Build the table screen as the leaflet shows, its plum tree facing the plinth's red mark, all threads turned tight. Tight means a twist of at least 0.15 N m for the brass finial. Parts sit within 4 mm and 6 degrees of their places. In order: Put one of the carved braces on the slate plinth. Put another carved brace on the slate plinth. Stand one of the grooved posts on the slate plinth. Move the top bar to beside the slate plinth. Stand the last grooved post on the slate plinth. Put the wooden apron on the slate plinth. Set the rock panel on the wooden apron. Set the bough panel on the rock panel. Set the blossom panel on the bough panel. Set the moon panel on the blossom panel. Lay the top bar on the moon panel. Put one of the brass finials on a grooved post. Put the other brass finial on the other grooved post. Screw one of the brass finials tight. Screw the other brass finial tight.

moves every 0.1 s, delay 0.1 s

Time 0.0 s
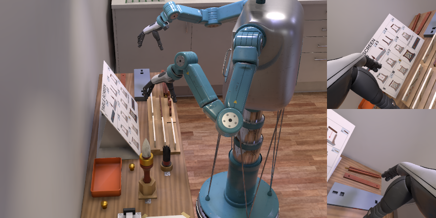C535 R481719705500600500405500532096t515488623i521606624m504606625e561693737 L496719586500600500595500468096t515512623i521394624m504394625e557708528

hold
R504500499t500506501i500494501m500494500
R510500496t500511501i500489501m500488500
R520500493t500511501i500488501m500488500
R529500490t500512500i500488500m500488500
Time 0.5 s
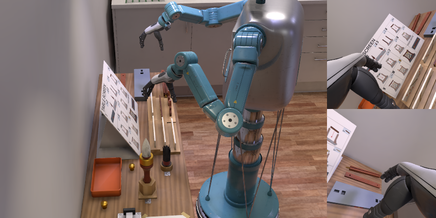C535 R484719703500600500405500532087t515496624i521597626m504598625e562694738 L495719586500600500595500468096t515512623i521394624m504394625e557708528

R530500490t500512500i500489500m500488500
R522500492t500512500i500489500m500488500
R513501496t500503500i500499500m500499500
Rt500510500i500495500m500498500
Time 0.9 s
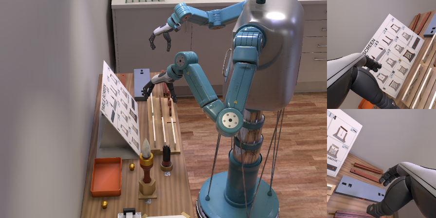C535 R495719700500600500405500532059t515510624i521583626m504584625e567697740 L496719586500600500595500468096t515512623i521394624m504394625e557708528

Rt500501500i500498500m500497500
Rt500504500i500496500
Rt500499500i500499500m500499500
Rt501511499i500493499m500497499
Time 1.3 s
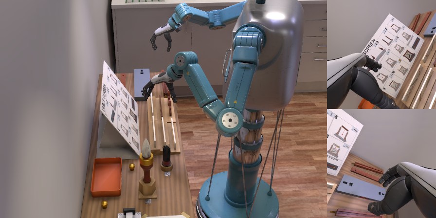C535 R495719700500600500405500532053t515513624i521581626m504582625e567697740 L496719586500600500595500468096t515512623i521394624m504394625e557708528

Rt500503500i500498500m500498500 B501500504
Rt500511499i500493499m500495499 B503499515
Rt499496500i500502500m500499500 B506497531
B509496545
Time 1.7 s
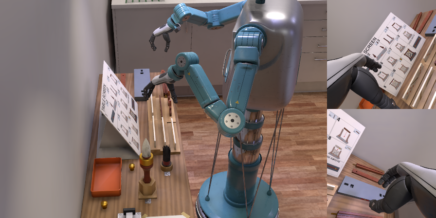C535 R491719696500600500404500527041t515521624i521575625m504578625e561697739 L497719581500600500596500473096t515512623i521394624m504394625e561708527

B511496557
B513496565
B514495570
B514495571
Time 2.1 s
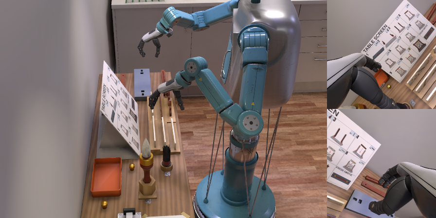C535 R477719676500600500400500509049t515515624i521579625m504579625e538697733 L505719565500600500600500492096t515512623i521394624m504394625e577708524

B514495569
B513496563
B510497554
B508497542
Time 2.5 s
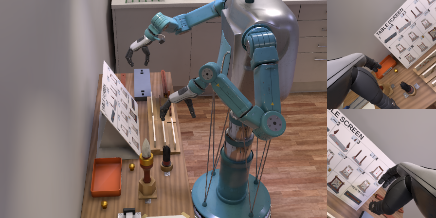C535 R468719657500600500400500491049t515515624i521579625m504579625e520697724 L514719552500600500600500509096t515512623i521394624m504394625e591708524

R501499500 B505498528
B502499513
hold
hold
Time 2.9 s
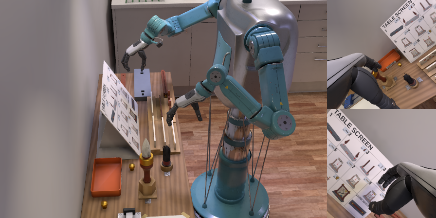C535 R465719648500600500401500484049t515515624i521579625m504579625e510697717 L519719547500600500599500516096t515512623i521394624m504394625e599708525

hold
hold
hold
hold
R508506499t501505500i500496500m500496500 L493500499500503500500t500496501i500504501m500504500
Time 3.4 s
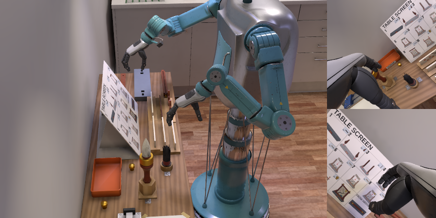C535 R465719648500600500401500484049t515515624i521579625m504579625e510697717 L519719547500600500599500516096t515512623i521394624m504394625e599708525

R517512497500501500500t501510500i500490500m500491500 L485500499500507500500t500490501i500510501m500510500
R528521494500502500500t500512500i500488500m500489500 L480500498500511500500t500489501i500512501m500512500
R536526493500502500500t500503500i500499500m500500501 L481500498500514500500t500488500i500512500m500512500
R541530492500502500500t501511498i500494499m500497500 L490500498500516501500t500488500i500511500m500512500
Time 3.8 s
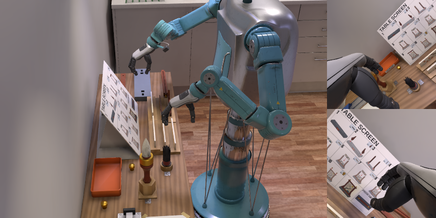C535 R476727646500600500401500486030t515525624i521569625m504570625e515703718 L512719546501600500600499501079t515500624i521407626m504406625e594705522

R542530492500502500500t500501500i500497500m500496500 L501499499500516501500t500488500i500511500m500512500
R542530492500502500500t500505499i500495499m500496499 L508500499500512500500t500487500i500511500m500512500
R541530492500502500500t501513496i500490497m500494498e517518496 L509500500500509500500t500494500i500507500
R540531493500503500500t500500501i500499500m500499500 L506500500t500492500m500502500
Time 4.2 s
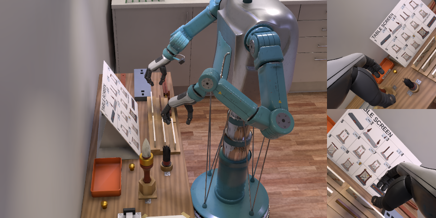C535 R492738644499600500401499489023t515529623i521566625m504568625e521711717 L513719546500600500599500484054t515488624i521419626m504419625e596704521

R537531493t500506499i500496500m500497500 Lt500501500i500502500m500502500
R528531495500501499500t499492502i500505502m500501501 Lt500497500i500504500m500504500
R518531497500501499500 Lt500496500m500502500
R509528499 Lt501484498i500511499m500505499
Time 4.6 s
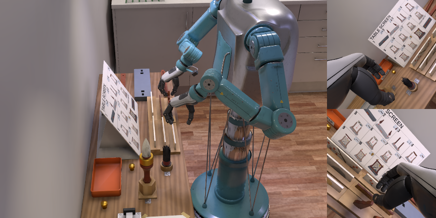C535 R505751641500600500400500492018t515532623i521563625m504565625e529718716 L514719546500600500598500481047t515485624i521423626m504422625e598704521

R503521500t500497501e505503502 Lt500499500i500501500m500501500
R501512500e501500501 Lt500502500m500501500
hold
hold
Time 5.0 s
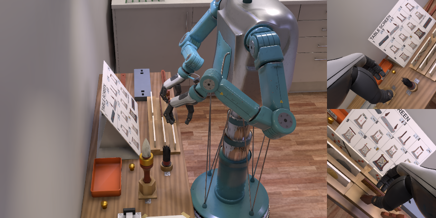C535 R507758641500600500400500492024t515527624i521566625m504566625e532720716 L514718546500600500598500481042t515481624i521425626m504424625e598704521

hold
R499506500
R499513501
R500521501
R500527501501499501500
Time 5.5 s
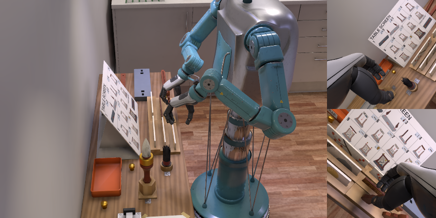C535 R507762641500600500400500492024t515527624i521566625m504566625e533721717 L514719546500600500598500482042t515482624i521425626m504424625e598704521

R500527500
R500521500
R501514500e502500501
R500508500e499499501
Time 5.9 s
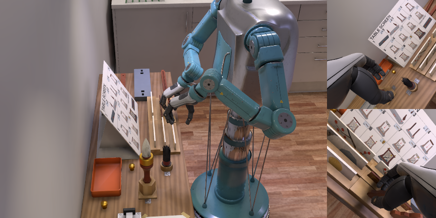C535 R507771641499600501400499491024t515527624i521566625m504566625e536722717 L514719546500600500598500482042t515482624i521425626m504424625e598704521

R499503500
R500502501
Rt500503500i500498500m500498500
Rt500505500i500496500m500496500
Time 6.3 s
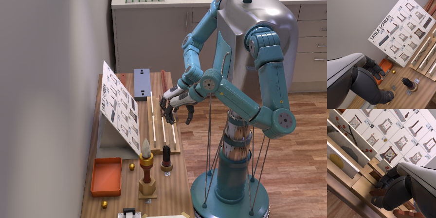C535 R507774642499600501400499491024t515527624i521566625m504566625e535722717 L514719546500600500598500482042t515482624i521425626m504424625e598704521

Rt500505500m500496500
Rt500504500i500496500m500496500
Rt500504500i500496500m500496500
Rt500504500i500496500m500496500
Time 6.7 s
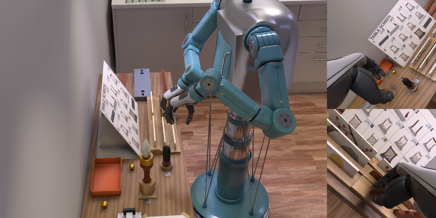C535 R507774642499600501400499491014t515533624i521561625m504562625e536722717 L514719546500600500598500482042t515482624i521425626m504424625e598704521

Rt500504500i500496500m500496500
Rt500504500i500495500m500496500
Rt500499500i500501500m500498500
Rt500506498i500496498m500499499
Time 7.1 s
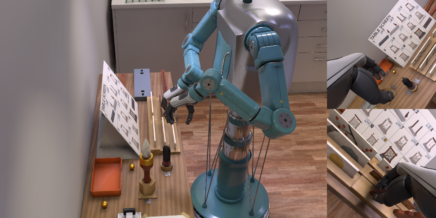C535 R507774642499600501400499491008t515535625i521558626m504558626e535722717 L514719546500600500598500482042t515482624i521425626m504424625e598704521

Rt501514495i499492497m500497498
Rt502519493i499488496m500495497
R500498500i499489496
R500492500i499488496m500494498
R500484500
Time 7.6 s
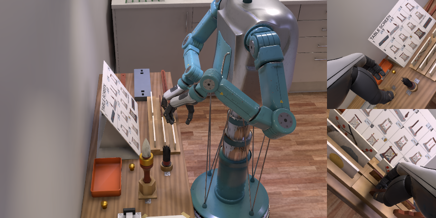C535 R507773642499600501400499491005t515538624i521557625m504558625e535722717 L514719546500600500598500482042t515482624i521425626m504424625e598704521

R497474503
R493468508
R487467516
R481468524e486483521
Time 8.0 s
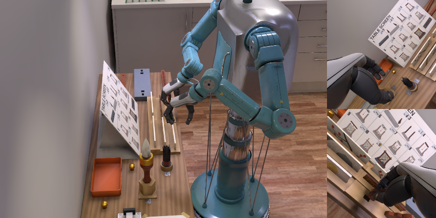C535 R506764643499600500400499491005t515538624i520557626m504557625e533720719 L514719546500600500598500482042t515482624i521425626m504424625e598704521

R476468529500501500500e486479527
R474470532
R473475533
R473482533
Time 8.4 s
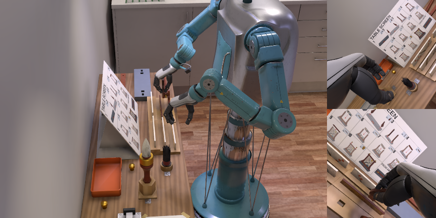C535 R496750655499600500400499492005t515538624i520557626m504557625e528712729 L514718546500600500598500482042t515482624i521425626m504424625e598704521

R472493534
R472504535
R472515535500501499500
R472521534e508486521
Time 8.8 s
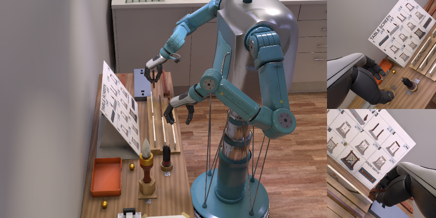C535 R483747671500600500400500492005t515538624i520557626m504557625e530703744 L514719546500600500598500482042t515482624i521425626m504424625e598704521

R475524531e507489517
R479525527
R486526518
R492524511
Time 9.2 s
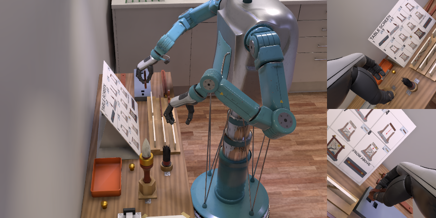C535 R473756682501600500400501493005t515538624i520557626m504557625e532700748 L514719546500600500598500482042t515482624i521425626m504424625e598704521

R497520504t501516494i500488495m501494497
R499514501
R500507500
hold
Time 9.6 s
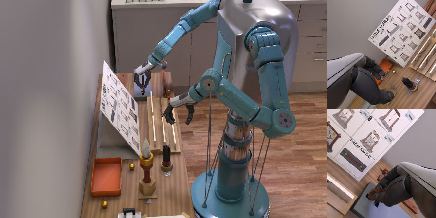C535 R471765685500600500400500493005t515537624i521557625m504557625e533702748 L514719546500600500598500482042t515482624i521425626m504424625e598704521

hold
hold
R500502499500499501500
R499504499500499502500
R499504499500499502500
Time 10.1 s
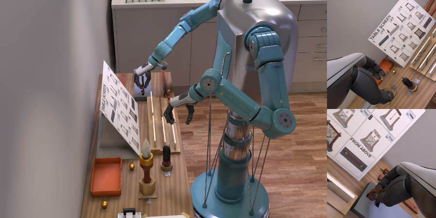C535 R471766684500600500400500492005t515537624i521557625m504557625e534702748 L514719546500600500598500482042t515482624i521425626m504424625e598704521

R499503499500499502500
R500502499500499501500
R500501500
hold
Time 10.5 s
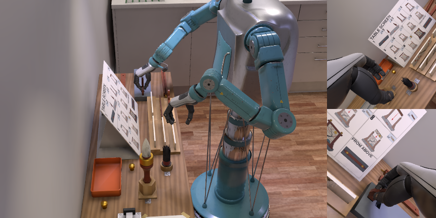C535 R471767684497600500400497491005t515537624i521557625m504557625e534703748 L514719546500600500598500482042t515482624i521425626m504424625e598704521

hold
hold
R499500501
hold
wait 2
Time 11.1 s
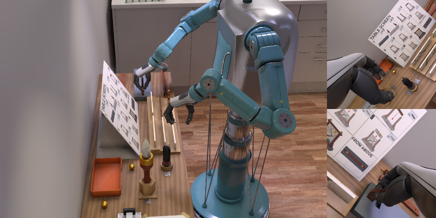C535 R470767684497600500400497491005t515537624i521557625m504557625e534703748 L514719546500600500598500482042t515482624i521425626m504424625e598704521

R501499500
hold
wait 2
R500504500
R500507500
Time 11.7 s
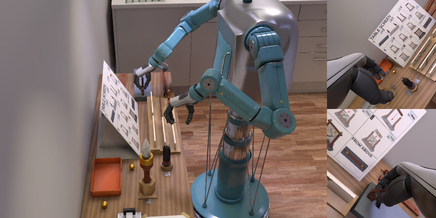C535 R471767684497600500400497491005t515537624i521557625m504557625e534703748 L514719546500600500598500482042t515482624i521425626m504424625e598704521

R500506499
R500502499
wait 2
R500501500
R500502500
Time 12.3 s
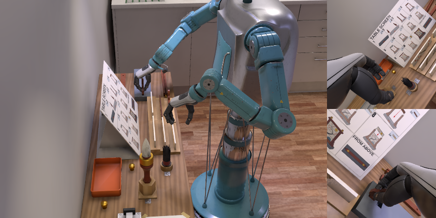C535 R471769684497600500400497491005t515537624i521557625m504557625e535704747 L514719546500600500598500482042t515482624i521425626m504424625e598704521

R500505500499500500500
R500507500
R500506501
R500504500500499500500
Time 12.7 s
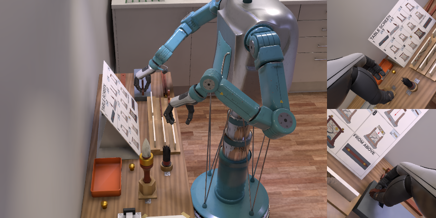C535 R471771684497600499400497491005t515537624i521557625m504557625e535704747 L514719546500600500598500482042t515482624i521425626m504424625e598704521

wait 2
Rt501512496i500492497m500495498
Rt500504499i500497499m500498499
Rt500499500i500501500m500501500
Rt500499500m500501500
Rt500498500i500502500m500502500
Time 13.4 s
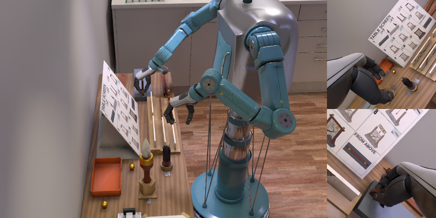C535 R471772684497600499401497490008t515535624i521558625m504559625e535704747 L514719546500600500598500482042t515482624i521425626m504424625e598704521

Rt500498500i500502500m500503500
Rt500494500i500506500m500506500
Rt500493500i500507500m500506500
Rm500505500
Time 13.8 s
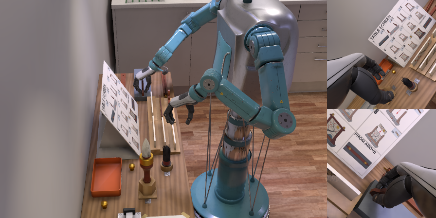C535 R471772684497600499401497490018t515531624i521563625m504564625e535705747 L514719546500600500598500482042t515482624i521425626m504424625e598704521

hold
hold
hold
R500498500
R500491500
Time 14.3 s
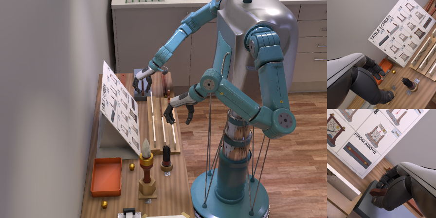C535 R471772684497600499401497490024t515528624i521566625m504566625e535704747 L514719546500600500598500482042t515482624i521425626m504424625e598704521

R500483500
R500472500
R500465500500499500500e493483509
R500466499500495500500
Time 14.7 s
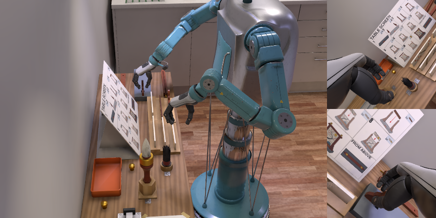C535 R471761684497600499401497489024t514528624i521566625m504566625e534700750 L514718546500600500598500482042t515482624i521425626m504424625e598704521

R500474498500489499500
R501485495500480499500
R501493494500473499500
R502498493500470500500
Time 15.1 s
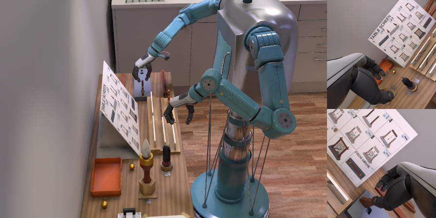C535 R471754683498600499405498469024t515528624i521566625m504566625e532695753 L514719546500600500598500482042t515482624i521425626m504424625e598704521

R502498493500470500500
R503498493500470500500
R504498493500469500500
R505498494500469500500
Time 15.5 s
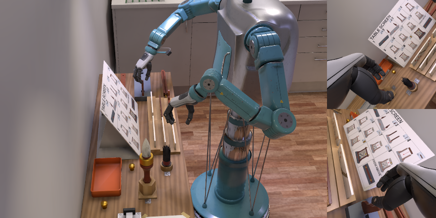C535 R472753680498600499428498431024t515528624i521566625m504566625e531689755 L514719546500600500598500482042t515482624i521425626m504424625e598704521

R506498493500469499500
R507498493500469499500
R509499493500469500500
R509499493500469500500
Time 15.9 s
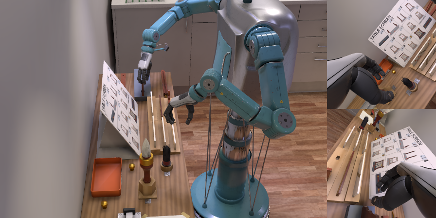C535 R475752677500600499465499406024t515528624i521566625m504566625e526685754 L514719546500600500598500482042t515482624i521425626m504424625e598704521

R510498493500469500500
R511498493500469500500
R511498493501469500500
R512498493501469500500
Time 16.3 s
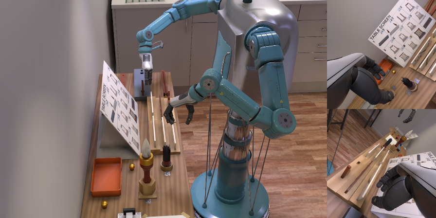C535 R480751674500600499510499400024t515528624i521566625m504566625e522686749 L514719546500600500598500482042t515482624i521425626m504424625e598704521

R513498493500469500500
R514499493500470500500
R514499493501470500500e485499482
R516498494501469500500e485498481
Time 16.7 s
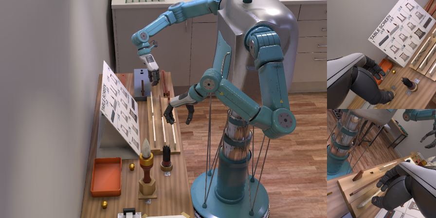C535 R486751671500600499557499418024t515528624i521566625m504566625e515688740 L514719546500600500598500482042t515482624i521425626m504424625e598704521

R516498494501469500500e487499481
R517498494501470500500
R518499494501470500500
R519498493500470500500
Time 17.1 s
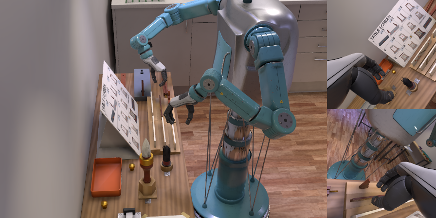C535 R492750669500600500584500446024t515528624i521566625m504566625e512688734 L514719546500600500598500482042t515482624i521425626m504424625e598704521

R520498493500470500500
R521499494500470500500
R520502494501472500500
R517509495501477500500e495502484
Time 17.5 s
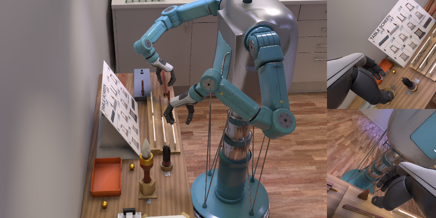C535 R502749666500600500600500493024t515528624i521566625m504566625e508689725 L514719546500600500598500482042t515482624i521425626m504424625e598704521

R511516497500484500500e497504487
R506520499500492500500
R502520500
R501513500
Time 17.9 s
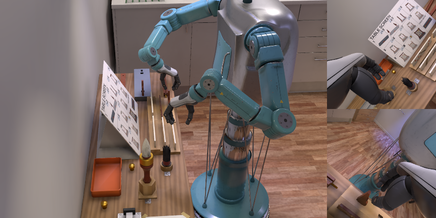C535 R505756665500600500600500508024t515528624i521566625m504566625e508690722 L514719546500600500598500482042t515482624i521425626m504424625e598704521

R500505500500500500500
hold
hold
R496505503500504500500
R493512506499507500500
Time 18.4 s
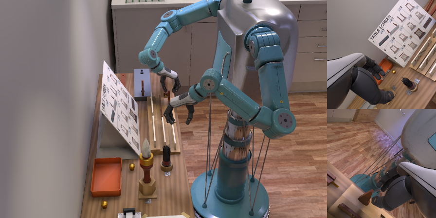C535 R505758665500600500600500508024t515528624i521566625m504566625e508692721 L514719546500600500598500482042t515482624i521425626m504424625e598704521

R495521505
R499527502
R500526499
R500522500
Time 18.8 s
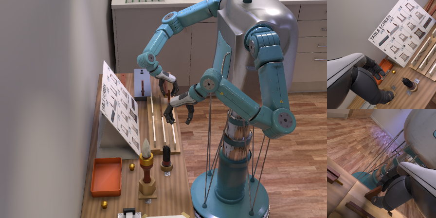C535 R504768667500600500600500502024t515528624i521566625m504566625e510696720 L514719546500600500598500482042t515482624i521425626m504424625e598704521

R500515500500500500500
R500509500t501503500i500497500m500497500
Rt501505500i500495500m500495500
Ri500495500
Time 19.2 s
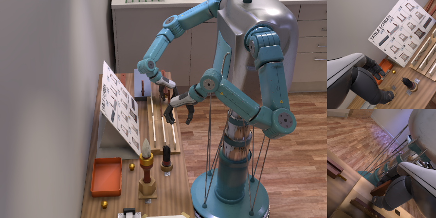C535 R503773667500600500600500502023t515528624i521566625m504566625e511698718 L514719546500600500598500482042t515482624i521425626m504424625e598704521

Rt500504500i500495500m500495500
Rt500504500i500495500m500495500
Ri500495500m500495500
Rt500504500i500498500m500501500
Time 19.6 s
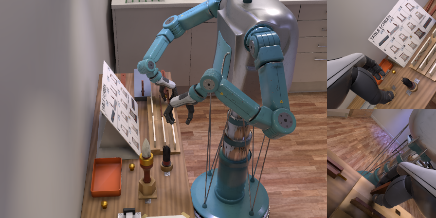C535 R503773667500600500600500502012t515533624i521560626m504561626e511698718 L514719546500600500598500482042t515482624i521425626m504424625e598704521

Rt500504500i500500499m500501499
Rt500504500
Rt500502499i500495499m500497499
R500500500t501508497i499490497m500494498
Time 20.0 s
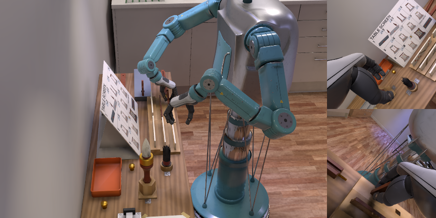C535 R503773667500600500600500502008t515537625i521560625m504561625e511698718 L514719546500600500598500482042t515482624i521425626m504424625e598704521

Rt501514494i499485495m500492497
R500499500t502516494i499486495
R499491500
R499482501500501500500
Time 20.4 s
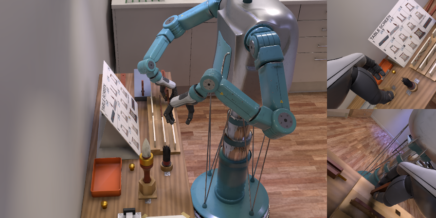C535 R503772667500600500600500502005t515538624i521557625m504559625e511698719 L514719546500600500598500482042t515482624i521425626m504424625e598704521

R498476504500504500500
R497474508500509500500e498486518
R494477514500515500500
R491482520500522500500
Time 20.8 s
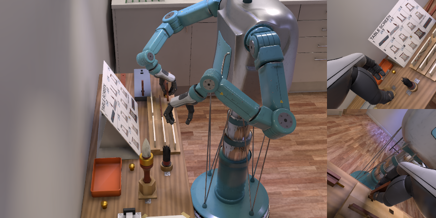C535 R502762670500600500599500489005t515537624i521557625m504559625e510692726 L514719546500600500598500482042t515482624i521425626m504424625e598703521

R490487524500526499500
R489490526500529499500
R488492527500529500500
R488492527500529500500
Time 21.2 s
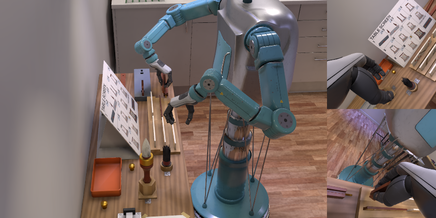C535 R498757679500600500589500455005t515537624i521557625m504559625e515690737 L514719546500600500598500481042t515482624i521425626m504424625e598704521

R488493527500529500500
R488493527500530500500
R489494527500530500500e522486528
R489495527499529500500e521485525
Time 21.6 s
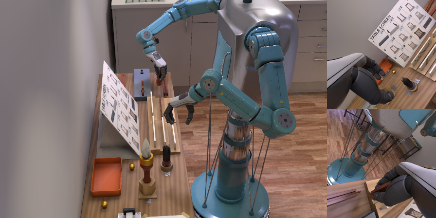C535 R492754692500600500557500418005t515537624i521557625m504559625e525684753 L514719546500600500598500481042t515482624i521425626m504424625e598704521

R488496527499529500500
R488496527500529500500
R488496527500529500500
R488497527500529500500
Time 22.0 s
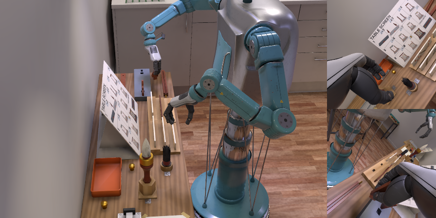C535 R487753702500600500523500403005t515537624i521557625m504559625e532680760 L514719546500600500598500481042t515482624i521425626m504424625e598703521

R488498527500530501500
R489499527500530501500
R489500527500529500500
R488500527500529500500
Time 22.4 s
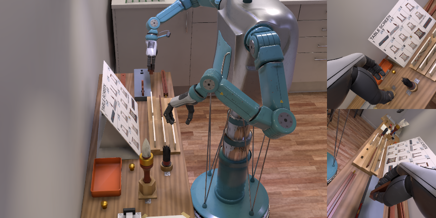C535 R482752713500600500480500402005t515537624i521557625m504559625e541675767 L514719546500600500598500482042t515482624i521425626m504424625e598704521

R488501527500529500500
R488501527500529500500
R488502527500529500500
R488503527501529501500t502517493m500495498
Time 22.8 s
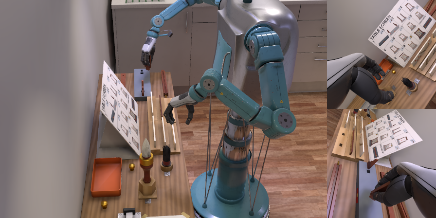C535 R476752726500600500436500423005t515537624i521557625m504559625e547670770 L514719546500600500598500482042t515482624i521425626m504424625e598703521

R489504527501530500500
R489504527500530500500
R488505526500530500500
R488507526500529500500
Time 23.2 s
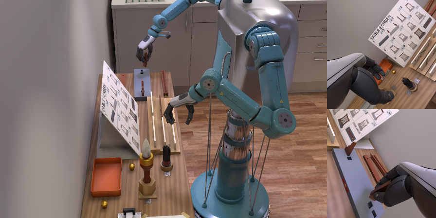C535 R472754736500600500412500452005t515538624i521557625m504559625e549668771 L514719546500600500598500482042t515482624i521425626m504424625e598703521

R489509524500526501500
R491511521500523501500
R493516514500517500500
R496519509500510500500
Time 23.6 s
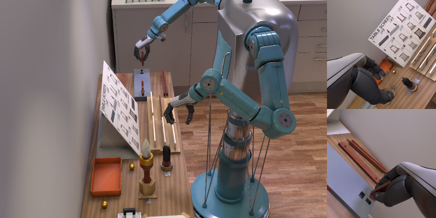C535 R467759746500600500401500488005t515538624i521557625m504559625e548671770 L514719546500600500598500482042t515482624i521425626m504424625e598703521

R498519504500505500500
R499514502
R500508500
hold
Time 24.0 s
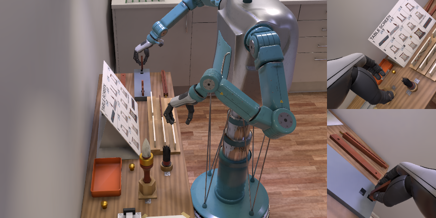C535 R467765747500600500400500493005t515538624i521557625m504559625e546675769 L514719546500600500598500482042t515482624i521425626m504424625e598703521

hold
R500500500
hold
R499502500500502500500e497499499
R498503500500505500500
R498503500500505500500
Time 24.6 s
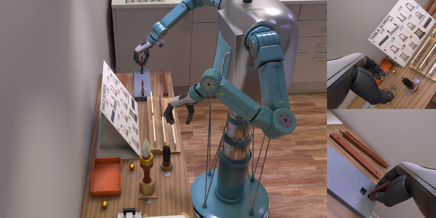C535 R466766747500600500400500495005t515538624i521557625m504559625e545675769 L514718546500600500598500482042t515482624i521425626m504424625e598703521

R500504500500504500500
R499502500
hold
hold
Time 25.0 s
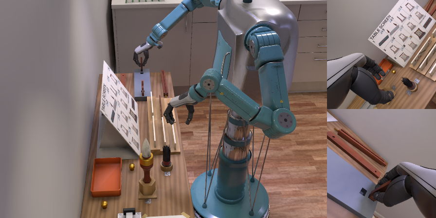C535 R466767747500600500400500499005t515538624i521557625m504559625e545676768 L514719546500600500598500482042t515482624i521425626m504424625e598703521

hold
R500503500
R501506500
R501506500
hold
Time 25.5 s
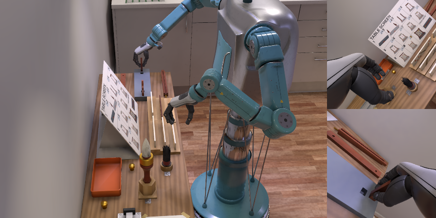C535 R466768747500600500400500499005t515538624i521557625m504559625e545677768 L514719546500600500598500482042t515482624i521425626m504424625e598703521

hold
hold
R500501499
R499502499
R499505500500501500500
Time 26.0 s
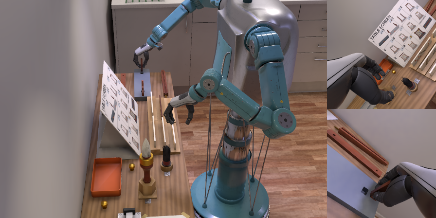C535 R466769747500600500400500499005t515538624i521557625m504559625e545677768 L514719546500600500598500482042t515482624i521425626m504424625e598703521

R500506500
R500506500500501500500t501516494i499487495m501495499
R500504500500501500500
R500502500
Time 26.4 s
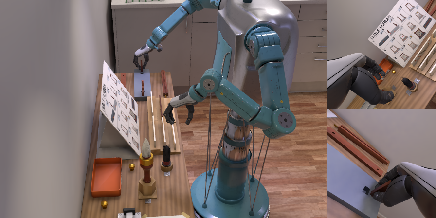C535 R466771747500600500400500501005t515538624i522557625m504559626e544679767 L514719546500600500598500482042t515482624i521425626m504424625e598703521

hold
hold
Rt501508497i499493498m500498499
Rt500501500i500500501m499500500
Rt500499500i500501500m500501500
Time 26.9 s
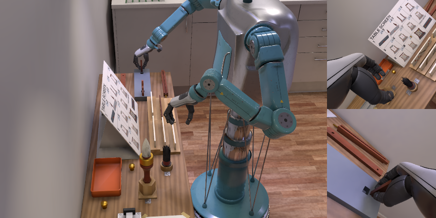C535 R466771747500600500400500501006t515537624i522557626m504559626e544679767 L514719546500600500598500482042t515482624i521425626m504424625e598703521

Rt500499500i500502500m500502500
Rt500498500i500502499m501503500
Rt500498500i500503500m500503500
Rt500492500i500508500m500506500
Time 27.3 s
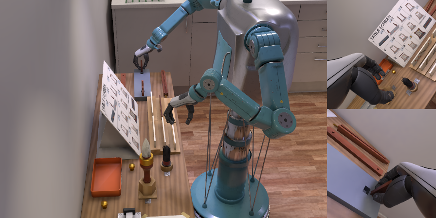C535 R466772747500600500400500501011t515535624i522559626m505562626e544679767 L514719546500600500598500482042t515482624i521425626m504424625e598703521

Ri500507500
hold
Rm500501500
hold
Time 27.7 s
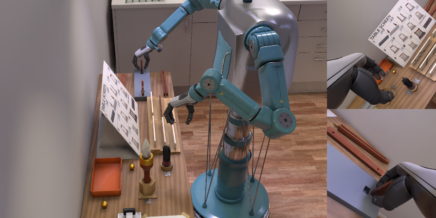C535 R466772747500600500400500501024t515528624i522567626m504567626e544679767 L514719546500600500598500482042t515482624i521425626m504424625e598703521

hold
R500496500
R500488500
R500477500
R500467500
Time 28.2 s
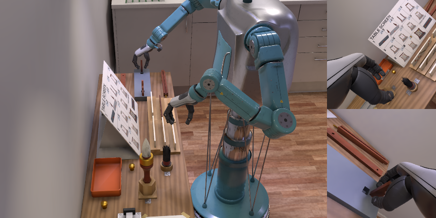C535 R466768747500600500400500501024t515528624i522567626m504567626e545676768 L514719546500600500598500482042t515482624i521425626m504424625e598703521

R501465499499497500500t500494501i499505500m500505500
R503469498499493499500t500492501i499508500m500508500
R505477496498487499500
R507487495497481499500
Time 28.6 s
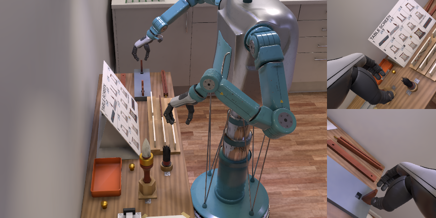C535 R466756747500600499400500496032t515524625i521571626m504571626e548670771 L514719546500600500598500482042t515482624i521425626m504424625e598703521

R508493495497477499500
R508495495497476499500
R507495493497476499500
R508496492497474498500
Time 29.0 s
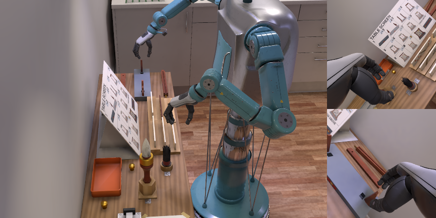C535 R470752744503600495407501462040t515520625i521575626m504575626e550667772 L514719546500600500598500482042t515482624i521425626m504424625e598703521

R509497491496472498500
R509497491496470498500
R510498491497470498500
R510498490497470497500
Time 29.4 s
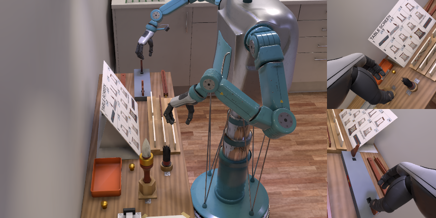C535 R474750741508599493426501432040t515520625i521575626m504575626e548669771 L514719546500600500598500482042t515482624i521425626m504424625e598703521

R510499491497470496500
R509500491498470496500
R509501491499470496500e477511487
R510501491500470496500
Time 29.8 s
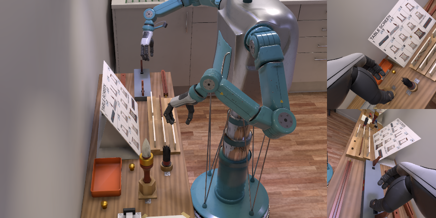C535 R478750737515599494462500407040t515520625i521575626m504575626e541675767 L514719546500600500598500482042t515482624i521425626m504424625e598703521

R510501491500470496500
R510502490500471495500
R510503490501471495500
R510504490501470496500
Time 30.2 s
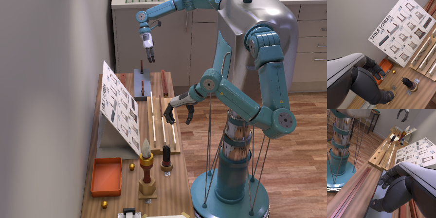C535 R483750733522597503510500401040t515520625i521575626m504575626e530680759 L514719546500600500598500482042t515482624i521425626m504424625e598703521

R510504490501470496500
R510505490502471496500
R511505490503471496500
R511506489503470496500e486503486
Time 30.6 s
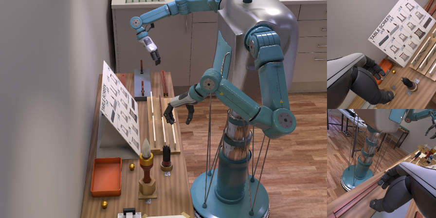C535 R488752730524596515552501414040t515520625i521575626m504575626e524683752 L514719546500600500598500482042t515482624i521425626m504424625e598703521

R511506489503470497500e487502487
R511507490503471497500e490503488
R512508490503471497500
R512509490504471498500
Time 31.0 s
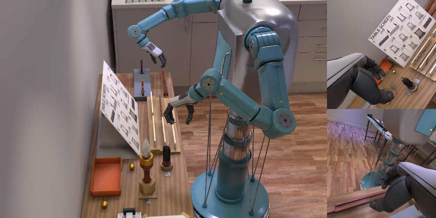C535 R492755726518594529583501445040t515520625i521575626m504575626e519684747 L514718546500600500598500482042t515482624i521425626m504424625e598704521

R512509490504471498500
R512510490504471498500
R511512490503471499500
R510516492503476499500
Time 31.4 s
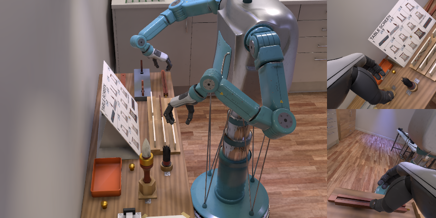C535 R496758723508592538598500480040t515520625i521575626m504575626e518686744 L514719546500600500598500482042t515482624i521425626m504424625e598704521

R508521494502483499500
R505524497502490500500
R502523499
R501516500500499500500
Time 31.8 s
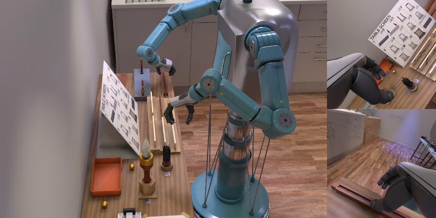C535 R499768720497590543600500507040t515520625i521575626m504575626e517692738 L514719546500600500598500482042t515482624i521425626m504424625e598704521

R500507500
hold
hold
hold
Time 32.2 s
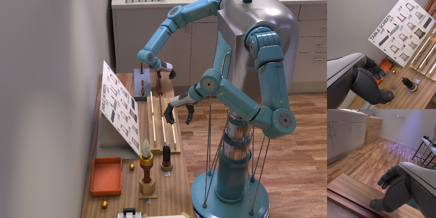C535 R499771720497590542600500508040t515520625i521575626m504575626e517693738 L514719546500600500598500482042t515482624i521425626m504424625e598704521

R495500502500499502500
R489501504500499504500
R482502507499499505500
R478502507499498506500
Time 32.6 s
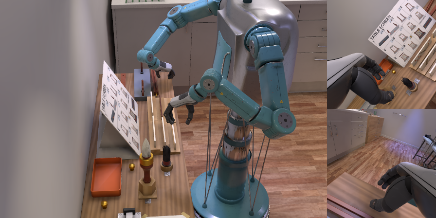C535 R497771721494590542600502508040t515520625i521575626m504575626e517692738 L514719546500600500598500482042t515482624i521425626m504424625e598704521

R480501507500498506500
R486501505500498505500
R493501503500499503500
hold
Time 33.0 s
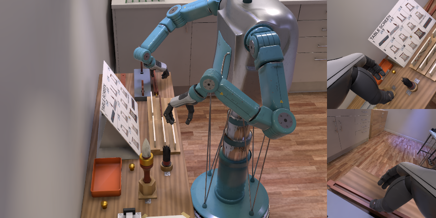C535 R489772724486590541599511511040t515520625i521575626m504575626e516691737 L514719546500600500598500482042t515482624i521425626m504424625e598704521

hold
R500500500
R500501500
R499508501e498501496
R499516501e497504492
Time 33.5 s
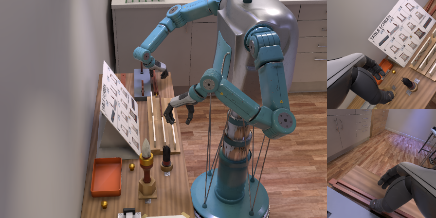C535 R488772724485590541599511511040t515520625i521575626m504575626e516691737 L514719546500600500598500482042t515482624i521425626m504424625e598704521

R499515500
R501510499
R504505501
R507502501499500500500
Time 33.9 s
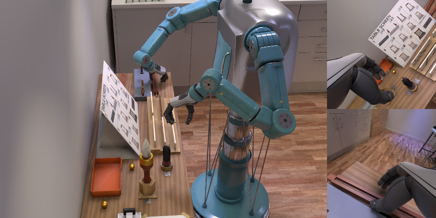C535 R489778724485590541599511511041t515519625i521575626m504575626e515693734 L514719546500600500598500482042t515482624i521425626m504424625e598704521

R509501501
R511501501t500500499
R512501501
R512501501t500500499
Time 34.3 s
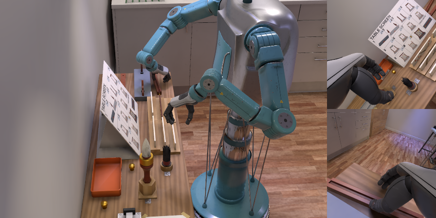C535 R492778724485590541599511511041t515519624i521575626m504575626e516693737 L514719546500600500598500482042t515482624i521425626m504424625e598704521

R510500502
R507500501500500499500
R500495501501500496500
R493490500501500493500t499502500
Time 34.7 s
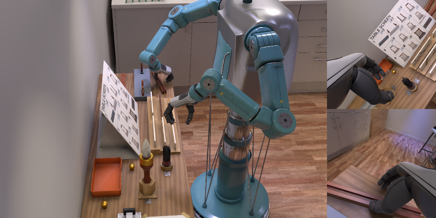C535 R496777725487590541599509511041t515518624i521575626m504575626e518693739 L514719546500600500598500482042t515482624i521425626m504424625e598704521

R489491500501500492500
R491496499500500494500t500501501
R495499500500500497500
hold
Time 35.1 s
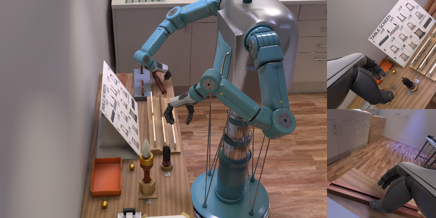C535 R493775725495591542599501511040t515520625i521575626m504575626e515693735 L514719546500600500598500482042t515482624i521425626m504424625e598704521

R500500500
hold
R500500500500499500500
R499498500500496500500
R498496501500492500500
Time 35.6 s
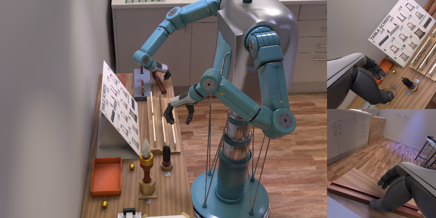C535 R493775725495591542599500512040t515520625i521575626m504575626e515693735 L514719546500600500598500482042t515482624i521425626m504424625e598704521

R497498501500489500500
R497502501500489500500
R498510501500492500500
R500517501
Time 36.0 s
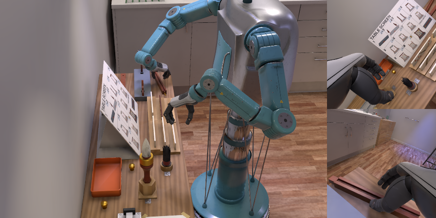C535 R491775725488591540596501527040t515520625i521575626m504575626e515693734 L514719546500600500598500482042t515482624i521425626m504424625e598704521

R500515500
R500509499t500504500i500496500m500496500
R500504500t500506500i500494500m500494500
Rt500506500i500494500
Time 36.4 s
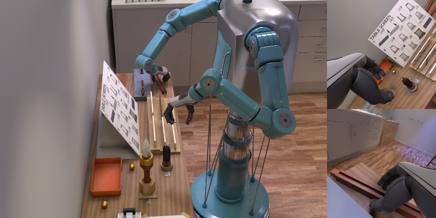C535 R491780725488591540596500528037t515521625i521573626m504573626e515696732 L514719546500600500598500482042t515482624i521425626m504424625e598704521

Rt500506500i500494500m500494500
Rt500505500i500494500m500494500
Rt500505500i500494500m500494500
Rt500500499i500494500m500494500
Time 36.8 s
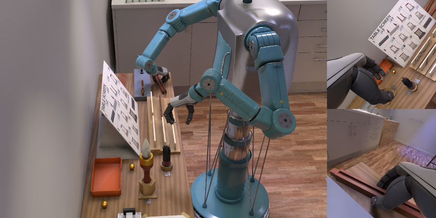C535 R491780725488591540596500528024t515527625i521566626m504566626e515696732 L514719546500600500598500482042t515482624i521425626m504424625e598704521

Rt500505499i500496499m500497499
Rt501517495i500490496m500495497
Rt503528490i500485494m500493496
R500498500t503531488i499483493m500491496
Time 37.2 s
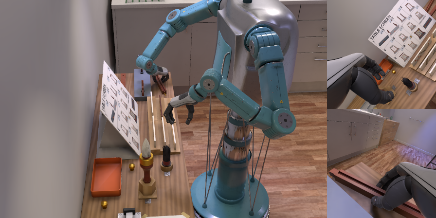C535 R491780725488591540596500528019t515529625i521563625m504563625e515696732 L514719546500600500598500482042t515482624i521425626m504424625e598704521

R500491500i499482493
R500483500t503528489m500490496
R499474500500502500500
R498468500499504500500
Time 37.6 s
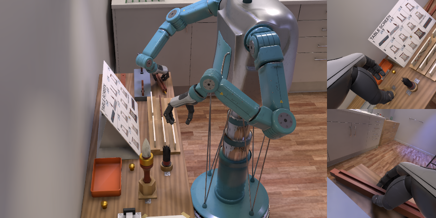C535 R491776725488591540596501528018t515530624i521563625m504563625e515692735 L514719546500600500598500482042t515482624i521425626m504424625e598704521

R497469501496509499500
R495475502493515499500
R494482503490521499500
R492487504488525500500
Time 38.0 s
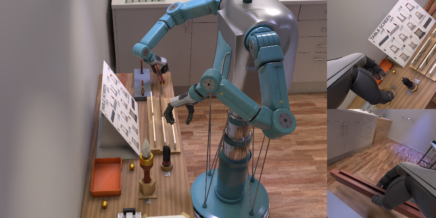C535 R490764726495594535599501512018t515530624i521563625m504563625e516687741 L514719546500600500598500482042t515482624i521425626m504424625e598704521

R492489505487527501500e506491513
R493489505487528502500e508491515
R493489504487528504500e510493517
R493490505488527505500
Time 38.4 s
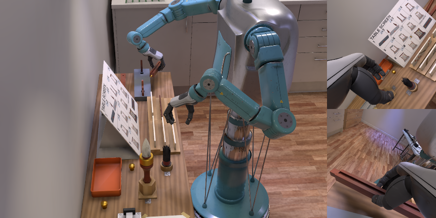C535 R487760727503598519597501477018t515530624i521563625m504563625e518684746 L514718546500600500598500482042t515482624i521425626m504424625e598704521

R493490505489527506500
R494490504489527507500
R495490504489527509500
R495490504490528509500
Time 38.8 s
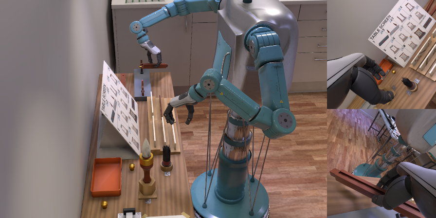C535 R484755728498600499577502436018t515530624i521563625m504563625e528681757 L514719546500600500598500482042t515482624i521425626m504424625e598704521

R495490503491528510500
R496490503493527511500
R496490502494527512500
R496490501495527513500
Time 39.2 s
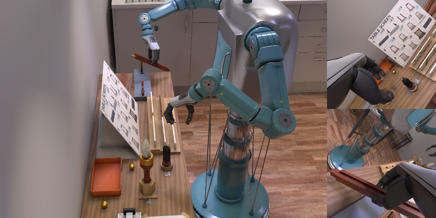C535 R481751729481598492545502411018t515530624i521563625m504563625e541675767 L514719546500600500598500481042t515482624i521425626m504424625e598704521

R496490501496527513500
R496490501497528513500
R496491500498528513500
R496492500500526513500
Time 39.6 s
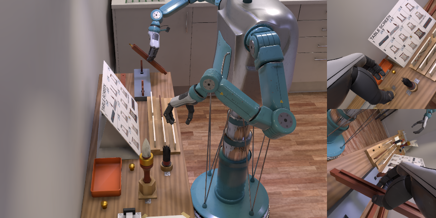C535 R478746730461592500505502400018t515530624i521563625m504563625e552665773 L514719546500600500598500482042t515482624i521425626m504424625e598704521

R497494500501518510500
R499496499501510506500
R499498499501507503500
R499498499500506503500
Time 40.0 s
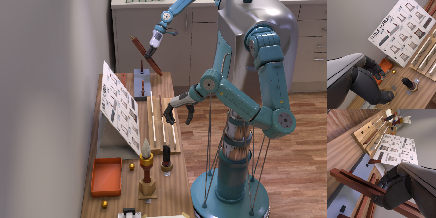C535 R476744730451587511482502402018t515530624i521563625m504563625e555661774 L514719546500600500598500482042t515482624i521425626m504424625e598704521

R499498499500506503500
R499498500501506503500
R499498500501506503500
R499498499501506503500
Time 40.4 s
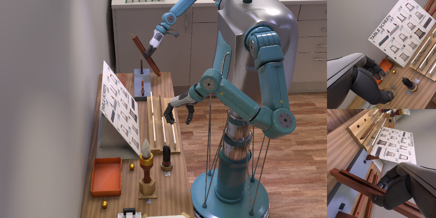C535 R476743731449584517472502404018t515530624i521563625m504563625e556660774 L514719546500600500598500482042t515482624i521425626m504424625e598704521

R499497499501506503500
R499497499501507503500
R499497500501508503500
R498497499501508503500
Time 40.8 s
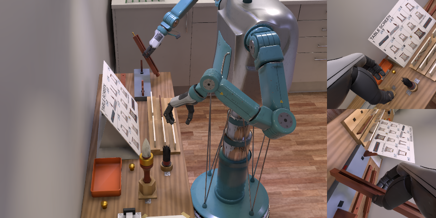C535 R475742730447582522464502407018t515530624i521563625m504563625e557660774 L514719546500600500598500482042t515482624i521425626m504424625e598704521

R498497500502508503500
R498497500502508504500
R498497500502507504500
R497497499502509504500
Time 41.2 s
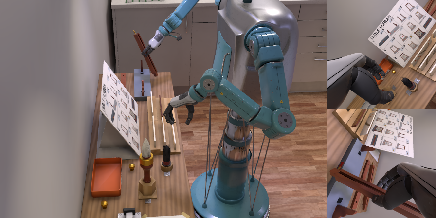C535 R475741731446579530453502412018t515530624i521563625m504563625e557660774 L514719546500600500598500482042t515482624i521425626m504424625e598704521

R495495499504516506500
R493492498507523509500
R492491498509527510500
R491491499510528509500e470529487
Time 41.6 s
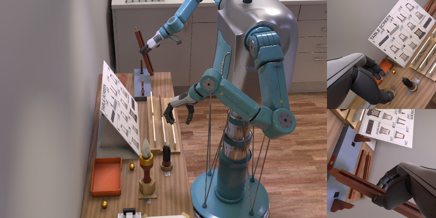C535 R473739731448572546435502424018t515530624i521563625m504563625e554664773 L514719546500600500598500482042t515482624i521425626m504424625e598704521

R491491499511528508500e465530483
R491491499512528507500
R491493500512527505500
R491494501512526503500
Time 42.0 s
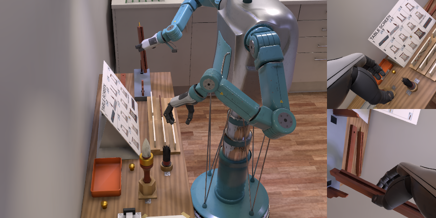C535 R469734732464557574410500456018t515530624i521563625m504563625e540677766 L514719546500600500598500482042t515482624i521425626m504424625e598704521

R492499503511523502500
R494505505509518502500
R496513508505510501500
R498518510502505500500
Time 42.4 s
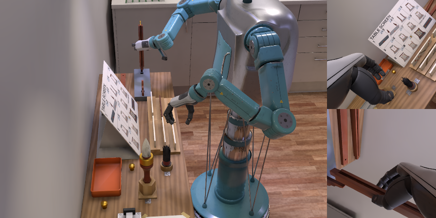C535 R467734734491543590401500490018t515530624i521563625m504563625e528688753 L514719546500600500598500482042t515482624i521425626m504424625e598704521

R499517510
R500514508
R500508504
hold
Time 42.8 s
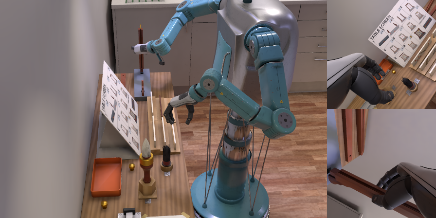C535 R466741738493542590400500493018t515530624i521563625m504563625e529690753 L514719546500600500598500482042t515482624i521425626m504424625e598704521

hold
R500502502
R500504504
R500505503
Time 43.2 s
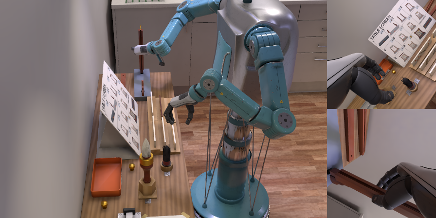C535 R466741738493542590400500492018t515530624i521563625m504563625e529690753 L514719546500600500598500482042t515482624i521425626m504424625e598704521

R500505502
hold
hold
hold
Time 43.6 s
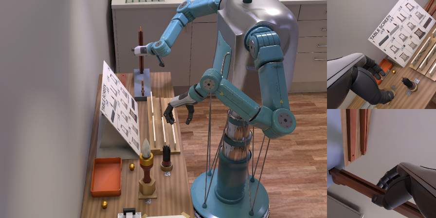C535 R466743739493542590400500492018t515530624i521563625m504563625e529691753 L514719546500600500598500482042t515482624i521425626m504424625e598704521

R501503499
R501505499
R500504500
hold
R500500500
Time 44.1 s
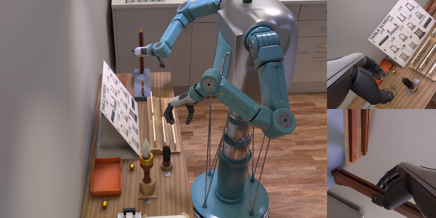C535 R466745739493542590400500492018t515530624i521563625m504563625e529691753 L514719546500600500598500482042t515482624i521425626m504424625e598704521

hold
hold
R500502500
R500504500
R499507499501500500500
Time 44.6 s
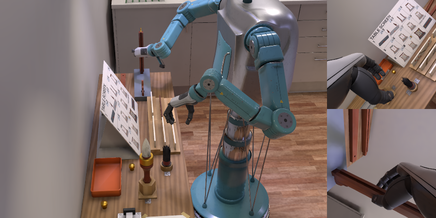C535 R466745739493542590400500492018t515530624i521563625m504563625e529692753 L514719546500600500598500482042t515482624i521425626m504424625e598704521

R499509499
R500509499500500499500e497501497
R500506500
R500503500
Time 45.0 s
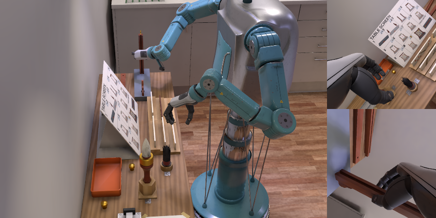C535 R466749739493542591400501492018t515530624i521563625m504563625e529693751 L514719546500600500598500482042t515482624i521425626m504424625e598704521

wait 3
Rt501515496i499490497m501495498
Rt501500500i500499500m500499500
Rt500499500i500501500m500501500
Rt500499500i501502500m500502500
Rt500499500i500502500m500503500
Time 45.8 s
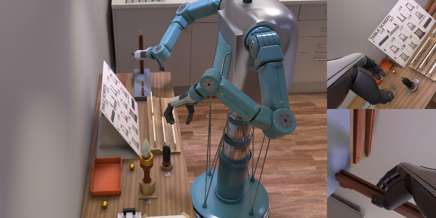C535 R466749739493542591400501492022t515528625i521564625m504564626e528693751 L514719546500600500598500482042t515482624i521425626m504424625e598704521

Rt500498500i500503500m500503500
Rt501492500i500508500m500508500
Rt501492500i500508500m500508500
hold
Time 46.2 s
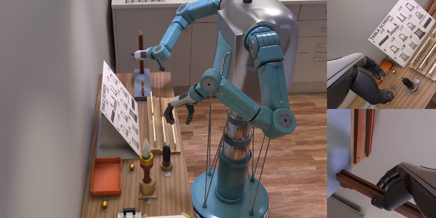C535 R466749739494542591400501492032t515523625i521570625m504570625e528693751 L514719546500600500598500482042t515482624i521425626m504424625e598704521

hold
hold
hold
R500498496
R500495490
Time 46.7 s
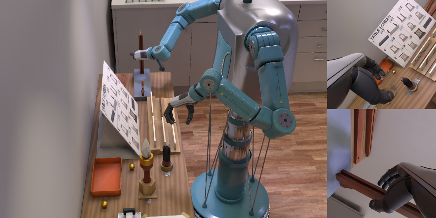C535 R466749739494542591400501493040t515519625i521574626m504574626e528693751 L514719546500600500598500482042t515482624i521425626m504424625e598704521

R500493483499500500500t500498500i500502500m500502500
R498492476496500500500
R493495476491500500500
R487502481484500499500
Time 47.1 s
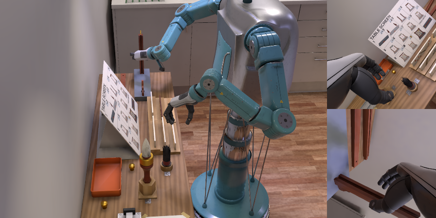C535 R466746731493546589400500492043t515518625i521575626m504576626e526694748 L514719546500600500598500482042t515482624i521425626m504424625e598704521

R482508486477500498500
R479512490473500498500
R477513492471500499500
R477514492470500499500e503492508
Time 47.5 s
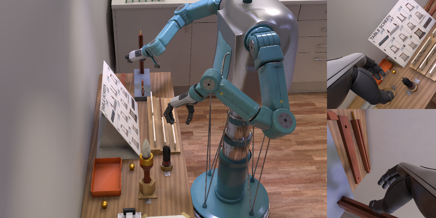C535 R459750725495569572400501492044t515517625i521576626m504576626e526693749 L514719546500600500598500482042t515482624i521425626m504424625e598704521

R477515492470500499500e502493507
R476515492471500499500
R477517493471500498500
R478518493472500498500
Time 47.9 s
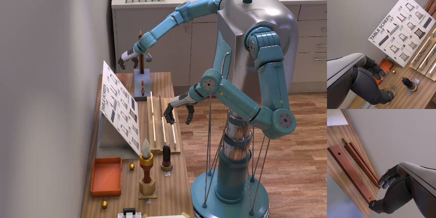C535 R448758719498594533400501493044t515517625i521576626m504576626e527691751 L514719546500600500598500482042t515482624i521425626m504424625e598704521

R481521494476500500500
R486525496482500501500
R492526499490500500500
R497524499496499500500
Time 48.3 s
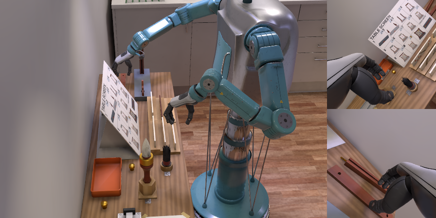C535 R441768716500600502400500493044t515517625i521576626m504576626e526695747 L514719546500600500598500482042t515482624i521425626m504424625e598704521

R500517500
hold
hold
hold
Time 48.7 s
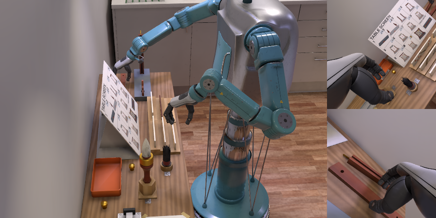C535 R441773715500600501400500492044t515517625i521576626m504576626e526696746 L514719546500600500598500482042t515482624i521425626m504424625e598704521

R500507500
R500514499499501500500
R501519499
R501519500
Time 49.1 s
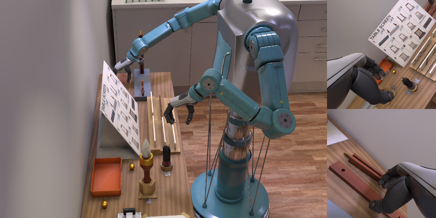C535 R441777715500600500400500493044t515517625i521576626m504576626e525699743 L514719546500600500598500482042t515482624i521425626m504424625e598704521

R500514500
R499508500t500504500i500497500m500497500
Rt500506500i500495500m500494500
Ri500495500
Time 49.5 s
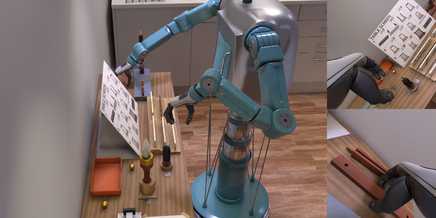C535 R441782715500600500400500493041t515519625i521574626m504575626e525701741 L514719546500600500598500482042t515482624i521425626m504424625e598704521

Rt500505500i500494500m500494500
Rt500505500i500494500m500494500
Ri500494500m500494500
Rt500505500i500494500m500494500
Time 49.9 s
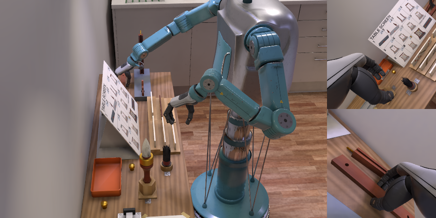C535 R441782715500600500400500493029t515524625i521568626m504569626e525701741 L514719546500600500598500482042t515482624i521425626m504424625e598704521

Rt500501500i500499500m500499500
Rt500511497i500494498m500497498
Rt501521494i500488496m501494497
R500499500t502527490i499483494m501491496
R500490500
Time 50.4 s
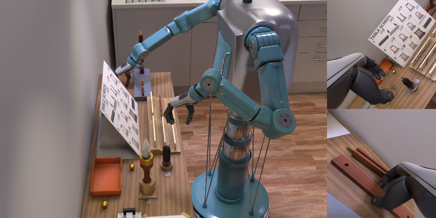C535 R441782715500600500400500493023t515528624i521565625m504566625e525701741 L514719546500600500598500482042t515482624i521425626m504424625e598704521

R501480499500499500500t503526491i499483494m500490496
R504470493500494500500i500482494e503483517
R510464487500488500500e504478521
R517461479500481500500
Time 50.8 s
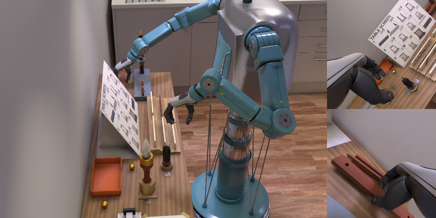C535 R443771712500600500401500484022t516528624i521565625m504565625e526694748 L514718546500600500598500482042t515482624i521425626m504424625e598704521

R522461472500475500500
R526463468500472499500
R527463468499472499500
R531465470499473499500
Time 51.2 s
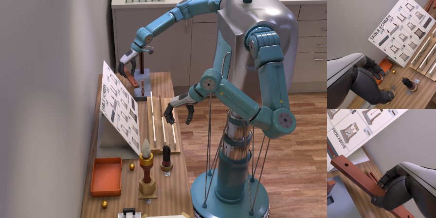C535 R453755700500600500414500449022t516528624i521565625m504565625e529685755 L514719546500600500598500482042t515482624i521425626m504424625e598704521

R536469474499476500500
R542476481500483499500
R545484488500490499500
R546499502500502499500
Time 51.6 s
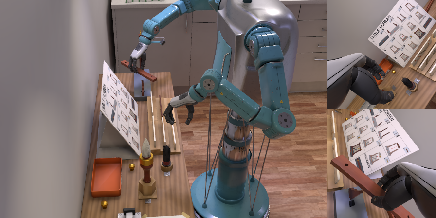C535 R470745692500600500430500429022t516528624i521565625m504565625e534679762 L514719546500600500598500482042t515482624i521425626m504424625e598704521

R544513514499513499500
R539523523499522499500
R533529528500526500500
R527532531500528500500
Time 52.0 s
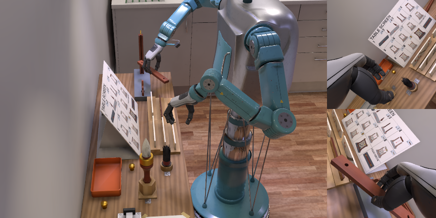C535 R485751700500600500415500447022t516528624i521565625m504565625e543677767 L514718546500600500598500481042t515482624i521425626m504424625e598704521

R523533531499529500500
R518534527499526500500
R515534522500521500500
R509535515501514500500e501517495
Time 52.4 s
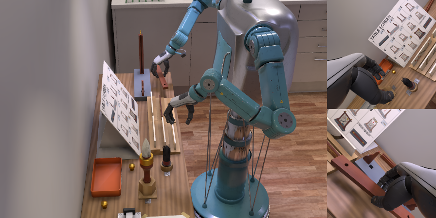C535 R495768713500600499401500486022t516528624i521564625m504565625e551680770 L514719546500600500598500482042t515482624i521425626m504424625e598704521

R505534508501508500500e498519493
R502529503500503500500
R501523501
R500515500
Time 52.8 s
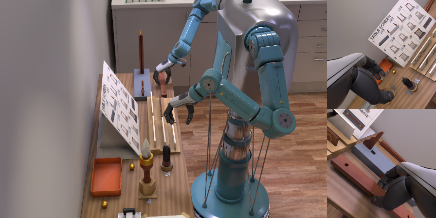C535 R496780715500600500400500493022t516528624i521564625m504565625e551687767 L514719546500600500598500482042t515482624i521425626m504424625e598704521

R500508500
R500503500
hold
hold
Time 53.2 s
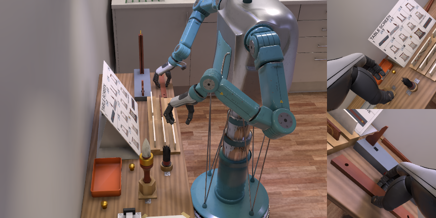C535 R496782715500600500400500493022t516528624i521565625m504565625e551689766 L514719546500600500598500482042t515482624i521425626m504424625e598704521

Rt502520494i499487496m500493498
Rt501507499i500495499m500498500
Rt500499500i500501500m500501500
Rt500499500i500501500m500501500
Rt500499500i500502500m500502500
Rt500498500i500502500m500502500
Rt500495500i500506500m500506500
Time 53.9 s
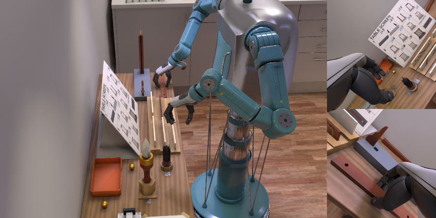C535 R496782715500600500400500493027t515525625i521567626m504567626e551689766 L514719546500600500598500482042t515482624i521425626m504424625e598704521

Rt500492500i500508500m500508500
Rt500494500
Rt500497500
hold
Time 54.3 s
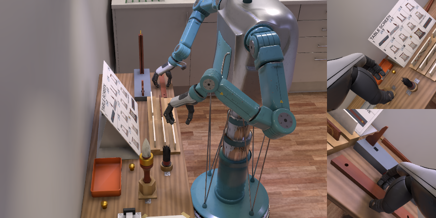C535 R496782715500600500400500493042t515518625i521575626m504576626e551689766 L514719546500600500598500482042t515482624i521425626m504424625e598704521

hold
R500499500
R500490500
R498480500t500501500i500499500m500499500
R489474499503499500500
R478473499507498501500
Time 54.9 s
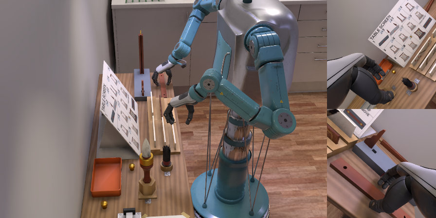C535 R496777715500600500400500493042t515518625i521575626m504575626e550685768 L514719546500600500598500482042t515482624i521425626m504424625e598704521

R463479499511496501500
R451485498513495501500
R445489497513496501500
R445491498512496501500e469513478
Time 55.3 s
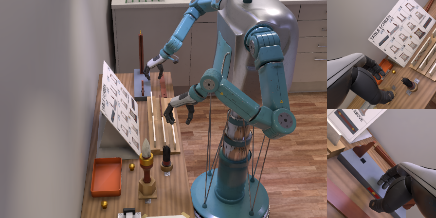C535 R479768715498599516401500487041t515519625i521574626m504575626e542689762 L514719546500600500598500482042t515482624i521425626m504424625e598704521

R445492498510496502500e468510476
R444492498509497502500
R445493497509497502500
R445494497508497502500
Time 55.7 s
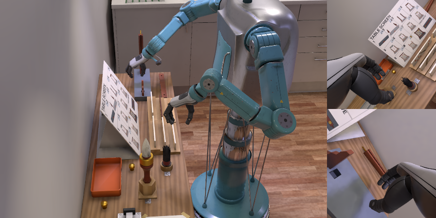C535 R455765714495595530402500482041t515519625i521574626m504575626e528693751 L514718546500600500598500482042t515482624i521425626m504424625e598703521

R447496497507497502500
R449499498507498502500
R458507498505498502500
R467515498504499502500
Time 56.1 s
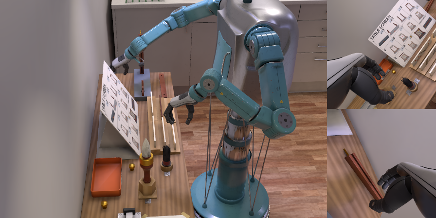C535 R433764713492592539402501479041t515519625i521574626m504575626e517695735 L514719546500600500598500482042t515482624i521425626m504424625e598703521

R479520499
R488519500
R496513501
R499505500
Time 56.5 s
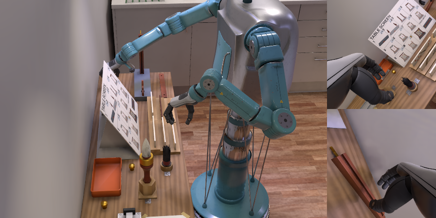C535 R425771713491590542402500478041t515519625i521574626m504575626e513698725 L514719546500600500598500482042t515482624i521425626m504424625e598704521

hold
R500500500
R500501500
R500504500
R500508500
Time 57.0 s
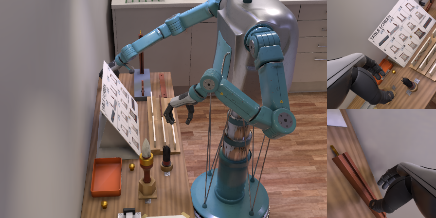C535 R424772713490590542402500478041t515519625i521574626m504575626e513698725 L514719546500600500598500482042t515482624i521425626m504424625e598704521

R500514500
R500519500
R500518500
R501513500
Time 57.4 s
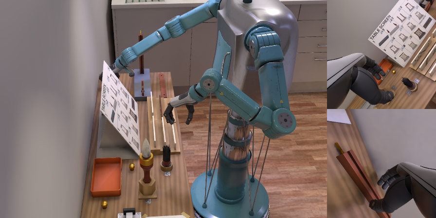C535 R424777713491590542402500478041t515519625i521574626m504575626e513700721 L514719546500600500598500482042t515482624i521425626m504424625e598704521

R501508500
R500505500t500503500i500496500m500496500
R499503500t500505500i500494500m500494500
Rt500505500i500494500
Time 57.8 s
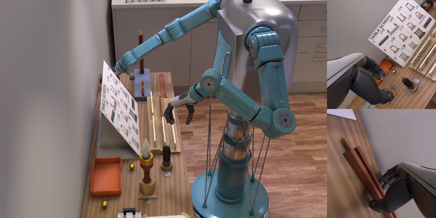C535 R425781713491590542402500478038t515520625i521572626m504573626e513701716 L514719546500600500598500482042t515482624i521425626m504424625e598704521

Rt500505500i500494500m500494500
Rt500505500i500494500m500494500
Rt500505500i500494500m500494500
Rt500505500i500494500m500494500
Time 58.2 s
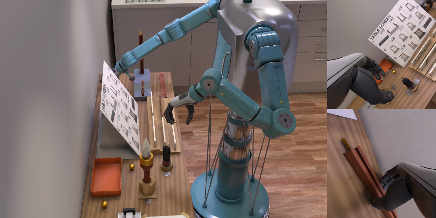C535 R424781713490590542402500478026t515525625i521566626m504566626e513701716 L514719546500600500598500482042t515482624i521425626m504424625e598704521

Rt500502500i500498500m500494500
Rt500510497i499492497m500496498
Rt502521493i499486495m501494496
R500499501t503530488i499482492m501492495
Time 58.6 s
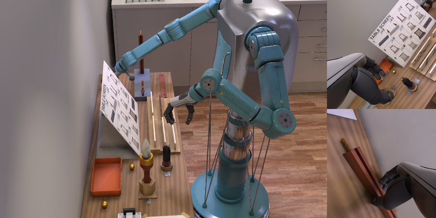C535 R424781713490590542402500478020t515527625i521562625m504562626e513701716 L514719546500600500598500482042t515482624i521425626m504424625e598704521

R500491500t503529489
R500482500499500500500i499481493m500490496e500491520
R502472500498500500500
R506465500496500499500
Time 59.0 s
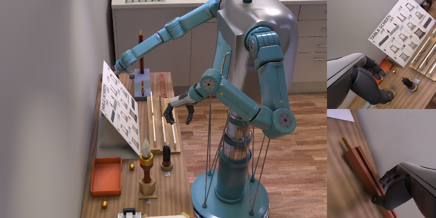C535 R424778713490591541402500478018t516529624i522562625m504563625e513700720 L514719546500600500598500482042t515482624i521425626m504424625e598704521

R514461499492501498500
R522461499487501497500
R531463498480502496500
R538464498476502495500
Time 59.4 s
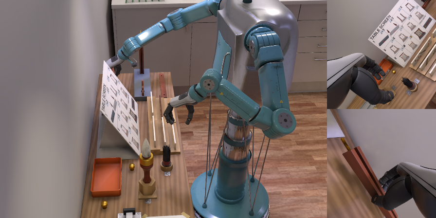C535 R432761712493596528402499479018t516529624i522562626m504563625e520692742 L514719546500600500598500481042t515482624i521425626m504424625e598704521

R540466498473502495500
R539467497471503495500
R537470496470503494500e531476534
R534472496469503494500e530475529
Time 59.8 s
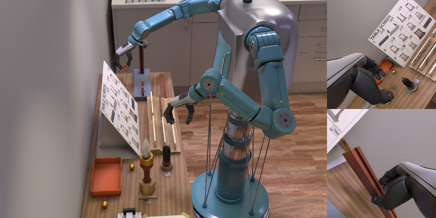C535 R447749710500600494402499482018t516529624i522562626m504563625e530686756 L514719546500600500598500481042t515482624i521425626m504424625e598704521

R530475496469503495500e529477524
R527478495469503496500
R523482495469503496500
R519485495469503496500e522503508
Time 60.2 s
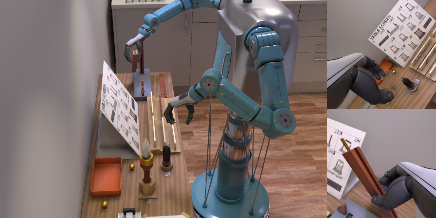C535 R462737705507585448401500487018t516529624i522562626m504563625e544675768 L514719546500600500598500481042t515482624i521425626m504424625e598704521

R514489495469503497500e521517503
R511493494470503497500e519526498
R507499493475503498500e515531494
R506506491481502499500e513535490
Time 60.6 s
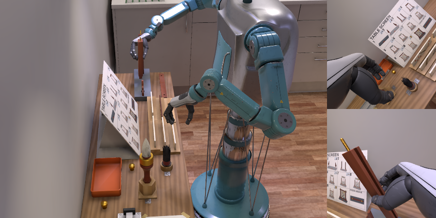C535 R468732702508559420401500490018t515529624i522562626m504563625e550681769 L514718546500600500598500482042t515482624i521425626m504424625e598704521

R504514489489501499500e509534487
R502519488495501499500e505529486
R501518489
R500514492
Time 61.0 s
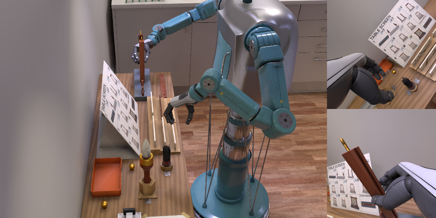C535 R470738697507543410400500492018t515529624i522562626m504563625e555696763 L514718546500600500598500482042t515482624i521425626m504424625e598704521

R500507496
hold
hold
hold
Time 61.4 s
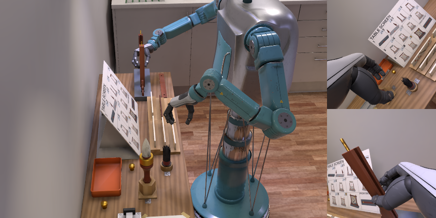C535 R470740695507543410400500492018t515529624i522562626m504563625e555698762 L514719546500600500598500482042t515482624i521425626m504424625e598704521

R500502499499501500500
R501503497
R501504497499501500500
R500503498499501500500
R500502499
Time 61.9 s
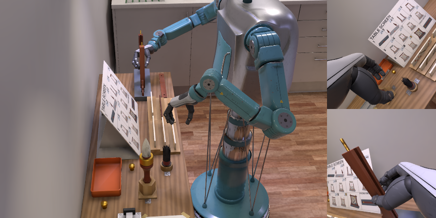C535 R470742694506542409400500494018t515529624i522562626m504563625e555700761 L514719546500600500598500482042t515482624i521425626m504424625e598704521

hold
R500500500
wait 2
R500503500
R500505500
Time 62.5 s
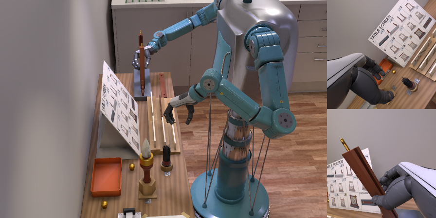C535 R470742694505541409400500494018t515529624i522562626m504563625e555700761 L514719546500600500598500482042t515482624i521425626m504424625e598704521

R500504500t504528489i498480492
hold
hold
hold
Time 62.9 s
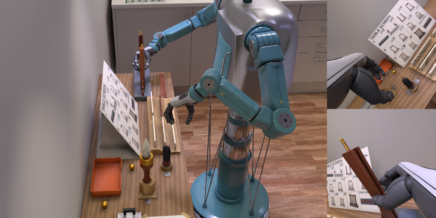C535 R470744694505541409400500494018t516529624i523561626m504563625e555701760 L514719546500600500598500482042t515482624i521425626m504424625e598704521

R500502500
R500504500
R499507500
R499509500
R499508499500501499500
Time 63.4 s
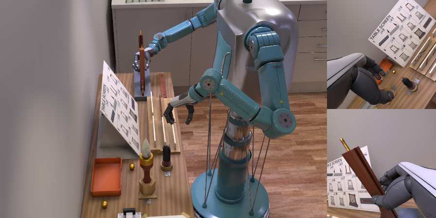C535 R469746694505541409400500494018t516529624i523561626m504563625e555703759 L514719546500600500598500482042t515482624i521425626m504424625e598704521

R500505499
R500502500
hold
R500501500
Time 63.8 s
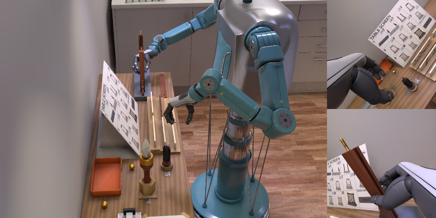C535 R469748694505541409400501495018t516529624i523561626m504563625e555704758 L514719546500600500598500482042t515482624i521425626m504424625e598704521

hold
Rt503522493i498485494m501492497
Rt501507498i499495498m500497499
Rt500499500i500501500m500501500
Rt500499500i500501500
Rt500499500i500502500m500502500
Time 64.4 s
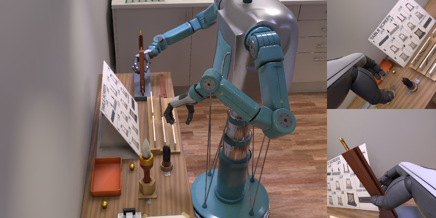C535 R469748694505541409400501495023t516527624i523564626m504564626e555704758 L514719546500600500598500482042t515482624i521425626m504424625e598704521

Rt500498500i500502500m500502500
Rt499495500i500507500m500506500
R500500500t499490500i499511500m500510500
Rt499494500i499509500m500508500
hold
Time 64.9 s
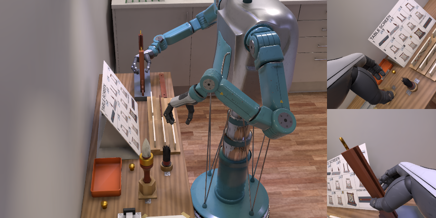C535 R469748694505541409400501495036t516520624i522572626m504572626e555704758 L514719546500600500598500482042t515482624i521425626m504424625e598704521

Ri499501500
hold
R500499501
R500497507
R500495512
R499496509e505503499
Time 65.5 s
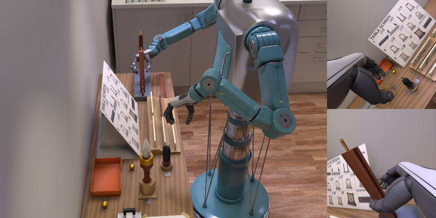C535 R469747695505541409400501495040t515519624i521574626m504574626e555703758 L514719546500600500598500482042t515482624i521425626m504424625e598704521

R499498503e508514491
Re510521485
Re510523481
Re509524478
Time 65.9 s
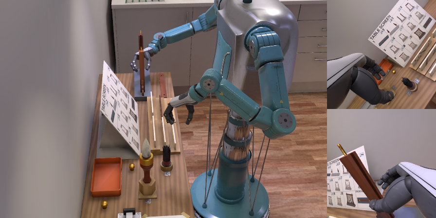C535 R469746697505541409400501495040t515519624i521574626m504574626e559710753 L514719546500600500598500482042t515482624i521425626m504424625e598704521

Re508525475
Re506525472
R500500500e503524468
R500497502t500504500i500495500m500496500e501519471
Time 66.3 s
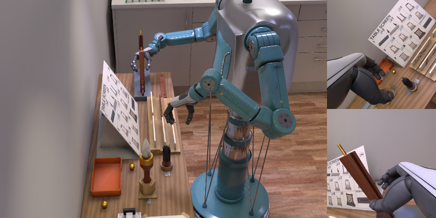C535 R469746697505541409400501495040t515519624i521574626m504574626e562718745 L514719546500600500598500482042t515482624i521425626m504424625e598704521

R503490511502500500500t500509500i500490500m500491500e502507490
R506480519504499500500t500502500i500498500m500499500
R512469518507499501500t500510498i500494498m500497499
R517461511509499501500t500502500i500496500m500497500
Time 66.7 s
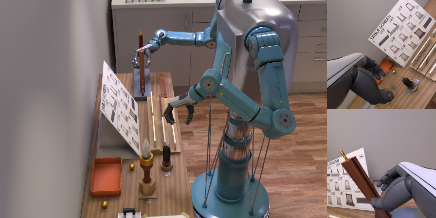C535 R470742702505544410400501495028t515525624i521568626m504568626e563722740 L514719546500600500598500482042t515482624i521425626m504424625e598704521

R522456506511499501500t500503500i500495500m500495500
R525453502513498501500t500501501i500497501m500495500
R526452501513498500500t500503501i500498500
R525453499514498500500t500508498i500493498m500497499
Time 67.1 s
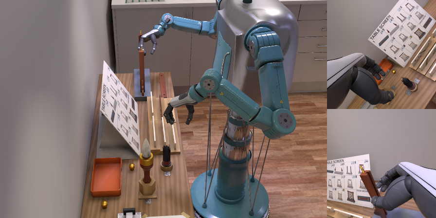C535 R480722706505560420400500494021t515528624i521563626m504564625e572710755 L514719546500600500598500482042t515482624i521425626m504424625e598704521

R522460494515498501500t501517495i499488496m500494498
R518469486518497501500t499500500i500501500m500499500
R513483476522497501500t500495502m500501501
R507495468524497502500e468468518
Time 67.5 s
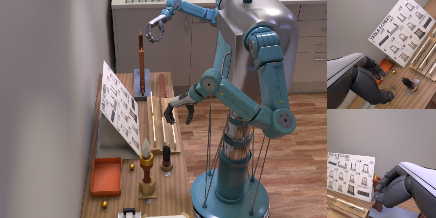C535 R489708703506578438400501491007t515537623i521558624m504561624e569698764 L514719546500600500598500482042t515482624i521425626m504424625e598704521

R502508465522497502500t500496501e459474510
R497516466519497502500e455492497
R492526468515498502500e458515481
R487533468512499502500e463530469
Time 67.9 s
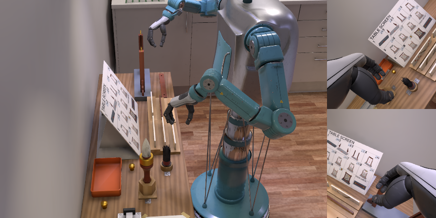C535 R490711691506593463401501488017t515531625i521563625m504563625e556692766 L514719546500600500598500482042t515482624i521425626m504424625e598704521

R485539467511499502500
R484540467511498502500
R484541467510498501500
R484541468510499501500
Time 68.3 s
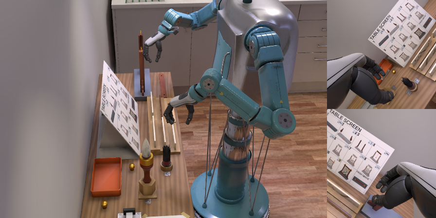C535 R484727678503598479401500486017t515531625i521563625m504563625e542705751 L514719546500600500598500482042t515482624i521425626m504424625e598704521

R485541468510499502500
R485541469510498502500
R488534474509499501500
R491525482506499501500
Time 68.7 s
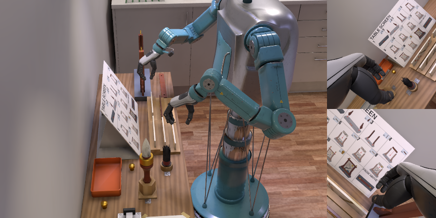C535 R477744665502600494401501484017t515531625i521563625m504563625e536715734 L514719546500600499598500482042t515482624i521425626m504424625e598704521

R495514491503500501500
R499505497
R500501500500500500500
hold
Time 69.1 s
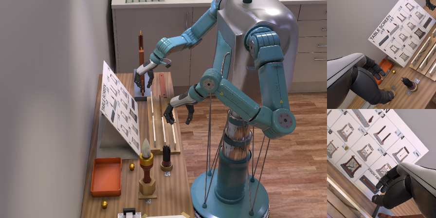C535 R475750660500600501401501484017t515531625i521563625m504563625e534717727 L514719546500600500598500482042t515482624i521425626m504424625e598704521

hold
B495507496
B486519489
B477531481
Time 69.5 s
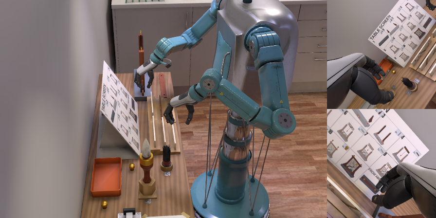C535 R476751660501600500401501485017t515531625i521563625m504563625e538717725 L514719546500600499598500481042t515482624i521425626m504424625e599704518

B472537478
B473537478
B478531482
B487519489
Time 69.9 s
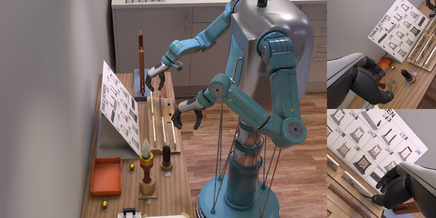C535 R492750653501600500400501491017t515531625i521563625m504563625e557717715 L523718536500600500597500474042t515482624i521425626m504424625e605704504

hold
hold
hold
hold
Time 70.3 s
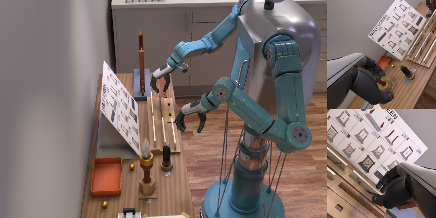C535 R494751652501600500400501492017t515531625i521563625m504563625e559717714 L524719535500600500596500473042t515482624i521425626m504424625e605704503

hold
hold
hold
R501503501500500503500
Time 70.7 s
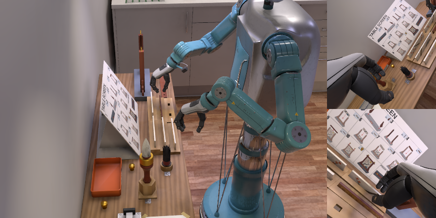C535 R494751652501600500400501492017t515531625i521563625m504563625e559717714 L523719535500600500596500473042t515482624i521425626m504424625e605704503

R502506500500500507500
R503511501499500510500
R503515501499500511500
R503520501499500508500
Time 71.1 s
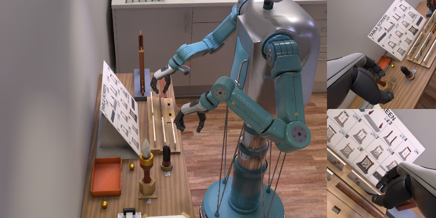C535 R494753652492600500401492492017t515531625i521563625m504563625e563719715 L523719535500600500596500473042t515482624i521425626m504424625e605704503

R502524500499500505500
R501522500
R500516500500500501500
R500508500
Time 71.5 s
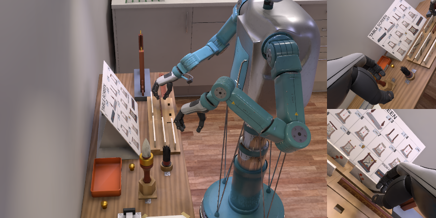C535 R495762653484599498402484493017t515531625i521563625m504563625e569721716 L523719535500600500596500473042t515482624i521425626m504424625e605704503

hold
hold
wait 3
R499500500
hold
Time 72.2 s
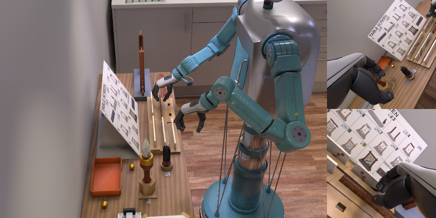C535 R495764653484599499402484493017t515531625i521563625m504563625e569722716 L523719535500600500596500473042t515482624i521425626m504424625e605704503

R499499500
hold
hold
R500505500
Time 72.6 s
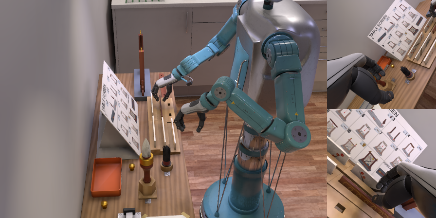C535 R495764653484599499402483493017t515531625i521563625m504563625e569722716 L523719535500600500596500473042t515482624i521425626m504424625e605704503

R501510500
R501515499
R501519499
R501519499
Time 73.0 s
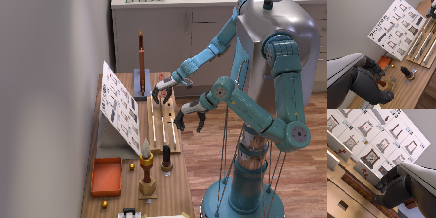C535 R495769652484599499402484492017t515531625i521563625m504563625e570722715 L523719535500600500596500473042t515482624i521425626m504424625e605704503

R501515500e501501499
R501509500
R500505500
hold
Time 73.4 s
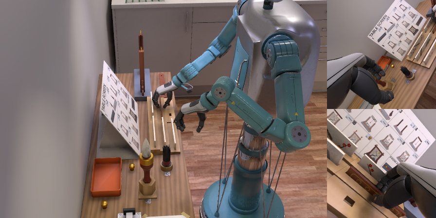C535 R495774652484599499402483493017t515531625i521563625m504563625e571723714 L523719535500600500596500473042t515482624i521425626m504424625e605704503

hold
hold
Rt500506500i500496500m500495500
hold
Rt500506500i500495500m500495500
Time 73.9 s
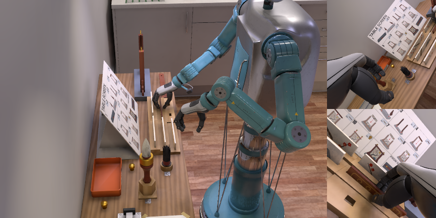C535 R495774652484599499402484493011t515534625i521560625m504559626e571723714 L523719535500600500596500473042t515482624i521425626m504424625e605704503

Rt500505500i500495500m500495500
Rt500505500i500495500m500495500
Rt500505500i500495500m500494500
Rt500503499i500498499m500498499
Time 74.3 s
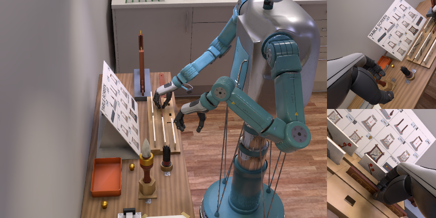C535 R495774652483599499402483492003t515538625i521556626m504556626e571723714 L523719535500600500596500473042t515482624i521425626m504424625e605704503

Rt501509497i499495498m500497498
Rt501515493i499492496m500496496
Rt502517493i499491496m500495497
R500496500t502517494i500490496m501493497
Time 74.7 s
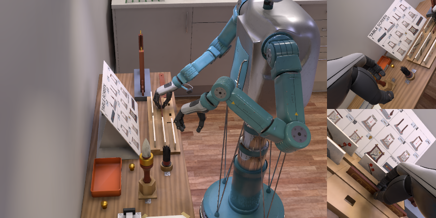C535 R495774652484599499402484492001t515539624i521555625m504555625e571723714 L523719535500600500596500473042t515482624i521425626m504424625e605704503

R500488500
R499477502
R500467505t501516494
R501460510
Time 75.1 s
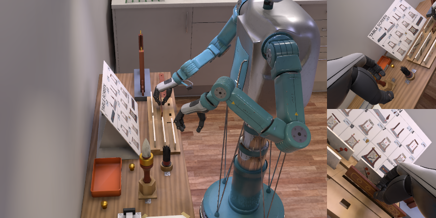C535 R495766653483599499402483493001t516539624i522555625m505555626e570722716 L523719535500600500596500473042t515482624i521425626m504424625e605704503

R501457517e493485520
R500455522e492482524
R500454525e493480525
R501455526500500499500e494478525
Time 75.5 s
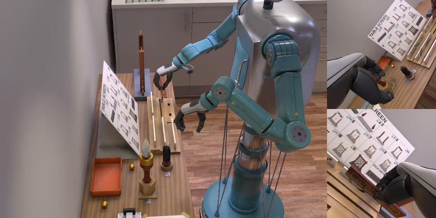C535 R495749660483599499402483493001t516539624i522555625m505555626e568717723 L523719535500600500596500473042t515482624i521425626m504424625e605704503

R500455528
R497456529
R494457531
R492459532500500499500
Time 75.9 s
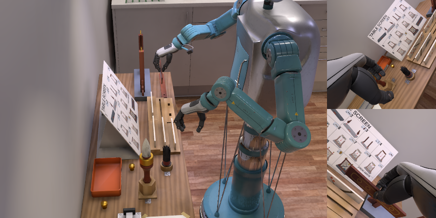C535 R494728674484599499402484493001t516539624i522555625m505555626e565704736 L523719535500600500596500473042t515482624i521425626m504424625e605704503

R491460533
R488463535
R484465537
R481469538500500499500
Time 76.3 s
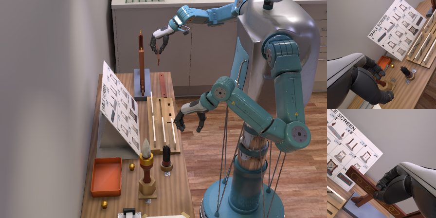C535 R489712689485599498401485492001t516539624i522555625m505555626e565692744 L523719535500600500596500473042t515482624i521425626m504424625e605704503

R477473539
R474478539500501499500
R471483539
R470490537
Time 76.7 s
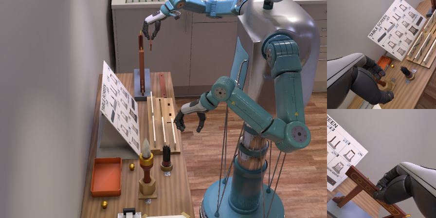C535 R480703703487599498401487493001t516539624i522555625m505555626e565686747 L523719535500600500596500473042t515482624i521425626m504424625e605704503

R472498533501500500500
R478506525
R485514515
R492517507
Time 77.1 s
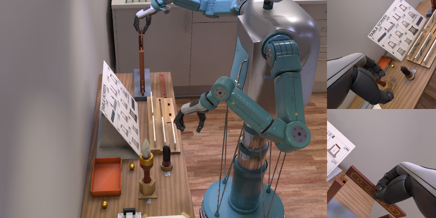C535 R468704716487599499401487493001t516539624i522555625m505555626e561685746 L523719535500600500596500473042t515482624i521425626m504424625e605704503

R498515503
R500510501
hold
hold
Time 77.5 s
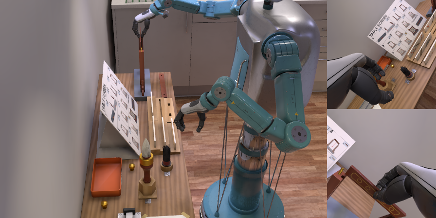C535 R468709717487599499401487493001t516539624i522555625m505555626e562686746 L523719535500600500596500473042t515482624i521425626m504424625e605704503

hold
R501502500500499498500
R501503499501499496500
R501504499501499495500
R500504499501500497500
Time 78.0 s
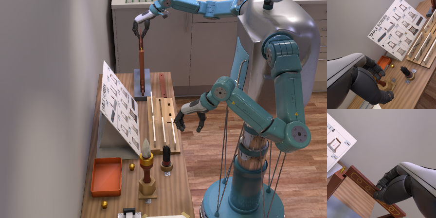C535 R468709716490600500401490492001t516539624i522555625m505555626e560686745 L523719535500600500596500473042t515482624i521425626m504424625e605704503

hold
hold
hold
R500503500
R500505500
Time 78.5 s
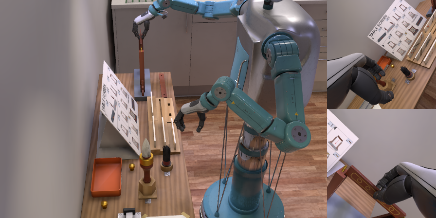C535 R468710716492600501401492492001t516539624i522555625m505555626e560686744 L523719535500600500596500473042t515482624i521425626m504424625e605704503

R501504501500500499500
hold
R500500500
hold
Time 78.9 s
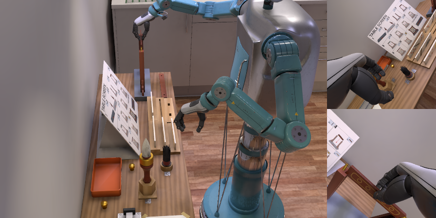C535 R468712716493600501401493492001t516539624i522555625m505555626e560687744 L523719535500600500596500473042t515482624i521425626m504424625e605704503

R500501500
R500509500
R500519500
R500532500
R500541500
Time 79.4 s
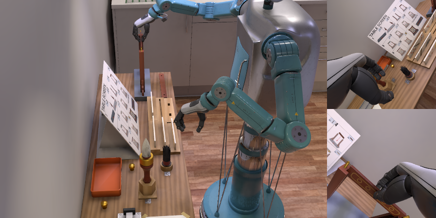C535 R468717716493600501401493492001t516539624i522555625m505555626e562689744 L523719535500600500596500473042t515482624i521425626m504424625e605704503

R500546500
R500546500
R500546500
R500546500t502516494
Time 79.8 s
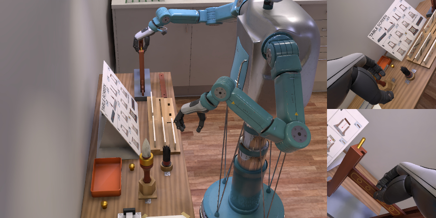C535 R468734716493600500401493492001t516539624i522555625m505555626e564694742 L523719535500600500596500473042t515482624i521425626m504424625e605704503

R500546499
R501546500
R500545500
R500542500501500500500
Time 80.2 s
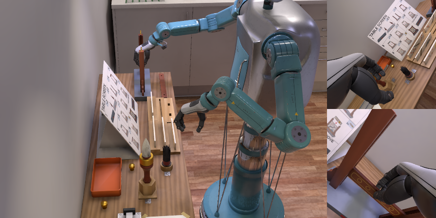C535 R468754716493600500401493492001t516539624i522555625m505555626e565702738 L523719535500600500596500473042t515482624i521425626m504424625e605704503

R500534500
R500525500
R500515500
R500508500
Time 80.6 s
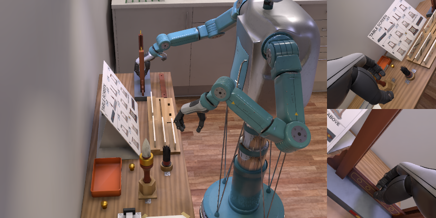C535 R468770716493600501401493491001t516539624i522555625m505555626e564707732 L523719535500600500596500473042t515482624i521425626m504424625e605704503

R500503500
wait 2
Rt501508497i499495498m500497498
R501502500t500501500i500500501m500500501
Rt500499500i500501500m500501500
Rt500499500i500502500m500502500
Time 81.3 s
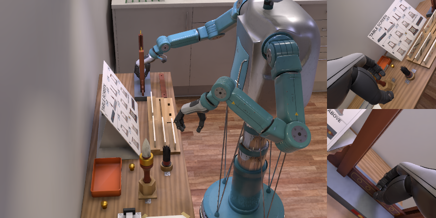C535 R468770716493600501401493492002t516538625i522555625m505555626e564708732 L523719535500600500596500473042t515482624i521425626m504424625e605704503

Rt500498500i500502499m500502499
Rt500497500i500503500m500503500
Rt500493500i500506500m500506500
Rt500494500
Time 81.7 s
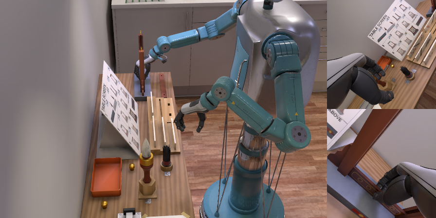C535 R468771716493600501401493492007t516536625i522558625m505558626e565708732 L523719535500600500596500473042t515482624i521425626m504424625e605704503

Ri499503500
hold
R500496500
R500490500
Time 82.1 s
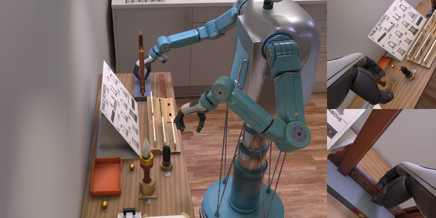C535 R468771716493600501401493492018t516531625i521563625m505563626e565707732 L523719535500600500596500473042t515482624i521425626m504424625e605704503

R505485500
R515482501e514489517
R528483499
R539489495
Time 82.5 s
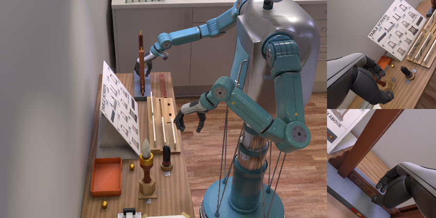C535 R473764717493600502401493492018t516530625i521563625m505563626e570704739 L523719535500600500596500473042t515482624i521425626m504424625e605704503

R540493486
R535495474
R528496462
R522496453
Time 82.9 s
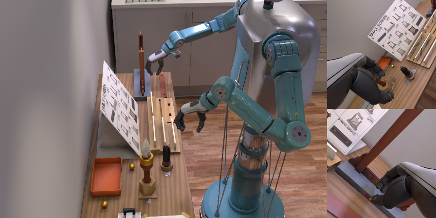C535 R487761711493600501401493492018t516530625i521563625m505563626e579702743 L523719535500600500596500473042t515482624i521425626m504424625e605704503

R518495449499500500500
R516496447
R514496447
R511495447
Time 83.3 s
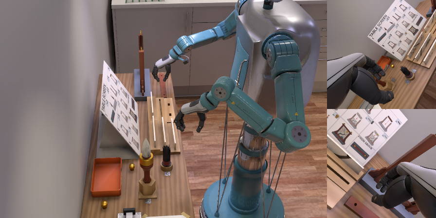C535 R496760690493600501401493492018t516530625i521563625m505563626e582711736 L523719535500600500596500473042t515482624i521425626m504424625e605704503

R510495446
R509496446
R507496446
R505496445e485517459
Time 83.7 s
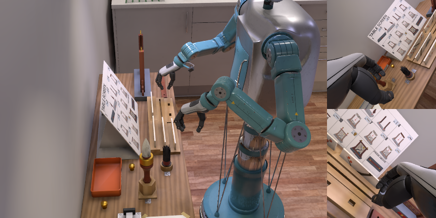C535 R501757665493600501401493492018t516530625i521563625m505563626e577723717 L523719535500600500596500473042t515482624i521425626m504424625e605704503

R504495445e483514458
R502495445e484511455
R500496445499500500500e485508453
R498496445e485504453
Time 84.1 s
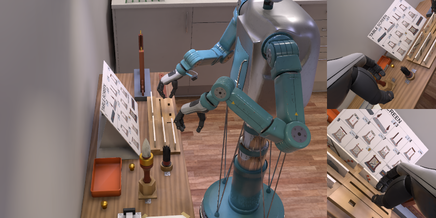C535 R502755641493600501401493492018t516530625i521563625m505563626e571728698 L523718535500600500596500473042t515482624i521425626m504424625e605703503

R497496446e485501453
R495495446e485497452
R493495446e485494453
R492496447e480488459
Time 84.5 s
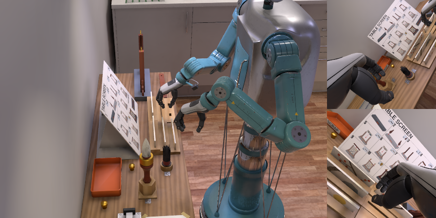C535 R501754621493600500401493492018t516530625i521563625m505563626e566728683 L523719535500600500596500473042t515482624i521425626m504424625e605704503

R493502455e476484472
R495511467e477485485
R497518480e483489495
R499521491e489493502
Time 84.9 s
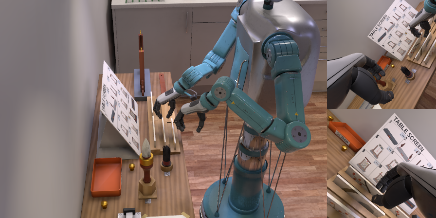C535 R499755602493600501401493492018t516530625i521563625m505563626e557722670 L523719535500600500596500473042t515482624i521425626m504424625e605704503

R500517498499500500500e494497505
Re497499504
R500502501
hold
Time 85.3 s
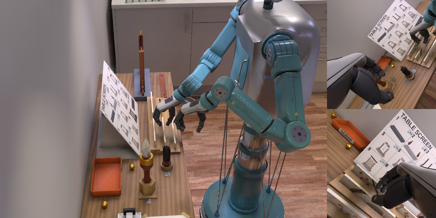C535 R499762600493600500401493492018t516530625i521563625m505563626e554720670 L523719535500600500596500473042t515482624i521425626m504424625e605704503

hold
hold
R500507500e497498502
R500514499e494497503
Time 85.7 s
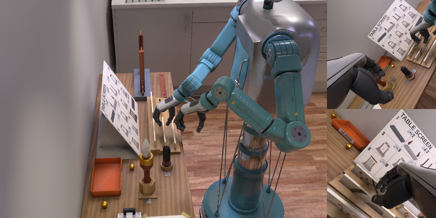C535 R499762600493600500401493492018t516530625i521563625m505563626e554720670 L523719535500600500596500473042t515482624i521425626m504424625e605704503

R500518499e493496503
R501519499e494496502
R500514500e496497501
R500509500e499499500
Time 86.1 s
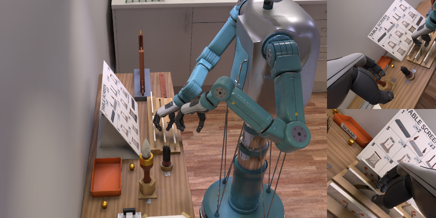C535 R499770599492600500401492492018t516530625i521563625m505563626e551719671 L523719535500600500596500473042t515482624i521425626m504424625e605704503

hold
hold
hold
Rt500507500i500495500m500494500
hold
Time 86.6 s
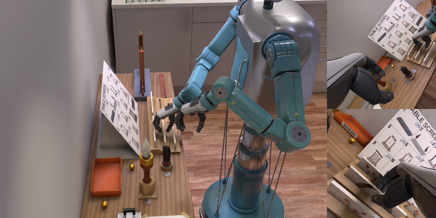C535 R499771599493600500401493492016t516531625i521562625m505562626e551719671 L523719535500600500596500473042t515482624i521425626m504424625e605704503

Rt499507500i500495500m500494500
Rt499506500i500494500m500494500
Rt500506500i500495500m500494500
Rt500501499i500494499m500499499
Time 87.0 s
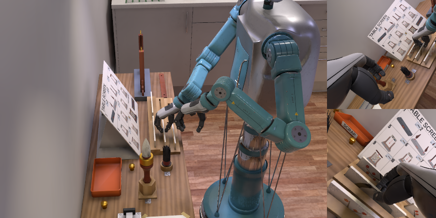C535 R499771599493600500401493492003t515538625i521556626m505556626e551719671 L523719535500600500596500473042t515482624i521425626m504424625e605704503

Rt501507497i500497498m500498498
Rt501513495i500494497m500497497
Rt502519493i499492496m500495497
R500500500i499490496m500494497
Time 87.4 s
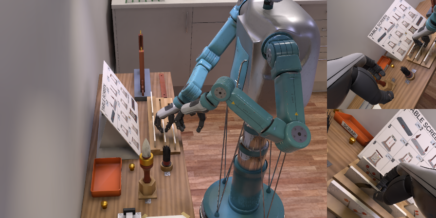C535 R499771599493600500401493492002t515539624i521555625m504556625e551719671 L523719535500600500596500473042t515482624i521425626m504424625e605704503

R500495500m500494498
R500486500
R500475504
R500466511
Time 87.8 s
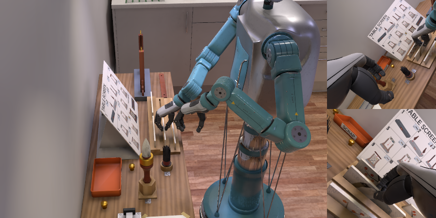C535 R499767600493600500401493492001t515539624i521555625m504555626e551718672 L523719535500600500596500473042t515482624i521425626m504424625e605704503

R499461520500501500500
R499461529e490495528
R500461536e490494533
R500461538e492493534
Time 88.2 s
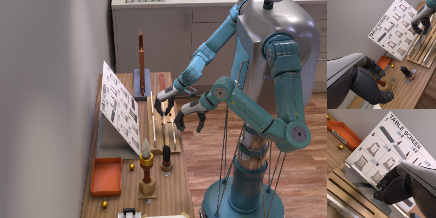C535 R499749611492600499401492493001t515539624i521555625m504555626e547717683 L523719535500600500596500473042t515482624i521425626m504424625e605704503

R500461539e493491532
R499462540
R498464541
R496465542
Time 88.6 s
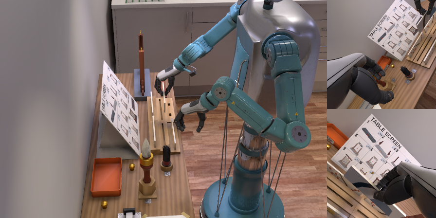C535 R498733628492600499401492493001t515539624i521555625m504555626e544713697 L523719535500600500596500473042t515482624i521425626m504424625e605704503

R494466543
R493467544500500499500
R492469545e499481535
R492470546
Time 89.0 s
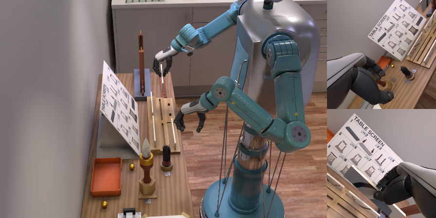C535 R495720646493600499401493493001t515539624i521555625m504555626e544707711 L523719535500600500596500473042t515482624i521425626m504424625e605704503

R491471546
R489473546501500499500
R487476547
R485478548
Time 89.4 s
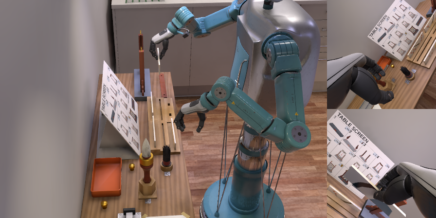C535 R490708666494600499400494493001t515539624i521555625m504555626e546699725 L523719535500600500596500473042t515482624i521425626m504424625e605704503

R484480548
R483482548
R481484549
R479487549
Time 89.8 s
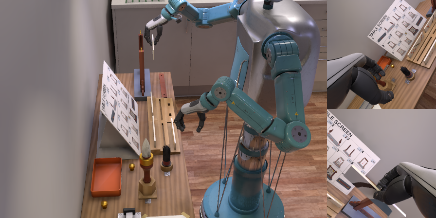C535 R484701684494600500400494493001t515539624i521555625m504555626e550693734 L523719535500600500596500473042t515482624i521425626m504424625e605704503

R478490549
R477493548
R477496546500501500500
R479500541t501517494m500494497
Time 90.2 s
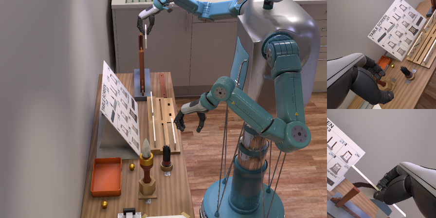C535 R473698707494600499400494493001t515539624i521555625m504555626e554686741 L523719535500600500596500473042t515482624i521425626m504424625e605704503

R484506532
R489514521501500500500
R494517511
R498516504
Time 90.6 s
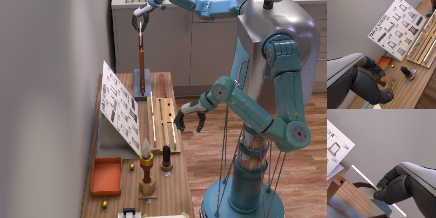C535 R468702716495600500400495493001t515539624i521555625m504555625e555686742 L523719535500600500596500473042t515482624i521425626m504424625e605704503

R500511500
hold
hold
hold
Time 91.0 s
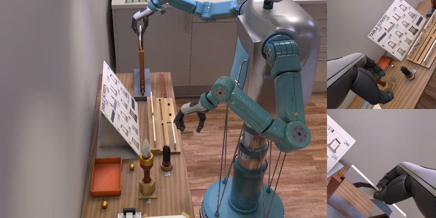C535 R468705717495600500400495493001t515539625i521555625m504555625e557687742 L523719535500600500596500473042t515482624i521425626m504424625e605704503

R501501499500498500500
R502503498501497500500
R502503499
R501503499501499500500
hold
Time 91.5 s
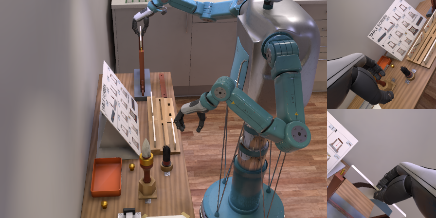C535 R468706716495600501401495490001t515539625i521555625m504555625e557687742 L523719535500600500596500473042t515482624i521425626m504424625e605704503

hold
hold
R500502500
R500504501
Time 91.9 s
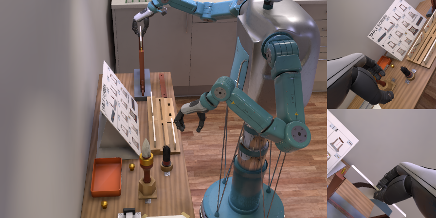C535 R468707716495600501401495490001t515539625i521555625m504555625e557688742 L523719535500600500596500473042t515482624i521425626m504424625e605704503

R500504501
hold
R500500500
hold
R500501500
R500509500
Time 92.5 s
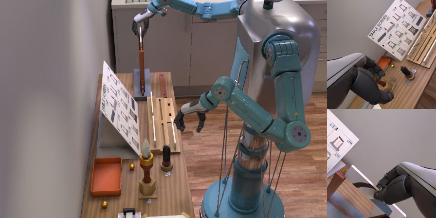C535 R468708716494600501401495490001t515539625i521555625m504555625e558688742 L523719535500600500596500473042t515482624i521425626m504424625e605704503

R500519500
R500531499
R500541499t500517494
R501546500
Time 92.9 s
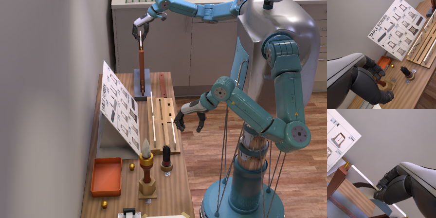C535 R468718716495600501401495490001t515539625i521555625m504555625e561692742 L523719535500600500596500473042t515482624i521425626m504424625e605704503

R501547500
R501547500
R500546500
R500544500
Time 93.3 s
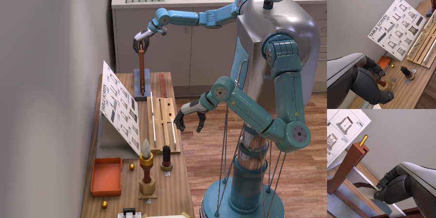C535 R468738716495600501401495490001t515539625i521555625m504555626e564699739 L523719535500600500596500473042t515482624i521425626m504424625e605704503

R500542499
R501535500
R501525500
R500515500
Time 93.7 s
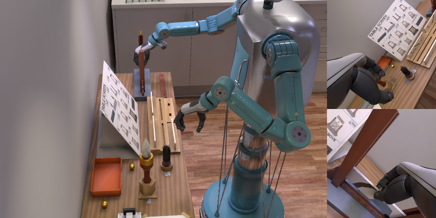C535 R468755716495600501401495490001t515539625i521555625m504555626e565704735 L523719535500600500596500473042t515482624i521425626m504424625e605704503

R500508500
R500503500
hold
hold
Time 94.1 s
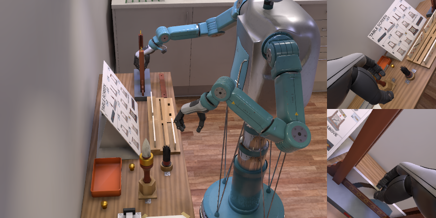C535 R468758716494600501401494490001t515539625i521555625m504555625e565705735 L523719535500600500596500473042t515482624i521425626m504424625e605704503

R500502500t500513495i499492497m501495497
Rt500504499i500497499m500498499
Rt500499500i500501500m500501500
Rt500499500m500501500
Rt500498500i500502500m500502500
Rt500498500i500503500m500503500
Rt500494500i500506500m500506500
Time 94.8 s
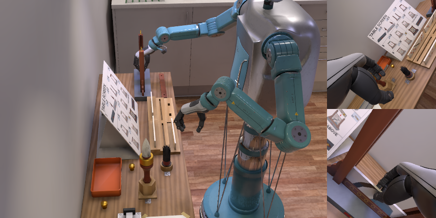C535 R468758716495600501401495490005t514537625i521557625m504557625e565705735 L523719535500600500596500473042t515482624i521425626m504424625e605704503

Rt500494500i500506500
Ri500503500
Ri500501500
Rt501499499
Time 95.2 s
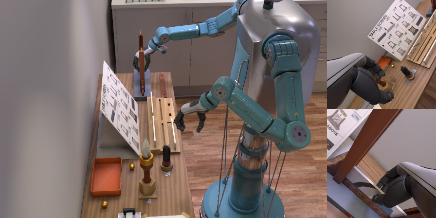C535 R468758716495600501401495490017t514531625i521563625m504563625e565705735 L523719535500600500596500473042t515482624i521425626m504424625e605704503

hold
R500499500
R500494500
R501488500
R508483501
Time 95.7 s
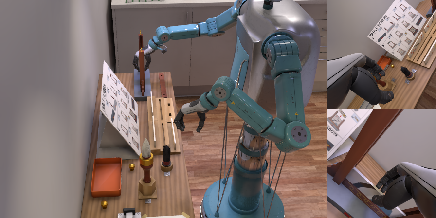C535 R468757716495600501401495490017t515531624i521563625m504563625e565705735 L523719535500600500596500473042t515482624i521425626m504424625e605704503

R518481501
R530484499e524485522
R539487495e530483524
R538485488
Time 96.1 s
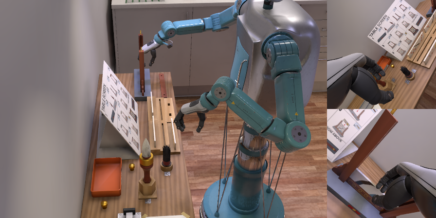C535 R480749716494600501401494490017t515530624i521563625m504563625e575699744 L523719535500600500596500473042t515482624i521425626m504424625e605704503

R531481478
R522477469499500498500
R517475462
R512477458500500498500
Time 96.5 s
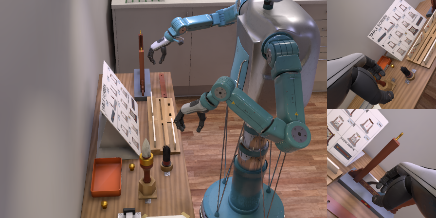C535 R491739704495600501401495490017t515530624i521563625m504563625e578697746 L523719535500600500596500473042t515482624i521425626m504424625e605704503

R508481455500501498500
R503488452
R499496450
R495504451499500498500
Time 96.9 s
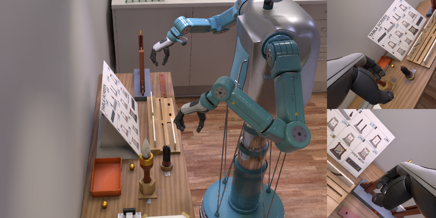C535 R493734687497600501400497491017t515530624i521563625m504563625e571703740 L523719535500600500596500473042t515482624i521425626m504424625e605704503

R492510453
R488517455500500499500
R485523457500501499500
R484527460
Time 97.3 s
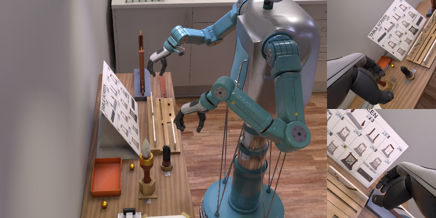C535 R489739667499600501400499492017t515530624i521563625m504563625e561712724 L523719535500600500596500473042t515482624i521425626m504424625e605704503

R484528464
R488530473500500500500
R492531482
R496528492499500500500
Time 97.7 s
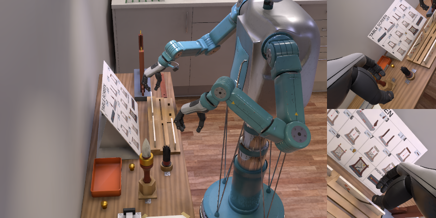C535 R483753652500600501400501493017t515530624i521563625m504563625e556719708 L523719535500600500596500473042t515482624i521425626m504424625e605704503

R499522497
R500512500
hold
hold
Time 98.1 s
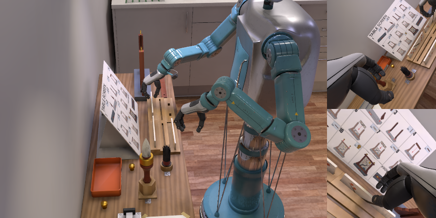C535 R483759652500600500400500492017t515530624i521563625m504563625e558720707 L523719535500600500596500473042t515482624i521425626m504424625e605704503

hold
R500507500
R501514500
R501519500
R500519499
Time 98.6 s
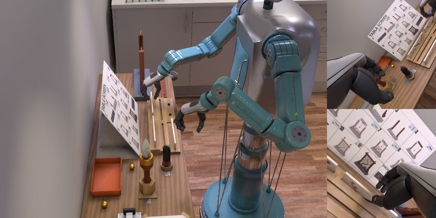C535 R483762652500600500400500493017t515530624i521563625m504563625e558720706 L523719535500600500596500473042t515482624i521425626m504424625e605704503

R500515499
R501509500e501500501
R501504500500500501500e500499503
hold
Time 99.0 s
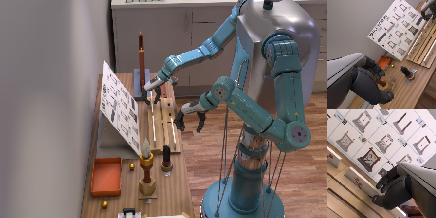C535 R484768651500600500400500492017t515530624i521563625m504563625e560721706 L523719535500600500596500473042t515482624i521425626m504424625e605704503

hold
Rt500502500i500498500m500497500
Rt500504500i500495500m500495500
Rm500495500
Rt500503501i500495500m500494500
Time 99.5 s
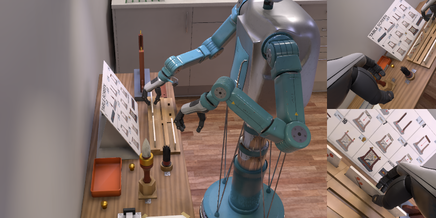C535 R484769651500600500400500493014t515532624i521561625m504560626e560721706 L523719535500600500596500473042t515482624i521425626m504424625e605704503

Rt500503501i500495500m500494500
Rt500504500i500495500m500494500
Rt500506500i500495500m500495500
Rt500504499i500498499m500498499
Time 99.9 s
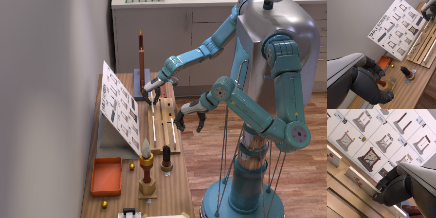C535 R484769651500600500400500493004t515535625i521554626m504554626e560721706 L523719535500600500596500473042t515482624i521425626m504424625e605704503

Rt501510497i500496498m501497498
Rt501515494i499492496m501495496
R500499500t501517493i499491496m501494496
R500490500t501516494i499490496m500492496
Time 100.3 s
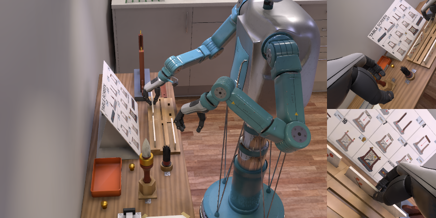C535 R484769651500600500400500492002t515537625i521554625m504554626e560721706 L523719535500600500596500473042t515482624i521425626m504424625e605704503

R500479501
R500467506
R502459511m501493497
R504455518
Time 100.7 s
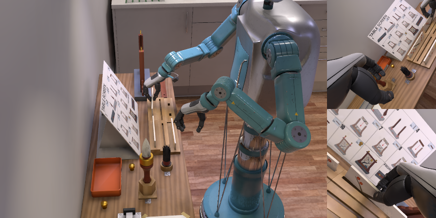C535 R484759653499600500400499493001t515538624i521554625m504553625e558719709 L523719535500600500596500473042t515482624i521425626m504424625e605704503

R505453524
R505452528
R505452529
R504453530e494479524
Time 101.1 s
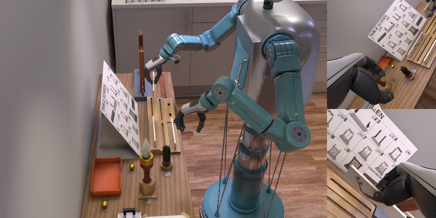C535 R486741662499600500400499493001t515538624i521554625m504553626e557715716 L523719535500600500596500473042t515482624i521425626m504424625e605704503

R502454531
R499455534
R497457536
R495459537
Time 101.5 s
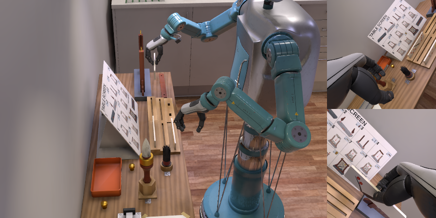C535 R486720677499600500400499492001t515538624i521554625m504553626e554704728 L523719535500600500596500473042t515482624i521425626m504424625e605704503

R492462539
R488465541
R484469543
R480475544
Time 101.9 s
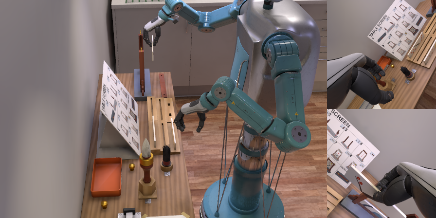C535 R483706691500600500400499492001t515538624i521554625m504553626e553697734 L523719535500600500596500473042t515482624i521425626m504424625e605704503

R476482544
R475490541
R476498536
R482509525501501500500
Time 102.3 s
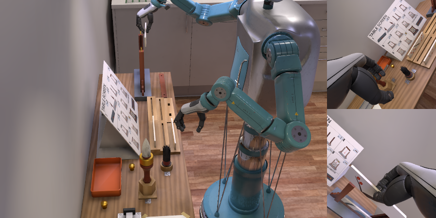C535 R473698709500600500400500492001t515538624i521554625m504553626e552689737 L523719535500600500596500473042t515482624i521425626m504424625e605704503

R489516514
R495518505
R499515501500500500500
R501508500
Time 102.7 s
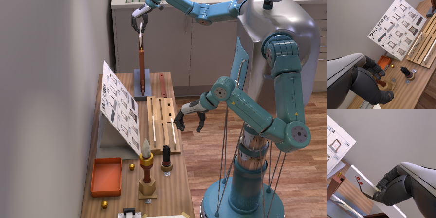C535 R467703717500600500400500493001t515538624i521554625m504553626e552690737 L523719535500600500596500473042t515482624i521425626m504424625e605704503

hold
R500500500
hold
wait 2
R500501499500498501500
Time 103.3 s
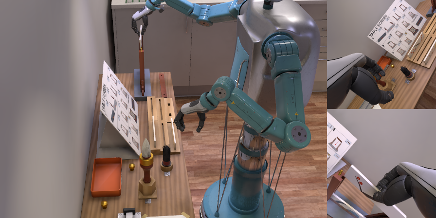C535 R468705717500600500400500493001t515538624i521554625m504553626e553690737 L523719535500600500596500473042t515482624i521425626m504424625e605704503

R500502498500496502500
R501503499500496502500
R501503499
R500502500500499500500
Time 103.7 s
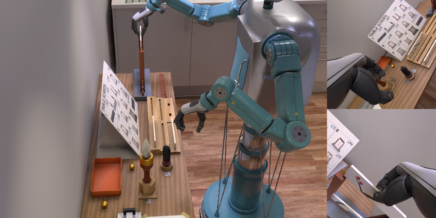C535 R468706716498600500401498489001t515538624i521554625m504553626e554691738 L523719535500600500596500473042t515482624i521425626m504424625e605704503

R500500500500499500500
hold
R500500500
hold
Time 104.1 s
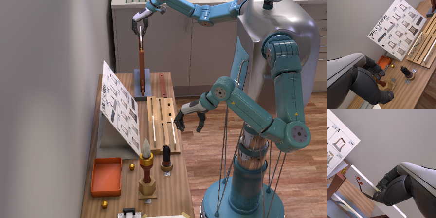C535 R468707716498600500401498488001t515538624i521554625m504553626e554691738 L523719535500600500596500473042t515482624i521425626m504424625e605704503

hold
R500502500
R500504500
R500504500
hold
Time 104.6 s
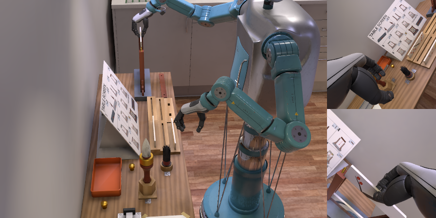C535 R468708716498600500401498488001t515538624i521554625m504553626e554692738 L523719535500600500596500473042t515482624i521425626m504424625e605704503

hold
hold
R500508500
R501518500
R501530500
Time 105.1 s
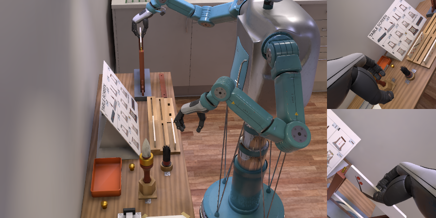C535 R467710716498600500401498488001t515538624i521554625m504553626e555692738 L523719535500600500596500473042t515482624i521425626m504424625e605704503

R500539500
R500544500
R501544501
R501542501
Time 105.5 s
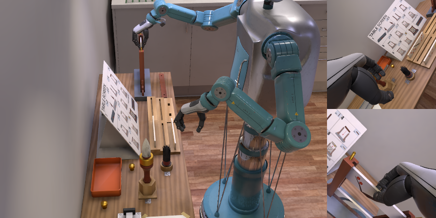C535 R468725716498600500401498488001t515538624i521554625m504553626e559698737 L523719535500600500596500473042t515482624i521425626m504424625e605704503

R501540500
R500532500
R500523500
R500514499
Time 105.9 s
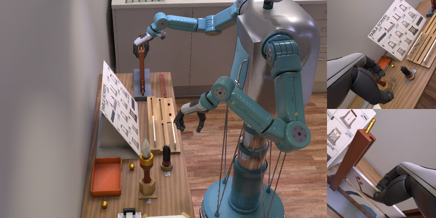C535 R468743717498600500401498488001t516538624i521554625m504553626e563704734 L523719535500600500596500473042t515482624i521425626m504424625e605704503

R501508500
hold
hold
hold
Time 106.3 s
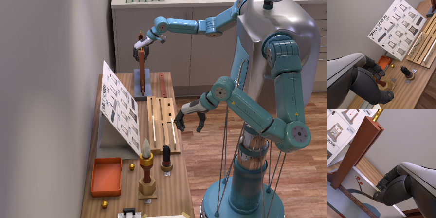C535 R468745717498600500401498488002t516537625i521554625m504553626e563705734 L523719535500600500596500473042t515482624i521425626m504424625e605704503

R500502500t501508498i500495498m500496498
Rt499500500i500499500m500499500
Rt500499500i500501500m500501500
Rt500499500i500502500m500502500
Rt500499500i500503500m500503500
Rt500498500i500503500m500503500
Rt500494500i500507500m500508500
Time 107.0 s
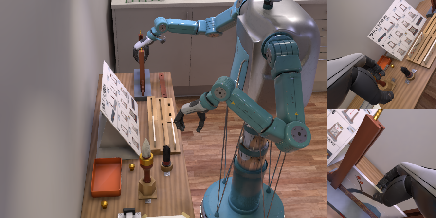C535 R468746717498600500401498488006t515535625i521556625m504556626e563705734 L523719535500600500596500473042t515482624i521425626m504424625e605704503

Rt500495500
Rt500497500
hold
R500496500
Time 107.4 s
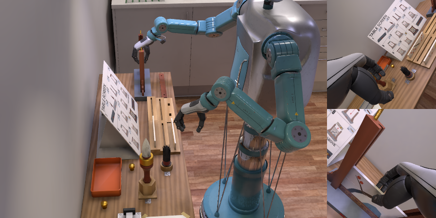C535 R468746717498600500401498488017t515531625i521563625m504563626e563705734 L523719535500600500596500473042t515482624i521425626m504424625e605704503

R500490500
R506484501
R516481501
R529484500
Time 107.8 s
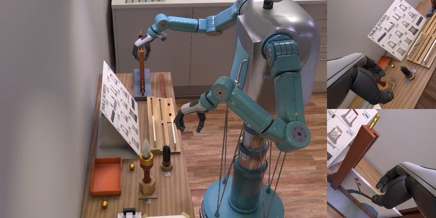C535 R470741717498600500401498488018t515530625i521563625m504563626e564704735 L523719535500600500596500473042t515482624i521425626m504424625e605704503

R540490497
R542498487
R536503473500501500500
R526507461
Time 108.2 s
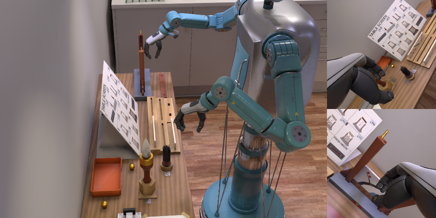C535 R487738711497600500401497488018t515530625i521563625m504563626e578702743 L524718535500600500596500473042t515482624i521425626m504424625e605704503

R518508452499501499500
R513508448
R508507446500501499500
R505507445
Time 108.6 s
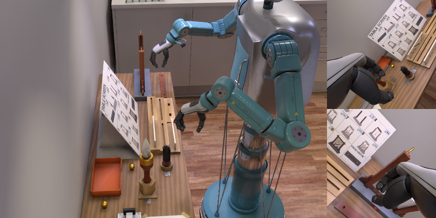C535 R494741690498600500401498490018t515530625i521563625m504563626e576711734 L523719535500600500596500473042t515482624i521425626m504424625e605704503

R502507445
R501507445
R499506445
R498505445500501500500
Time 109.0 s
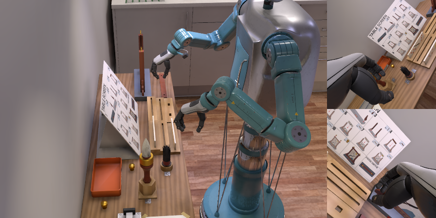C535 R494744670499600500400499490018t515530625i521563625m504563626e570718723 L523719535500600500596500473042t515482624i521425626m504424625e605704503

R497505445
R496505445
R495505445
R494504445500500499500e481501458
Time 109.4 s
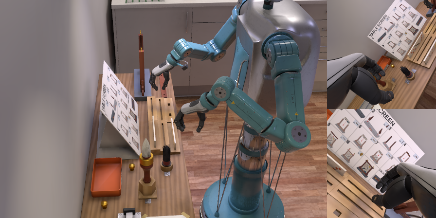C535 R493746644499600500400499491018t515530625i521563625m504563626e561724699 L523719535500600500596500473042t515482624i521425626m504424625e605704503

R493504445e476493464
R492504446499501500500e478491464
R492504446e484491459
R492504446
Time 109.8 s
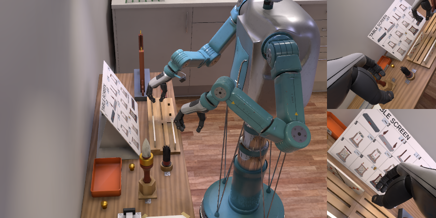C535 R490748620500600500400500492018t515530625i521563625m504563626e552721682 L523719535500600499596500473042t515482624i521425626m504424625e605704503

R492505447e486485458
R493509454e482482470
R495516466e483482481
R497521481e488487491
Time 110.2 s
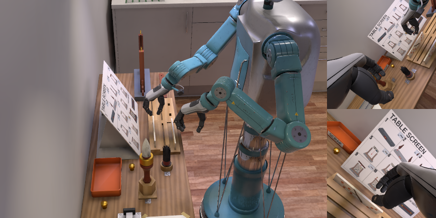C535 R488752601500600500400500492018t515530625i521563625m504563626e546714668 L523719535500600500596500473042t515482624i521425626m504424625e605704503

R499522492e492493499
R500518499e495497502
R499509501e498499502
hold
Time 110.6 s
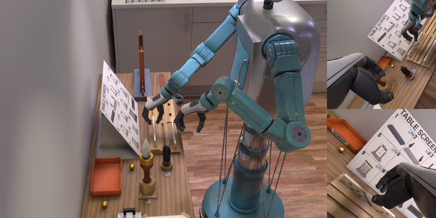C535 R487759599499600500400499492018t515530625i521563625m504563626e544712667 L523718535500600500596500473042t515482624i521425626m504424625e605703503

hold
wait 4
R501501501
hold
R500500500
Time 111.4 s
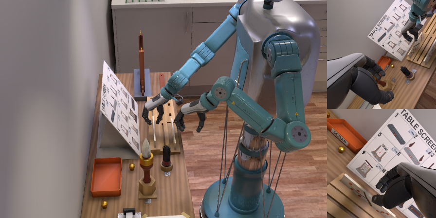C535 R487759599499600500400499492018t515530625i521563625m504563626e544712668 L523719535500600500596500473042t515482624i521425626m504424625e605704503

hold
R500501499
R500507499e497498499
R500513499501500500500e495496500
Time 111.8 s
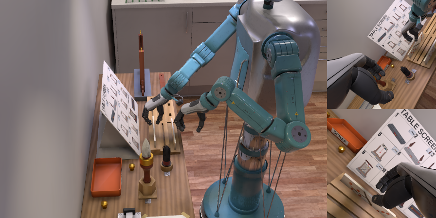C535 R487760599500600500400500492018t515530625i521563625m504563626e544711668 L523719535500600500596500473042t515482624i521425626m504424625e605704503

R500518499e494495499
R500519499e496495498
R500514499e497496498
R500508500e497497499
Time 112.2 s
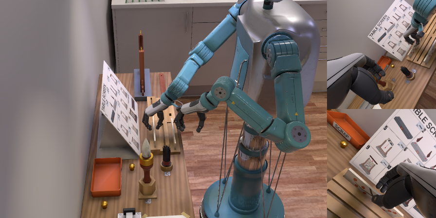C535 R487767598499600501400499492018t515530625i521563625m504563626e542710667 L523718535500600500596500473042t515482624i521425626m504424625e605703503

R500504500e498498500
Re499499500
hold
Rt500504500i500498500m500496500
Rt500506500i500495500m500494500
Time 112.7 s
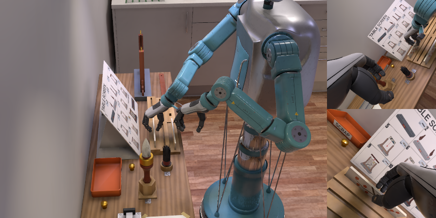C535 R487769598499600501400499492018t515530625i521563625m504563626e541709667 L523719535500600500596500473042t515482624i521425626m504424625e605704503

Rt500506500
Rt500506500i500495500m500494499
Rt500505500i500495500m500494500
Rt500505500i500495500m500494500
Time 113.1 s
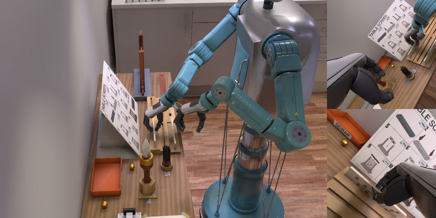C535 R487768598499600500400499492005t515537625i521557625m504556626e541709667 L523719535500600500596500473042t515482624i521425626m504424625e605704503

Rt500500499i500494500m500500499
Rt500506498i500498499m500497498
Rt501512496i499495498m500496498
Rt501519494i499492496m500494498
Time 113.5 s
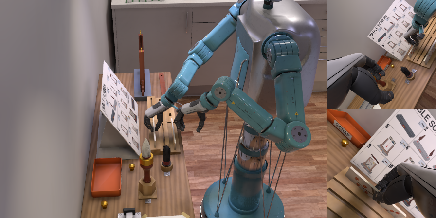C535 R487768598499600500400499492003t515537625i521554626m504555625e541709667 L523719535500600500596500473042t515482624i521425626m504424625e605704503

R500499500t501519493i499490496m500493497
R500491500e494495503
R500481502e488490508
R500470507e487489514
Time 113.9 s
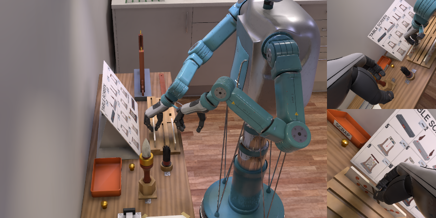C535 R487766598499600500400499492001t515539625i521555626m503555626e539707669 L523719535500600500596500473042t515482624i521425626m504424625e605704503

R501464514e488491521
R502462524
R503462533500501499500
R503462538
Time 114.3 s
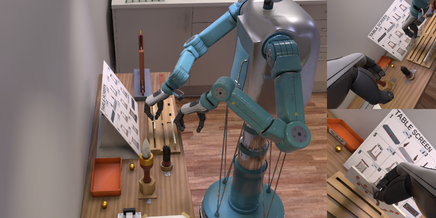C535 R488753604499600500400499492001t515539625i521555626m503555626e536705676 L523719535500600500596500473042t515482624i521425626m504424625e605704503

R504462539
R503462540e495487538
R502463540e496485537
R501465541e499485537
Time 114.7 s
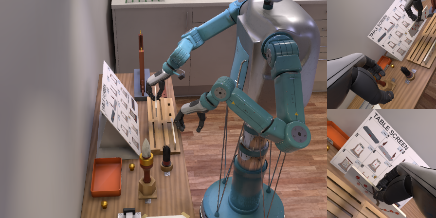C535 R489738620499600500400499493001t515539625i521555626m503555626e533701693 L523719535500600500596500473042t515482624i521425626m504424625e605704503

R500466543e501485537
R499467545e504484537
R497469545e506483537
R496470545
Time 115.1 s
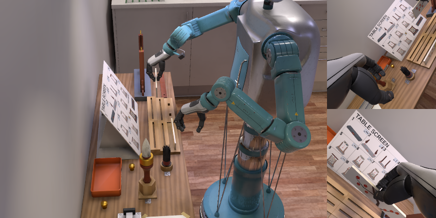C535 R489722641500600500400500493001t515539625i521555626m503555626e534693712 L523718535500600500596500473042t515482624i521425626m504424625e605704503

R495471546
R494472547
R493475547
R491478548
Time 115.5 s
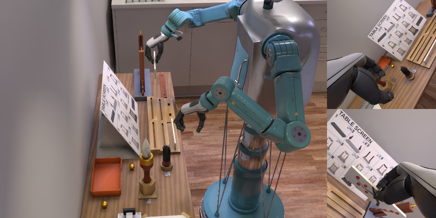C535 R487710660500600500400500493001t515539625i521555626m503555626e540686727 L523719535500600500596500473042t515482624i521425626m504424625e605704503

R489480549
R488481550
R487483549
R485486549
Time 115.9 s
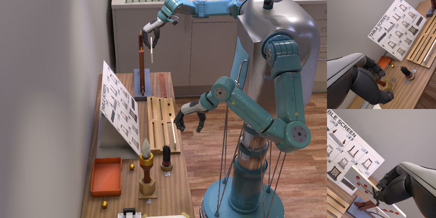C535 R482703678500600500400500493001t515539625i521555626m503555626e546681737 L523719535500600500596500473042t515482624i521425626m504424625e605704503

R484490550
R482493550
R481495549
R482499544t501517494i499489495
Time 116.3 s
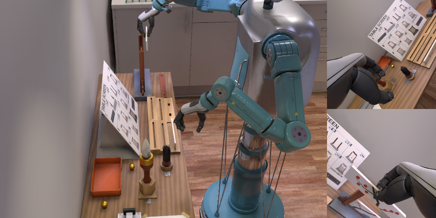C535 R475698699500600500400500493001t515539625i521555626m503555626e553676744 L523719535500600500596500473042t515482624i521425626m504424625e605704503

R484504538
R489510527
R494515516
R497517507
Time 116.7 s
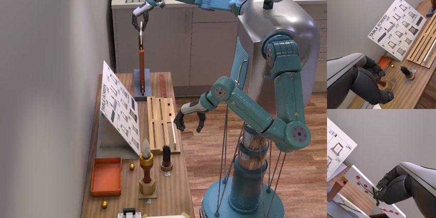C535 R468700716500600500400500493001t515539625i521555625m503555626e556675746 L523719535500600500596500473042t515482624i521425626m504424625e605704503

R499514502
R500508500
hold
hold
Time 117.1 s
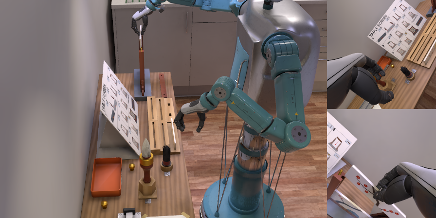C535 R468705717500600500400500493001t515539625i521555625m503555626e556676746 L523719535500600500596500473042t515482624i521425626m504424625e605704503

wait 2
R501501498501498501500
R502502497502497502500
R502502497502497502500
R501502498501498502500
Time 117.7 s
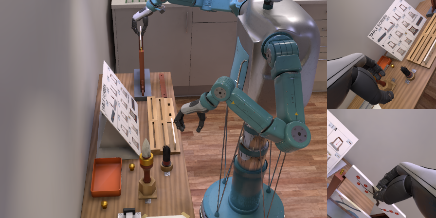C535 R468706716499600502400499491001t515539625i521555625m503555626e557676747 L523719535500600500596500473042t515482624i521425626m504424625e605704503

R500501499501499501500
hold
hold
hold
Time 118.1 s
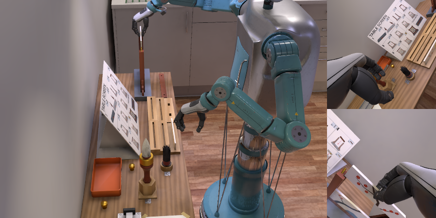C535 R468707716497600503401497489001t515539625i521555625m503555626e558677747 L523719535500600500596500473042t515482624i521425626m504424625e605704503

R500503500
R500506500
R500505500
hold
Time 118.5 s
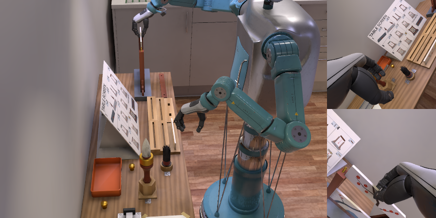C535 R468708716497600503401497489001t515539625i521555625m503555626e558677747 L523719535500600500596500473042t515482624i521425626m504424625e605704503

hold
R500507500
R500516500
R500528500
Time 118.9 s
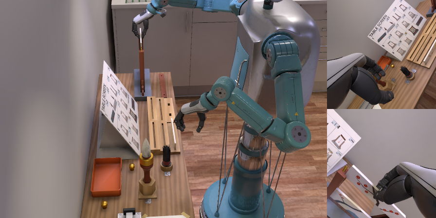C535 R468711716497600503401497489001t515539625i521555625m503555626e558678747 L523719535500600500596500473042t515482624i521425626m504424625e605704503

R500536500
R500538500
R501535500
R501528500
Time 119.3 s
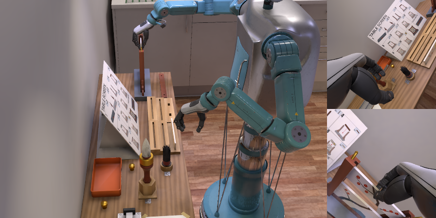C535 R468725716497600503401497489001t515539625i521555625m503555626e560682746 L523719535500600500596500473042t515482624i521425626m504424625e605704503

R500520500
R500512500
R500506500
hold
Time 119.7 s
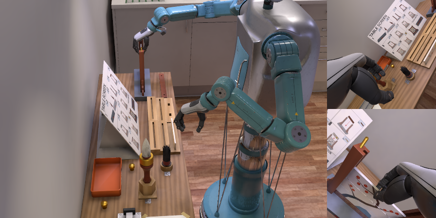C535 R468733716497600503401497489001t515539625i521555625m503555626e561685746 L523719535500600500596500473042t515482624i521425626m504424625e605704503

hold
R500502500t500508497i500494498m501496498
Rt501500500i500500501m500499500
Rt500499500i500501500m500501500
Rt500499500i500502500m500502500
Rt500499500i500502499m500503500
Rt500498500i500503500m500503500
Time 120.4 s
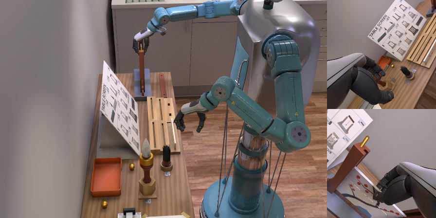C535 R468733716497600503401497489005t515537625i521557625m504557626e561685745 L523719535500600500596500473042t515482624i521425626m504424625e605704503

Rt500493500i500507500m500507500
Rt500494499i500506500
Ri500503500
hold
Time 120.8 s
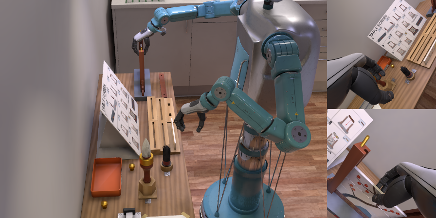C535 R468733716497600503401497489016t515531625i521563625m504563626e561685745 L523719535500600500596500473042t515482624i521425626m504424625e605704503

Rm500500499
hold
R500496500
R500490500
R506484501
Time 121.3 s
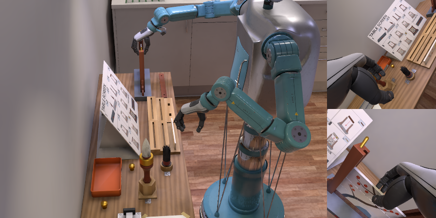C535 R468732716497600503401497489017t515530624i521562625m504563625e561685746 L523719535500600500596500473042t515482624i521425626m504424625e605704503

R517482501
R530485499
R540491494
R542499485
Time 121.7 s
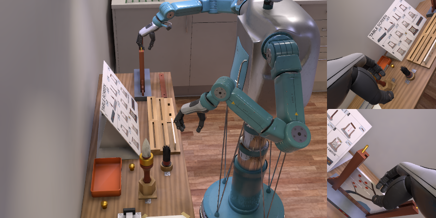C535 R479725715496600503401497489017t515530624i521562625m504563625e569678752 L523719535500600500596500473042t515482624i521425626m504424625e605704503

R537505473
R530509462
R525512454499501499500e493514494
R522513450e486523489
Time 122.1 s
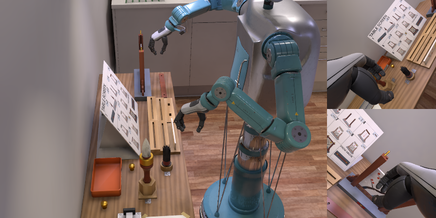C535 R492728704496600503401497489017t515530624i521562625m504563625e573676754 L523719535500600500596500473042t515482624i521425626m504424625e605704503

R520513450
R519513449500500499500
R517513448
R515514447499500499500
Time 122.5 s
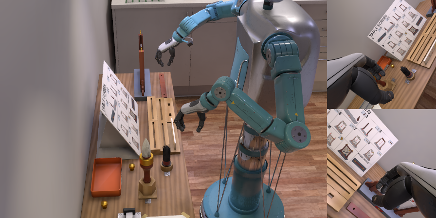C535 R501733682497600503401498490017t515530624i521562625m504563625e567688747 L523718535500600500596500473042t515482624i521425626m504424625e605704503

R514514447499501499500
R512514447
R510513447e480530455
R509514446e482525454
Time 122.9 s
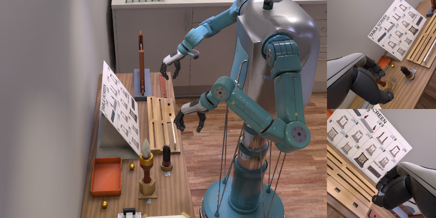C535 R507739660498600502400499491017t515530624i521562625m504563625e558704731 L523719535500600500596500473042t515482624i521425626m504424625e605704503

R507514446499500500500
R505514446
R504514446499500499500
R502513446
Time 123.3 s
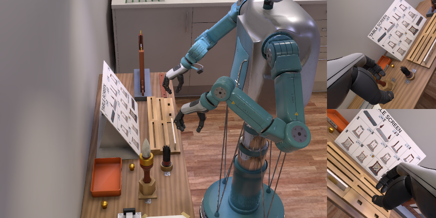C535 R510746634499600501400499492017t515530624i521562625m504563625e551716705 L523719535500600500596500473042t515482624i521425626m504424625e605704503

R500513446e491507450
R498514446499501500500e492503451
R497515447
R497517454
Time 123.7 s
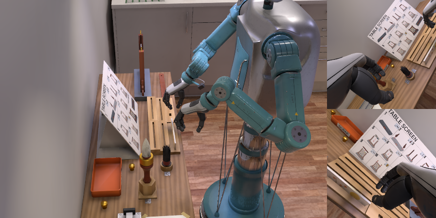C535 R510752611500600501400500493017t515530624i521562625m504563625e548718683 L523719535500600500596500473042t515482624i521425626m504424625e605704503

R498522466
R498525479499500500500
R499524491
R500518498
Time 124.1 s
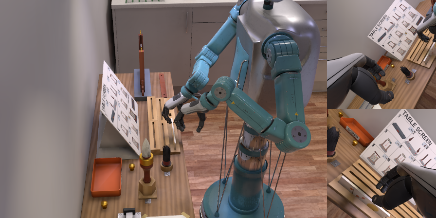C535 R509761601500600501400500493017t515530624i521562625m504563625e551719674 L523719535500600500596500473042t515482624i521425626m504424625e605704503

R500509501
R500503501
hold
hold
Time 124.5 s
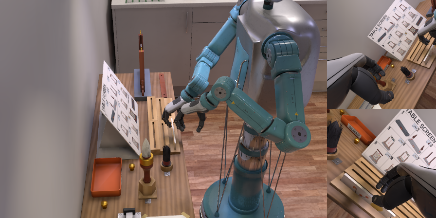C535 R509764601500600500400500493017t515530624i521562625m504563625e551719674 L523719535500600500596500473042t515482624i521425626m504424625e605704503

R500506500
R500513500
R500519499
R500520499e502501499
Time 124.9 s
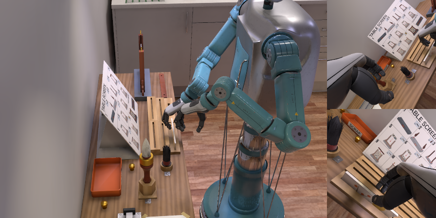C535 R509767601500600500400500493017t515530624i521562625m504563625e552720674 L523719535500600500596500473042t515482624i521425626m504424625e605704503

R501515499
R500509500
hold
hold
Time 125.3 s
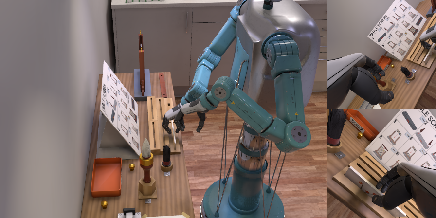C535 R509773600500600500400500493017t515530624i521562625m504563625e553720673 L523719535500600500596500473042t515482624i521425626m504424625e605704503

hold
Rt500504500i500495500m500496500
hold
Ri500494500m500496501
Rt500503500i500494499m500495500
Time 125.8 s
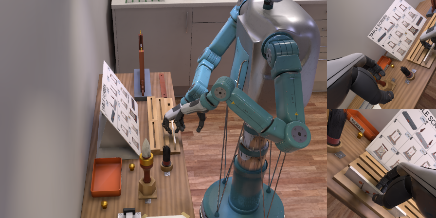C535 R509773600500600500400500493011t515533624i521558626m504560625e553720673 L523719535500600500596500473042t515482624i521425626m504424625e605704503

Rt500503500i500494500m500495500
Ri500495500m500494500
Rt500499500i500499500m500495500
Rt500502500i500497499m500499500
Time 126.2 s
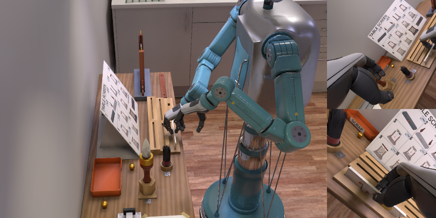C535 R509773600500600500400500493004t515535624i521554626m504554626e553720674 L523719535500600500596500473042t515482624i521425626m504424625e605704503

Rt501509497i500494497m501499498
Rt501516495i499491496m501498498
R500495500t501516495i499490496m501497498
R500486500t501515495m500496498
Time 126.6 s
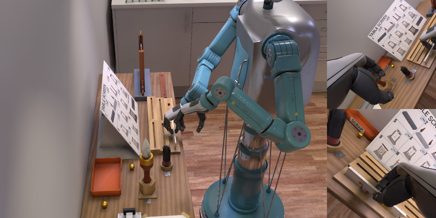C535 R509773600500600500400500493002t515537624i521553625m504554625e553720674 L523719535500600500596500473042t515482624i521425626m504424625e605704503

R500476504i499489496
R499468511
R498465522
R497465533e490495531
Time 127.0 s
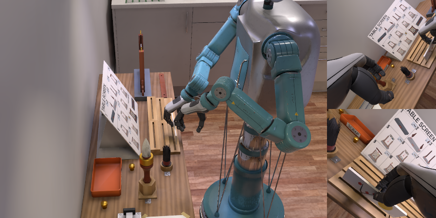C535 R509760605500600500400500493001t515537624i521553626m504554625e551719679 L523719535500600500596500473042t515482624i521425626m504424625e605704503

R496467540500500500500e491493537
R496467543e493492538
R496467543e495490537
R495468544e496489537
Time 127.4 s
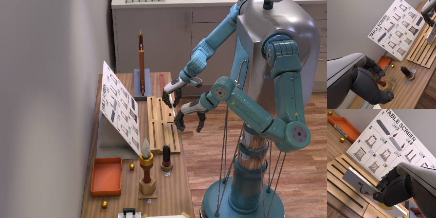C535 R507746622499600499400499493001t515537624i521553626m504554625e547716695 L523719535500600500596500473042t515482624i521425626m504424625e605704503

R493469545e497487537
R491471545e498485537
R489471545
R488471545
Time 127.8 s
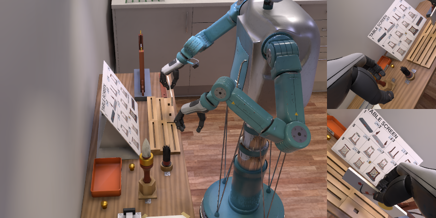C535 R503734641499600499400499492001t515537624i521553626m504554625e547710710 L523719535500600500596500473042t515482624i521425626m504424625e605704503

R488472545
R487473546
R485473546
R483474545
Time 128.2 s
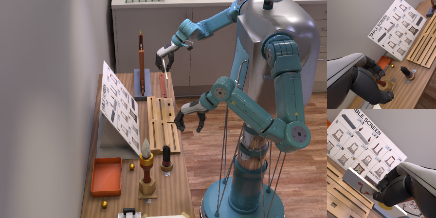C535 R498723658500600500400500492001t515537624i521553626m504554625e548704722 L523719535500600500596500473042t515482624i521425626m504424625e605704503

R482476545
R481477545e510474528
R481477546
R479477546
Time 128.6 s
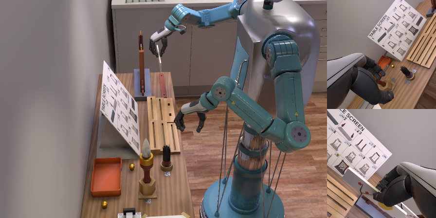C535 R489712680500600500400500492001t515537624i521553626m504554625e553691737 L523718535500600500596500473042t515482624i521425626m504424625e605704503

R478479545
R476480544
R475482544
R474483545
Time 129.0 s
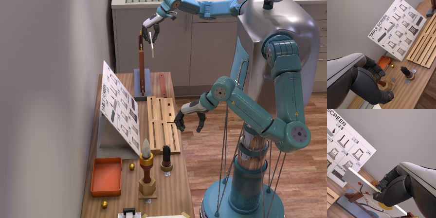C535 R479704699500600499400500492001t515537624i521553626m504554625e556684743 L523719535500600500596500473042t515482624i521425626m504424625e605704503

R475485542501501500500
R477489538t503514495
R482498529
R488508519
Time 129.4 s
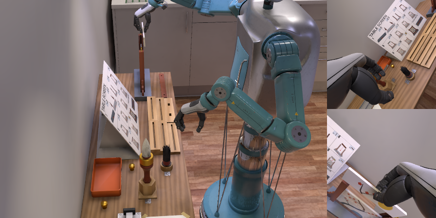C535 R470699713500600500400500493001t515537624i521553626m504554625e554681743 L523719535500600500596500473042t515482624i521425626m504424625e605704503

R494514510
R498515504
R500511501
hold
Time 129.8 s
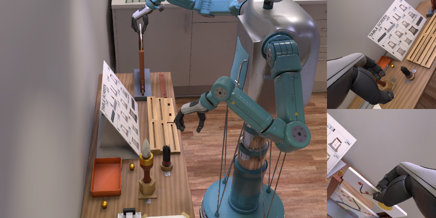C535 R468705717500600500400500493001t515537624i521553626m504554625e555682743 L523719535500600500596500473042t515482624i521425626m504424625e605704503

hold
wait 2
R500501499499500501500
R500502498498501503500
R500503498498501503500
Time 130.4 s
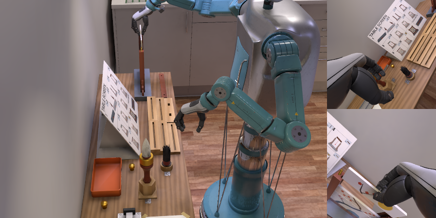C535 R468706717500600500400500493001t515537624i521553626m504554625e556682743 L523719535500600500596500473042t515482624i521425626m504424625e605704503

R500503499
hold
hold
hold
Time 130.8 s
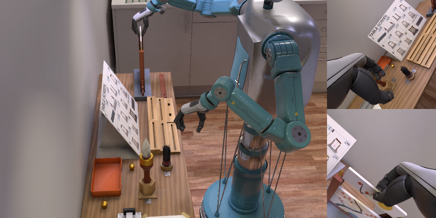C535 R468707716497600498400497494001t515537624i521553626m504554625e557683744 L523719535500600500596500473042t515482624i521425626m504424625e605704503

R500503500
R500505499499501500500
hold
hold
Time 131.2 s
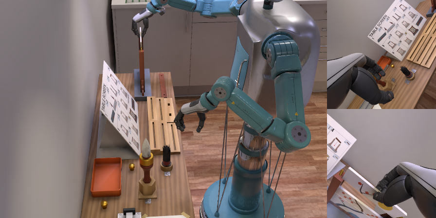C535 R468708716497600497400497495001t515537624i521553626m504554625e557684744 L523719535500600500596500473042t515482624i521425626m504424625e605704503

hold
R500500500
R500502500
R501512501
R501522501501499501500
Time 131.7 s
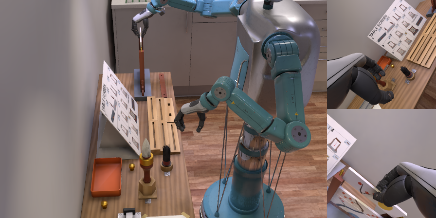C535 R468709716497600497400497495001t515537624i521553626m504554625e558684744 L523719535500600500596500473042t515482624i521425626m504424625e605704503

R500526501
R500523500
R500515500m500497499
R500508500
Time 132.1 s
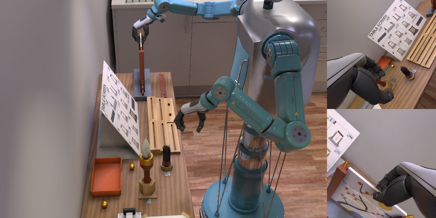C535 R468719717496600498400496494001t515537624i521553626m504554625e560687744 L523719535500600500596500473042t515482624i521425626m504424625e605704503

R501503500
hold
hold
hold
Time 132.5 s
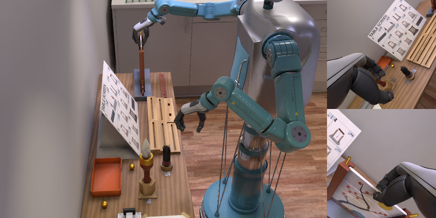C535 R468720717496600498400496494001t515537624i521553626m504554625e561688744 L523719535500600500596500473042t515482624i521425626m504424625e605704503

R500502500t501507498i500494498m500498499
Rt500499500i500499500m500499500
Ri500501500m500501500
Rt500499500i500502500m500502500
Rt500499500i500502500m500503500
Rt500498500i500503500m500503500
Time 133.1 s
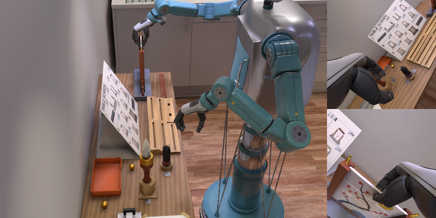C535 R468721717496600498400496494006t515535624i521555626m504556625e561688744 L523719535500600500596500473042t515482624i521425626m504424625e605704503

Rt500494500i500509499m500507500
Rt500495500i500507499
Rt500498500
hold
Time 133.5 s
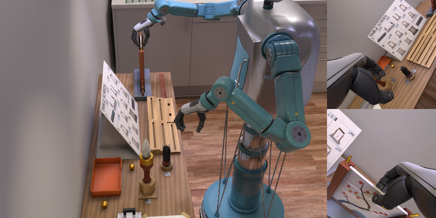C535 R468721717496600498400496494017t515530624i521562625m504562625e561688744 L523719535500600500596500473042t515482624i521425626m504424625e605704503

R500495500
R500488500
R504482500t500494500i500506500m500506500
R511479500t500488500i500511500m500511500
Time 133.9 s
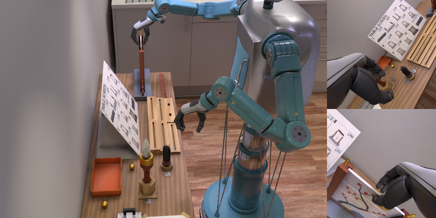C535 R468718717496600498400496494017t515531624i521563625m504563625e560687744 L523719535500600500596500473042t515482624i521425626m504424625e605704503

R523484500500500499500t500487500i500513500m500513500
R536496501
R542509501500499499500
R540520500500499499500e536471520
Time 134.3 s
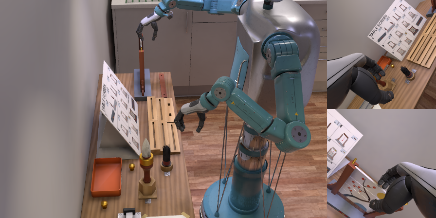C535 R482714717497600498400496494043t515518624i521576625m504576625e571679752 L523719535500600500596500473042t515482624i521425626m504424625e605704503

R534530499501499498500e528470515
R527539499
R520545499
R514548499500500499500
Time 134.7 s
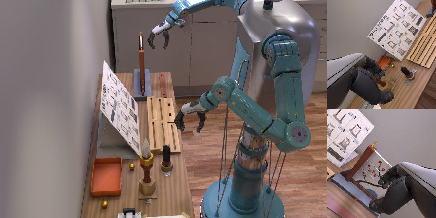C535 R493727717498600500400498493044t515518624i521577625m504577625e579671757 L523719535500600500596500473042t515482624i521425626m504424625e605704503

R509549499500500499500
R504551498500499499500
R502551498
R501550499501500499500
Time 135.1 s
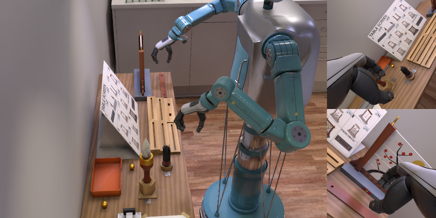C535 R496748716499600499400499492044t515518624i521577625m504577625e581679755 L523719535500600500596500473042t515482624i521425626m504424625e605704503

R501548499
R501544499
R501537499
R500527500
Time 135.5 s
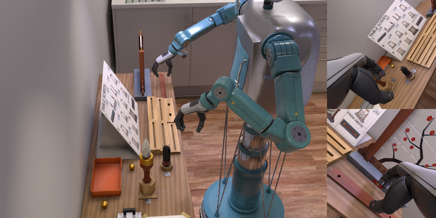C535 R497769716500600500400500492044t515518624i521577625m504577625e581695748 L523719535500600500596500473042t515482624i521425626m504424625e605704503

R500516500
R500507500
hold
hold
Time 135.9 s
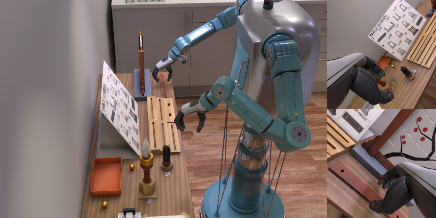C535 R497774716500600500400500492044t515518624i521577625m504577625e582698747 L523719535500600500596500473042t515482624i521425626m504424625e605704503

hold
R499506500
R499513499500499500500
R499517499
R500517499
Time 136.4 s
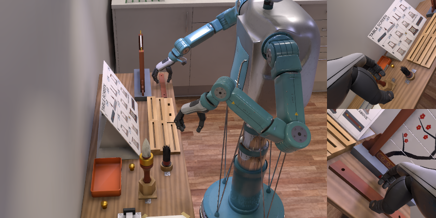C535 R496776716500600500400500492044t515518624i521577625m504577625e581699746 L523719535500600500596500473042t515482624i521425626m504424625e605704503

R500513499
R500508500
hold
hold
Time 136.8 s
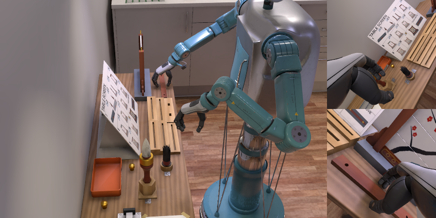C535 R496782715500600500400500491044t515518624i521577625m504577625e581703743 L523719535500600500596500473042t515482624i521425626m504424625e605704503

hold
Rt500506500i500496500m500495500
hold
Ri500496500m500495500
Rt500504500i500496500m500495500
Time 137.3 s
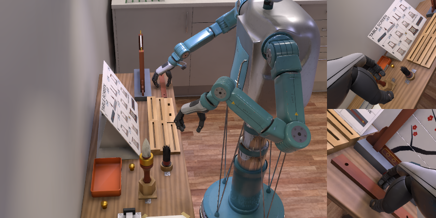C535 R496782715500600500400500491036t515522624i521573625m504573625e581703743 L523719535500600500596500473042t515482624i521425626m504424625e605704503

Rt500503500i500496500m500495500
Rt500503500i500496500m500495500
Rt500503500i500496500m500495500
Rt500504500i500496500m500495500
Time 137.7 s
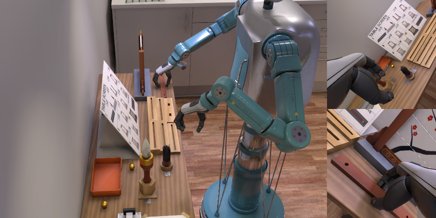C535 R496782715500600500400500491028t515525624i521569625m504568625e581703743 L523719535500600500596500473042t515482624i521425626m504424625e605704503

Rt500499500i500496500m501500500
Ri500496500
Rt500506499i500498500m500497499
Rt501517496i500493498m500493498
Rt502526492i499487496m500490497
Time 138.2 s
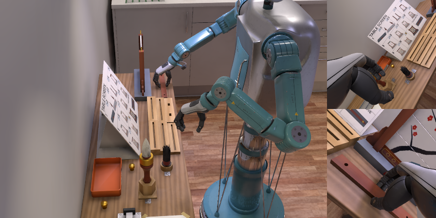C535 R496782715500600500400500491024t515526624i521565625m504565625e581703743 L523719535500600500596500473042t515482624i521425626m504424625e605704503

Rt503527491i499486495
R500495500i499485495m500489496
R500487500
R500475500
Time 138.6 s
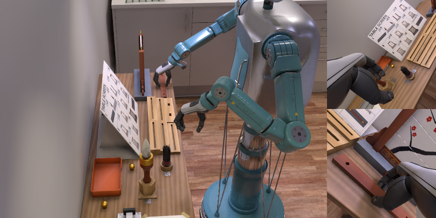C535 R496780715500600500400500491022t516528624i521565625m504565626e581701744 L523719535500600500596500473042t515482624i521425626m504424625e605704503

R500464500t502526491
R500455501
R500450502
R500448502
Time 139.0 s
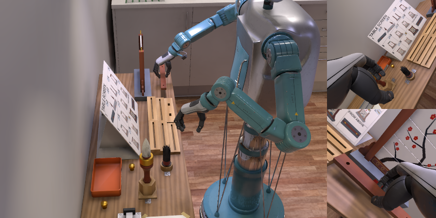C535 R496762716500600500400500492022t516528624i521565625m504565625e582690751 L523719535500600500596500473042t515482624i521425626m504424625e605704503

R498447502
R495447502
R491447502499501500500
R488448501
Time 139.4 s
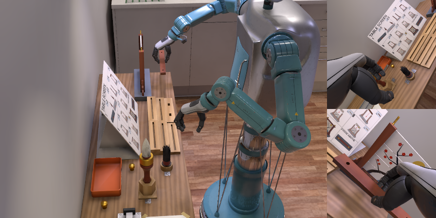C535 R494739717500600500400500492022t516528624i521565625m504565625e580677755 L523719535500600500596500473042t515482624i521425626m504424625e605704503

R484449501
R480451501
R475453501
R471457501t501526491
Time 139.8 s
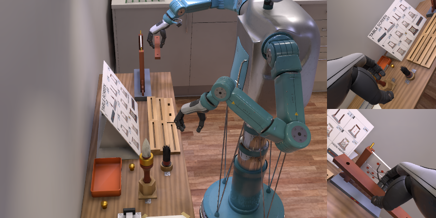C535 R486719717500600500400500492022t516528624i521565625m504565625e574677754 L523719535500600500596500473042t515482624i521425626m504424625e605704503

R467459501
R466465500
R467473500
R474487500501501500500
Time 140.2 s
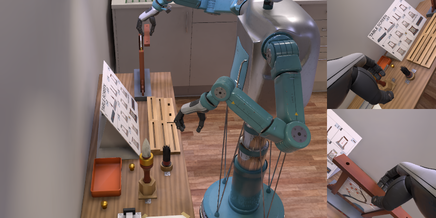C535 R472704717500600499400500492022t515528624i521565625m503565626e559681746 L523719535500600500596500473042t515482624i521425626m504424625e605704503

R484502500
R492511500
R497513500
R499510500
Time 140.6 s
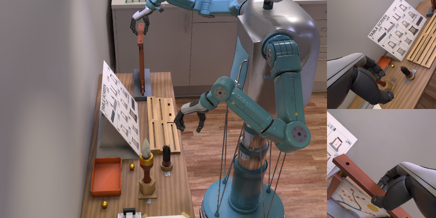C535 R468706717501600500400501493022t515528624i521565625m503565626e555682743 L523719535500600500596500473042t515482624i521425626m504424625e605704503

R500505500
hold
hold
R501501500500498500500
R501502499500497500500t500525491
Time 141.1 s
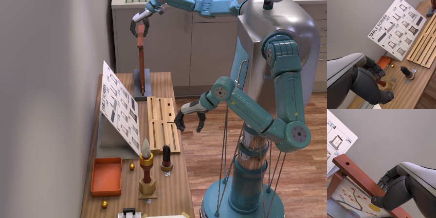C535 R468708717500600500400500493022t515528624i521565625m503565626e556683743 L523719535500600500596500473042t515482624i521425626m504424625e605704503

R500503499500497500500
hold
R500501500
hold
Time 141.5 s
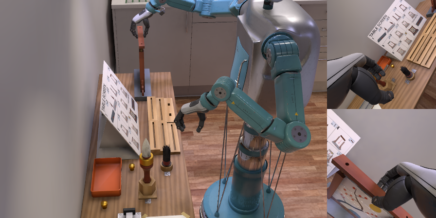C535 R468709717500600500401500489022t514528624i521565625m503565626e556684743 L523719535500600500596500473042t515482624i521425626m504424625e605704503

hold
R500500500
hold
R500500499500501500500
R500500498501502500500
R500500499501502500500
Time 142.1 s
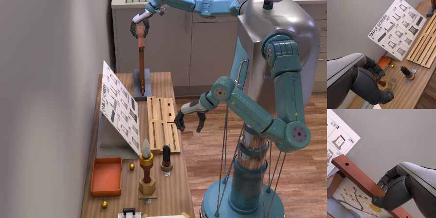C535 R468709716500600500400500490022t514528624i521565625m503565626e556684743 L523719535500600500596500473042t515482624i521425626m504424625e605704503

hold
hold
R500502500
R500504500
R500504500
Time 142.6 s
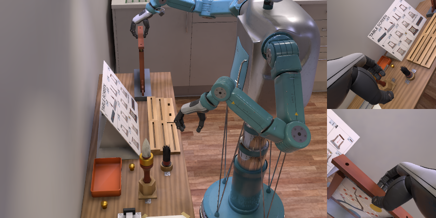C535 R468709716500600501400500492022t514528624i521565625m503565626e556684743 L523719535500600500596500473042t515482624i521425626m504424625e605704503

hold
hold
hold
R501501499
R501503499
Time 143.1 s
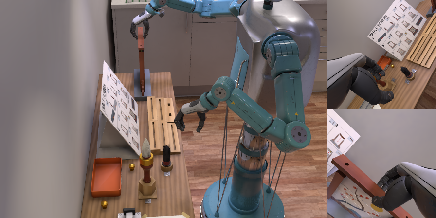C535 R468711716500600501400500492022t514528624i521565625m503565626e556684743 L523719535500600500596500473042t515482624i521425626m504424625e605704503

R500505500500500501500
R500507500
R500508500
R501508500
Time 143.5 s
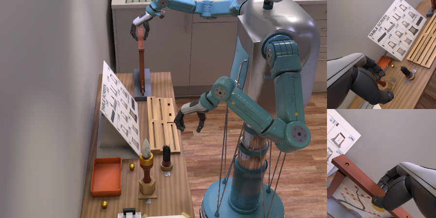C535 R468713716500600501400500492022t514528624i521565625m503565626e557685743 L523719535500600500596500473042t515482624i521425626m504424625e605704503

R500507500500500501500
R500504500
hold
hold
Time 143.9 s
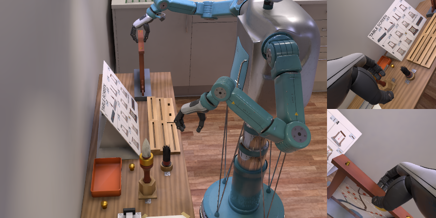C535 R468715716498600501400498492022t514528624i521565625m503565626e558686744 L524719535500600500596500473042t515482624i521425626m504424625e605704503

hold
R500503500t501513497i500492498m501494498
Rt500499500i500499500m500499500
Ri500501500m500501500
Rt500499500i500502500m500502500
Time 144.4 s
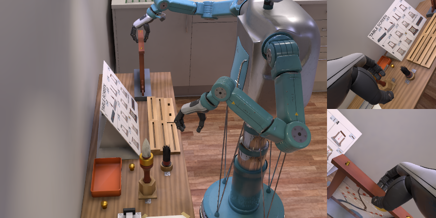C535 R468715716498600501400498492025t514526624i521565625m504565626e558686743 L524719535500600500596500473042t515482624i521425626m504424625e605704503

R500502500t500499500i500503500m500503500
Rt500498500i500503500m500503500
Rt500492500i500508500m500509500
Ri500508500
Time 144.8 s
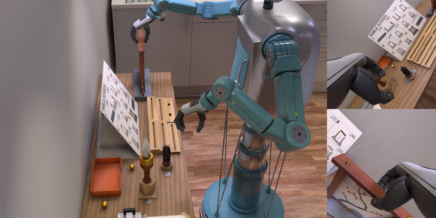C535 R468716716499600501400499492030t514524624i521569625m504569626e558686743 L523719535500600500596500473042t515482624i521425626m504424625e605704503

Rt501494500
hold
Rm500501499
hold
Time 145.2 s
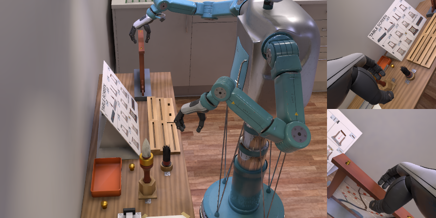C535 R468716716499600501400499492044t515517624i521576625m504576625e558686743 L523719535500600500596500473042t515482624i521425626m504424625e605704503

R500495500
R500488500
R500478500
R500468500
R500466501
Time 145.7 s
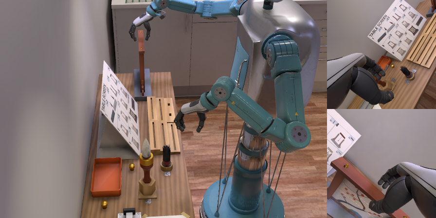C535 R468709716499600501400499492044t515517624i521576625m504576625e556684743 L523719535500600500596500473042t515482624i521425626m504424625e605704503

R500472500
R500483500
R500493500
hold
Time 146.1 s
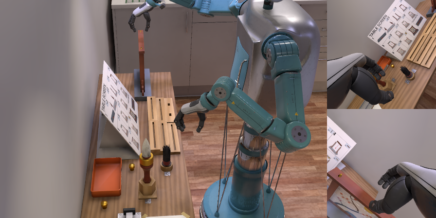C535 R468699716499600501400499492044t515517624i521576625m504576625e554681743 L523719535500600500596500473042t515482624i521425626m504424625e605704503

hold
R500500500
Lt500503501i500495501m500498501
Lt500512502i501488502m500491502
Lt500521500i502477500m501480501
Lt500523499i502477499m502474500
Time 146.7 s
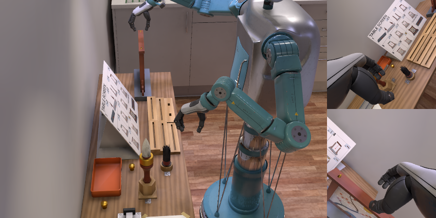C535 R468699716499600501400499492044t515517624i521576625m504576625e554681743 L523719535500600500596500473056t515489626i522417627m504419627e605704503

Lt500520497m502478498
Li501491498
Li501495499
hold
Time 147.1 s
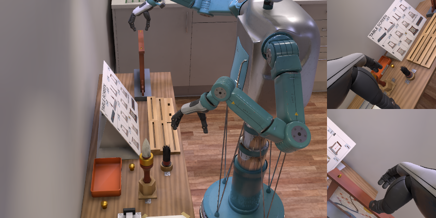C535 R468699716499600501400499492044t515517624i521576625m504576625e554681743 L523719535500600500596500473096t515511623i523396625m506394625e605704503

hold
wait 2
B502504500
B506514500
B512527500
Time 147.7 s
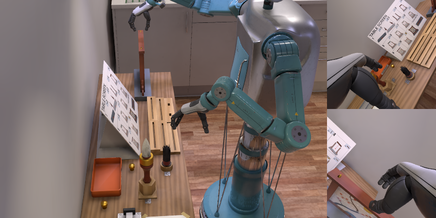C535 R468699716499600501400499492044t515517624i521576625m504576625e553681741 L523718534500600499596500473096t515512623i524396625m506394625e604704501

B517539500
B521548499
B524553499
B524553499
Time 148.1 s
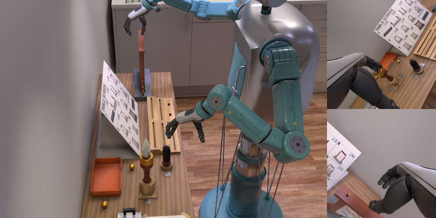C535 R462699700499600501400499492044t515517624i521576625m504576625e548681727 L518719518500600500596500473096t515512623i524396625m506394625e599704487

B522550500
B518543500
B514532499
B508519499
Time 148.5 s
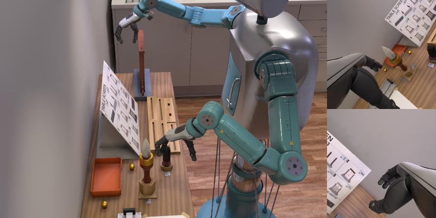C535 R454699677499600501400499492044t515517624i521576625m504576625e540681704 L509719495500600500596500473096t515512623i524396625m506394625e591704464

hold
hold
hold
hold
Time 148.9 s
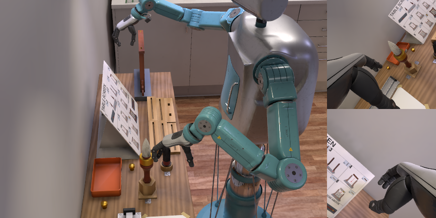C535 R453699673499600501400499492044t515517624i521576625m504576625e539681699 L508718492500600500596500473096t515512623i524396625m506394625e589704459

hold
hold
hold
hold
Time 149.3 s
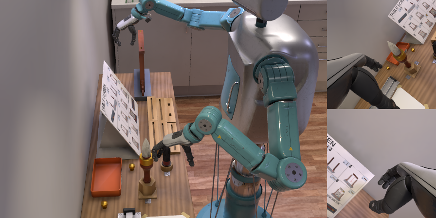C535 R453699673499600501400499492044t515517624i521576625m504576625e539681699 L508719491500600500596500473096t515512623i524396625m506394625e589704459

hold
hold
hold
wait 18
L490503500500499500500t500493501i500502500m500503500
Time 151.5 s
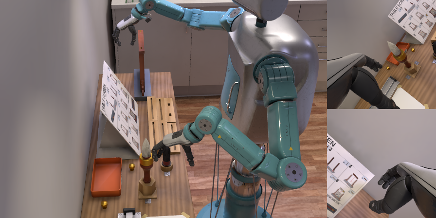C535 R453699673499600501400499492044t515517624i521576625m504576625e539681699 L508719491500600500596500473096t515512623i524396625m506394625e589704459

L478507501t500488501i500508500m500508500
L464511501500498500500t500484501i500511500m500513500
L454514501500496500500t500487500m500513500
L450516502500496500500t500487500i500509499m500513500
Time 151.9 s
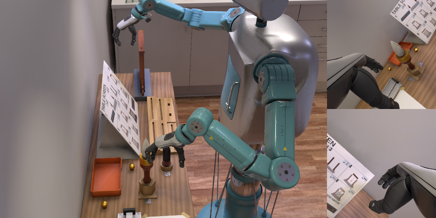C535 R453699673499600501400499492044t515517624i521576625m504576625e539681699 L497722491501600500597499475079t515499624i524406626m506404625e578704461

L449516503500496501500t500486500i500512500m500512500
L449516502500496501500t500491500i500513500m500512500
L449517502500496501500t500494500i500512500m500512500
L450520503500495501500t500497500i500505500m500505500
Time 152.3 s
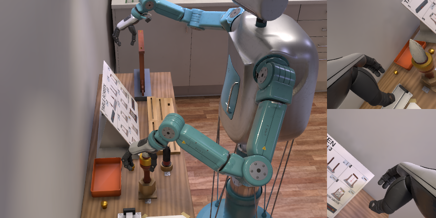C535 R453699673499600501400499492044t515517624i521576625m504576625e539681699 L478728492501600500598499481053t515485624i524417625m506417625e565706467

L451522504500494501500i500504500m500504500
L453525505500494501500i500501500m500501500
L456528506500493501500t500492499i500505500m500505499
L463532508500492501500t500499500i500501500m500501500
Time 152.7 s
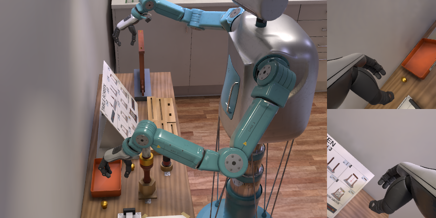C535 R453699673499600501400499492044t515517624i521576625m504576625e539681699 L457737493501600500599499488044t515483624i524424625m506424625e549707477

L472536510499492501500t500493499i500504499m500504499
L488541512499491501500t500503500i500498500m500499500
L500544512500490501500
L502543509500492501500t500504501m500498501
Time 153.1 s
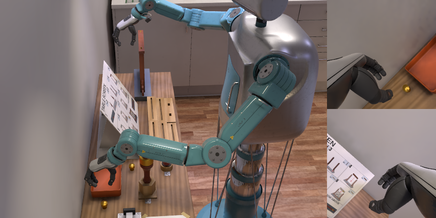C535 R453699673499600501400499492044t515517624i521576625m504576625e539681699 L445752496501600500600499500036t515478624i524427625m506427624e541708488

L497538505500496501500
L494529502
L494519501
L496509500
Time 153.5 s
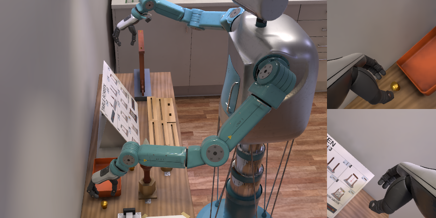C535 R453699673499600501400499492044t515517624i521576625m504576625e539681699 L444769499501600500600499507042t515482625i524425625m506425625e539710495

hold
hold
L500500500
L500501500
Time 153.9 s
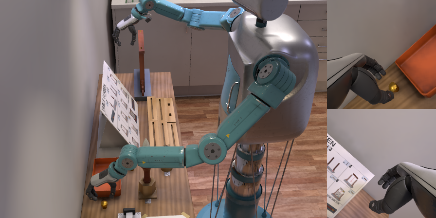C535 R453699673499600501400499492044t515517624i521576625m504576625e539681699 L444770499500600500600500507042t515482625i524425625m506425625e539710496

L500504500
L500508500500499500500
L500514500
L500518500
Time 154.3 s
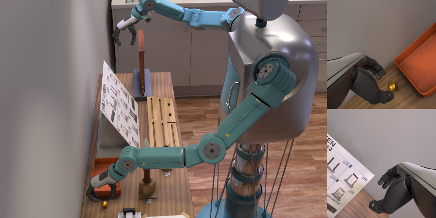C535 R453699673499600501400499492044t515517624i521576625m504576625e539681699 L444773499500600500600500508042t515482625i524425625m506425625e539710497

L501517500
L501513500
L500509500
L500505500t500496500i500502500m500503500
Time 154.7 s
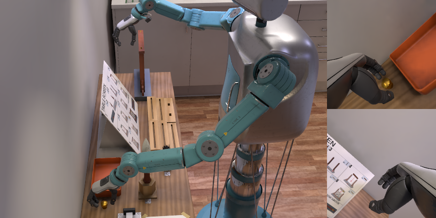C535 R453699673499600501400499492044t515517624i521576625m504576625e539681699 L444779499500600500600500508042t515482625i524425625m506425625e537710499

L500502500t500494500i500504500m500505500
L500501500t500494500i500504500m500505500
Lt500494500i500504500m500505500
Lt500495500i500504500m500505500
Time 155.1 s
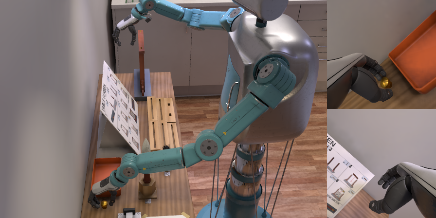C535 R453699673499600501400499492044t515517624i521576625m504576625e539681699 L444780499500600500600500508032t515476625i524428625m506429625e536710500

Lt500495500i500504500m500505500
Lt500495500i500504500m500505500
Lt500495500i500504500m500505500
Lt500495500i500504500m500505500
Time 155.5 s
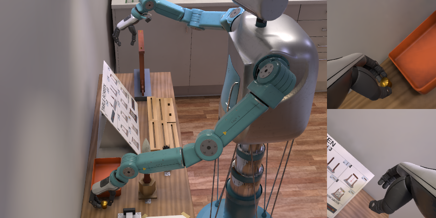C535 R453699673499600501400499492044t515517624i521576625m504576625e539681699 L444780499500600500600500508021t516470625i524433625m506436626e536709500

Lt500500499i500504500m500500499
Lt500497499i500501500m500502499
Lt501487497i499504499m500506498
Lt502478493i499508497m500510496
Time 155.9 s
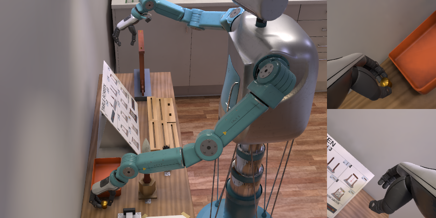C535 R453699673499600501400499492044t515517624i521576625m504576625e539681699 L444780499500600500600500508019t516470625i524435625m506437625e536709500

hold
Li499509497m500510496
Lt501482494e500498496
Le499495491
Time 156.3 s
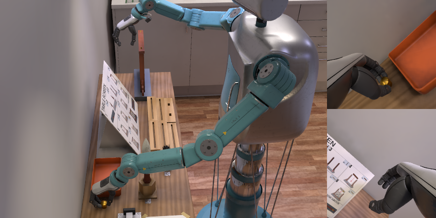C535 R453699673499600501400499492044t515517624i521576625m504576625e539681699 L444780499500600500600500508017t516468624i524435625m507437625e536709499

Le497492489
Le497491489
L500500500e497491490
Le496491491
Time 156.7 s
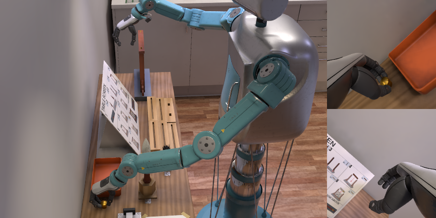C535 R453699673499600501400499492044t515517624i521576625m504576625e539681699 L444780499500600500600500508017t516468624i524435625m507437625e535707496

Le496490491
Le496490492
Le495490494
Le495489495
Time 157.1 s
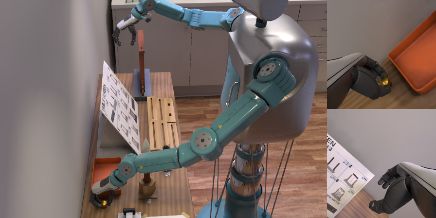C535 R453699673499600501400499492044t515517624i521576625m504576625e539681699 L444780499500600500600500508017t516468624i524435625m507437625e534703492

Le494489495
Le494489496
L500494500
L500486500
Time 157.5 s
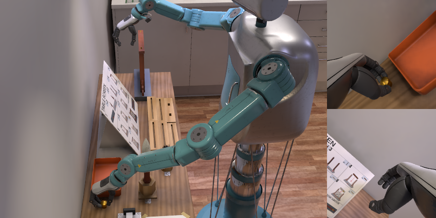C535 R453699673499600501400499492044t515517624i521576625m504576625e539681699 L444780499500600500600500508017t516468624i524435625m507437625e531698490

L499475502500498500500
L498465504500495500500t501481493m499510496
L496460510500488500500t501478492i498511497m499512495e498483487
L494459516500482500500t502476491i498512497m499513495e492484498
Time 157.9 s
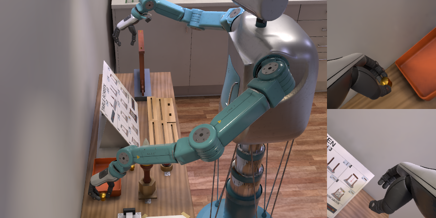C535 R453699673499600501400499492044t515517624i521576625m504576625e539681699 L443766501500600500599500517017t516468624i524435625m507437625e532692483

L493459521500476500500t502475490i498513496m499514494e487487510
L494459524500472500500e484488519
L497459526500470500500e481488525
L500460527500469499500e481487529
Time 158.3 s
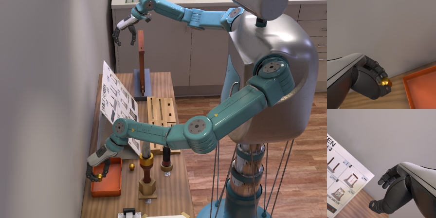C535 R453699673499600501400499492044t515517624i521576625m504576625e539681699 L440749510499600500585500553016t516468624i524435625m506438625e526687489

L505460527500469499500e482486531
L509459527500470499500e483485532
L514459528500470499500e484481532
L518460528500469499500e486480533
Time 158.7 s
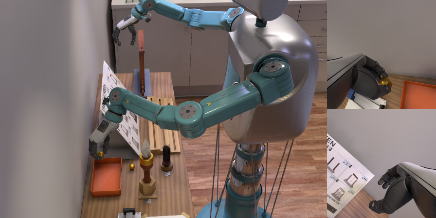C535 R453699673499600501400499492044t515517624i521576625m504576625e539681699 L443734520500600501558500581016t516467624i524435625m506438625e520682498

L522460528499470499500e489481533
L525461528500470499500e490476530
L527464527500473499500e490458522
L527468523500476499500e492445515
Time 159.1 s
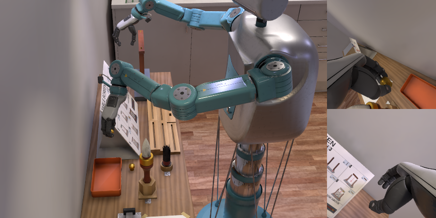C535 R453699673499600501400499492044t515517624i521576625m504576625e539681699 L454715533499600500514500599016t516467624i524435625m506438625e514669512

L528469521500477498500e497443516
L532468522501475498500e501446519
Re500499500 L533467522501475499500e505451520
L528473518500480499500e506462517
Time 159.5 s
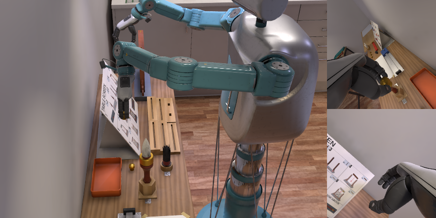C535 R453699673499600501400499492044t515517624i521576625m504576625e539681699 L465704541499600500483500599016t516467624i524435625m506438625e513651517

L519482513500486499500e506475513
L509491507501493499500
L503498503
hold
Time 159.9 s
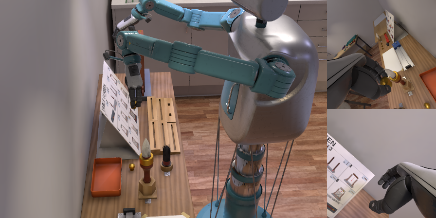C535 R453699673499600501400499492044t515517624i521576625m504576625e539681699 L471697545499600500467500594016t516467624i524435625m506438625e515640522

hold
L500500501500500499500
hold
Rt500499500i501503500
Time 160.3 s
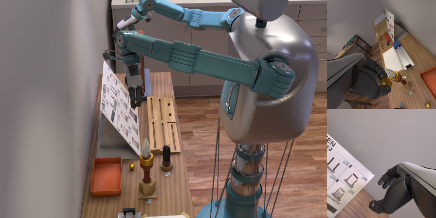C535 R453699673499600501400499492044t515517624i521576625m504576625e539681699 L471697546500600500467500594016t516467624i524435625m506438625e515640522

Rt500491501i501511501m501506501
Rt500481501i502519501m501517502
Rt500477500i502521500m502525501 Lt501475490i497514495m500512495
Rt500479498i502519498m502524499
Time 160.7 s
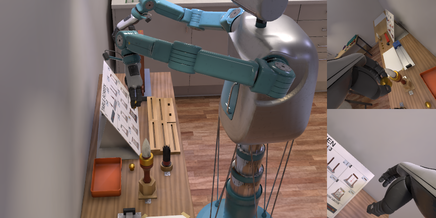C535 R453699673499600501400499492069t515505626i522591627m504587627e539681699 L471697546500600500467500594016t516467624i524435625m506438625e515640522

Rt500487497
hold
hold
R507500500t500504501i500499500m500499500
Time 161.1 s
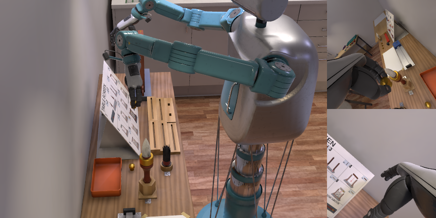C535 R453699673499600501400499492096t515488623i524606624m506606625e539681699 L471697546500600500467500594016t516468624i524435625m506438625e515640522

R515500501t500512502i500494501m500493500
R526500502t500517501i500488501m500488500
R532500503i500486500m500488500
R529500502t500510500i500488500m500488500
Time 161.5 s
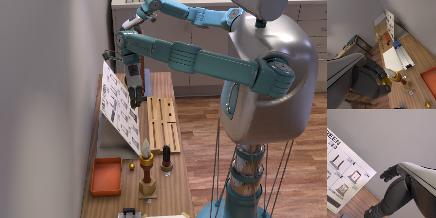C535 R461699673498600501400498492081t515501625i524596626m506598625e544680703 L471697546500600500467500594016t516468624i524435625m506438625e515640522

R520500500t500506500i500489500m500488500
R510500500t500508500i500489500m500488500
Ri500495500m500495500
Rt500505500i500496500m500495500
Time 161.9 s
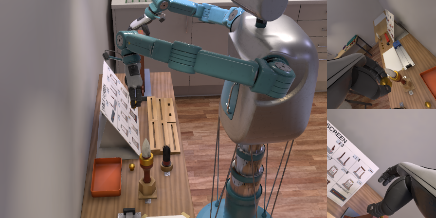C535 R468699674498600501400498492055t515512624i524581625m506583625e553676708 L471697546500600500467500594016t516468624i524435625m506438625e515640522

Rm500498500
Rt500509499i500495499m500495499
Rt500501500i500499500m500499500 B500500501
Rt500507500i500496500m500496500 B500505507
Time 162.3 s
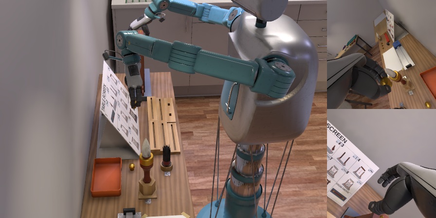C535 R468699674499600501400499492046t515518624i523578625m506579625e553677708 L471697546500600500467500594016t516468624i524435625m506438625e515640522

Rt500496500i500502500m500500501 B501513518
Rt500497500 L500500497 B502523532
B502532544
B502540555
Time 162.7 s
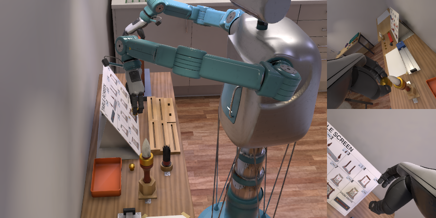C535 R460699654499600500401499483049t515515624i524579625m506579626e542677695 L475697526500600499459501591016t516468624i524435625m506438625e521640506

B502546563
B501550570
B501553574
B501554575
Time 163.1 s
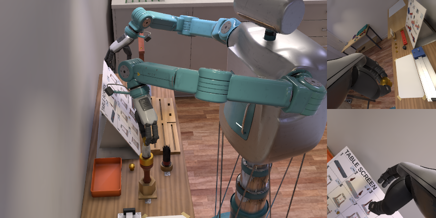C535 R450699603499600500407499463050t515515624i524580625m506579626e521677660 L491697481500600500441500581016t516468624i524435625m506438625e539640471

B501553573
B501550570
B502546565
B502540556
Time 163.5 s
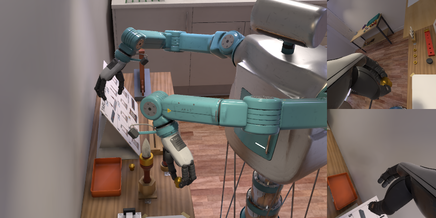C535 R450699555499600500416499446050t515515624i524580625m506579626e510677630 L513697443500600500427500568016t516468624i524435625m506438625e559640446

B502533546
B501524535
B501515522
hold
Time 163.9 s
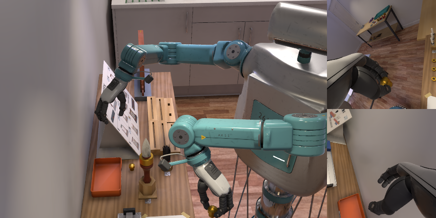C535 R455699523498600500423499436050t515515624i524580625m506579626e504677602 L532697420500600500418500558016t516468624i524435625m506438625e580640428

hold
hold
hold
hold
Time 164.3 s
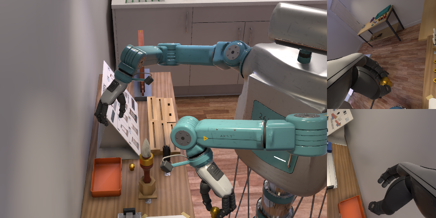C535 R455699523498600500424499435050t515515624i524580625m506579626e504677600 L532697421501600500418500558016t516468624i524435625m506438625e582640426

hold
hold
hold
R501505502500506500500t500504500i500496500m500496499
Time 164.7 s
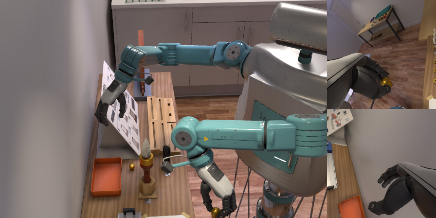C535 R455699522498600500424499435050t515515624i524580625m506579626e504677599 L533697420501600500418500558016t516468624i524435625m506438625e582640426

R502510504500513500500t500507500i500498500
R503517508500521500500t500502500m500498499
R504522510500526500500t500502500i500499500m500499500
R505525511500529500500t501509499i500494500m500495500
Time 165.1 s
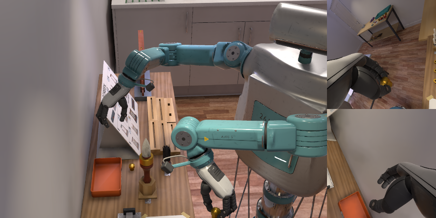C535 R456704525498600500411499454043t515519624i524577625m506576625e505677601 L533697420500600500418500558016t516468624i524435625m506438625e582640426

R505524511500530500500t500501500i500500501m500500501
R504524511500530500500t500506499i500497500m500497499
R504524511500530499500t499495500i500501500m500502500
R505525510500530499500
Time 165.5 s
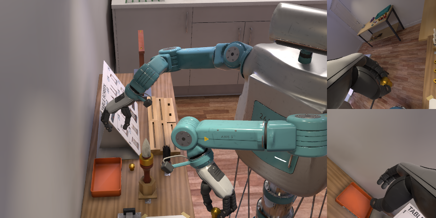C535 R458716530499600500400499502035t515523624i524574625m506573625e506684598 L533697420500600500418500557016t516468624i524435625m506438625e582640426

R505525510501530500500t500495501
R504524511501530500500
R504524511500530500500 Lt501476491
R504525511500530500500e501515485
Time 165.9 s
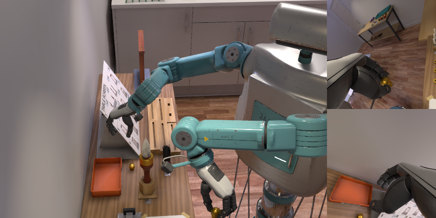C535 R460726535500600500410500545042t515518624i524575625m506575625e506693591 L533697420500600500418500558016t516468624i524435625m506438625e582640426

R505525510500529500500e494498491
R504524510500529500500e486482493
R504524512500530500500e485478493
R504524512500531500500e488484491
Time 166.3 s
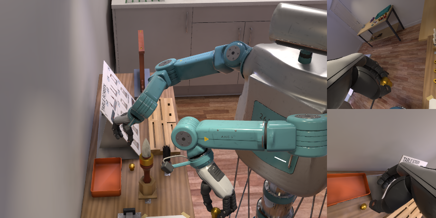C535 R462737539500600501438499578042t515518625i524575625m506575625e502689588 L533697420501600500418500557016t516468624i524436625m506438625e582640426

R504524512500531500500e492491489
R504524511500530499500e495498489
R504524511500530500500e497503489
R505524511500530500500e500508490
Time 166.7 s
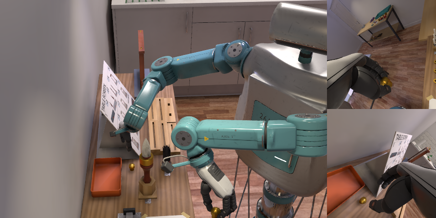C535 R463747544500600501478499598042t515518625i524575625m506575625e500687583 L533697420500600500418500558016t516468624i524436625m506438625e582640426

R505523510500529500500e502511491
R505524511500529500500
R504526510500527500500
R503528508500521500500
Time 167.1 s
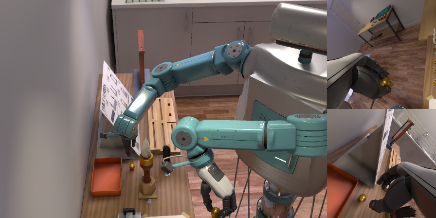C535 R465758549501600500520500598042t515518625i524575625m506575625e501693579 L533697420500600500418500558016t516468624i524436625m506438625e582640426

R502529506500515500500
R501526503500508501500
R501522501
R500513500
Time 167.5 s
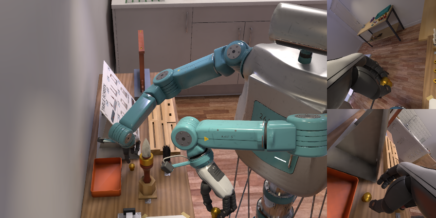C535 R466769550500600501534499594042t515518625i524575625m506575625e503698575 L533697420500600500418500558016t516468624i524436625m506438625e582640426

hold
hold
hold
R500504501
R500508501499500500500
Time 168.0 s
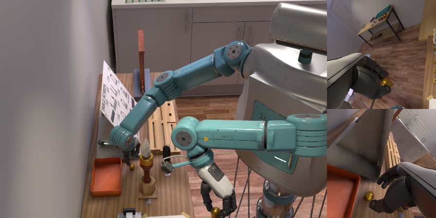C535 R466770550500600500534500594042t515518625i524575625m506575625e503698575 L533697420500600500418500557016t516468624i524436625m506438625e582640426

R500514501
R499518501
R499517501
R500513500
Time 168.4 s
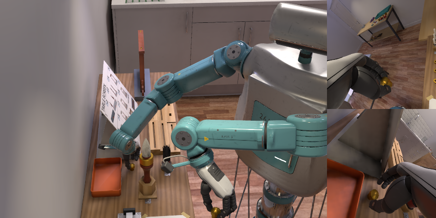C535 R465777551500600500534500594042t515518625i524575625m506575625e504701572 L533697420500600500418500558016t516468624i524436625m506438625e582640426

R500508500
R500505500t500504500i500498500m500498500
Rt500506500i500496500m500496500
Rt500506500i500496500m500496500
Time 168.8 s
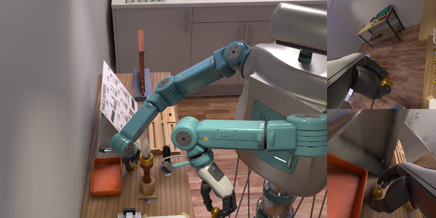C535 R466780551500600500534500594037t515521625i524573625m506573625e504702571 L533697420500600500418500558016t516468624i524436625m506438625e582640426

Rt500505500i500496500m500496500
Rt500505500i500496500m500496500
Rt500505500i500496500m500496500
Rt500505500i500496500m500496500
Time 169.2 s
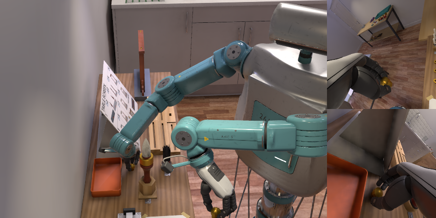C535 R465780551500600500534500594026t515527625i524568625m506568625e504702571 L533697420500600500418500558016t516468624i524436625m506438625e582640426

Rt500505500i500496500m500496500
Rt500505500i500496500m500496500
Rt500500499i500495500m500496500
Rt500505499i500498500m500499500
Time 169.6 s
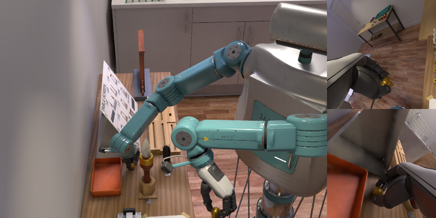C535 R465779551500600500534500594020t515530625i524565625m506565625e504702571 L533697420500600500418500558016t516468624i524436625m506438625e582640426

Rt501515495i499495498m500495497
Rt502525492i499491497m500491496
Rt503527490i498489496m500489495
R500499500i498488496m500488495
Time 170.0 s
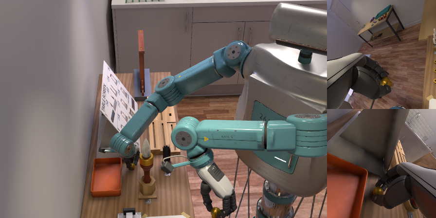C535 R465780551500600500534500594017t516533624i524564625m506565625e504702571 L533697420501600500418500558016t516468624i524436625m506438625e582640426

R500492500i498487496
R500483500t502524491
R499473499500497500500
R498465498500493500500e493483515
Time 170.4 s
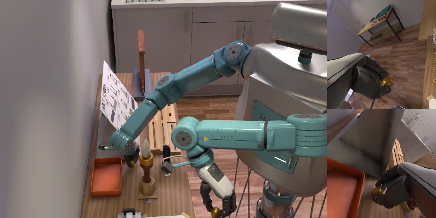C535 R465773551500600500532500595017t515533624i524564625m507565625e504699574 L533697420501600500418500557016t516468624i524436625m506438625e582640426

R497462497500486500500
R496463496500480499500
R496465494500475499500
R495466492500472500500
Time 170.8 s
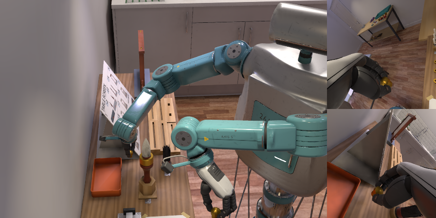C535 R464757549500600500505500600017t515533624i524564625m507565625e501691581 L533697420501600500418500557016t516468624i524436625m506438625e582640426

R495467491500470500500
R496468491500470500500
R497469490500470500500
R498471489500470500500
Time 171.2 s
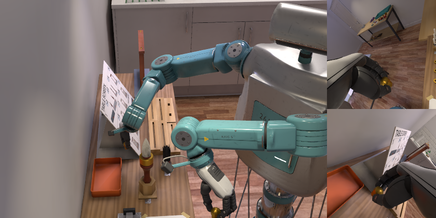C535 R462744545500600500462500592017t515533624i524564625m507565625e500684587 L533697420501600500418500557016t516468624i524436625m506438625e582640426

R498473489500470499500
R499473488500470499500t504524490m499487495
R499474488500470500500e501481514
R500475488500470500500
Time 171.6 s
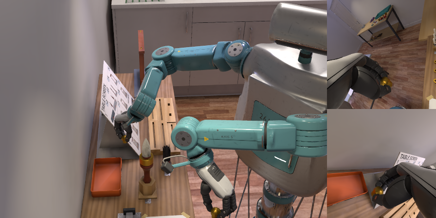C535 R462733540501600500429500571017t516533624i524564625m507564625e500679591 L533697420501600500418500557016t516468624i524436625m506438625e582640426

R500476487500471500500
R501476486499471500500
R501477486499470500500
R502478486500470500500
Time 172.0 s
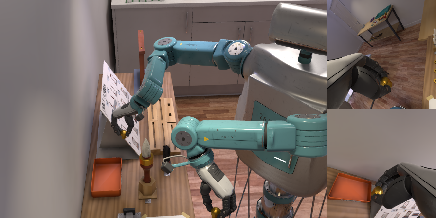C535 R462722534500600500404500529016t516533624i524564625m506564625e502671599 L533697420500600500418500557016t516468624i524436625m506438625e582640426

R503479486500470500500
R503479485499470500500
R503480484499470500500
R503481484500470500500
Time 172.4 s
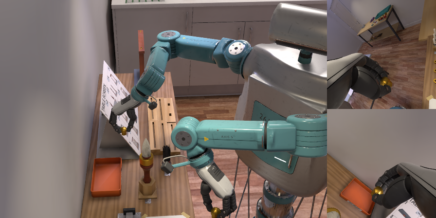C535 R463713528500600500401500485016t516533624i524564625m506564625e504666603 L533697420500600500418500557016t516468624i524436625m506438625e582640426

R504483484500470500500
R505483483500470500500
R506484483499470500500
R506485482499470499500
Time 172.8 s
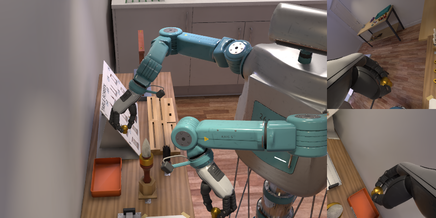C535 R466706520500600500417500444016t517533624i524564625m506564625e505664605 L533697420501600500418500557016t516468624i524436625m506438625e582640426

R506486482500470500500t502524491m499488495
R507487481500469500500
R508488480500469500500e492499489
R508489480500470500500e490501485
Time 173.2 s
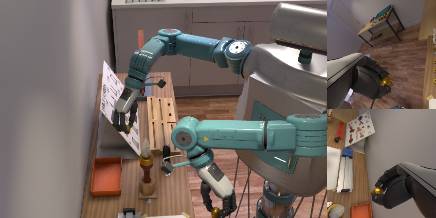C535 R469701512500600500450501414016t516533624i524564625m506564625e503664601 L533697420501600500418500558016t516468624i524436625m506438625e582640426

R508490480500470500500
R509492479500470500500
R510492479500470500500
R510492478500470500500
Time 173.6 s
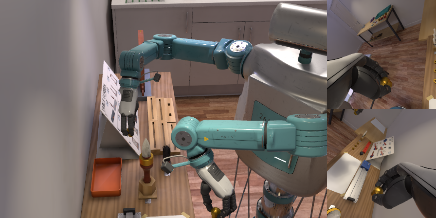C535 R472697505500600500486500401016t516533624i524564625m506564625e499666595 L533697420501600500418500558016t516468624i524436625m506438625e582640426

R511493478500470500500
R511494477500469500500
R512495477500470500500
R512496476500470500500
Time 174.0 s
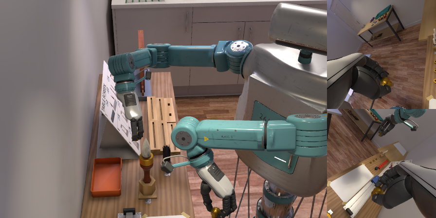C535 R477694495500600500530500405016t516533624i524564625m506564625e494669581 L533697420501600500418500558016t516468624i524436625m506438625e582640426

R513497476500470500500
R514498476500470500500
R514499475500470500500
R514500475500470501500
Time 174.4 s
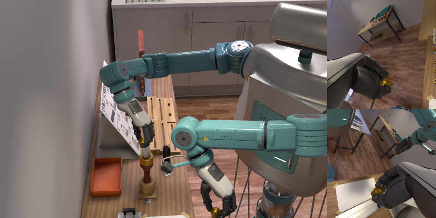C535 R483693485501600500568500427016t516533624i524564625m506564625e491669563 L533697420501600500418500558016t516468624i524436625m506438625e582640426

R515500474500470501500e503491453
R516501473500470500500e507489453
R517503473500470500500t501523491e510489450
R517505472500470500500e515487451
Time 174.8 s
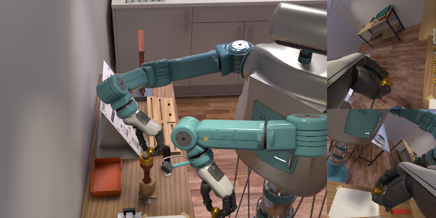C535 R489694474501600500593499464016t516533624i524564625m506564625e492666543 L533697420501600500418500558016t516468624i524436625m506438625e582640426

R518506471500470500500e519480450
R518506471500471501500e524478449
R515505477499477501500e523484457
R511503483499483501500e521490468
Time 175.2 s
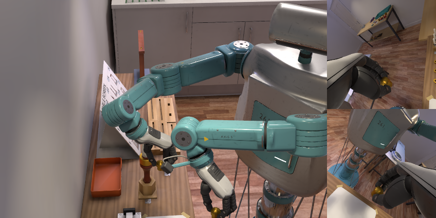C535 R498697461501600500600499509016t515533624i524564625m506564625e503658517 L533697420501600500418500558016t516468624i524436625m506438625e582640426

R505502492500491501500
hold
R499500500500500500500
hold
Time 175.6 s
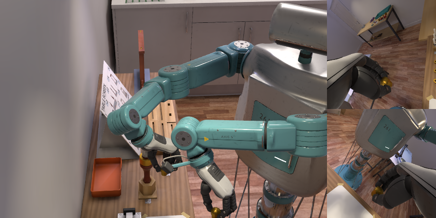C535 R499697459500600500599500517016t515533624i524564625m506564625e507657512 L533697420501600500418500558016t516468624i524436625m506438625e582640426

hold
hold
B499497499
B498492497
B496487494
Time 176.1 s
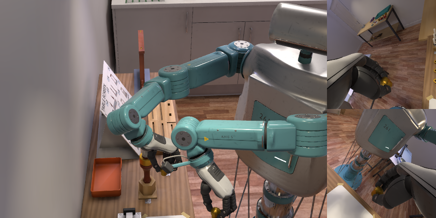C535 R498697460500600500599500517016t515533624i524564625m506564625e506656514 L533697420500600500418500558016t516468624i524436625m506438625e581640428

B494481491
B492476489
B491471487
B489466485
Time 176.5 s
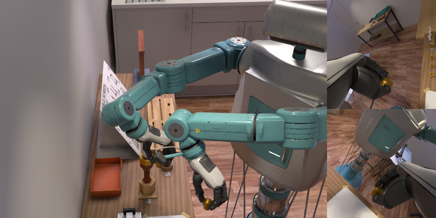C535 R493697472500600500599500514016t515533624i524564625m506564625e502656527 L526697432500600500420500560016t516468624i524436625m506438625e574640439

B487462483
B486457481
Ri497487495 B485453479
B483449477
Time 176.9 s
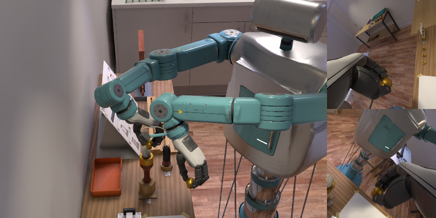C535 R485697492500600500600500509016t515533624i524564625m506564625e497657544 L517697450500600500423500564016t516468624i524436625m506438625e566640453

B482446475
R501499501 B481443474
B479440473
B478437472
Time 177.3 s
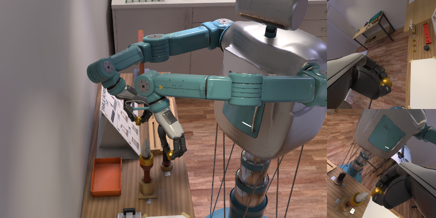C535 R475697525500600500600500502017t515533624i523564625m506564625e491657576 L503697481501600500428500569016t516468624i524436625m506438625e552640480

B478434470
B478433469
B477432469
B476431469
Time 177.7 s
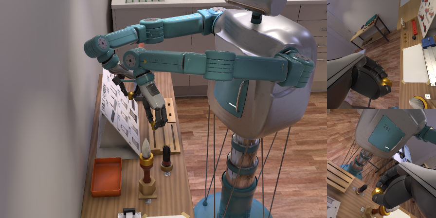C535 R466697565500600500600500493017t515533624i523564625m506564625e486657615 L489697519501600500434501575016t516468624i524436625m506438625e538640514

B476430469
B476430469
B476431468
B477431468
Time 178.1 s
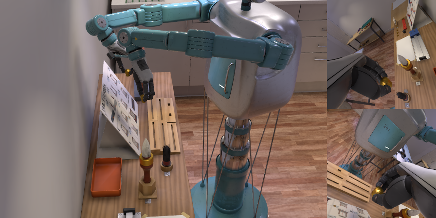C535 R459697615500600500598500482017t515533624i523564625m506564625e485657668 L478697567501600500443501582016t516468624i524436625m506438625e525640561

B477432469
B478434471
B478436471
B479438472
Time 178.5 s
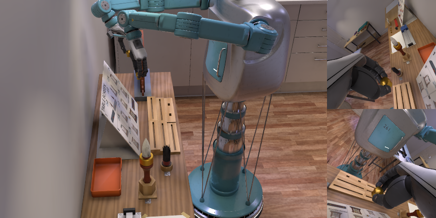C535 R458697658500600500596500473017t515533624i523564625m506564625e488657707 L472697608501600500451501587016t516468624i524436625m506438625e519640597

B480441473
B482444475
B483448477
B484451478
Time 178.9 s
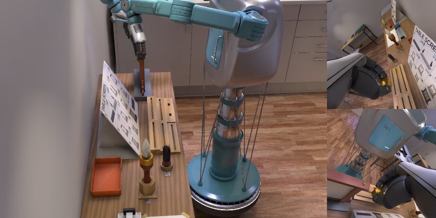C535 R460697695500600500594500466017t515533624i523564625m506564625e494657741 L470697644500600500458501591016t516468624i524436625m506438625e516640629

B485455480
B487460482
B488464484
B490469486
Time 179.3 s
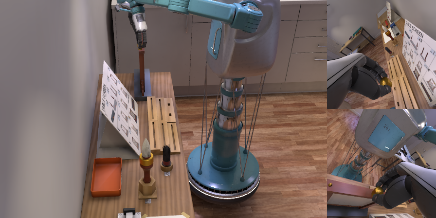C535 R464697723500600500592500460017t515533624i523564625m506564625e500657765 L471697671500600499463501593016t516468624i524436625m506438625e515640652

B492474488
B493479490
B495484493
B497490495
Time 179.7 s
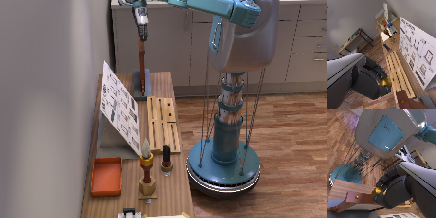C535 R466697737500600500590500457017t515533624i523564625m506564625e503657776 L472697685500600500466501594016t516468624i524436625m506438625e515640662

B499495498
hold
hold
hold
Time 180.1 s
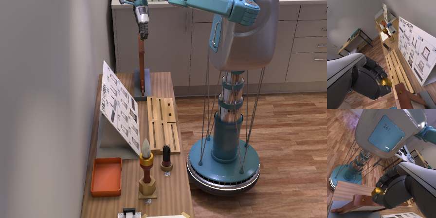C535 R467697741500600500590500457017t515533624i523564625m506564625e504657779 L472697689500600500467500594016t516468624i524436625m506438625e515640665

Rt501522492m500487494 Li498515494
hold
hold
R499505501 L498505501
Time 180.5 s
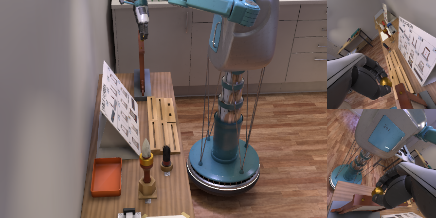C535 R467697741500600500590500457017t515532624i523564625m506564625e504657779 L472697689500600500467500594016t515468624i524436625m507438625e515640665

R499511503 L497511503501500500500
R498516504 L496516505501500499500
R497517505e499505500 L496518506e497518506
R498515504e500507501 L497516505e497518505
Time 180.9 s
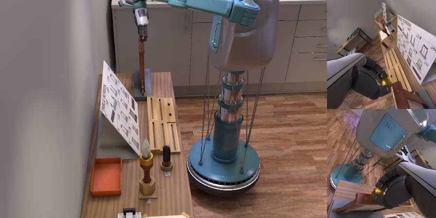C535 R466702742500600500590500456017t515532624i523563625m506564624e504659780 L470702690501600501467500594016t515468624i524436625m507438625e514645668

R498511503500500501500 L499512504501500500500e497514503
Le499506500
R500501500 L500502501t503476491i497514495
hold
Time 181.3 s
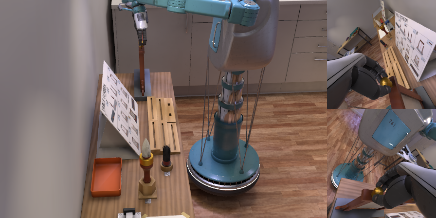C535 R466706743500600500590500457017t515532624i523563625m506564624e504661780 L470706692502600501467499594016t515468624i524436625m507438625e514649668

hold
hold
L500499500
hold
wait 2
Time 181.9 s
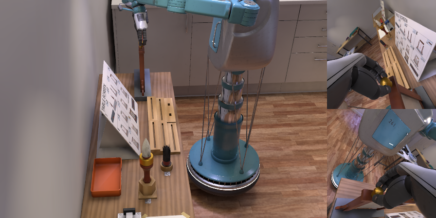C535 R466706743500600500590500457017t515532624i523563625m506564624e504661780 L470706692501600502467499594016t516468624i524436625m507438625e514649668

R500502500 L500500500500500499500
R501505500501500500500 L501500500
R501506500 L501500500501500499500
R500505500
L500500500
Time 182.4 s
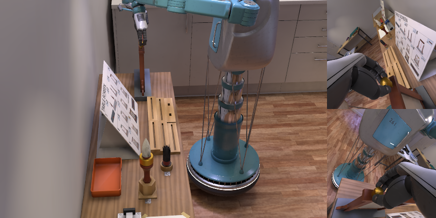C535 R466708743500600501590501457017t515532624i523563625m506564624e504662780 L470706692503600502467499594016t516468624i524436625m507438625e514649668

hold
hold
hold
L500500501
L501501501
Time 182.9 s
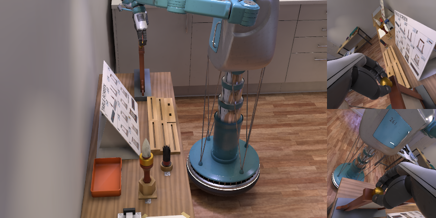C535 R466708743500600501590501457017t515532624i523563625m506564624e504662780 L470707692503600502467499594016t516468624i524436625m507438625e514649668

L501503500
L500505500
Rt502524491i499488496m500488495 L500505500
L500504500
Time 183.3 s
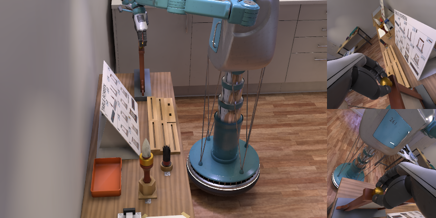C535 R466708743500600501590501457017t515532624i523563625m506564624e504662780 L470708692503600502467499594016t516468624i524436625m507438625e514650668

hold
L500501500
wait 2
R500500500500512501500 L501501500500512501500
R500500500500526501500 L501501500500526501500
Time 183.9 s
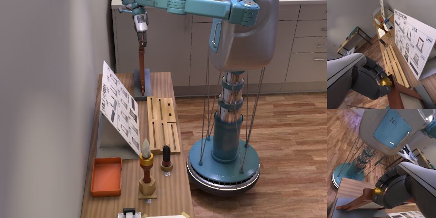C535 R466708743499600501589501455017t515532624i524563625m506564624e504663783 L470709692503600502468499595016t516468625i524436625m507438625e514650667

R501500501500541500500 L500501500500541500500
R500500501500552500500e513511563 L500501500500552500500e505472472
R500500501499558500500 L500501499500557500500
R501500501499559500500 L501501498500558500500
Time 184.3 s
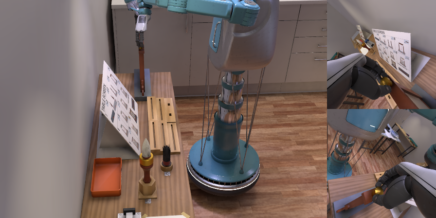C535 R466708743499600503546503411017t515532624i524563625m506564624e508667807 L470709692502600500531499595016t516468625i524436625m507438625e516640655

R502500500499556500500e521498548 L500501499500555500500
R501500500499553500500 L500501499500552500500
R501500500498550500500t504524491 L500501499500550499500
R501500500499548500500 L499501500500548499500
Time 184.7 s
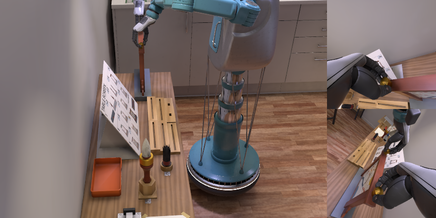C535 R466709743501600503477503403017t514532624i524563625m507564624e514666820 L470709691502600498585499553016t516468625i524436625m507438625e519638642

R501500499499548500500 L499501500501547500500e516503462
R500500499499549500500e497500495 L499501499501549500500
R500500499499550500500 L499501499500549500500
R499500499500546500500 L499501499500545500500
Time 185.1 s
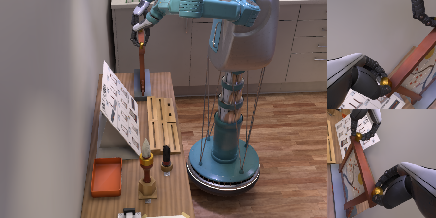C535 R467709743501600501419502441017t515532624i524563625m507564624e516664823 L470709691501600497599499484016t516468625i524436625m507438625e526639626

R499500499500541500500 L498501499501540500500
R500500499500538500500 L498501499501537500500
R500500500500537500500e487498471 L499501500501536500500
R500500500501537500500 L499501500500537500500e495529499
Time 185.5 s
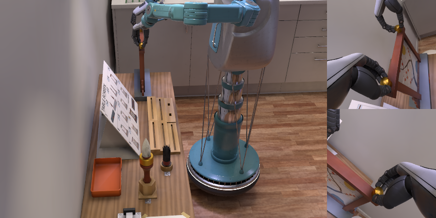C535 R467709742501600499400501506017t515532624i524563625m507564624e510665811 L470709691498600497567499426016t516468625i524436625m507438625e529645619

R500500499501538499500 L499501500500538500500
R500500498500542499500e488487463 L499501500500542499500
R500500499500548499500e489470459 L499501500500548500500
R499501500501553500500e493463455 L500501501500553500500
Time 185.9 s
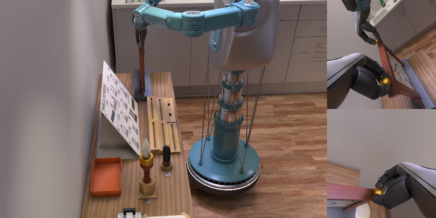C535 R467709742501600498420502560017t515532624i524563625m507564624e505659796 L470709691497600498515499401016t516468625i524436625m507438625e524657624

R499501500501556500500e497465450 L500501501499557500500
R500500500501557500500e501472450 L500501502499558500500
R500500501500555500500e503480453 L500501502499556500500
R499500500500543500500t502514496i499493498m499493497e505487465 L501501501499544500500t501486496i499508498m499506498
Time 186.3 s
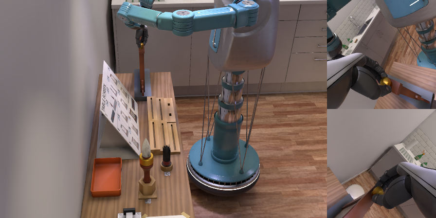C535 R466709742500600499479501598017t515532624i524563625m507564624e505648780 L469709692497600501446499416016t516468625i524436625m507438625e517659641

R499500500499523500500t500501500i500499500m500499500 L501501501499523500500t500499500i500501500m500501500
R500500499t500499500i500501500m500501500 Lt500501500i500499500m500499500
R500500499500500500500t500499500i500502500m500502500 L500502499498501500500t500501500i500498500m501498500
Rt500499500i500502500m500502500 L500501499t500501500i500498500m500497500
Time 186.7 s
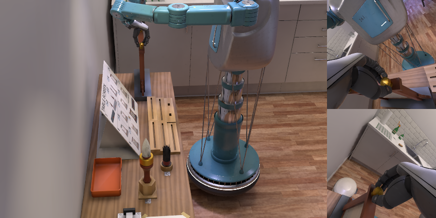C535 R466709742499600498520502598019t515530625i524564625m506565625e506646771 L470709692497600503418500443019t517471625i524435625m506438625e513659656

Rt500498500i500503500m500502500 Lt500502500i500497500m500497500
Rt500493499i500506500m500506500 Lt499507499i500494500m500493500
hold
Rt500496500i500503501m500503501 Lt499504499i500497500m500496500
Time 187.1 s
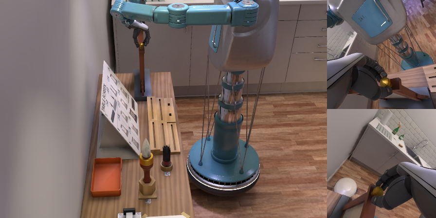C535 R466709742499600499519501598025t515527625i524568625m506568625e506646771 L470709692497600502418499443026t516473625i524432625m506434625e513659657

Li500501500
R500500501500495500500m500499500 L500499500500495499500
R501499501501483500500 L500498499499484498500
R500498501502469500500 L501497498499469498500
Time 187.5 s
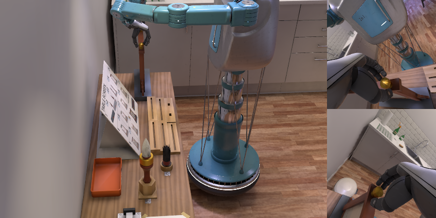C535 R466709742500600499516501599033t515523624i524571626m506571626e506645772 L470709692498600502419499441033t516477624i524430625m506430625e513659656

R500499501501455500500e502480525 L501498499499454499500e512500440
R500499500500446500500 L500499499500445499500
R501500501500442499500 L501499500501442500500e526493438
R501500501500445499500 L501499501501444500500
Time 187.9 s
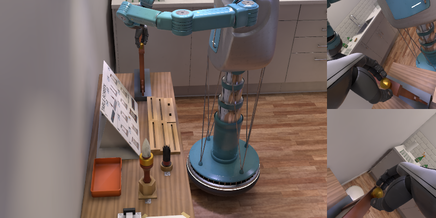C535 R466708742500600500457500590032t515523625i524571626m506570625e507638782 L470709691500600498466499406032t515477624i524430625m506430625e519659635

R501500500500451500500 L501499501502450500500e521480465
R500500500499455500500e509495537 L500500500502454501500
R500500500499459500500 L500500500501458501500
R500500501500463500500 L500499501501462500500e507470498
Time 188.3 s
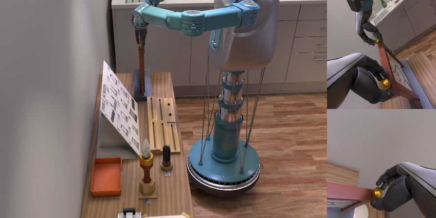C535 R466708742500600500407500537032t515523625i524571626m506570625e510634799 L470708691500600499540499408032t515477624i524430625m506430625e528651619

R500500501500465500500 L500499501501464500500e504466506
R500500501500464499500 L500500500500464500500
R500500501500462499500 L501501500500462499500
R499500500499461500500e510502521 L500500500501460500500
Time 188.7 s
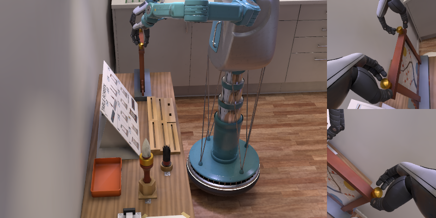C535 R466708742500600501401500483032t515523625i524571626m506570625e514635812 L470708692500600499581500442032t515477624i524430625m506430625e530638621

R500500500499462500500 L499499500501461501500
R500500500500464500500 L499499500500463500500e489494523
R499500500500466500500 L499500501500465500500
R498500500499466500500e498527510 L499500501500466500500e489494527
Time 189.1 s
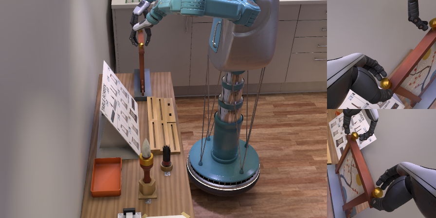C535 R467708742500600501425501434032t515523625i524571626m506570625e517636819 L470708692500600500600500494032t515477624i524430625m506430625e526635628

R499500500500464500500e495544509 L500501500500464500500e493496517
R500500501500461500500e492551502 L500500500500461500500e488498534
R500501501500458500500e490546491 L500501501499458499500
R500501501500452500500 L500500501499453499500
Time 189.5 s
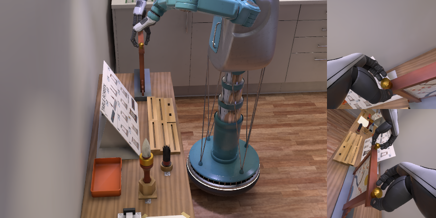C535 R466708742500600500468501405032t515523625i524571626m506570625e515652822 L470708691500600501589500545032t515477624i524430625m506430625e521634640

R500501500500446500500 L500501500500448499500
R499499498500443500500 L499500500500444500500e490515543
R500500498501442501500t500503500i500495500m500498501 L500501500499443500500t500498501i500501501m500503500
R500500499501444501500t500506500i500493500m500496501 L500500501499444500500t500496501i500504501m500505500
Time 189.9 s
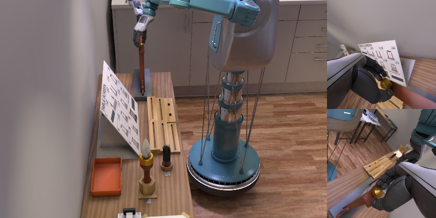C535 R466708743501600500541499409032t515523625i524571626m506570625e508661807 L470708692500600501534499594032t515477624i524430625m506430625e516639657

R500500500501449501500i500493499m500495500 L501500501500450500500t500496500m500505500
R500499499501468500500t500505500m500494500 L500500499500470500500t500494500i500506500m500505500e497523514
R500499499502490501500t501503499i499497499m500498499 L500500499500492500500t500498500i499502500m500501500
R500499500502510501500t501509497i499495499m500496498 L500500499499510500500t500492499i499505499m500503499
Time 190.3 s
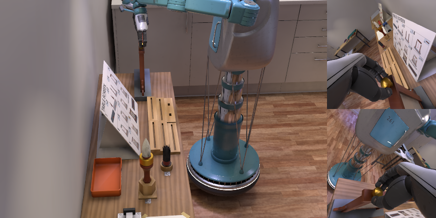C535 R466708742501600498589498455021t515528625i524563625m506565626e504661782 L470708692500600501468500595024t516473624i524434626m506435625e514648669

R500499501502524501500t501515495i498492498m500494497e502499535 L500500500499524501500t501486496i499508498m500506498
R499500501501540501500i499492498 L499500500500540501500t501485495i499508497m500507497
R499499500500552501500t502514496i499492498m500494498 L500500500501552500500t500486496i499509498
R500499500500558500500e518499565 L500500500500557500500t500488497i499508498
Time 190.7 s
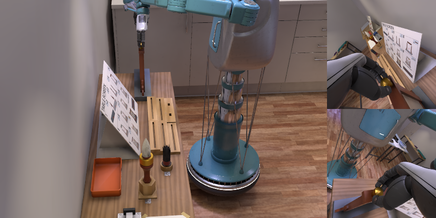C535 R466709743500600501563501423018t514530624i524562625m506564625e506662801 L470708692500600500510500599018t516470624i524437625m507437625e515644658

R500499501499558500500 L500499500500557500500m499505499
R500499500499555500500t502513496e521486546 L501500500500554500500t500489497i499507498
R500499499499552501500t502512497i498494498m499495498e517468531 L501500500500551500500t500490497i499506498m500504499
R500499499499546501500t502511497m499496498e513455518 L500500500501546500500t500492498i499505499m500503499
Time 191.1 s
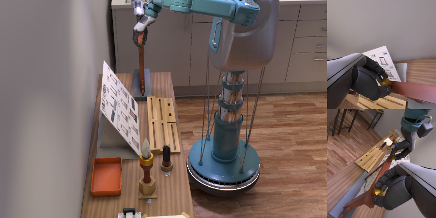C535 R466709743500600501487501401018t514530624i524562625m507564625e514655820 L470708692500600499579501561018t516470624i524437626m506438625e519640641

R500499500499540501500t502510497 L500500499501540499500t500493498i499504499
R500499501499537500500i499495498m500497499e506468499 L500500499500536499500t500494498m500502499
R500499501499536500500e503470492 L500500500500535500500t499495499
R501499500500537500500i499494498 L500500500500537500500i499504499
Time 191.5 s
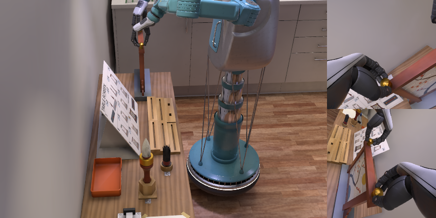C535 R466709743500600501439500421018t514530624i523562625m506564624e517643822 L470708692500600500599500513018t516470624i524437626m506438625e523640630

R500499499500539500500t503512497i499493498m500495498 L500500500501538500500t500493498e513503477
R499499499500540500500 L500500500501538500500
R499499500500539500500t503513497i499492498m500494498 L500500500500538500500t500493498
R500499500500537500500e490494474 L500500500500537500500
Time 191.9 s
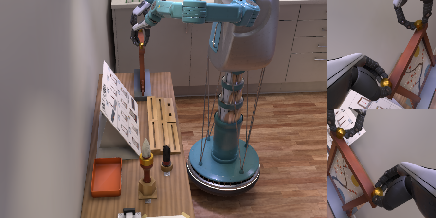C535 R466709743500600501404501471018t515530624i524562625m506564624e514636813 L470709692500600500588500453018t516470624i524437626m506437625e529642620

R500499500500537501500 L500500500500537500500t500492498i499505498m500503499
R500499500500537501500 L500500500500537500500e497527497
R500500499500537500500t502511497i499494498m500496499 L499500500500538500500e493540502
R500500499500539500500t501509498m500497499 L500499500500540500500t500491498e490545509
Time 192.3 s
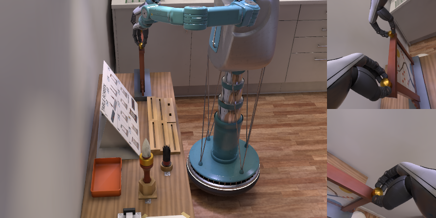C535 R466708743500600500402500518018t515530624i524562625m506563625e511635804 L470709692500600500558500418018t516470624i524437625m506437625e529648618

R500500500500546500500t501508498i499495499e491503459 L500500500500547501500t500490498i499506499m500504499e484540523
R500500501500554500500m500497499 L500500499500554501500
R500500500500558500500t502507498 L500500500500558500500
R501500500500558500500t502505499i499497499m500498499e494518457 L500500501499558500500t500493498i499505499m500503499
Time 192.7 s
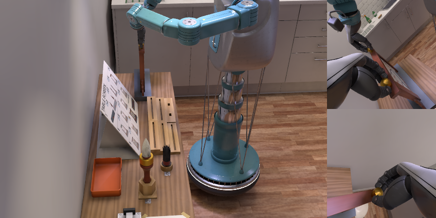C535 R466708743500600500434500575018t514530624i524562626m506564625e508636788 L470709691500600500494500400018t516470624i524437626m506437625e523664627

R501500500500554500500t501502500i500499500m500499500 L500500502499555500500t500498499i500501499m500501499
R500500500500548500500t500499500i500501500m500501500 L500501501499550501500t500501500i500499500m500499500
R500500500500531500500i500502500m500502500 L501500501499533501500t500501500i500498500m500498500
Rt500498500i500502500m500502500 Lt500501500i500498500m500497500
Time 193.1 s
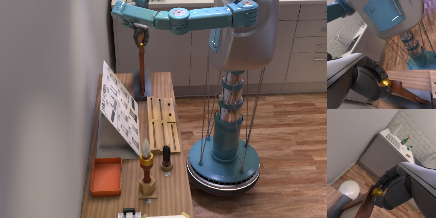C535 R466708742500600500507500600020t514528625i524562626m506564625e506645773 L470709692500600502425502434020t516471624i524436626m506437625e514662654

Rt500498500i500503500m500502500 Lt500502500i500497500m500497500
Rt500495500i500507500m500505500 Lt499505500i500494500m500494500
R500500501500500500500t501496500m500504500
L499500500499500500500t499503500
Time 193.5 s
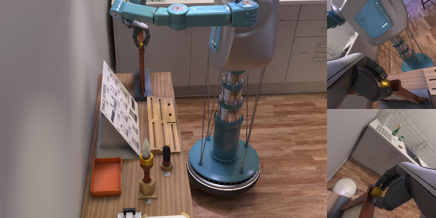C535 R466708742500600500518500598028t514525625i524568626m506569625e506646771 L470709692500600501418501443028t516475624i524432626m506432625e513661659

hold
hold
R500500500500488500500 L500500500500488500500
R499500500500474500500e501487512 L500500500500474500500e505504457
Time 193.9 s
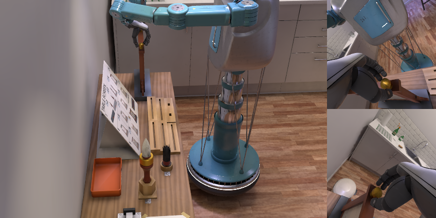C535 R466708743500600500516500599032t515523624i524571626m506570625e506645773 L470709692500600500419500442032t515477624i524429626m506430625e513662657

R499500499500459500500 L500500498500459500500
R500500499500448500500 L501499499500448500500
R501499500500443500500e505480539 L501499500501442500500e524504434
R501499501500443500500 L501499500501442500500
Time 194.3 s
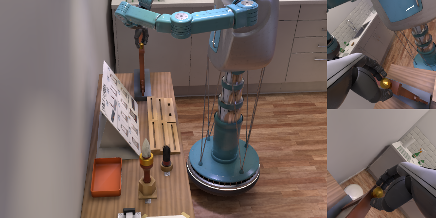C535 R466709742500600500454500589032t515523624i524571626m506570625e507638785 L470709692500600499469499405032t515477624i524429626m506430625e520664631

R501500501500447500500 L501499500501446500500
R500500500500451500500e509494540 L500500500502450500500
R500500500500454499500 L500500501502453500500
R500500500500456499500 L501500500501456500500
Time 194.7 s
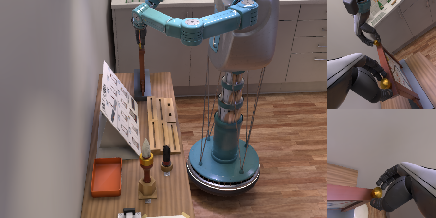C535 R466708742500600501405499532032t515523624i524571626m506570625e511634802 L470709691500600499544499410032t515477624i524429626m506430625e529660617

R500500501499457500500e512503536 L501499501501457500500
R500501501499457500500 L500499501501455500500
R500500501499455499500e513503529 L500499501500454500500
R499501501500456499500e510502520 L499500500500455500500
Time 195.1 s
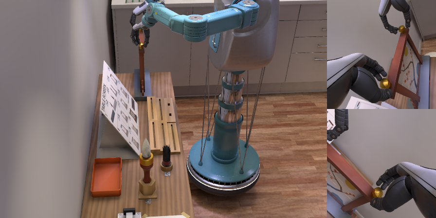C535 R466708742500600501403500476032t515523624i524571626m506570625e514635813 L470709692501600500585499447032t515477624i524429626m506430625e529656617

R498499500499461500500 L499500500500460501500
R498500500499466500500 L499500500500464500500
R499500500499467500500e498524509 L500500500500466500500
R499500500500464500500e495541510 L500500500499464500500
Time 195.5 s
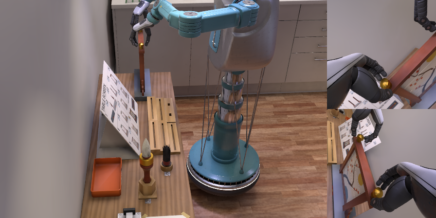C535 R466708742500600500432500427032t515523624i524571626m506570625e517638820 L470709692500600501600500504032t515477624i524429626m506430625e524655625

R499500501500461500500e492550502 L500500500499461500500
R500501501500459500500e490547492 L499500501500459499500
R500501501500454500500 L500500501500455499500e487494541
R500502500501448500500 L501502500500449499500e489479548
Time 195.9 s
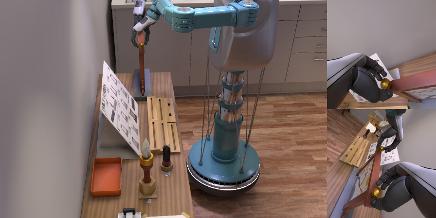C535 R466708743500600500480500402032t515523624i524571626m506570625e514656821 L470708692500600501583500556032t515477624i524429626m506430625e518655637

R499499499500444501500 L500500500499444500500e493471553
R500499499500442500500t500503500i500497500m500499500 L499499499499442500500t500497500i500503500m500501500e497477552
R500500499501443500500t500506500i500494500m500495500 L500499500499444500500t500494500i500507500m500505500
R500500498501447501500t500506500i500494500 L499498500500448501500t500494500e498512537
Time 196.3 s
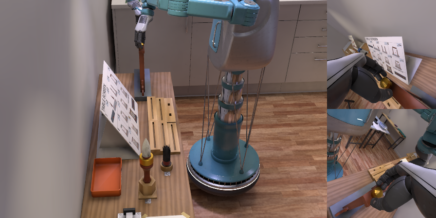C535 R466709743501600499564499423030t515524624i524569626m506570625e505661794 L470709692500600500508500600030t515476625i524431626m506430625e514647663

R500499499501464501500t500505500i500494500m500495500 L500500500500465500500t500495500i500506499m500505500
R500498500502486501500t500501500i499498500m500499500 L501500500500487500500t500499500i500503499m501500500
R500499501502507501500t500507498i499496499m500498499 L501500500500508500500t501493498i499505499m500503499
R500500501502521501500t501513496i499494498m500496498 L500500500500522501500t501486496i499507498m500505498
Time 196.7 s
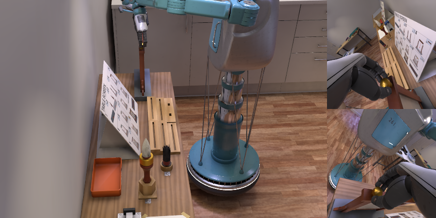C535 R466709742501600499590499456021t515528625i524564626m506565625e504660781 L470708692500600500467500594021t515471625i524436625m506435625e514650668

R499500501501536500500 L499500500500537500500t501485496i498508498m499506498
R499500500500550500500i499494497m500496498e511503563 L499500500500549500500t501486496i499509498m500506498e505471472
R500499500500557500500t503511497i499493498 L500500499500556500500t500486496m500506498
R501499501500559500500t503513496i498492498m500494498 L502500499500558500500t500487496
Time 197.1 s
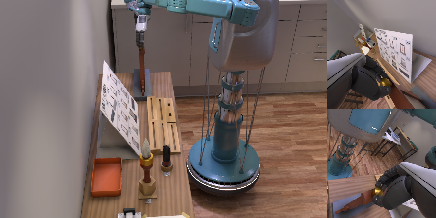C535 R466709742500600501558501419018t514531624i524563625m506564624e506661800 L469709692500600500516500599018t516469624i524437626m506436625e515644660

R500499500499555501500t503515496i498491498m499493498e520490547 L501500500500554500500t500488497i498507498m500505499
R500499499499549501500e518480535 L500500500500548500500t500490497i498506498m500504499
R500499500499545501500t503514496 L500500500500545500500t500492498i499505498m500503499
R500499500499542501500t503513496i499492497m500495498 L500500499501542500500t499493498m500502499
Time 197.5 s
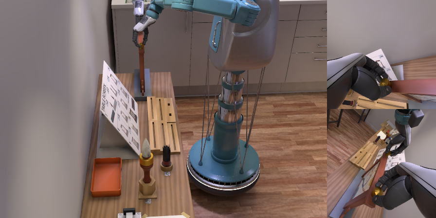C535 R466709743500600501483501401018t514531624i524563625m506563624e514657820 L470709692500600500582500558018t516469624i524438626m506436625e519637643

R500499499499540500500t503512497i499493498m500496499 L500500499501540500500t499494498i499504499
R500499499499540500500t502511497e501479499 L500500500501539500500
R500499500499541500500i499494498e498481492 L500500500500540500500t500493498
R500499500500543500500t502510497 L499500499500542500500t500491498i499506499m500503499
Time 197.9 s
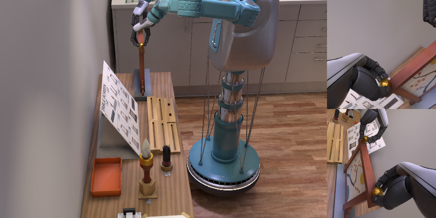C535 R466709743500600501425501433018t515531624i524563625m506564625e516647822 L470709692500600500600500494019t515470624i524437626m506436625e526639625

R500499499500543500500 L499500499500541499500i499506498
R499499499500540500500m500497499e489494477 L499500499501539499500
R499499500500538500500 L499500500501537500500
R500499500500537500500m500496498 L499500500500537501500t500492498i499505499
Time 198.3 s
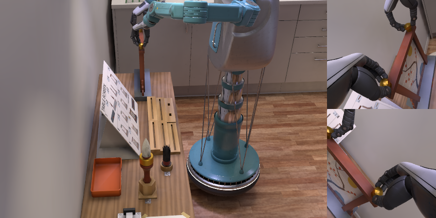C535 R466709742501600500402501480018t514530624i524563625m506563625e513645816 L470709692501600500583499445018t515470624i524438626m506436625e529641620

R500499499500538501500 L499500500500538501500e496532497
R500499500500539500500 L499500500500539500500e492544503
R500500500500542500500t503512497 L500500499500542500500e488548513
R500500500500549500500 L500501500500550500500
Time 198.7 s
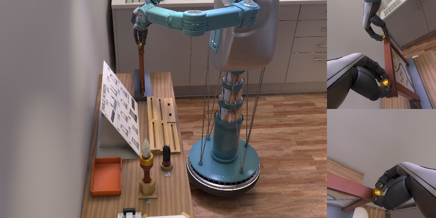C535 R466709743500600500406500535018t514530624i524563625m506563624e508644804 L470709692500600500543500410018t515470624i524437626m506436625e528654619

R500500500501556500500e493499451 L500501500500556500500t499493498i499505498
R500500500501558499500i499493498e495498449 L500501501500559500500t499494498
R500500500501557500500t501507498i499496499m500497499e499499454 L500501501499558501500t500496499i500503499m500501499
R501500500500553500500t500501500i500499500m500499500e501500459 L500500501499554501500t500499500i500500501m500501500
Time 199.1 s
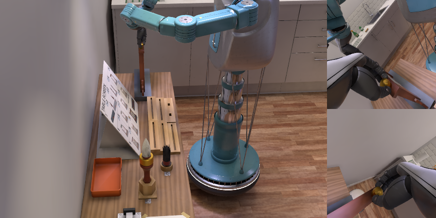C535 R466709742501600500467500594018t515531624i524563625m506563624e505645780 L470709691500600501458501409018t515470624i524438625m506436625e517663641

R500499500500544501500t500499500i500501500m500501500e502500467 L500500501498545501500t500501500i500499500m500499500
R500499500500525500500t500499500i500502500m500502500 L501500500498526500500t500501500i500498500m500498500
R500500500500508500500t501498500i500503500m500502500e500499492 Lt500502500i500498500m500497500
Rt501498500i500503500m500503500 L500499499t500502500i500497500m500496500
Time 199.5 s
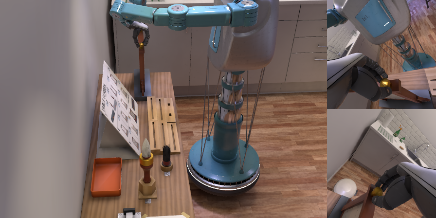C535 R466709743501600500518500598022t514528624i524565625m506565624e506645771 L470709692501600502418502442022t515472624i524436626m506435625e513661659

Rt501495500i500504500m500504500 Lt500505500i500493500m500495500
Ri500504500 Lm500497500
Rm500503501 Lt500503500i500496500
hold
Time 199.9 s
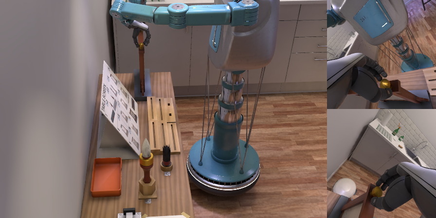C535 R466709743500600500518500598030t515524624i524569625m506569625e506645771 L470709692501600500418501442032t515477624i524430626m506430625e513660660

hold
R500499500500493500500 L500500500500493501500
R500500500500481500500 L499500500500481500500
R500500500500466500500e502482518 L499500499500466500500
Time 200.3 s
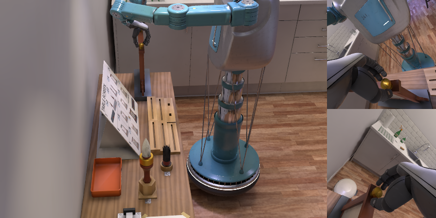C535 R466709743500600500510500599032t515523624i524570625m506570625e506644771 L470709692500600500423500437032t515477624i524429626m506430625e513660657

R500500500500452500500 L500500499500452500500
R500499500500445500500 L501499499500444500500
R500499500500443500500 L501499500501442500500
R501500500500445500500e508486542 L501500501502444500500e525495451
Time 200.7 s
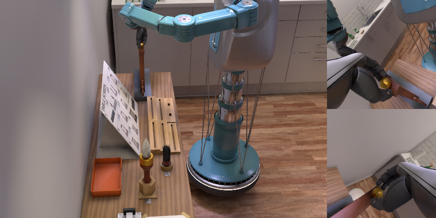C535 R466709742500600500435500576032t515523624i524570625m506570625e508635787 L470709691500600498492498400032t515477624i524429626m506430625e522664628

R501500500500449500500 L501500501502449501500
R500500500499453500500 L500499500501452501500
R500500501499456499500e511499540 L500499500501455500500
R500500501500457499500 L500500501501456500500
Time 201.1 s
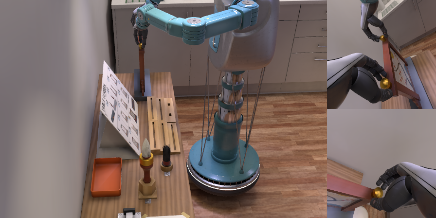C535 R466709742500600500403500523032t515523624i524570625m506570625e510633800 L470709691500600499553499415032t515477624i524429626m506430625e528660618

R500500500500456500500 L500500500501456500500e500494500
R500501501499455500500 L500500500501455500500
R499501501499455499500e511500523 L500500501501454500500
R499500501500459499500 L499499501500457500500
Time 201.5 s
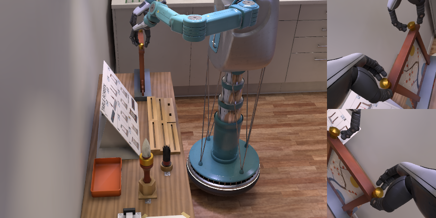C535 R467709742500600501409500458032t515523624i524570625m506570625e515635815 L470709692500600500593500464032t515477624i524429626m506430625e529657617

R498498500499464500500 L499499500500463500500
R498501500499467500500e500525514 L499500499500466500500
R498500500499466501500e496541513 L499501500499465500500
R499501501500463500500e494551508 L500500501499462500500
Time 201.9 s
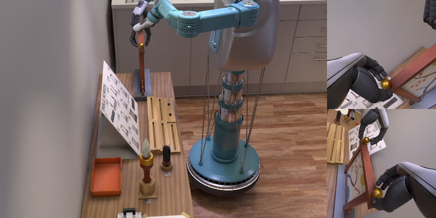C535 R466709742500600500442500418032t515523624i524570625m506570625e517638820 L470709691500600501598500518032t515477624i524429626m506430625e523656626

R500500501500460500500e491550497 L500500501500461500500
R500501501501455500500e487544483 L500501500500456499500e487496539
R500500500501448500500 L501501500500449499500e488480547
R500501500500443500500 L501500500499444499500e491470554
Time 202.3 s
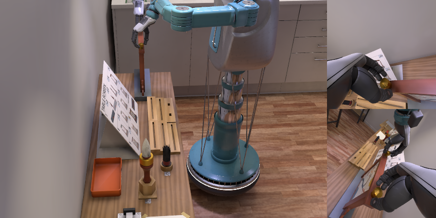C535 R466709743500600501500501400032t515523624i524570625m506570625e513658819 L470709692500600501570499571032t515477624i524429626m506430625e517656640

R500500499500441500500 L500500500499442500500e495474555
R500500499500443501500t500505500i499495500m500495500 L499499499499443500500t500494500i500507499m500504500e499485551
R500499498501445501500 L499498500500445501500
R500499499501458501500t500505500i500495500m500495500 L500499500500459500500i500507500
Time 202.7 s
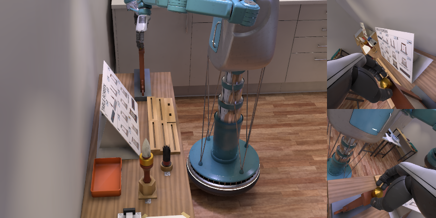C535 R466709743500600499574499433028t515525624i524568625m506568626e505662797 L470709692500600500494500600028t515475624i524432625m506432625e514646662

R500499499502479500500t500504500i500495500m500496500 L501501500500480500500t500495500m500504500
R499499500502501501500t500503499i500499499m500499499 L500500500500502500500t500500499i499500500m500499500
R499499500502517501500t501510497i499496499m500496498 L500500501500518500500t501492498i499503499m500503499
R499500501501532501500t501516495i499494498m500494497 L500500500500532500500t501486496i499507498m500505498e501483481
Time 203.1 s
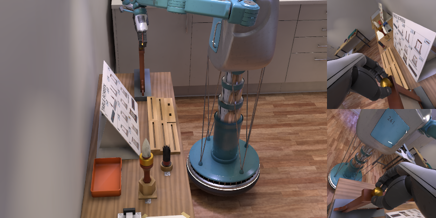C535 R466709742500600499587499450021t515528624i524564625m506564625e504661782 L470709692500600500474500596021t515471624i524435626m506435625e514649668

R499500501501546501500t502517495i499492498m500492497 L500500499500546500500t501485496i499508498m500506498
R500499501500556500500t502517495i499491497m500492497e516502568 L500500499500555500500t501484495i499509497m500507498
R501499500500559500500t502518495i498490497m500491497 L501500500500558500500i498509497
R501499500499556500500t502517495 L500500500500556500500t501483495i498511497m500508498
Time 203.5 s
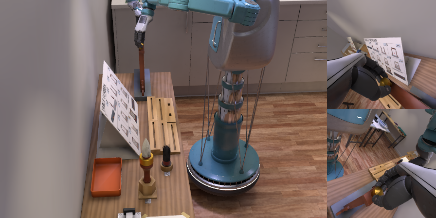C535 R466709743500600501536501407017t515531624i524563625m506563624e507662805 L470709692500600500541500591017t516469624i524437625m506436624e515642657

R500499499499552501500t502516495i499491498e518483538 L500499500501551500500t500484495i498510497
R500499499499548501500t502515495i499492498m500493497 L500500500501547500500t500485495i499509497m500507497
R500499500499544500500t502514496i499493498 L501500499500543500500t500487496i499508497m500506497e514497462
R500499500499541500500t502512497i499494498m500494498e506479507 L500500499500540500500t500488497i499507498m500505498
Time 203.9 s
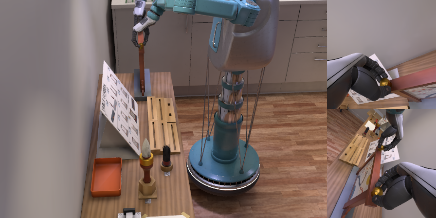C535 R466709743500600501456501410017t515531624i524563625m507563625e516655823 L470709692500600500595500533017t516469624i524437625m506436624e521638636

R500499500499540500500t502511497e503477501 L500500500501539500500t500489497
R501499499499541501500t502510497i499495498m499495498 L500500500501540500500i499506498
R501500499500542500500 L500500500500542500500m500504498
R499500499500542500500t503509498i499496499 L499500500500542500500t500490497
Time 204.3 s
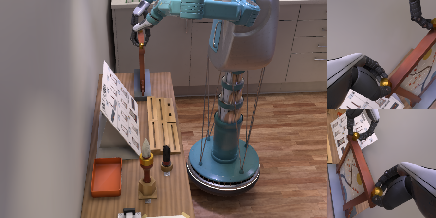C535 R467709743500600500418500443018t515530624i524563625m506563625e516649823 L470709692500600500598500482018t516469624i524437625m506436625e526639626

R499499500500540500500t503510497i499495499e488495478 L499500499501539500500
R500499500500537500500t503512497i499494499 L499500499501536500500t500489497
R500500500500536500500i499493498m500494498 L499500500500536500500t500488496i499507498m500505498
R500500500500538500500t502512497e486496468 L499499501500537500500t500487496e497532495
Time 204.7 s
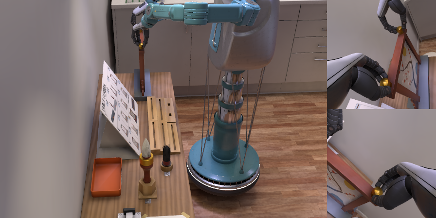C535 R466709743500600500400500496018t516530624i524564625m506563625e512647815 L470709692500600500574500432018t516469624i524437625m506436624e530642619

R500500500501539500500 L500499500500539500500e494545499
R500500499501540500500 L500500500500541501500m500506498e491547508
R500500499500547499500t501511497i499494498m500496498 L500500500500547501500e484538523
R500500500500555499500e491501450 L500500500500554500500
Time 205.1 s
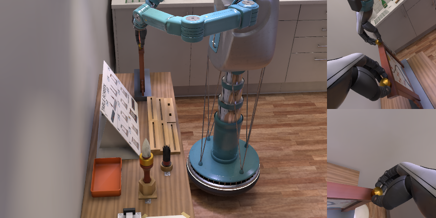C535 R466709742500600499419500559018t516530624i524563625m506562625e506647797 L470709692500600500515500401017t515469624i525437625m507436624e525662622

R501500500501558499500i499495499m500496499e495498449 L500500500500559500500
R501500500501558499500t501508498i499496499m500497499e498494450 L500500501500559500500t500491498i499505499m500504499
R501500500501555500500t501503500i500499500m500499500e501496455 L501500501499555500500t500497499i500502499m500502499
R501500500501549500500t500499500i500500499m500500499e503498461 L501500501498550501500t500501500i500499500m500499500
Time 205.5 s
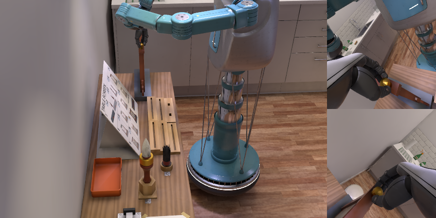C535 R466709743500600500490500599018t515530624i524563625m506563625e506645777 L470709692500600502438502422018t515469624i525437625m507436625e515663646

R500500500500532500500t500499500i500501500m500501500 L501500501498533501500t500501500m500499500
Rt501498500i500502500m500502500 Lt500501500i500498500m500498500
Rt501498500i500503500m500502500 Lt499502500i500497500m500497500
Rt501496500i500505500m500505500 Lt499504500i500496500m500496500
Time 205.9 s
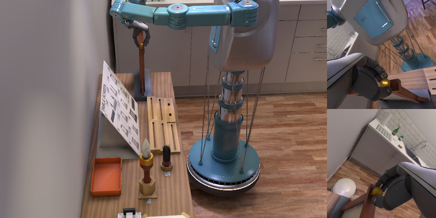C535 R466709743500600500518500598023t515527625i524565625m506565625e506646771 L470709692500600501418501443023t516472624i525435625m507434625e513661659

Rt500496500m500505500 L499500499499500500500
Lt500502500i500498500m500499500
Ri500502501 Lt500501500i500498500m500499500
Ri500501500 L500500500500499500500t500501500i499498500
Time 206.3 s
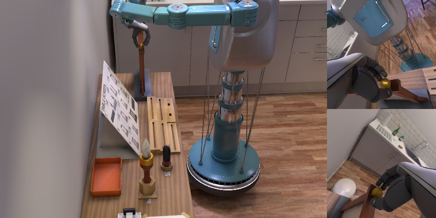C535 R466709743500600500518500598031t515523624i524569625m506570625e506646771 L470709692500600500418500443029t515475624i525432625m507431625e513661659

R500500500500491500500m500501500 L500500500500490500500
R500500500500479500500 L500500500500478500500t500501500
R500499499500465500500e502481517 L500500499500463500500t500501500m500499500
R501500499500453500500 L500500499500450500500
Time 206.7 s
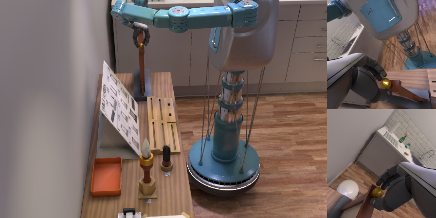C535 R466709743500600500497500600032t515523624i524570625m506570625e506644773 L470709692500600500432500426030t515476624i524430625m507430625e514662652

R501500500500447500500 L501499499500443500500
R501499501500446500500e506482539 L501499500501442500500e526498442
R500499501500449500500 L501499501502445500500
R500500500500453500500 L501499500502449500500
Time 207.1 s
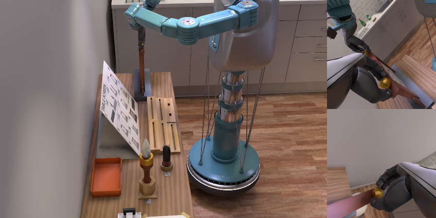C535 R466709743500600501423499563032t515523624i524570625m506570625e508634791 L470709691500600499516499401031t515476624i524430625m507430625e525663623

R501501500499456499500e509495538 L500500500501453500500
R501500500499458499500 L500500501501455500500
R500500501500460500500 L501500501501456501500
R500500501500459500500 L501500501501455500500
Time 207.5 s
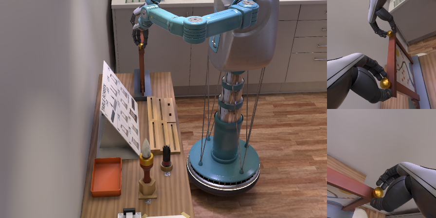C535 R466709742500600500401500513032t515523624i524570625m506570625e511633802 L470709691500600499568499427031t515476624i524430625m507430625e529658617

R500500501500457499500e512505533 L500500500501453500500
R499500501499456499500 L499499501500453500500
R499500501499460500500e510498518 L499499500500458501500
R500501501499465500500 L499500500500462500500
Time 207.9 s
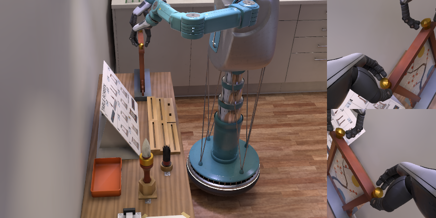C535 R467709742500600501412501452032t515523624i524570625m506570625e516635816 L470709692500600500599500484031t515476624i524430625m507430625e527655620

R499499500500467500500 L499500499500464500500
R499500500500467500500e498526511 L500500500499464500500
R498500500500466500500e495541511 L500500501499464500500
R499501501500465500500e494545506 L500500501500463499500
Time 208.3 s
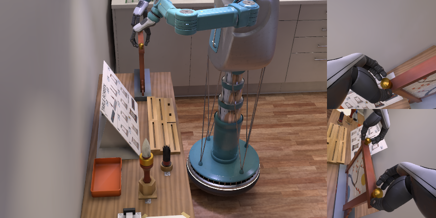C535 R466709742500600501450501413032t515523624i524570625m506570625e516644822 L470709691500600500591500542031t515476624i524430625m507430625e519655633

R500500501500461500500e491546496 L500501501500459499500e488497537
R500501500500455500500 L501501500500453499500e489482544
R500501501500449500500 L500500501499447500500e492470552
R500500500500446500500 L500500500499443500500e495477553
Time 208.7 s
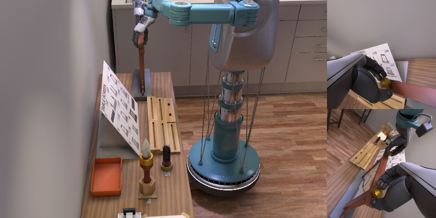C535 R466709743500600501512500401032t515523624i524570625m506570625e511659815 L470709692501600500544499590031t515476624i524430625m507430625e515649651

R500500499500446500500 L500499500499443500500e499487549
R500500498500448500500 L499499500500446500500
R500500499501460501500t500506500i499495500m500495500 L499498501500459501500t500495500i500505500m500505500
R500500500501480501500i499490500m500490500 L500501500500480500500t500490500i500510500m500510500e499514511
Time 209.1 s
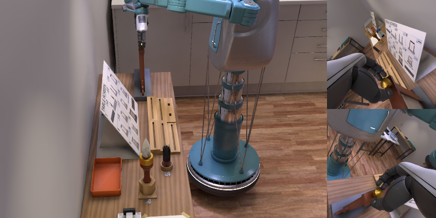C535 R467709743501600499570498429032t515523624i524570625m506570625e506661798 L470709692500600500476500597031t515476624i524430625m507430625e514647666

Lt500496500i500501500m500501500
Rt499500500i500495500m500496500 Lt501487497i499505499m499505499
Rt500506498i500499499 L500500500t503478492i498509496m499508496
Rt502518495i499495498m500495497 Lt503473489i498514495m499512495
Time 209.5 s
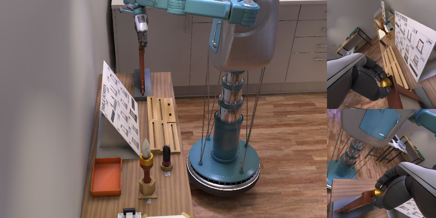C535 R467709743500600499577500436021t515527625i524562625m506563625e505660792 L470709692500600500467500594019t515469624i524435625m506435625e514651668

Rt503527490i498490496m500490495 Lt503476490i498514495
R500499500t503528489i498487495m500487494 Lt503475490i498515495m500512495
R500499499500506500500t503527489i498486495m499486494 L501499500500506500500
R500499499500516500500 L500499500500517500500e501488491
R500499500500529500500t503526490e507498536 L500500500500532500500e502478483
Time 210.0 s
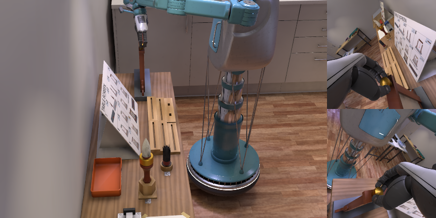C535 R466709743500600500575500434016t516531624i524562625m506563625e505661793 L470709692500600500470500595017t515467623i524435625m506436624e514650668

R500499501500541500500t502525490m500487494 L501500500500546500500
R501500501500549500500t502521492i498489496m500489495 L501500499500554500500
R501499500500552500500t502523492i498488496m500488495e521490549 L500500498500557500500
R500499499499550501500t502522492i498489496 L500500499501555500500
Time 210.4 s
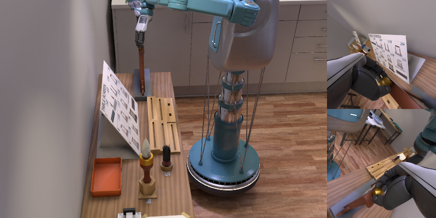C535 R466709743500600501529501404016t515531624i524561625m506563625e509660810 L470709692500600500530500595016t515467623i524435625m506436624e515642657

R500499499499546501500e515477526 L501500500501550500500
R500499500499543500500i498490497m500489496 L501500500500547500500
R500499500499540500500 L500500499500544500500
R500499500499538500500t502521493m500489495e504473499 L499500499500542500500
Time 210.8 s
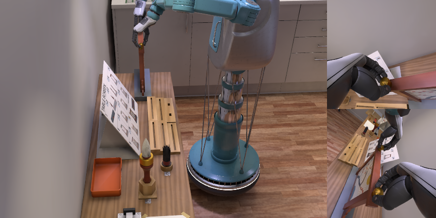C535 R466709743500600501456501410016t515531624i524562625m505563625e516649823 L470709692500600500591500541016t515467623i524435625m506436624e521638636

R500500499500538500500t502520493 L499500500501541500500
R500500499500540499500 L500500500501543500500e515504470
R500500500500542500500m500490496 L500500500500545500500
R499499500500540501500i498491497e491492480 L499500500500543500500
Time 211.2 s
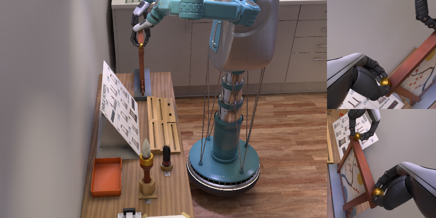C535 R467709742501600500415501448016t515531624i524561625m505563625e515642819 L470709691500600500598500480016t515467623i524435625m506436624e528640623

R499499500500536500500 L499500500501539499500t502475490
R499500500500534500500 L499500500501536500500
R500500500500533500500t503518494e490496474 L499500501500535501500
R500499500500533500500i499492497 L499500501500535501500
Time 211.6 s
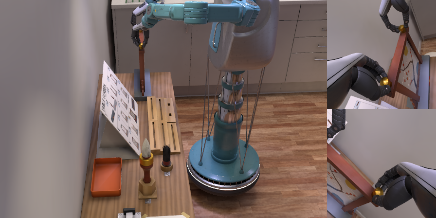C535 R466709742500600500400500492017t514531624i524561625m506563625e512640812 L470709691501600500576500436016t516467623i524435625m506437624e530642619

R500500500500534500500i498491497 L500500501500534500500
R500500500500534500500t504519494 L500499501500534500500
R500499500500533500500t504520493i498491497m500489495e492501469 L501500501500534500500t499475490
R500500501500533499500 L501500502500534500500
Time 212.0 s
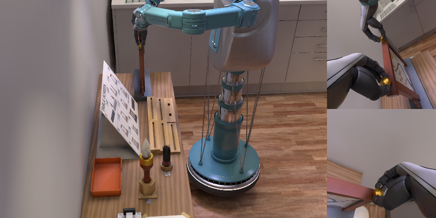C535 R466709742500600500411500545017t513530624i523561625m506563625e508640797 L470709691500600500531500405016t518468624i524435625m506438624e526654621

R500500501501533499500 L501500502500535500500
R500499501501533500500t506518495i499493498m500490496e496504473 L501500502500534500500t497478492i499513496m500507497
R500499501500523500500t503508498i499498499m500496498 L501500501500523500500t497491497i499506499m500503499
Rt502500500i500501500m499500500 L501499501499511500500t498500500i500499500m500499500
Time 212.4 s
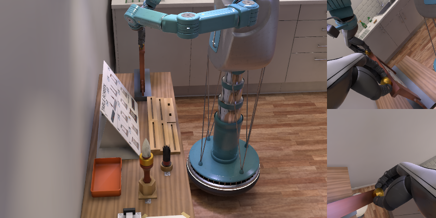C535 R466709742500600500437500578016t510530624i524560625m507564625e506642788 L470709691500600501490501401016t520468624i524435625m506439624e522658628

R501500500500502500500t502499500i500502500m499501500 Lt497501500m500498500
Rt502499500i500502500m499502500 Lt498502500i500498500m500497500
Rt502498500i500502500m500502500 Lt498501500i500498500m500497500
R500500500t501496500i499505500m500504500 L500501500500500500500t498504499i500496500m500495500
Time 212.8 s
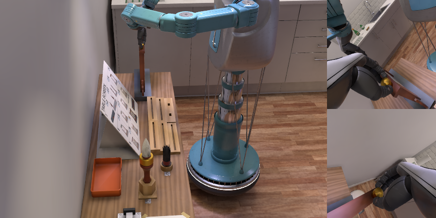C535 R466709742500600500444500583021t511528624i524563625m506565625e506642787 L470709692500600500480500402021t520471624i524433625m506436624e521658630

Rt502495500i499507500m500505500 Lt497506500m500495501
Rt502497500i500508500 Lt496506500
Rt502498500i500504500 Lt497503500m500497501
Rt502500500 Lt498501500
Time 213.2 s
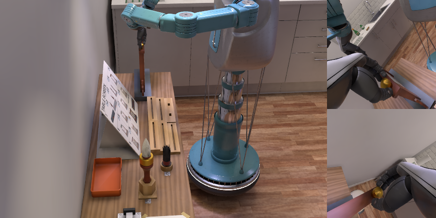C535 R466709742500600500444500583031t513524624i523569625m506570625e506642787 L470709692500600500480500402030t517476624i524430625m506431625e521658630

hold
hold
R500500500500489500500 L501500500500489500500e504495490
R500500500500477500500 L501500500500477500500
R501500501500465500500 L501499499500465500500
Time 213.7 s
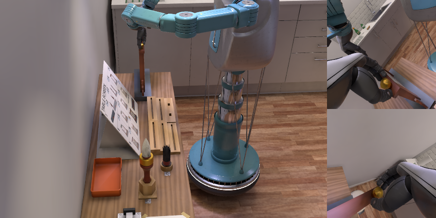C535 R466709742500600500439500579032t515524624i523571625m506571625e506642788 L470709692500600500486500401032t515477624i524430625m506430625e521658629

R501499500500458500500e508492535 L500499500500457500500e517479475
R501500500500458500500 L500499500500457500500e514468483
R500500500500462500500 L500499500501461500500
R500500500499464500500 L500500500501464500500
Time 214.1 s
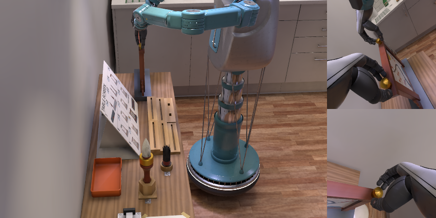C535 R466709742500600501406500535032t515524624i523571625m506571625e509639801 L470709691500600499541499409032t515477624i524430625m506430625e528649620

R500499500499465500500e511501530 L501500500501465500500
R500500501500466500500 L501500501500465499500e500487505
R500500501500472500500t500503500i500497500m501496500 L500499501500470500500t500496500i500503500m500504500e497505502
R500501500500484500500t500509500i500491500m501490500 L498500500501483500500t500491500i500509500m500509500
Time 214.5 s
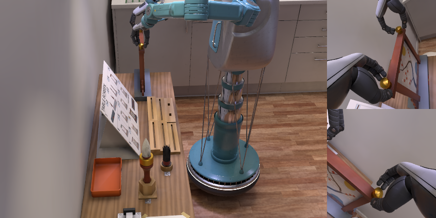C535 R466709742500600500401500484032t515524624i523571625m506571625e513640813 L470709692500600500581499441032t515477624i524430625m506430625e530639621

Rt500510500i500490500m500490500 Lt500498500i500501500m500501500
Rt500503500i500496500m500495500 L500500499500499500500t501490498i499504499m500504499
Rt500497500i500496500m500500499 Lt502480494i499508498m500508497
Rt501508498i500497499m500494498 Lt503471490i498514496m500514495
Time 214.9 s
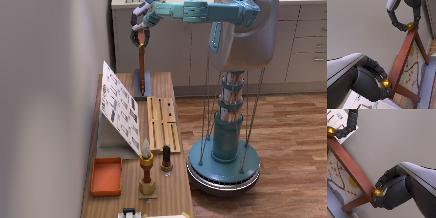C535 R466709742499600500405500470020t515528624i524563625m507564626e514641816 L470709691500600500589500454021t515470624i523435625m506435625e529641620

Rt502520494i499492498m499489496 Lt503474490
Rt503529489i498487495m499484493 Lt503474490i498514496m499512495
R500500500500503500500 L500500500500503500500m499512495
R500500500500511500500t503526490 L500500500500511500500
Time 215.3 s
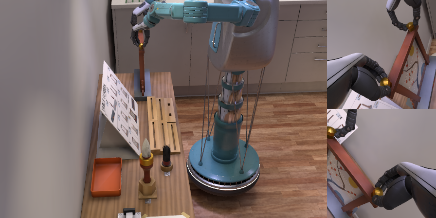C535 R466709742500600500405500470017t515531624i524562625m506563626e514641816 L470709691500600500589500454017t515468623i523436625m506437624e529641620

R500500500500518500500t503525491 L499500500500518500500
R500500500500521500500t503524491i498489496m499485494 L499500500500521500500
R500500501500521500500t505523492i498491497m499486494 L500500501500521500500t500475490i499513495m500510496
R500500501500521500500t507521493e494496483 L500500501500521500500t498476491m500509496
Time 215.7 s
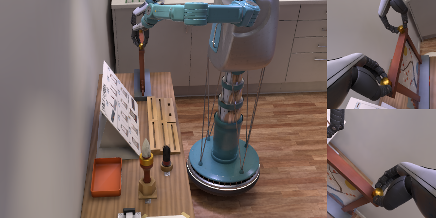C535 R466709742500600500400500495016t511531624i524560624m507564626e512641811 L470709691500600500574500433016t519468624i523436625m505439624e530644619

R500500501500521500500t508520494i498493498m498486495 L500500501500521500500t496477491
R499500501500521500500t510519494i499494498m498486494 L500500501500521501500m501507497
R499500501500518500500t511518494i499495498 L500500501500519501500t493478491
R500500501500511500500t512518495m499488495 L500500501500511500500
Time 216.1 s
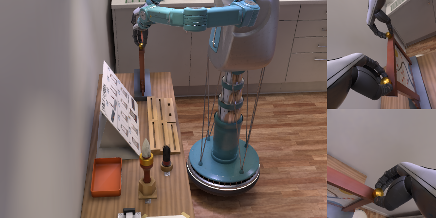C535 R466709742500600500402500521016t509530624i524560625m507563626e510640805 L470709691500600500554500416015t522468623i524436625m505440624e529648618

Rt511517495i498494498m500490496 L501499502
Rt511518495i498493498m500489496 Lt491478491
hold
R500500500500504499500
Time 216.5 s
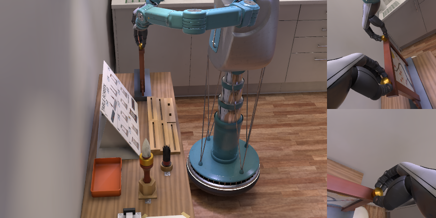C535 R466709742500600500405500530017t512530624i524561625m507563626e509640803 L470709691500600500547500412015t521468623i524436625m506439624e528650619

R500500499500513499500e497498487
R500500499500517500500 Lt491477491
R500500499500511500500t510517495
R500500500500504500500
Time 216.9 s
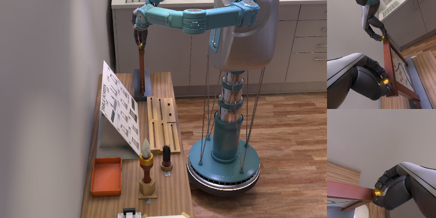C535 R466709742500600500410500543017t512530624i524561625m507563626e508640799 L470709691500600500547500412015t521468624i524437625m506438624e528650618

R501500500 Lt490477491i498511497
hold
Rt504510497i499496499m499493497 Lt496486495i499507498m500505498
Rt500502500i500499500m500499500 Lt499497499i500501499m500501499
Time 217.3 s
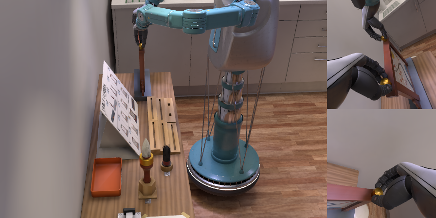C535 R466709742500600500411500546018t516530624i524561625m507563626e508640798 L470709691500600500547500412016t520469624i525437625m506438624e528650618

Rt500499500i500501500m500501500 Lt500501500i500499500m500499500
Rt500498500i500501500m500501500 Lt500501500i500498500m500498500
Rt500498500i500502500m500502500 Lt499501500i500497500m500498500
Rt500497500i500502500m500502500 Lt499501500i500497500m500497500
Rt500493500i500508500m500508499 Lt497508500i500492500m500492500
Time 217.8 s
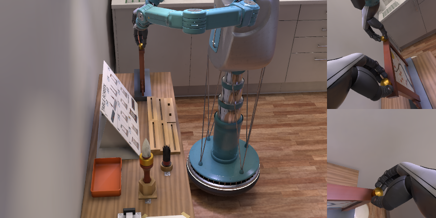C535 R466709742500600500411500546022t515528624i525563625m507566627e508640798 L470709692500600500546500411021t521471624i525435625m506436624e528650619

Rt500492500i500513500m500510499 Lt495511500i500492501m500491501
Ri499510500m500507499 Li499494501
Ri499505500 Lt497504500i499497500
Ri499500500 Lm501498500
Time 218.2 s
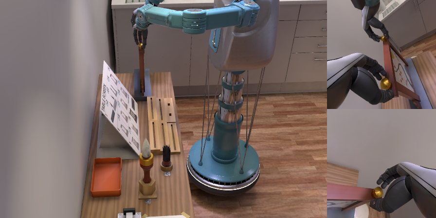C535 R466709742500600500412500547040t515519624i524575625m507575625e508640798 L470709692500600500546500411040t516481624i524426625m506426625e528650619

Li500499500
R500497500 L500498500
R500491500 L500491500
R500483501 L501483499
R503476502e502495502 L503476498e504487497
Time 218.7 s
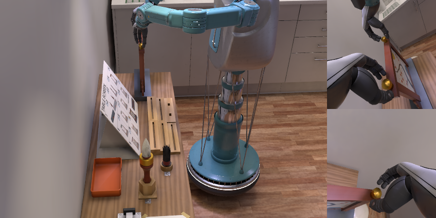C535 R466707742500600500412500547040t515519624i524574625m507575625e508639798 L470707692500600500546500411040t516481624i524426626m507426625e528649619

R508473505t500496500i500504500m499504500e507484508 L508473496t499504500i500496500m500495500e508485494
R515477510t500493500i500507500m499507500e510481512 L516476493t499507500i500493500m500493500e512487488
R522482515t500493500i500507500e511484518 L524482488e518491482
R529488518m500504500 L531488485e523492477
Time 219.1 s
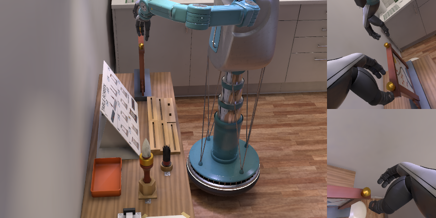C535 R471697745500600500411500547049t515515625i524579625m506579625e511633802 L475696689500600500546500411050t515485624i524421626m507420625e532644616

R530491519 L532492484
R525494517 L527495487
R516497511 L518497491
R507499505 L508498496
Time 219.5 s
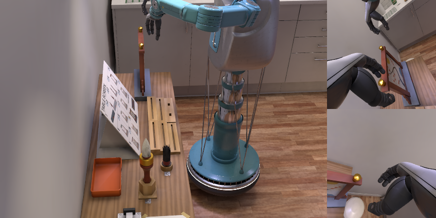C535 R483693753500600500411500546055t515512625i524582625m506582625e516630812 L488693683500600500546500411054t515488624i524419626m507419625e543642606

hold
hold
hold
hold
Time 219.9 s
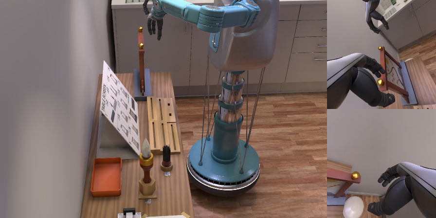C535 R483693754500600500412500547055t515512625i524582625m506582625e516630812 L488693683500600500546500411054t515488624i524419626m507419625e543642605

hold
hold
hold
hold
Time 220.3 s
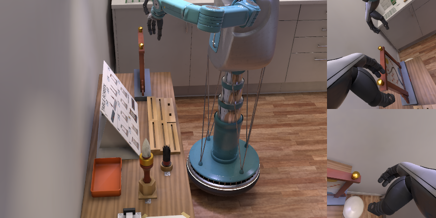C535 R483693753500600500412500547055t515512625i524582625m506582625e516630812 L488693683500600500546500411054t515488624i524419626m507419625e543642605

hold
hold
hold
hold
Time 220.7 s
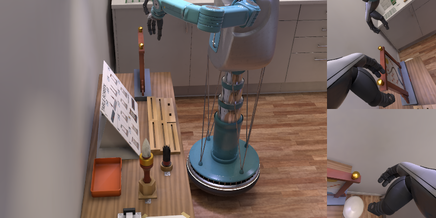C535 R483693753500600500412500547055t515512625i524582625m506582625e516630812 L488693683500600500546500411054t515488624i524419626m507419625e543642605

done
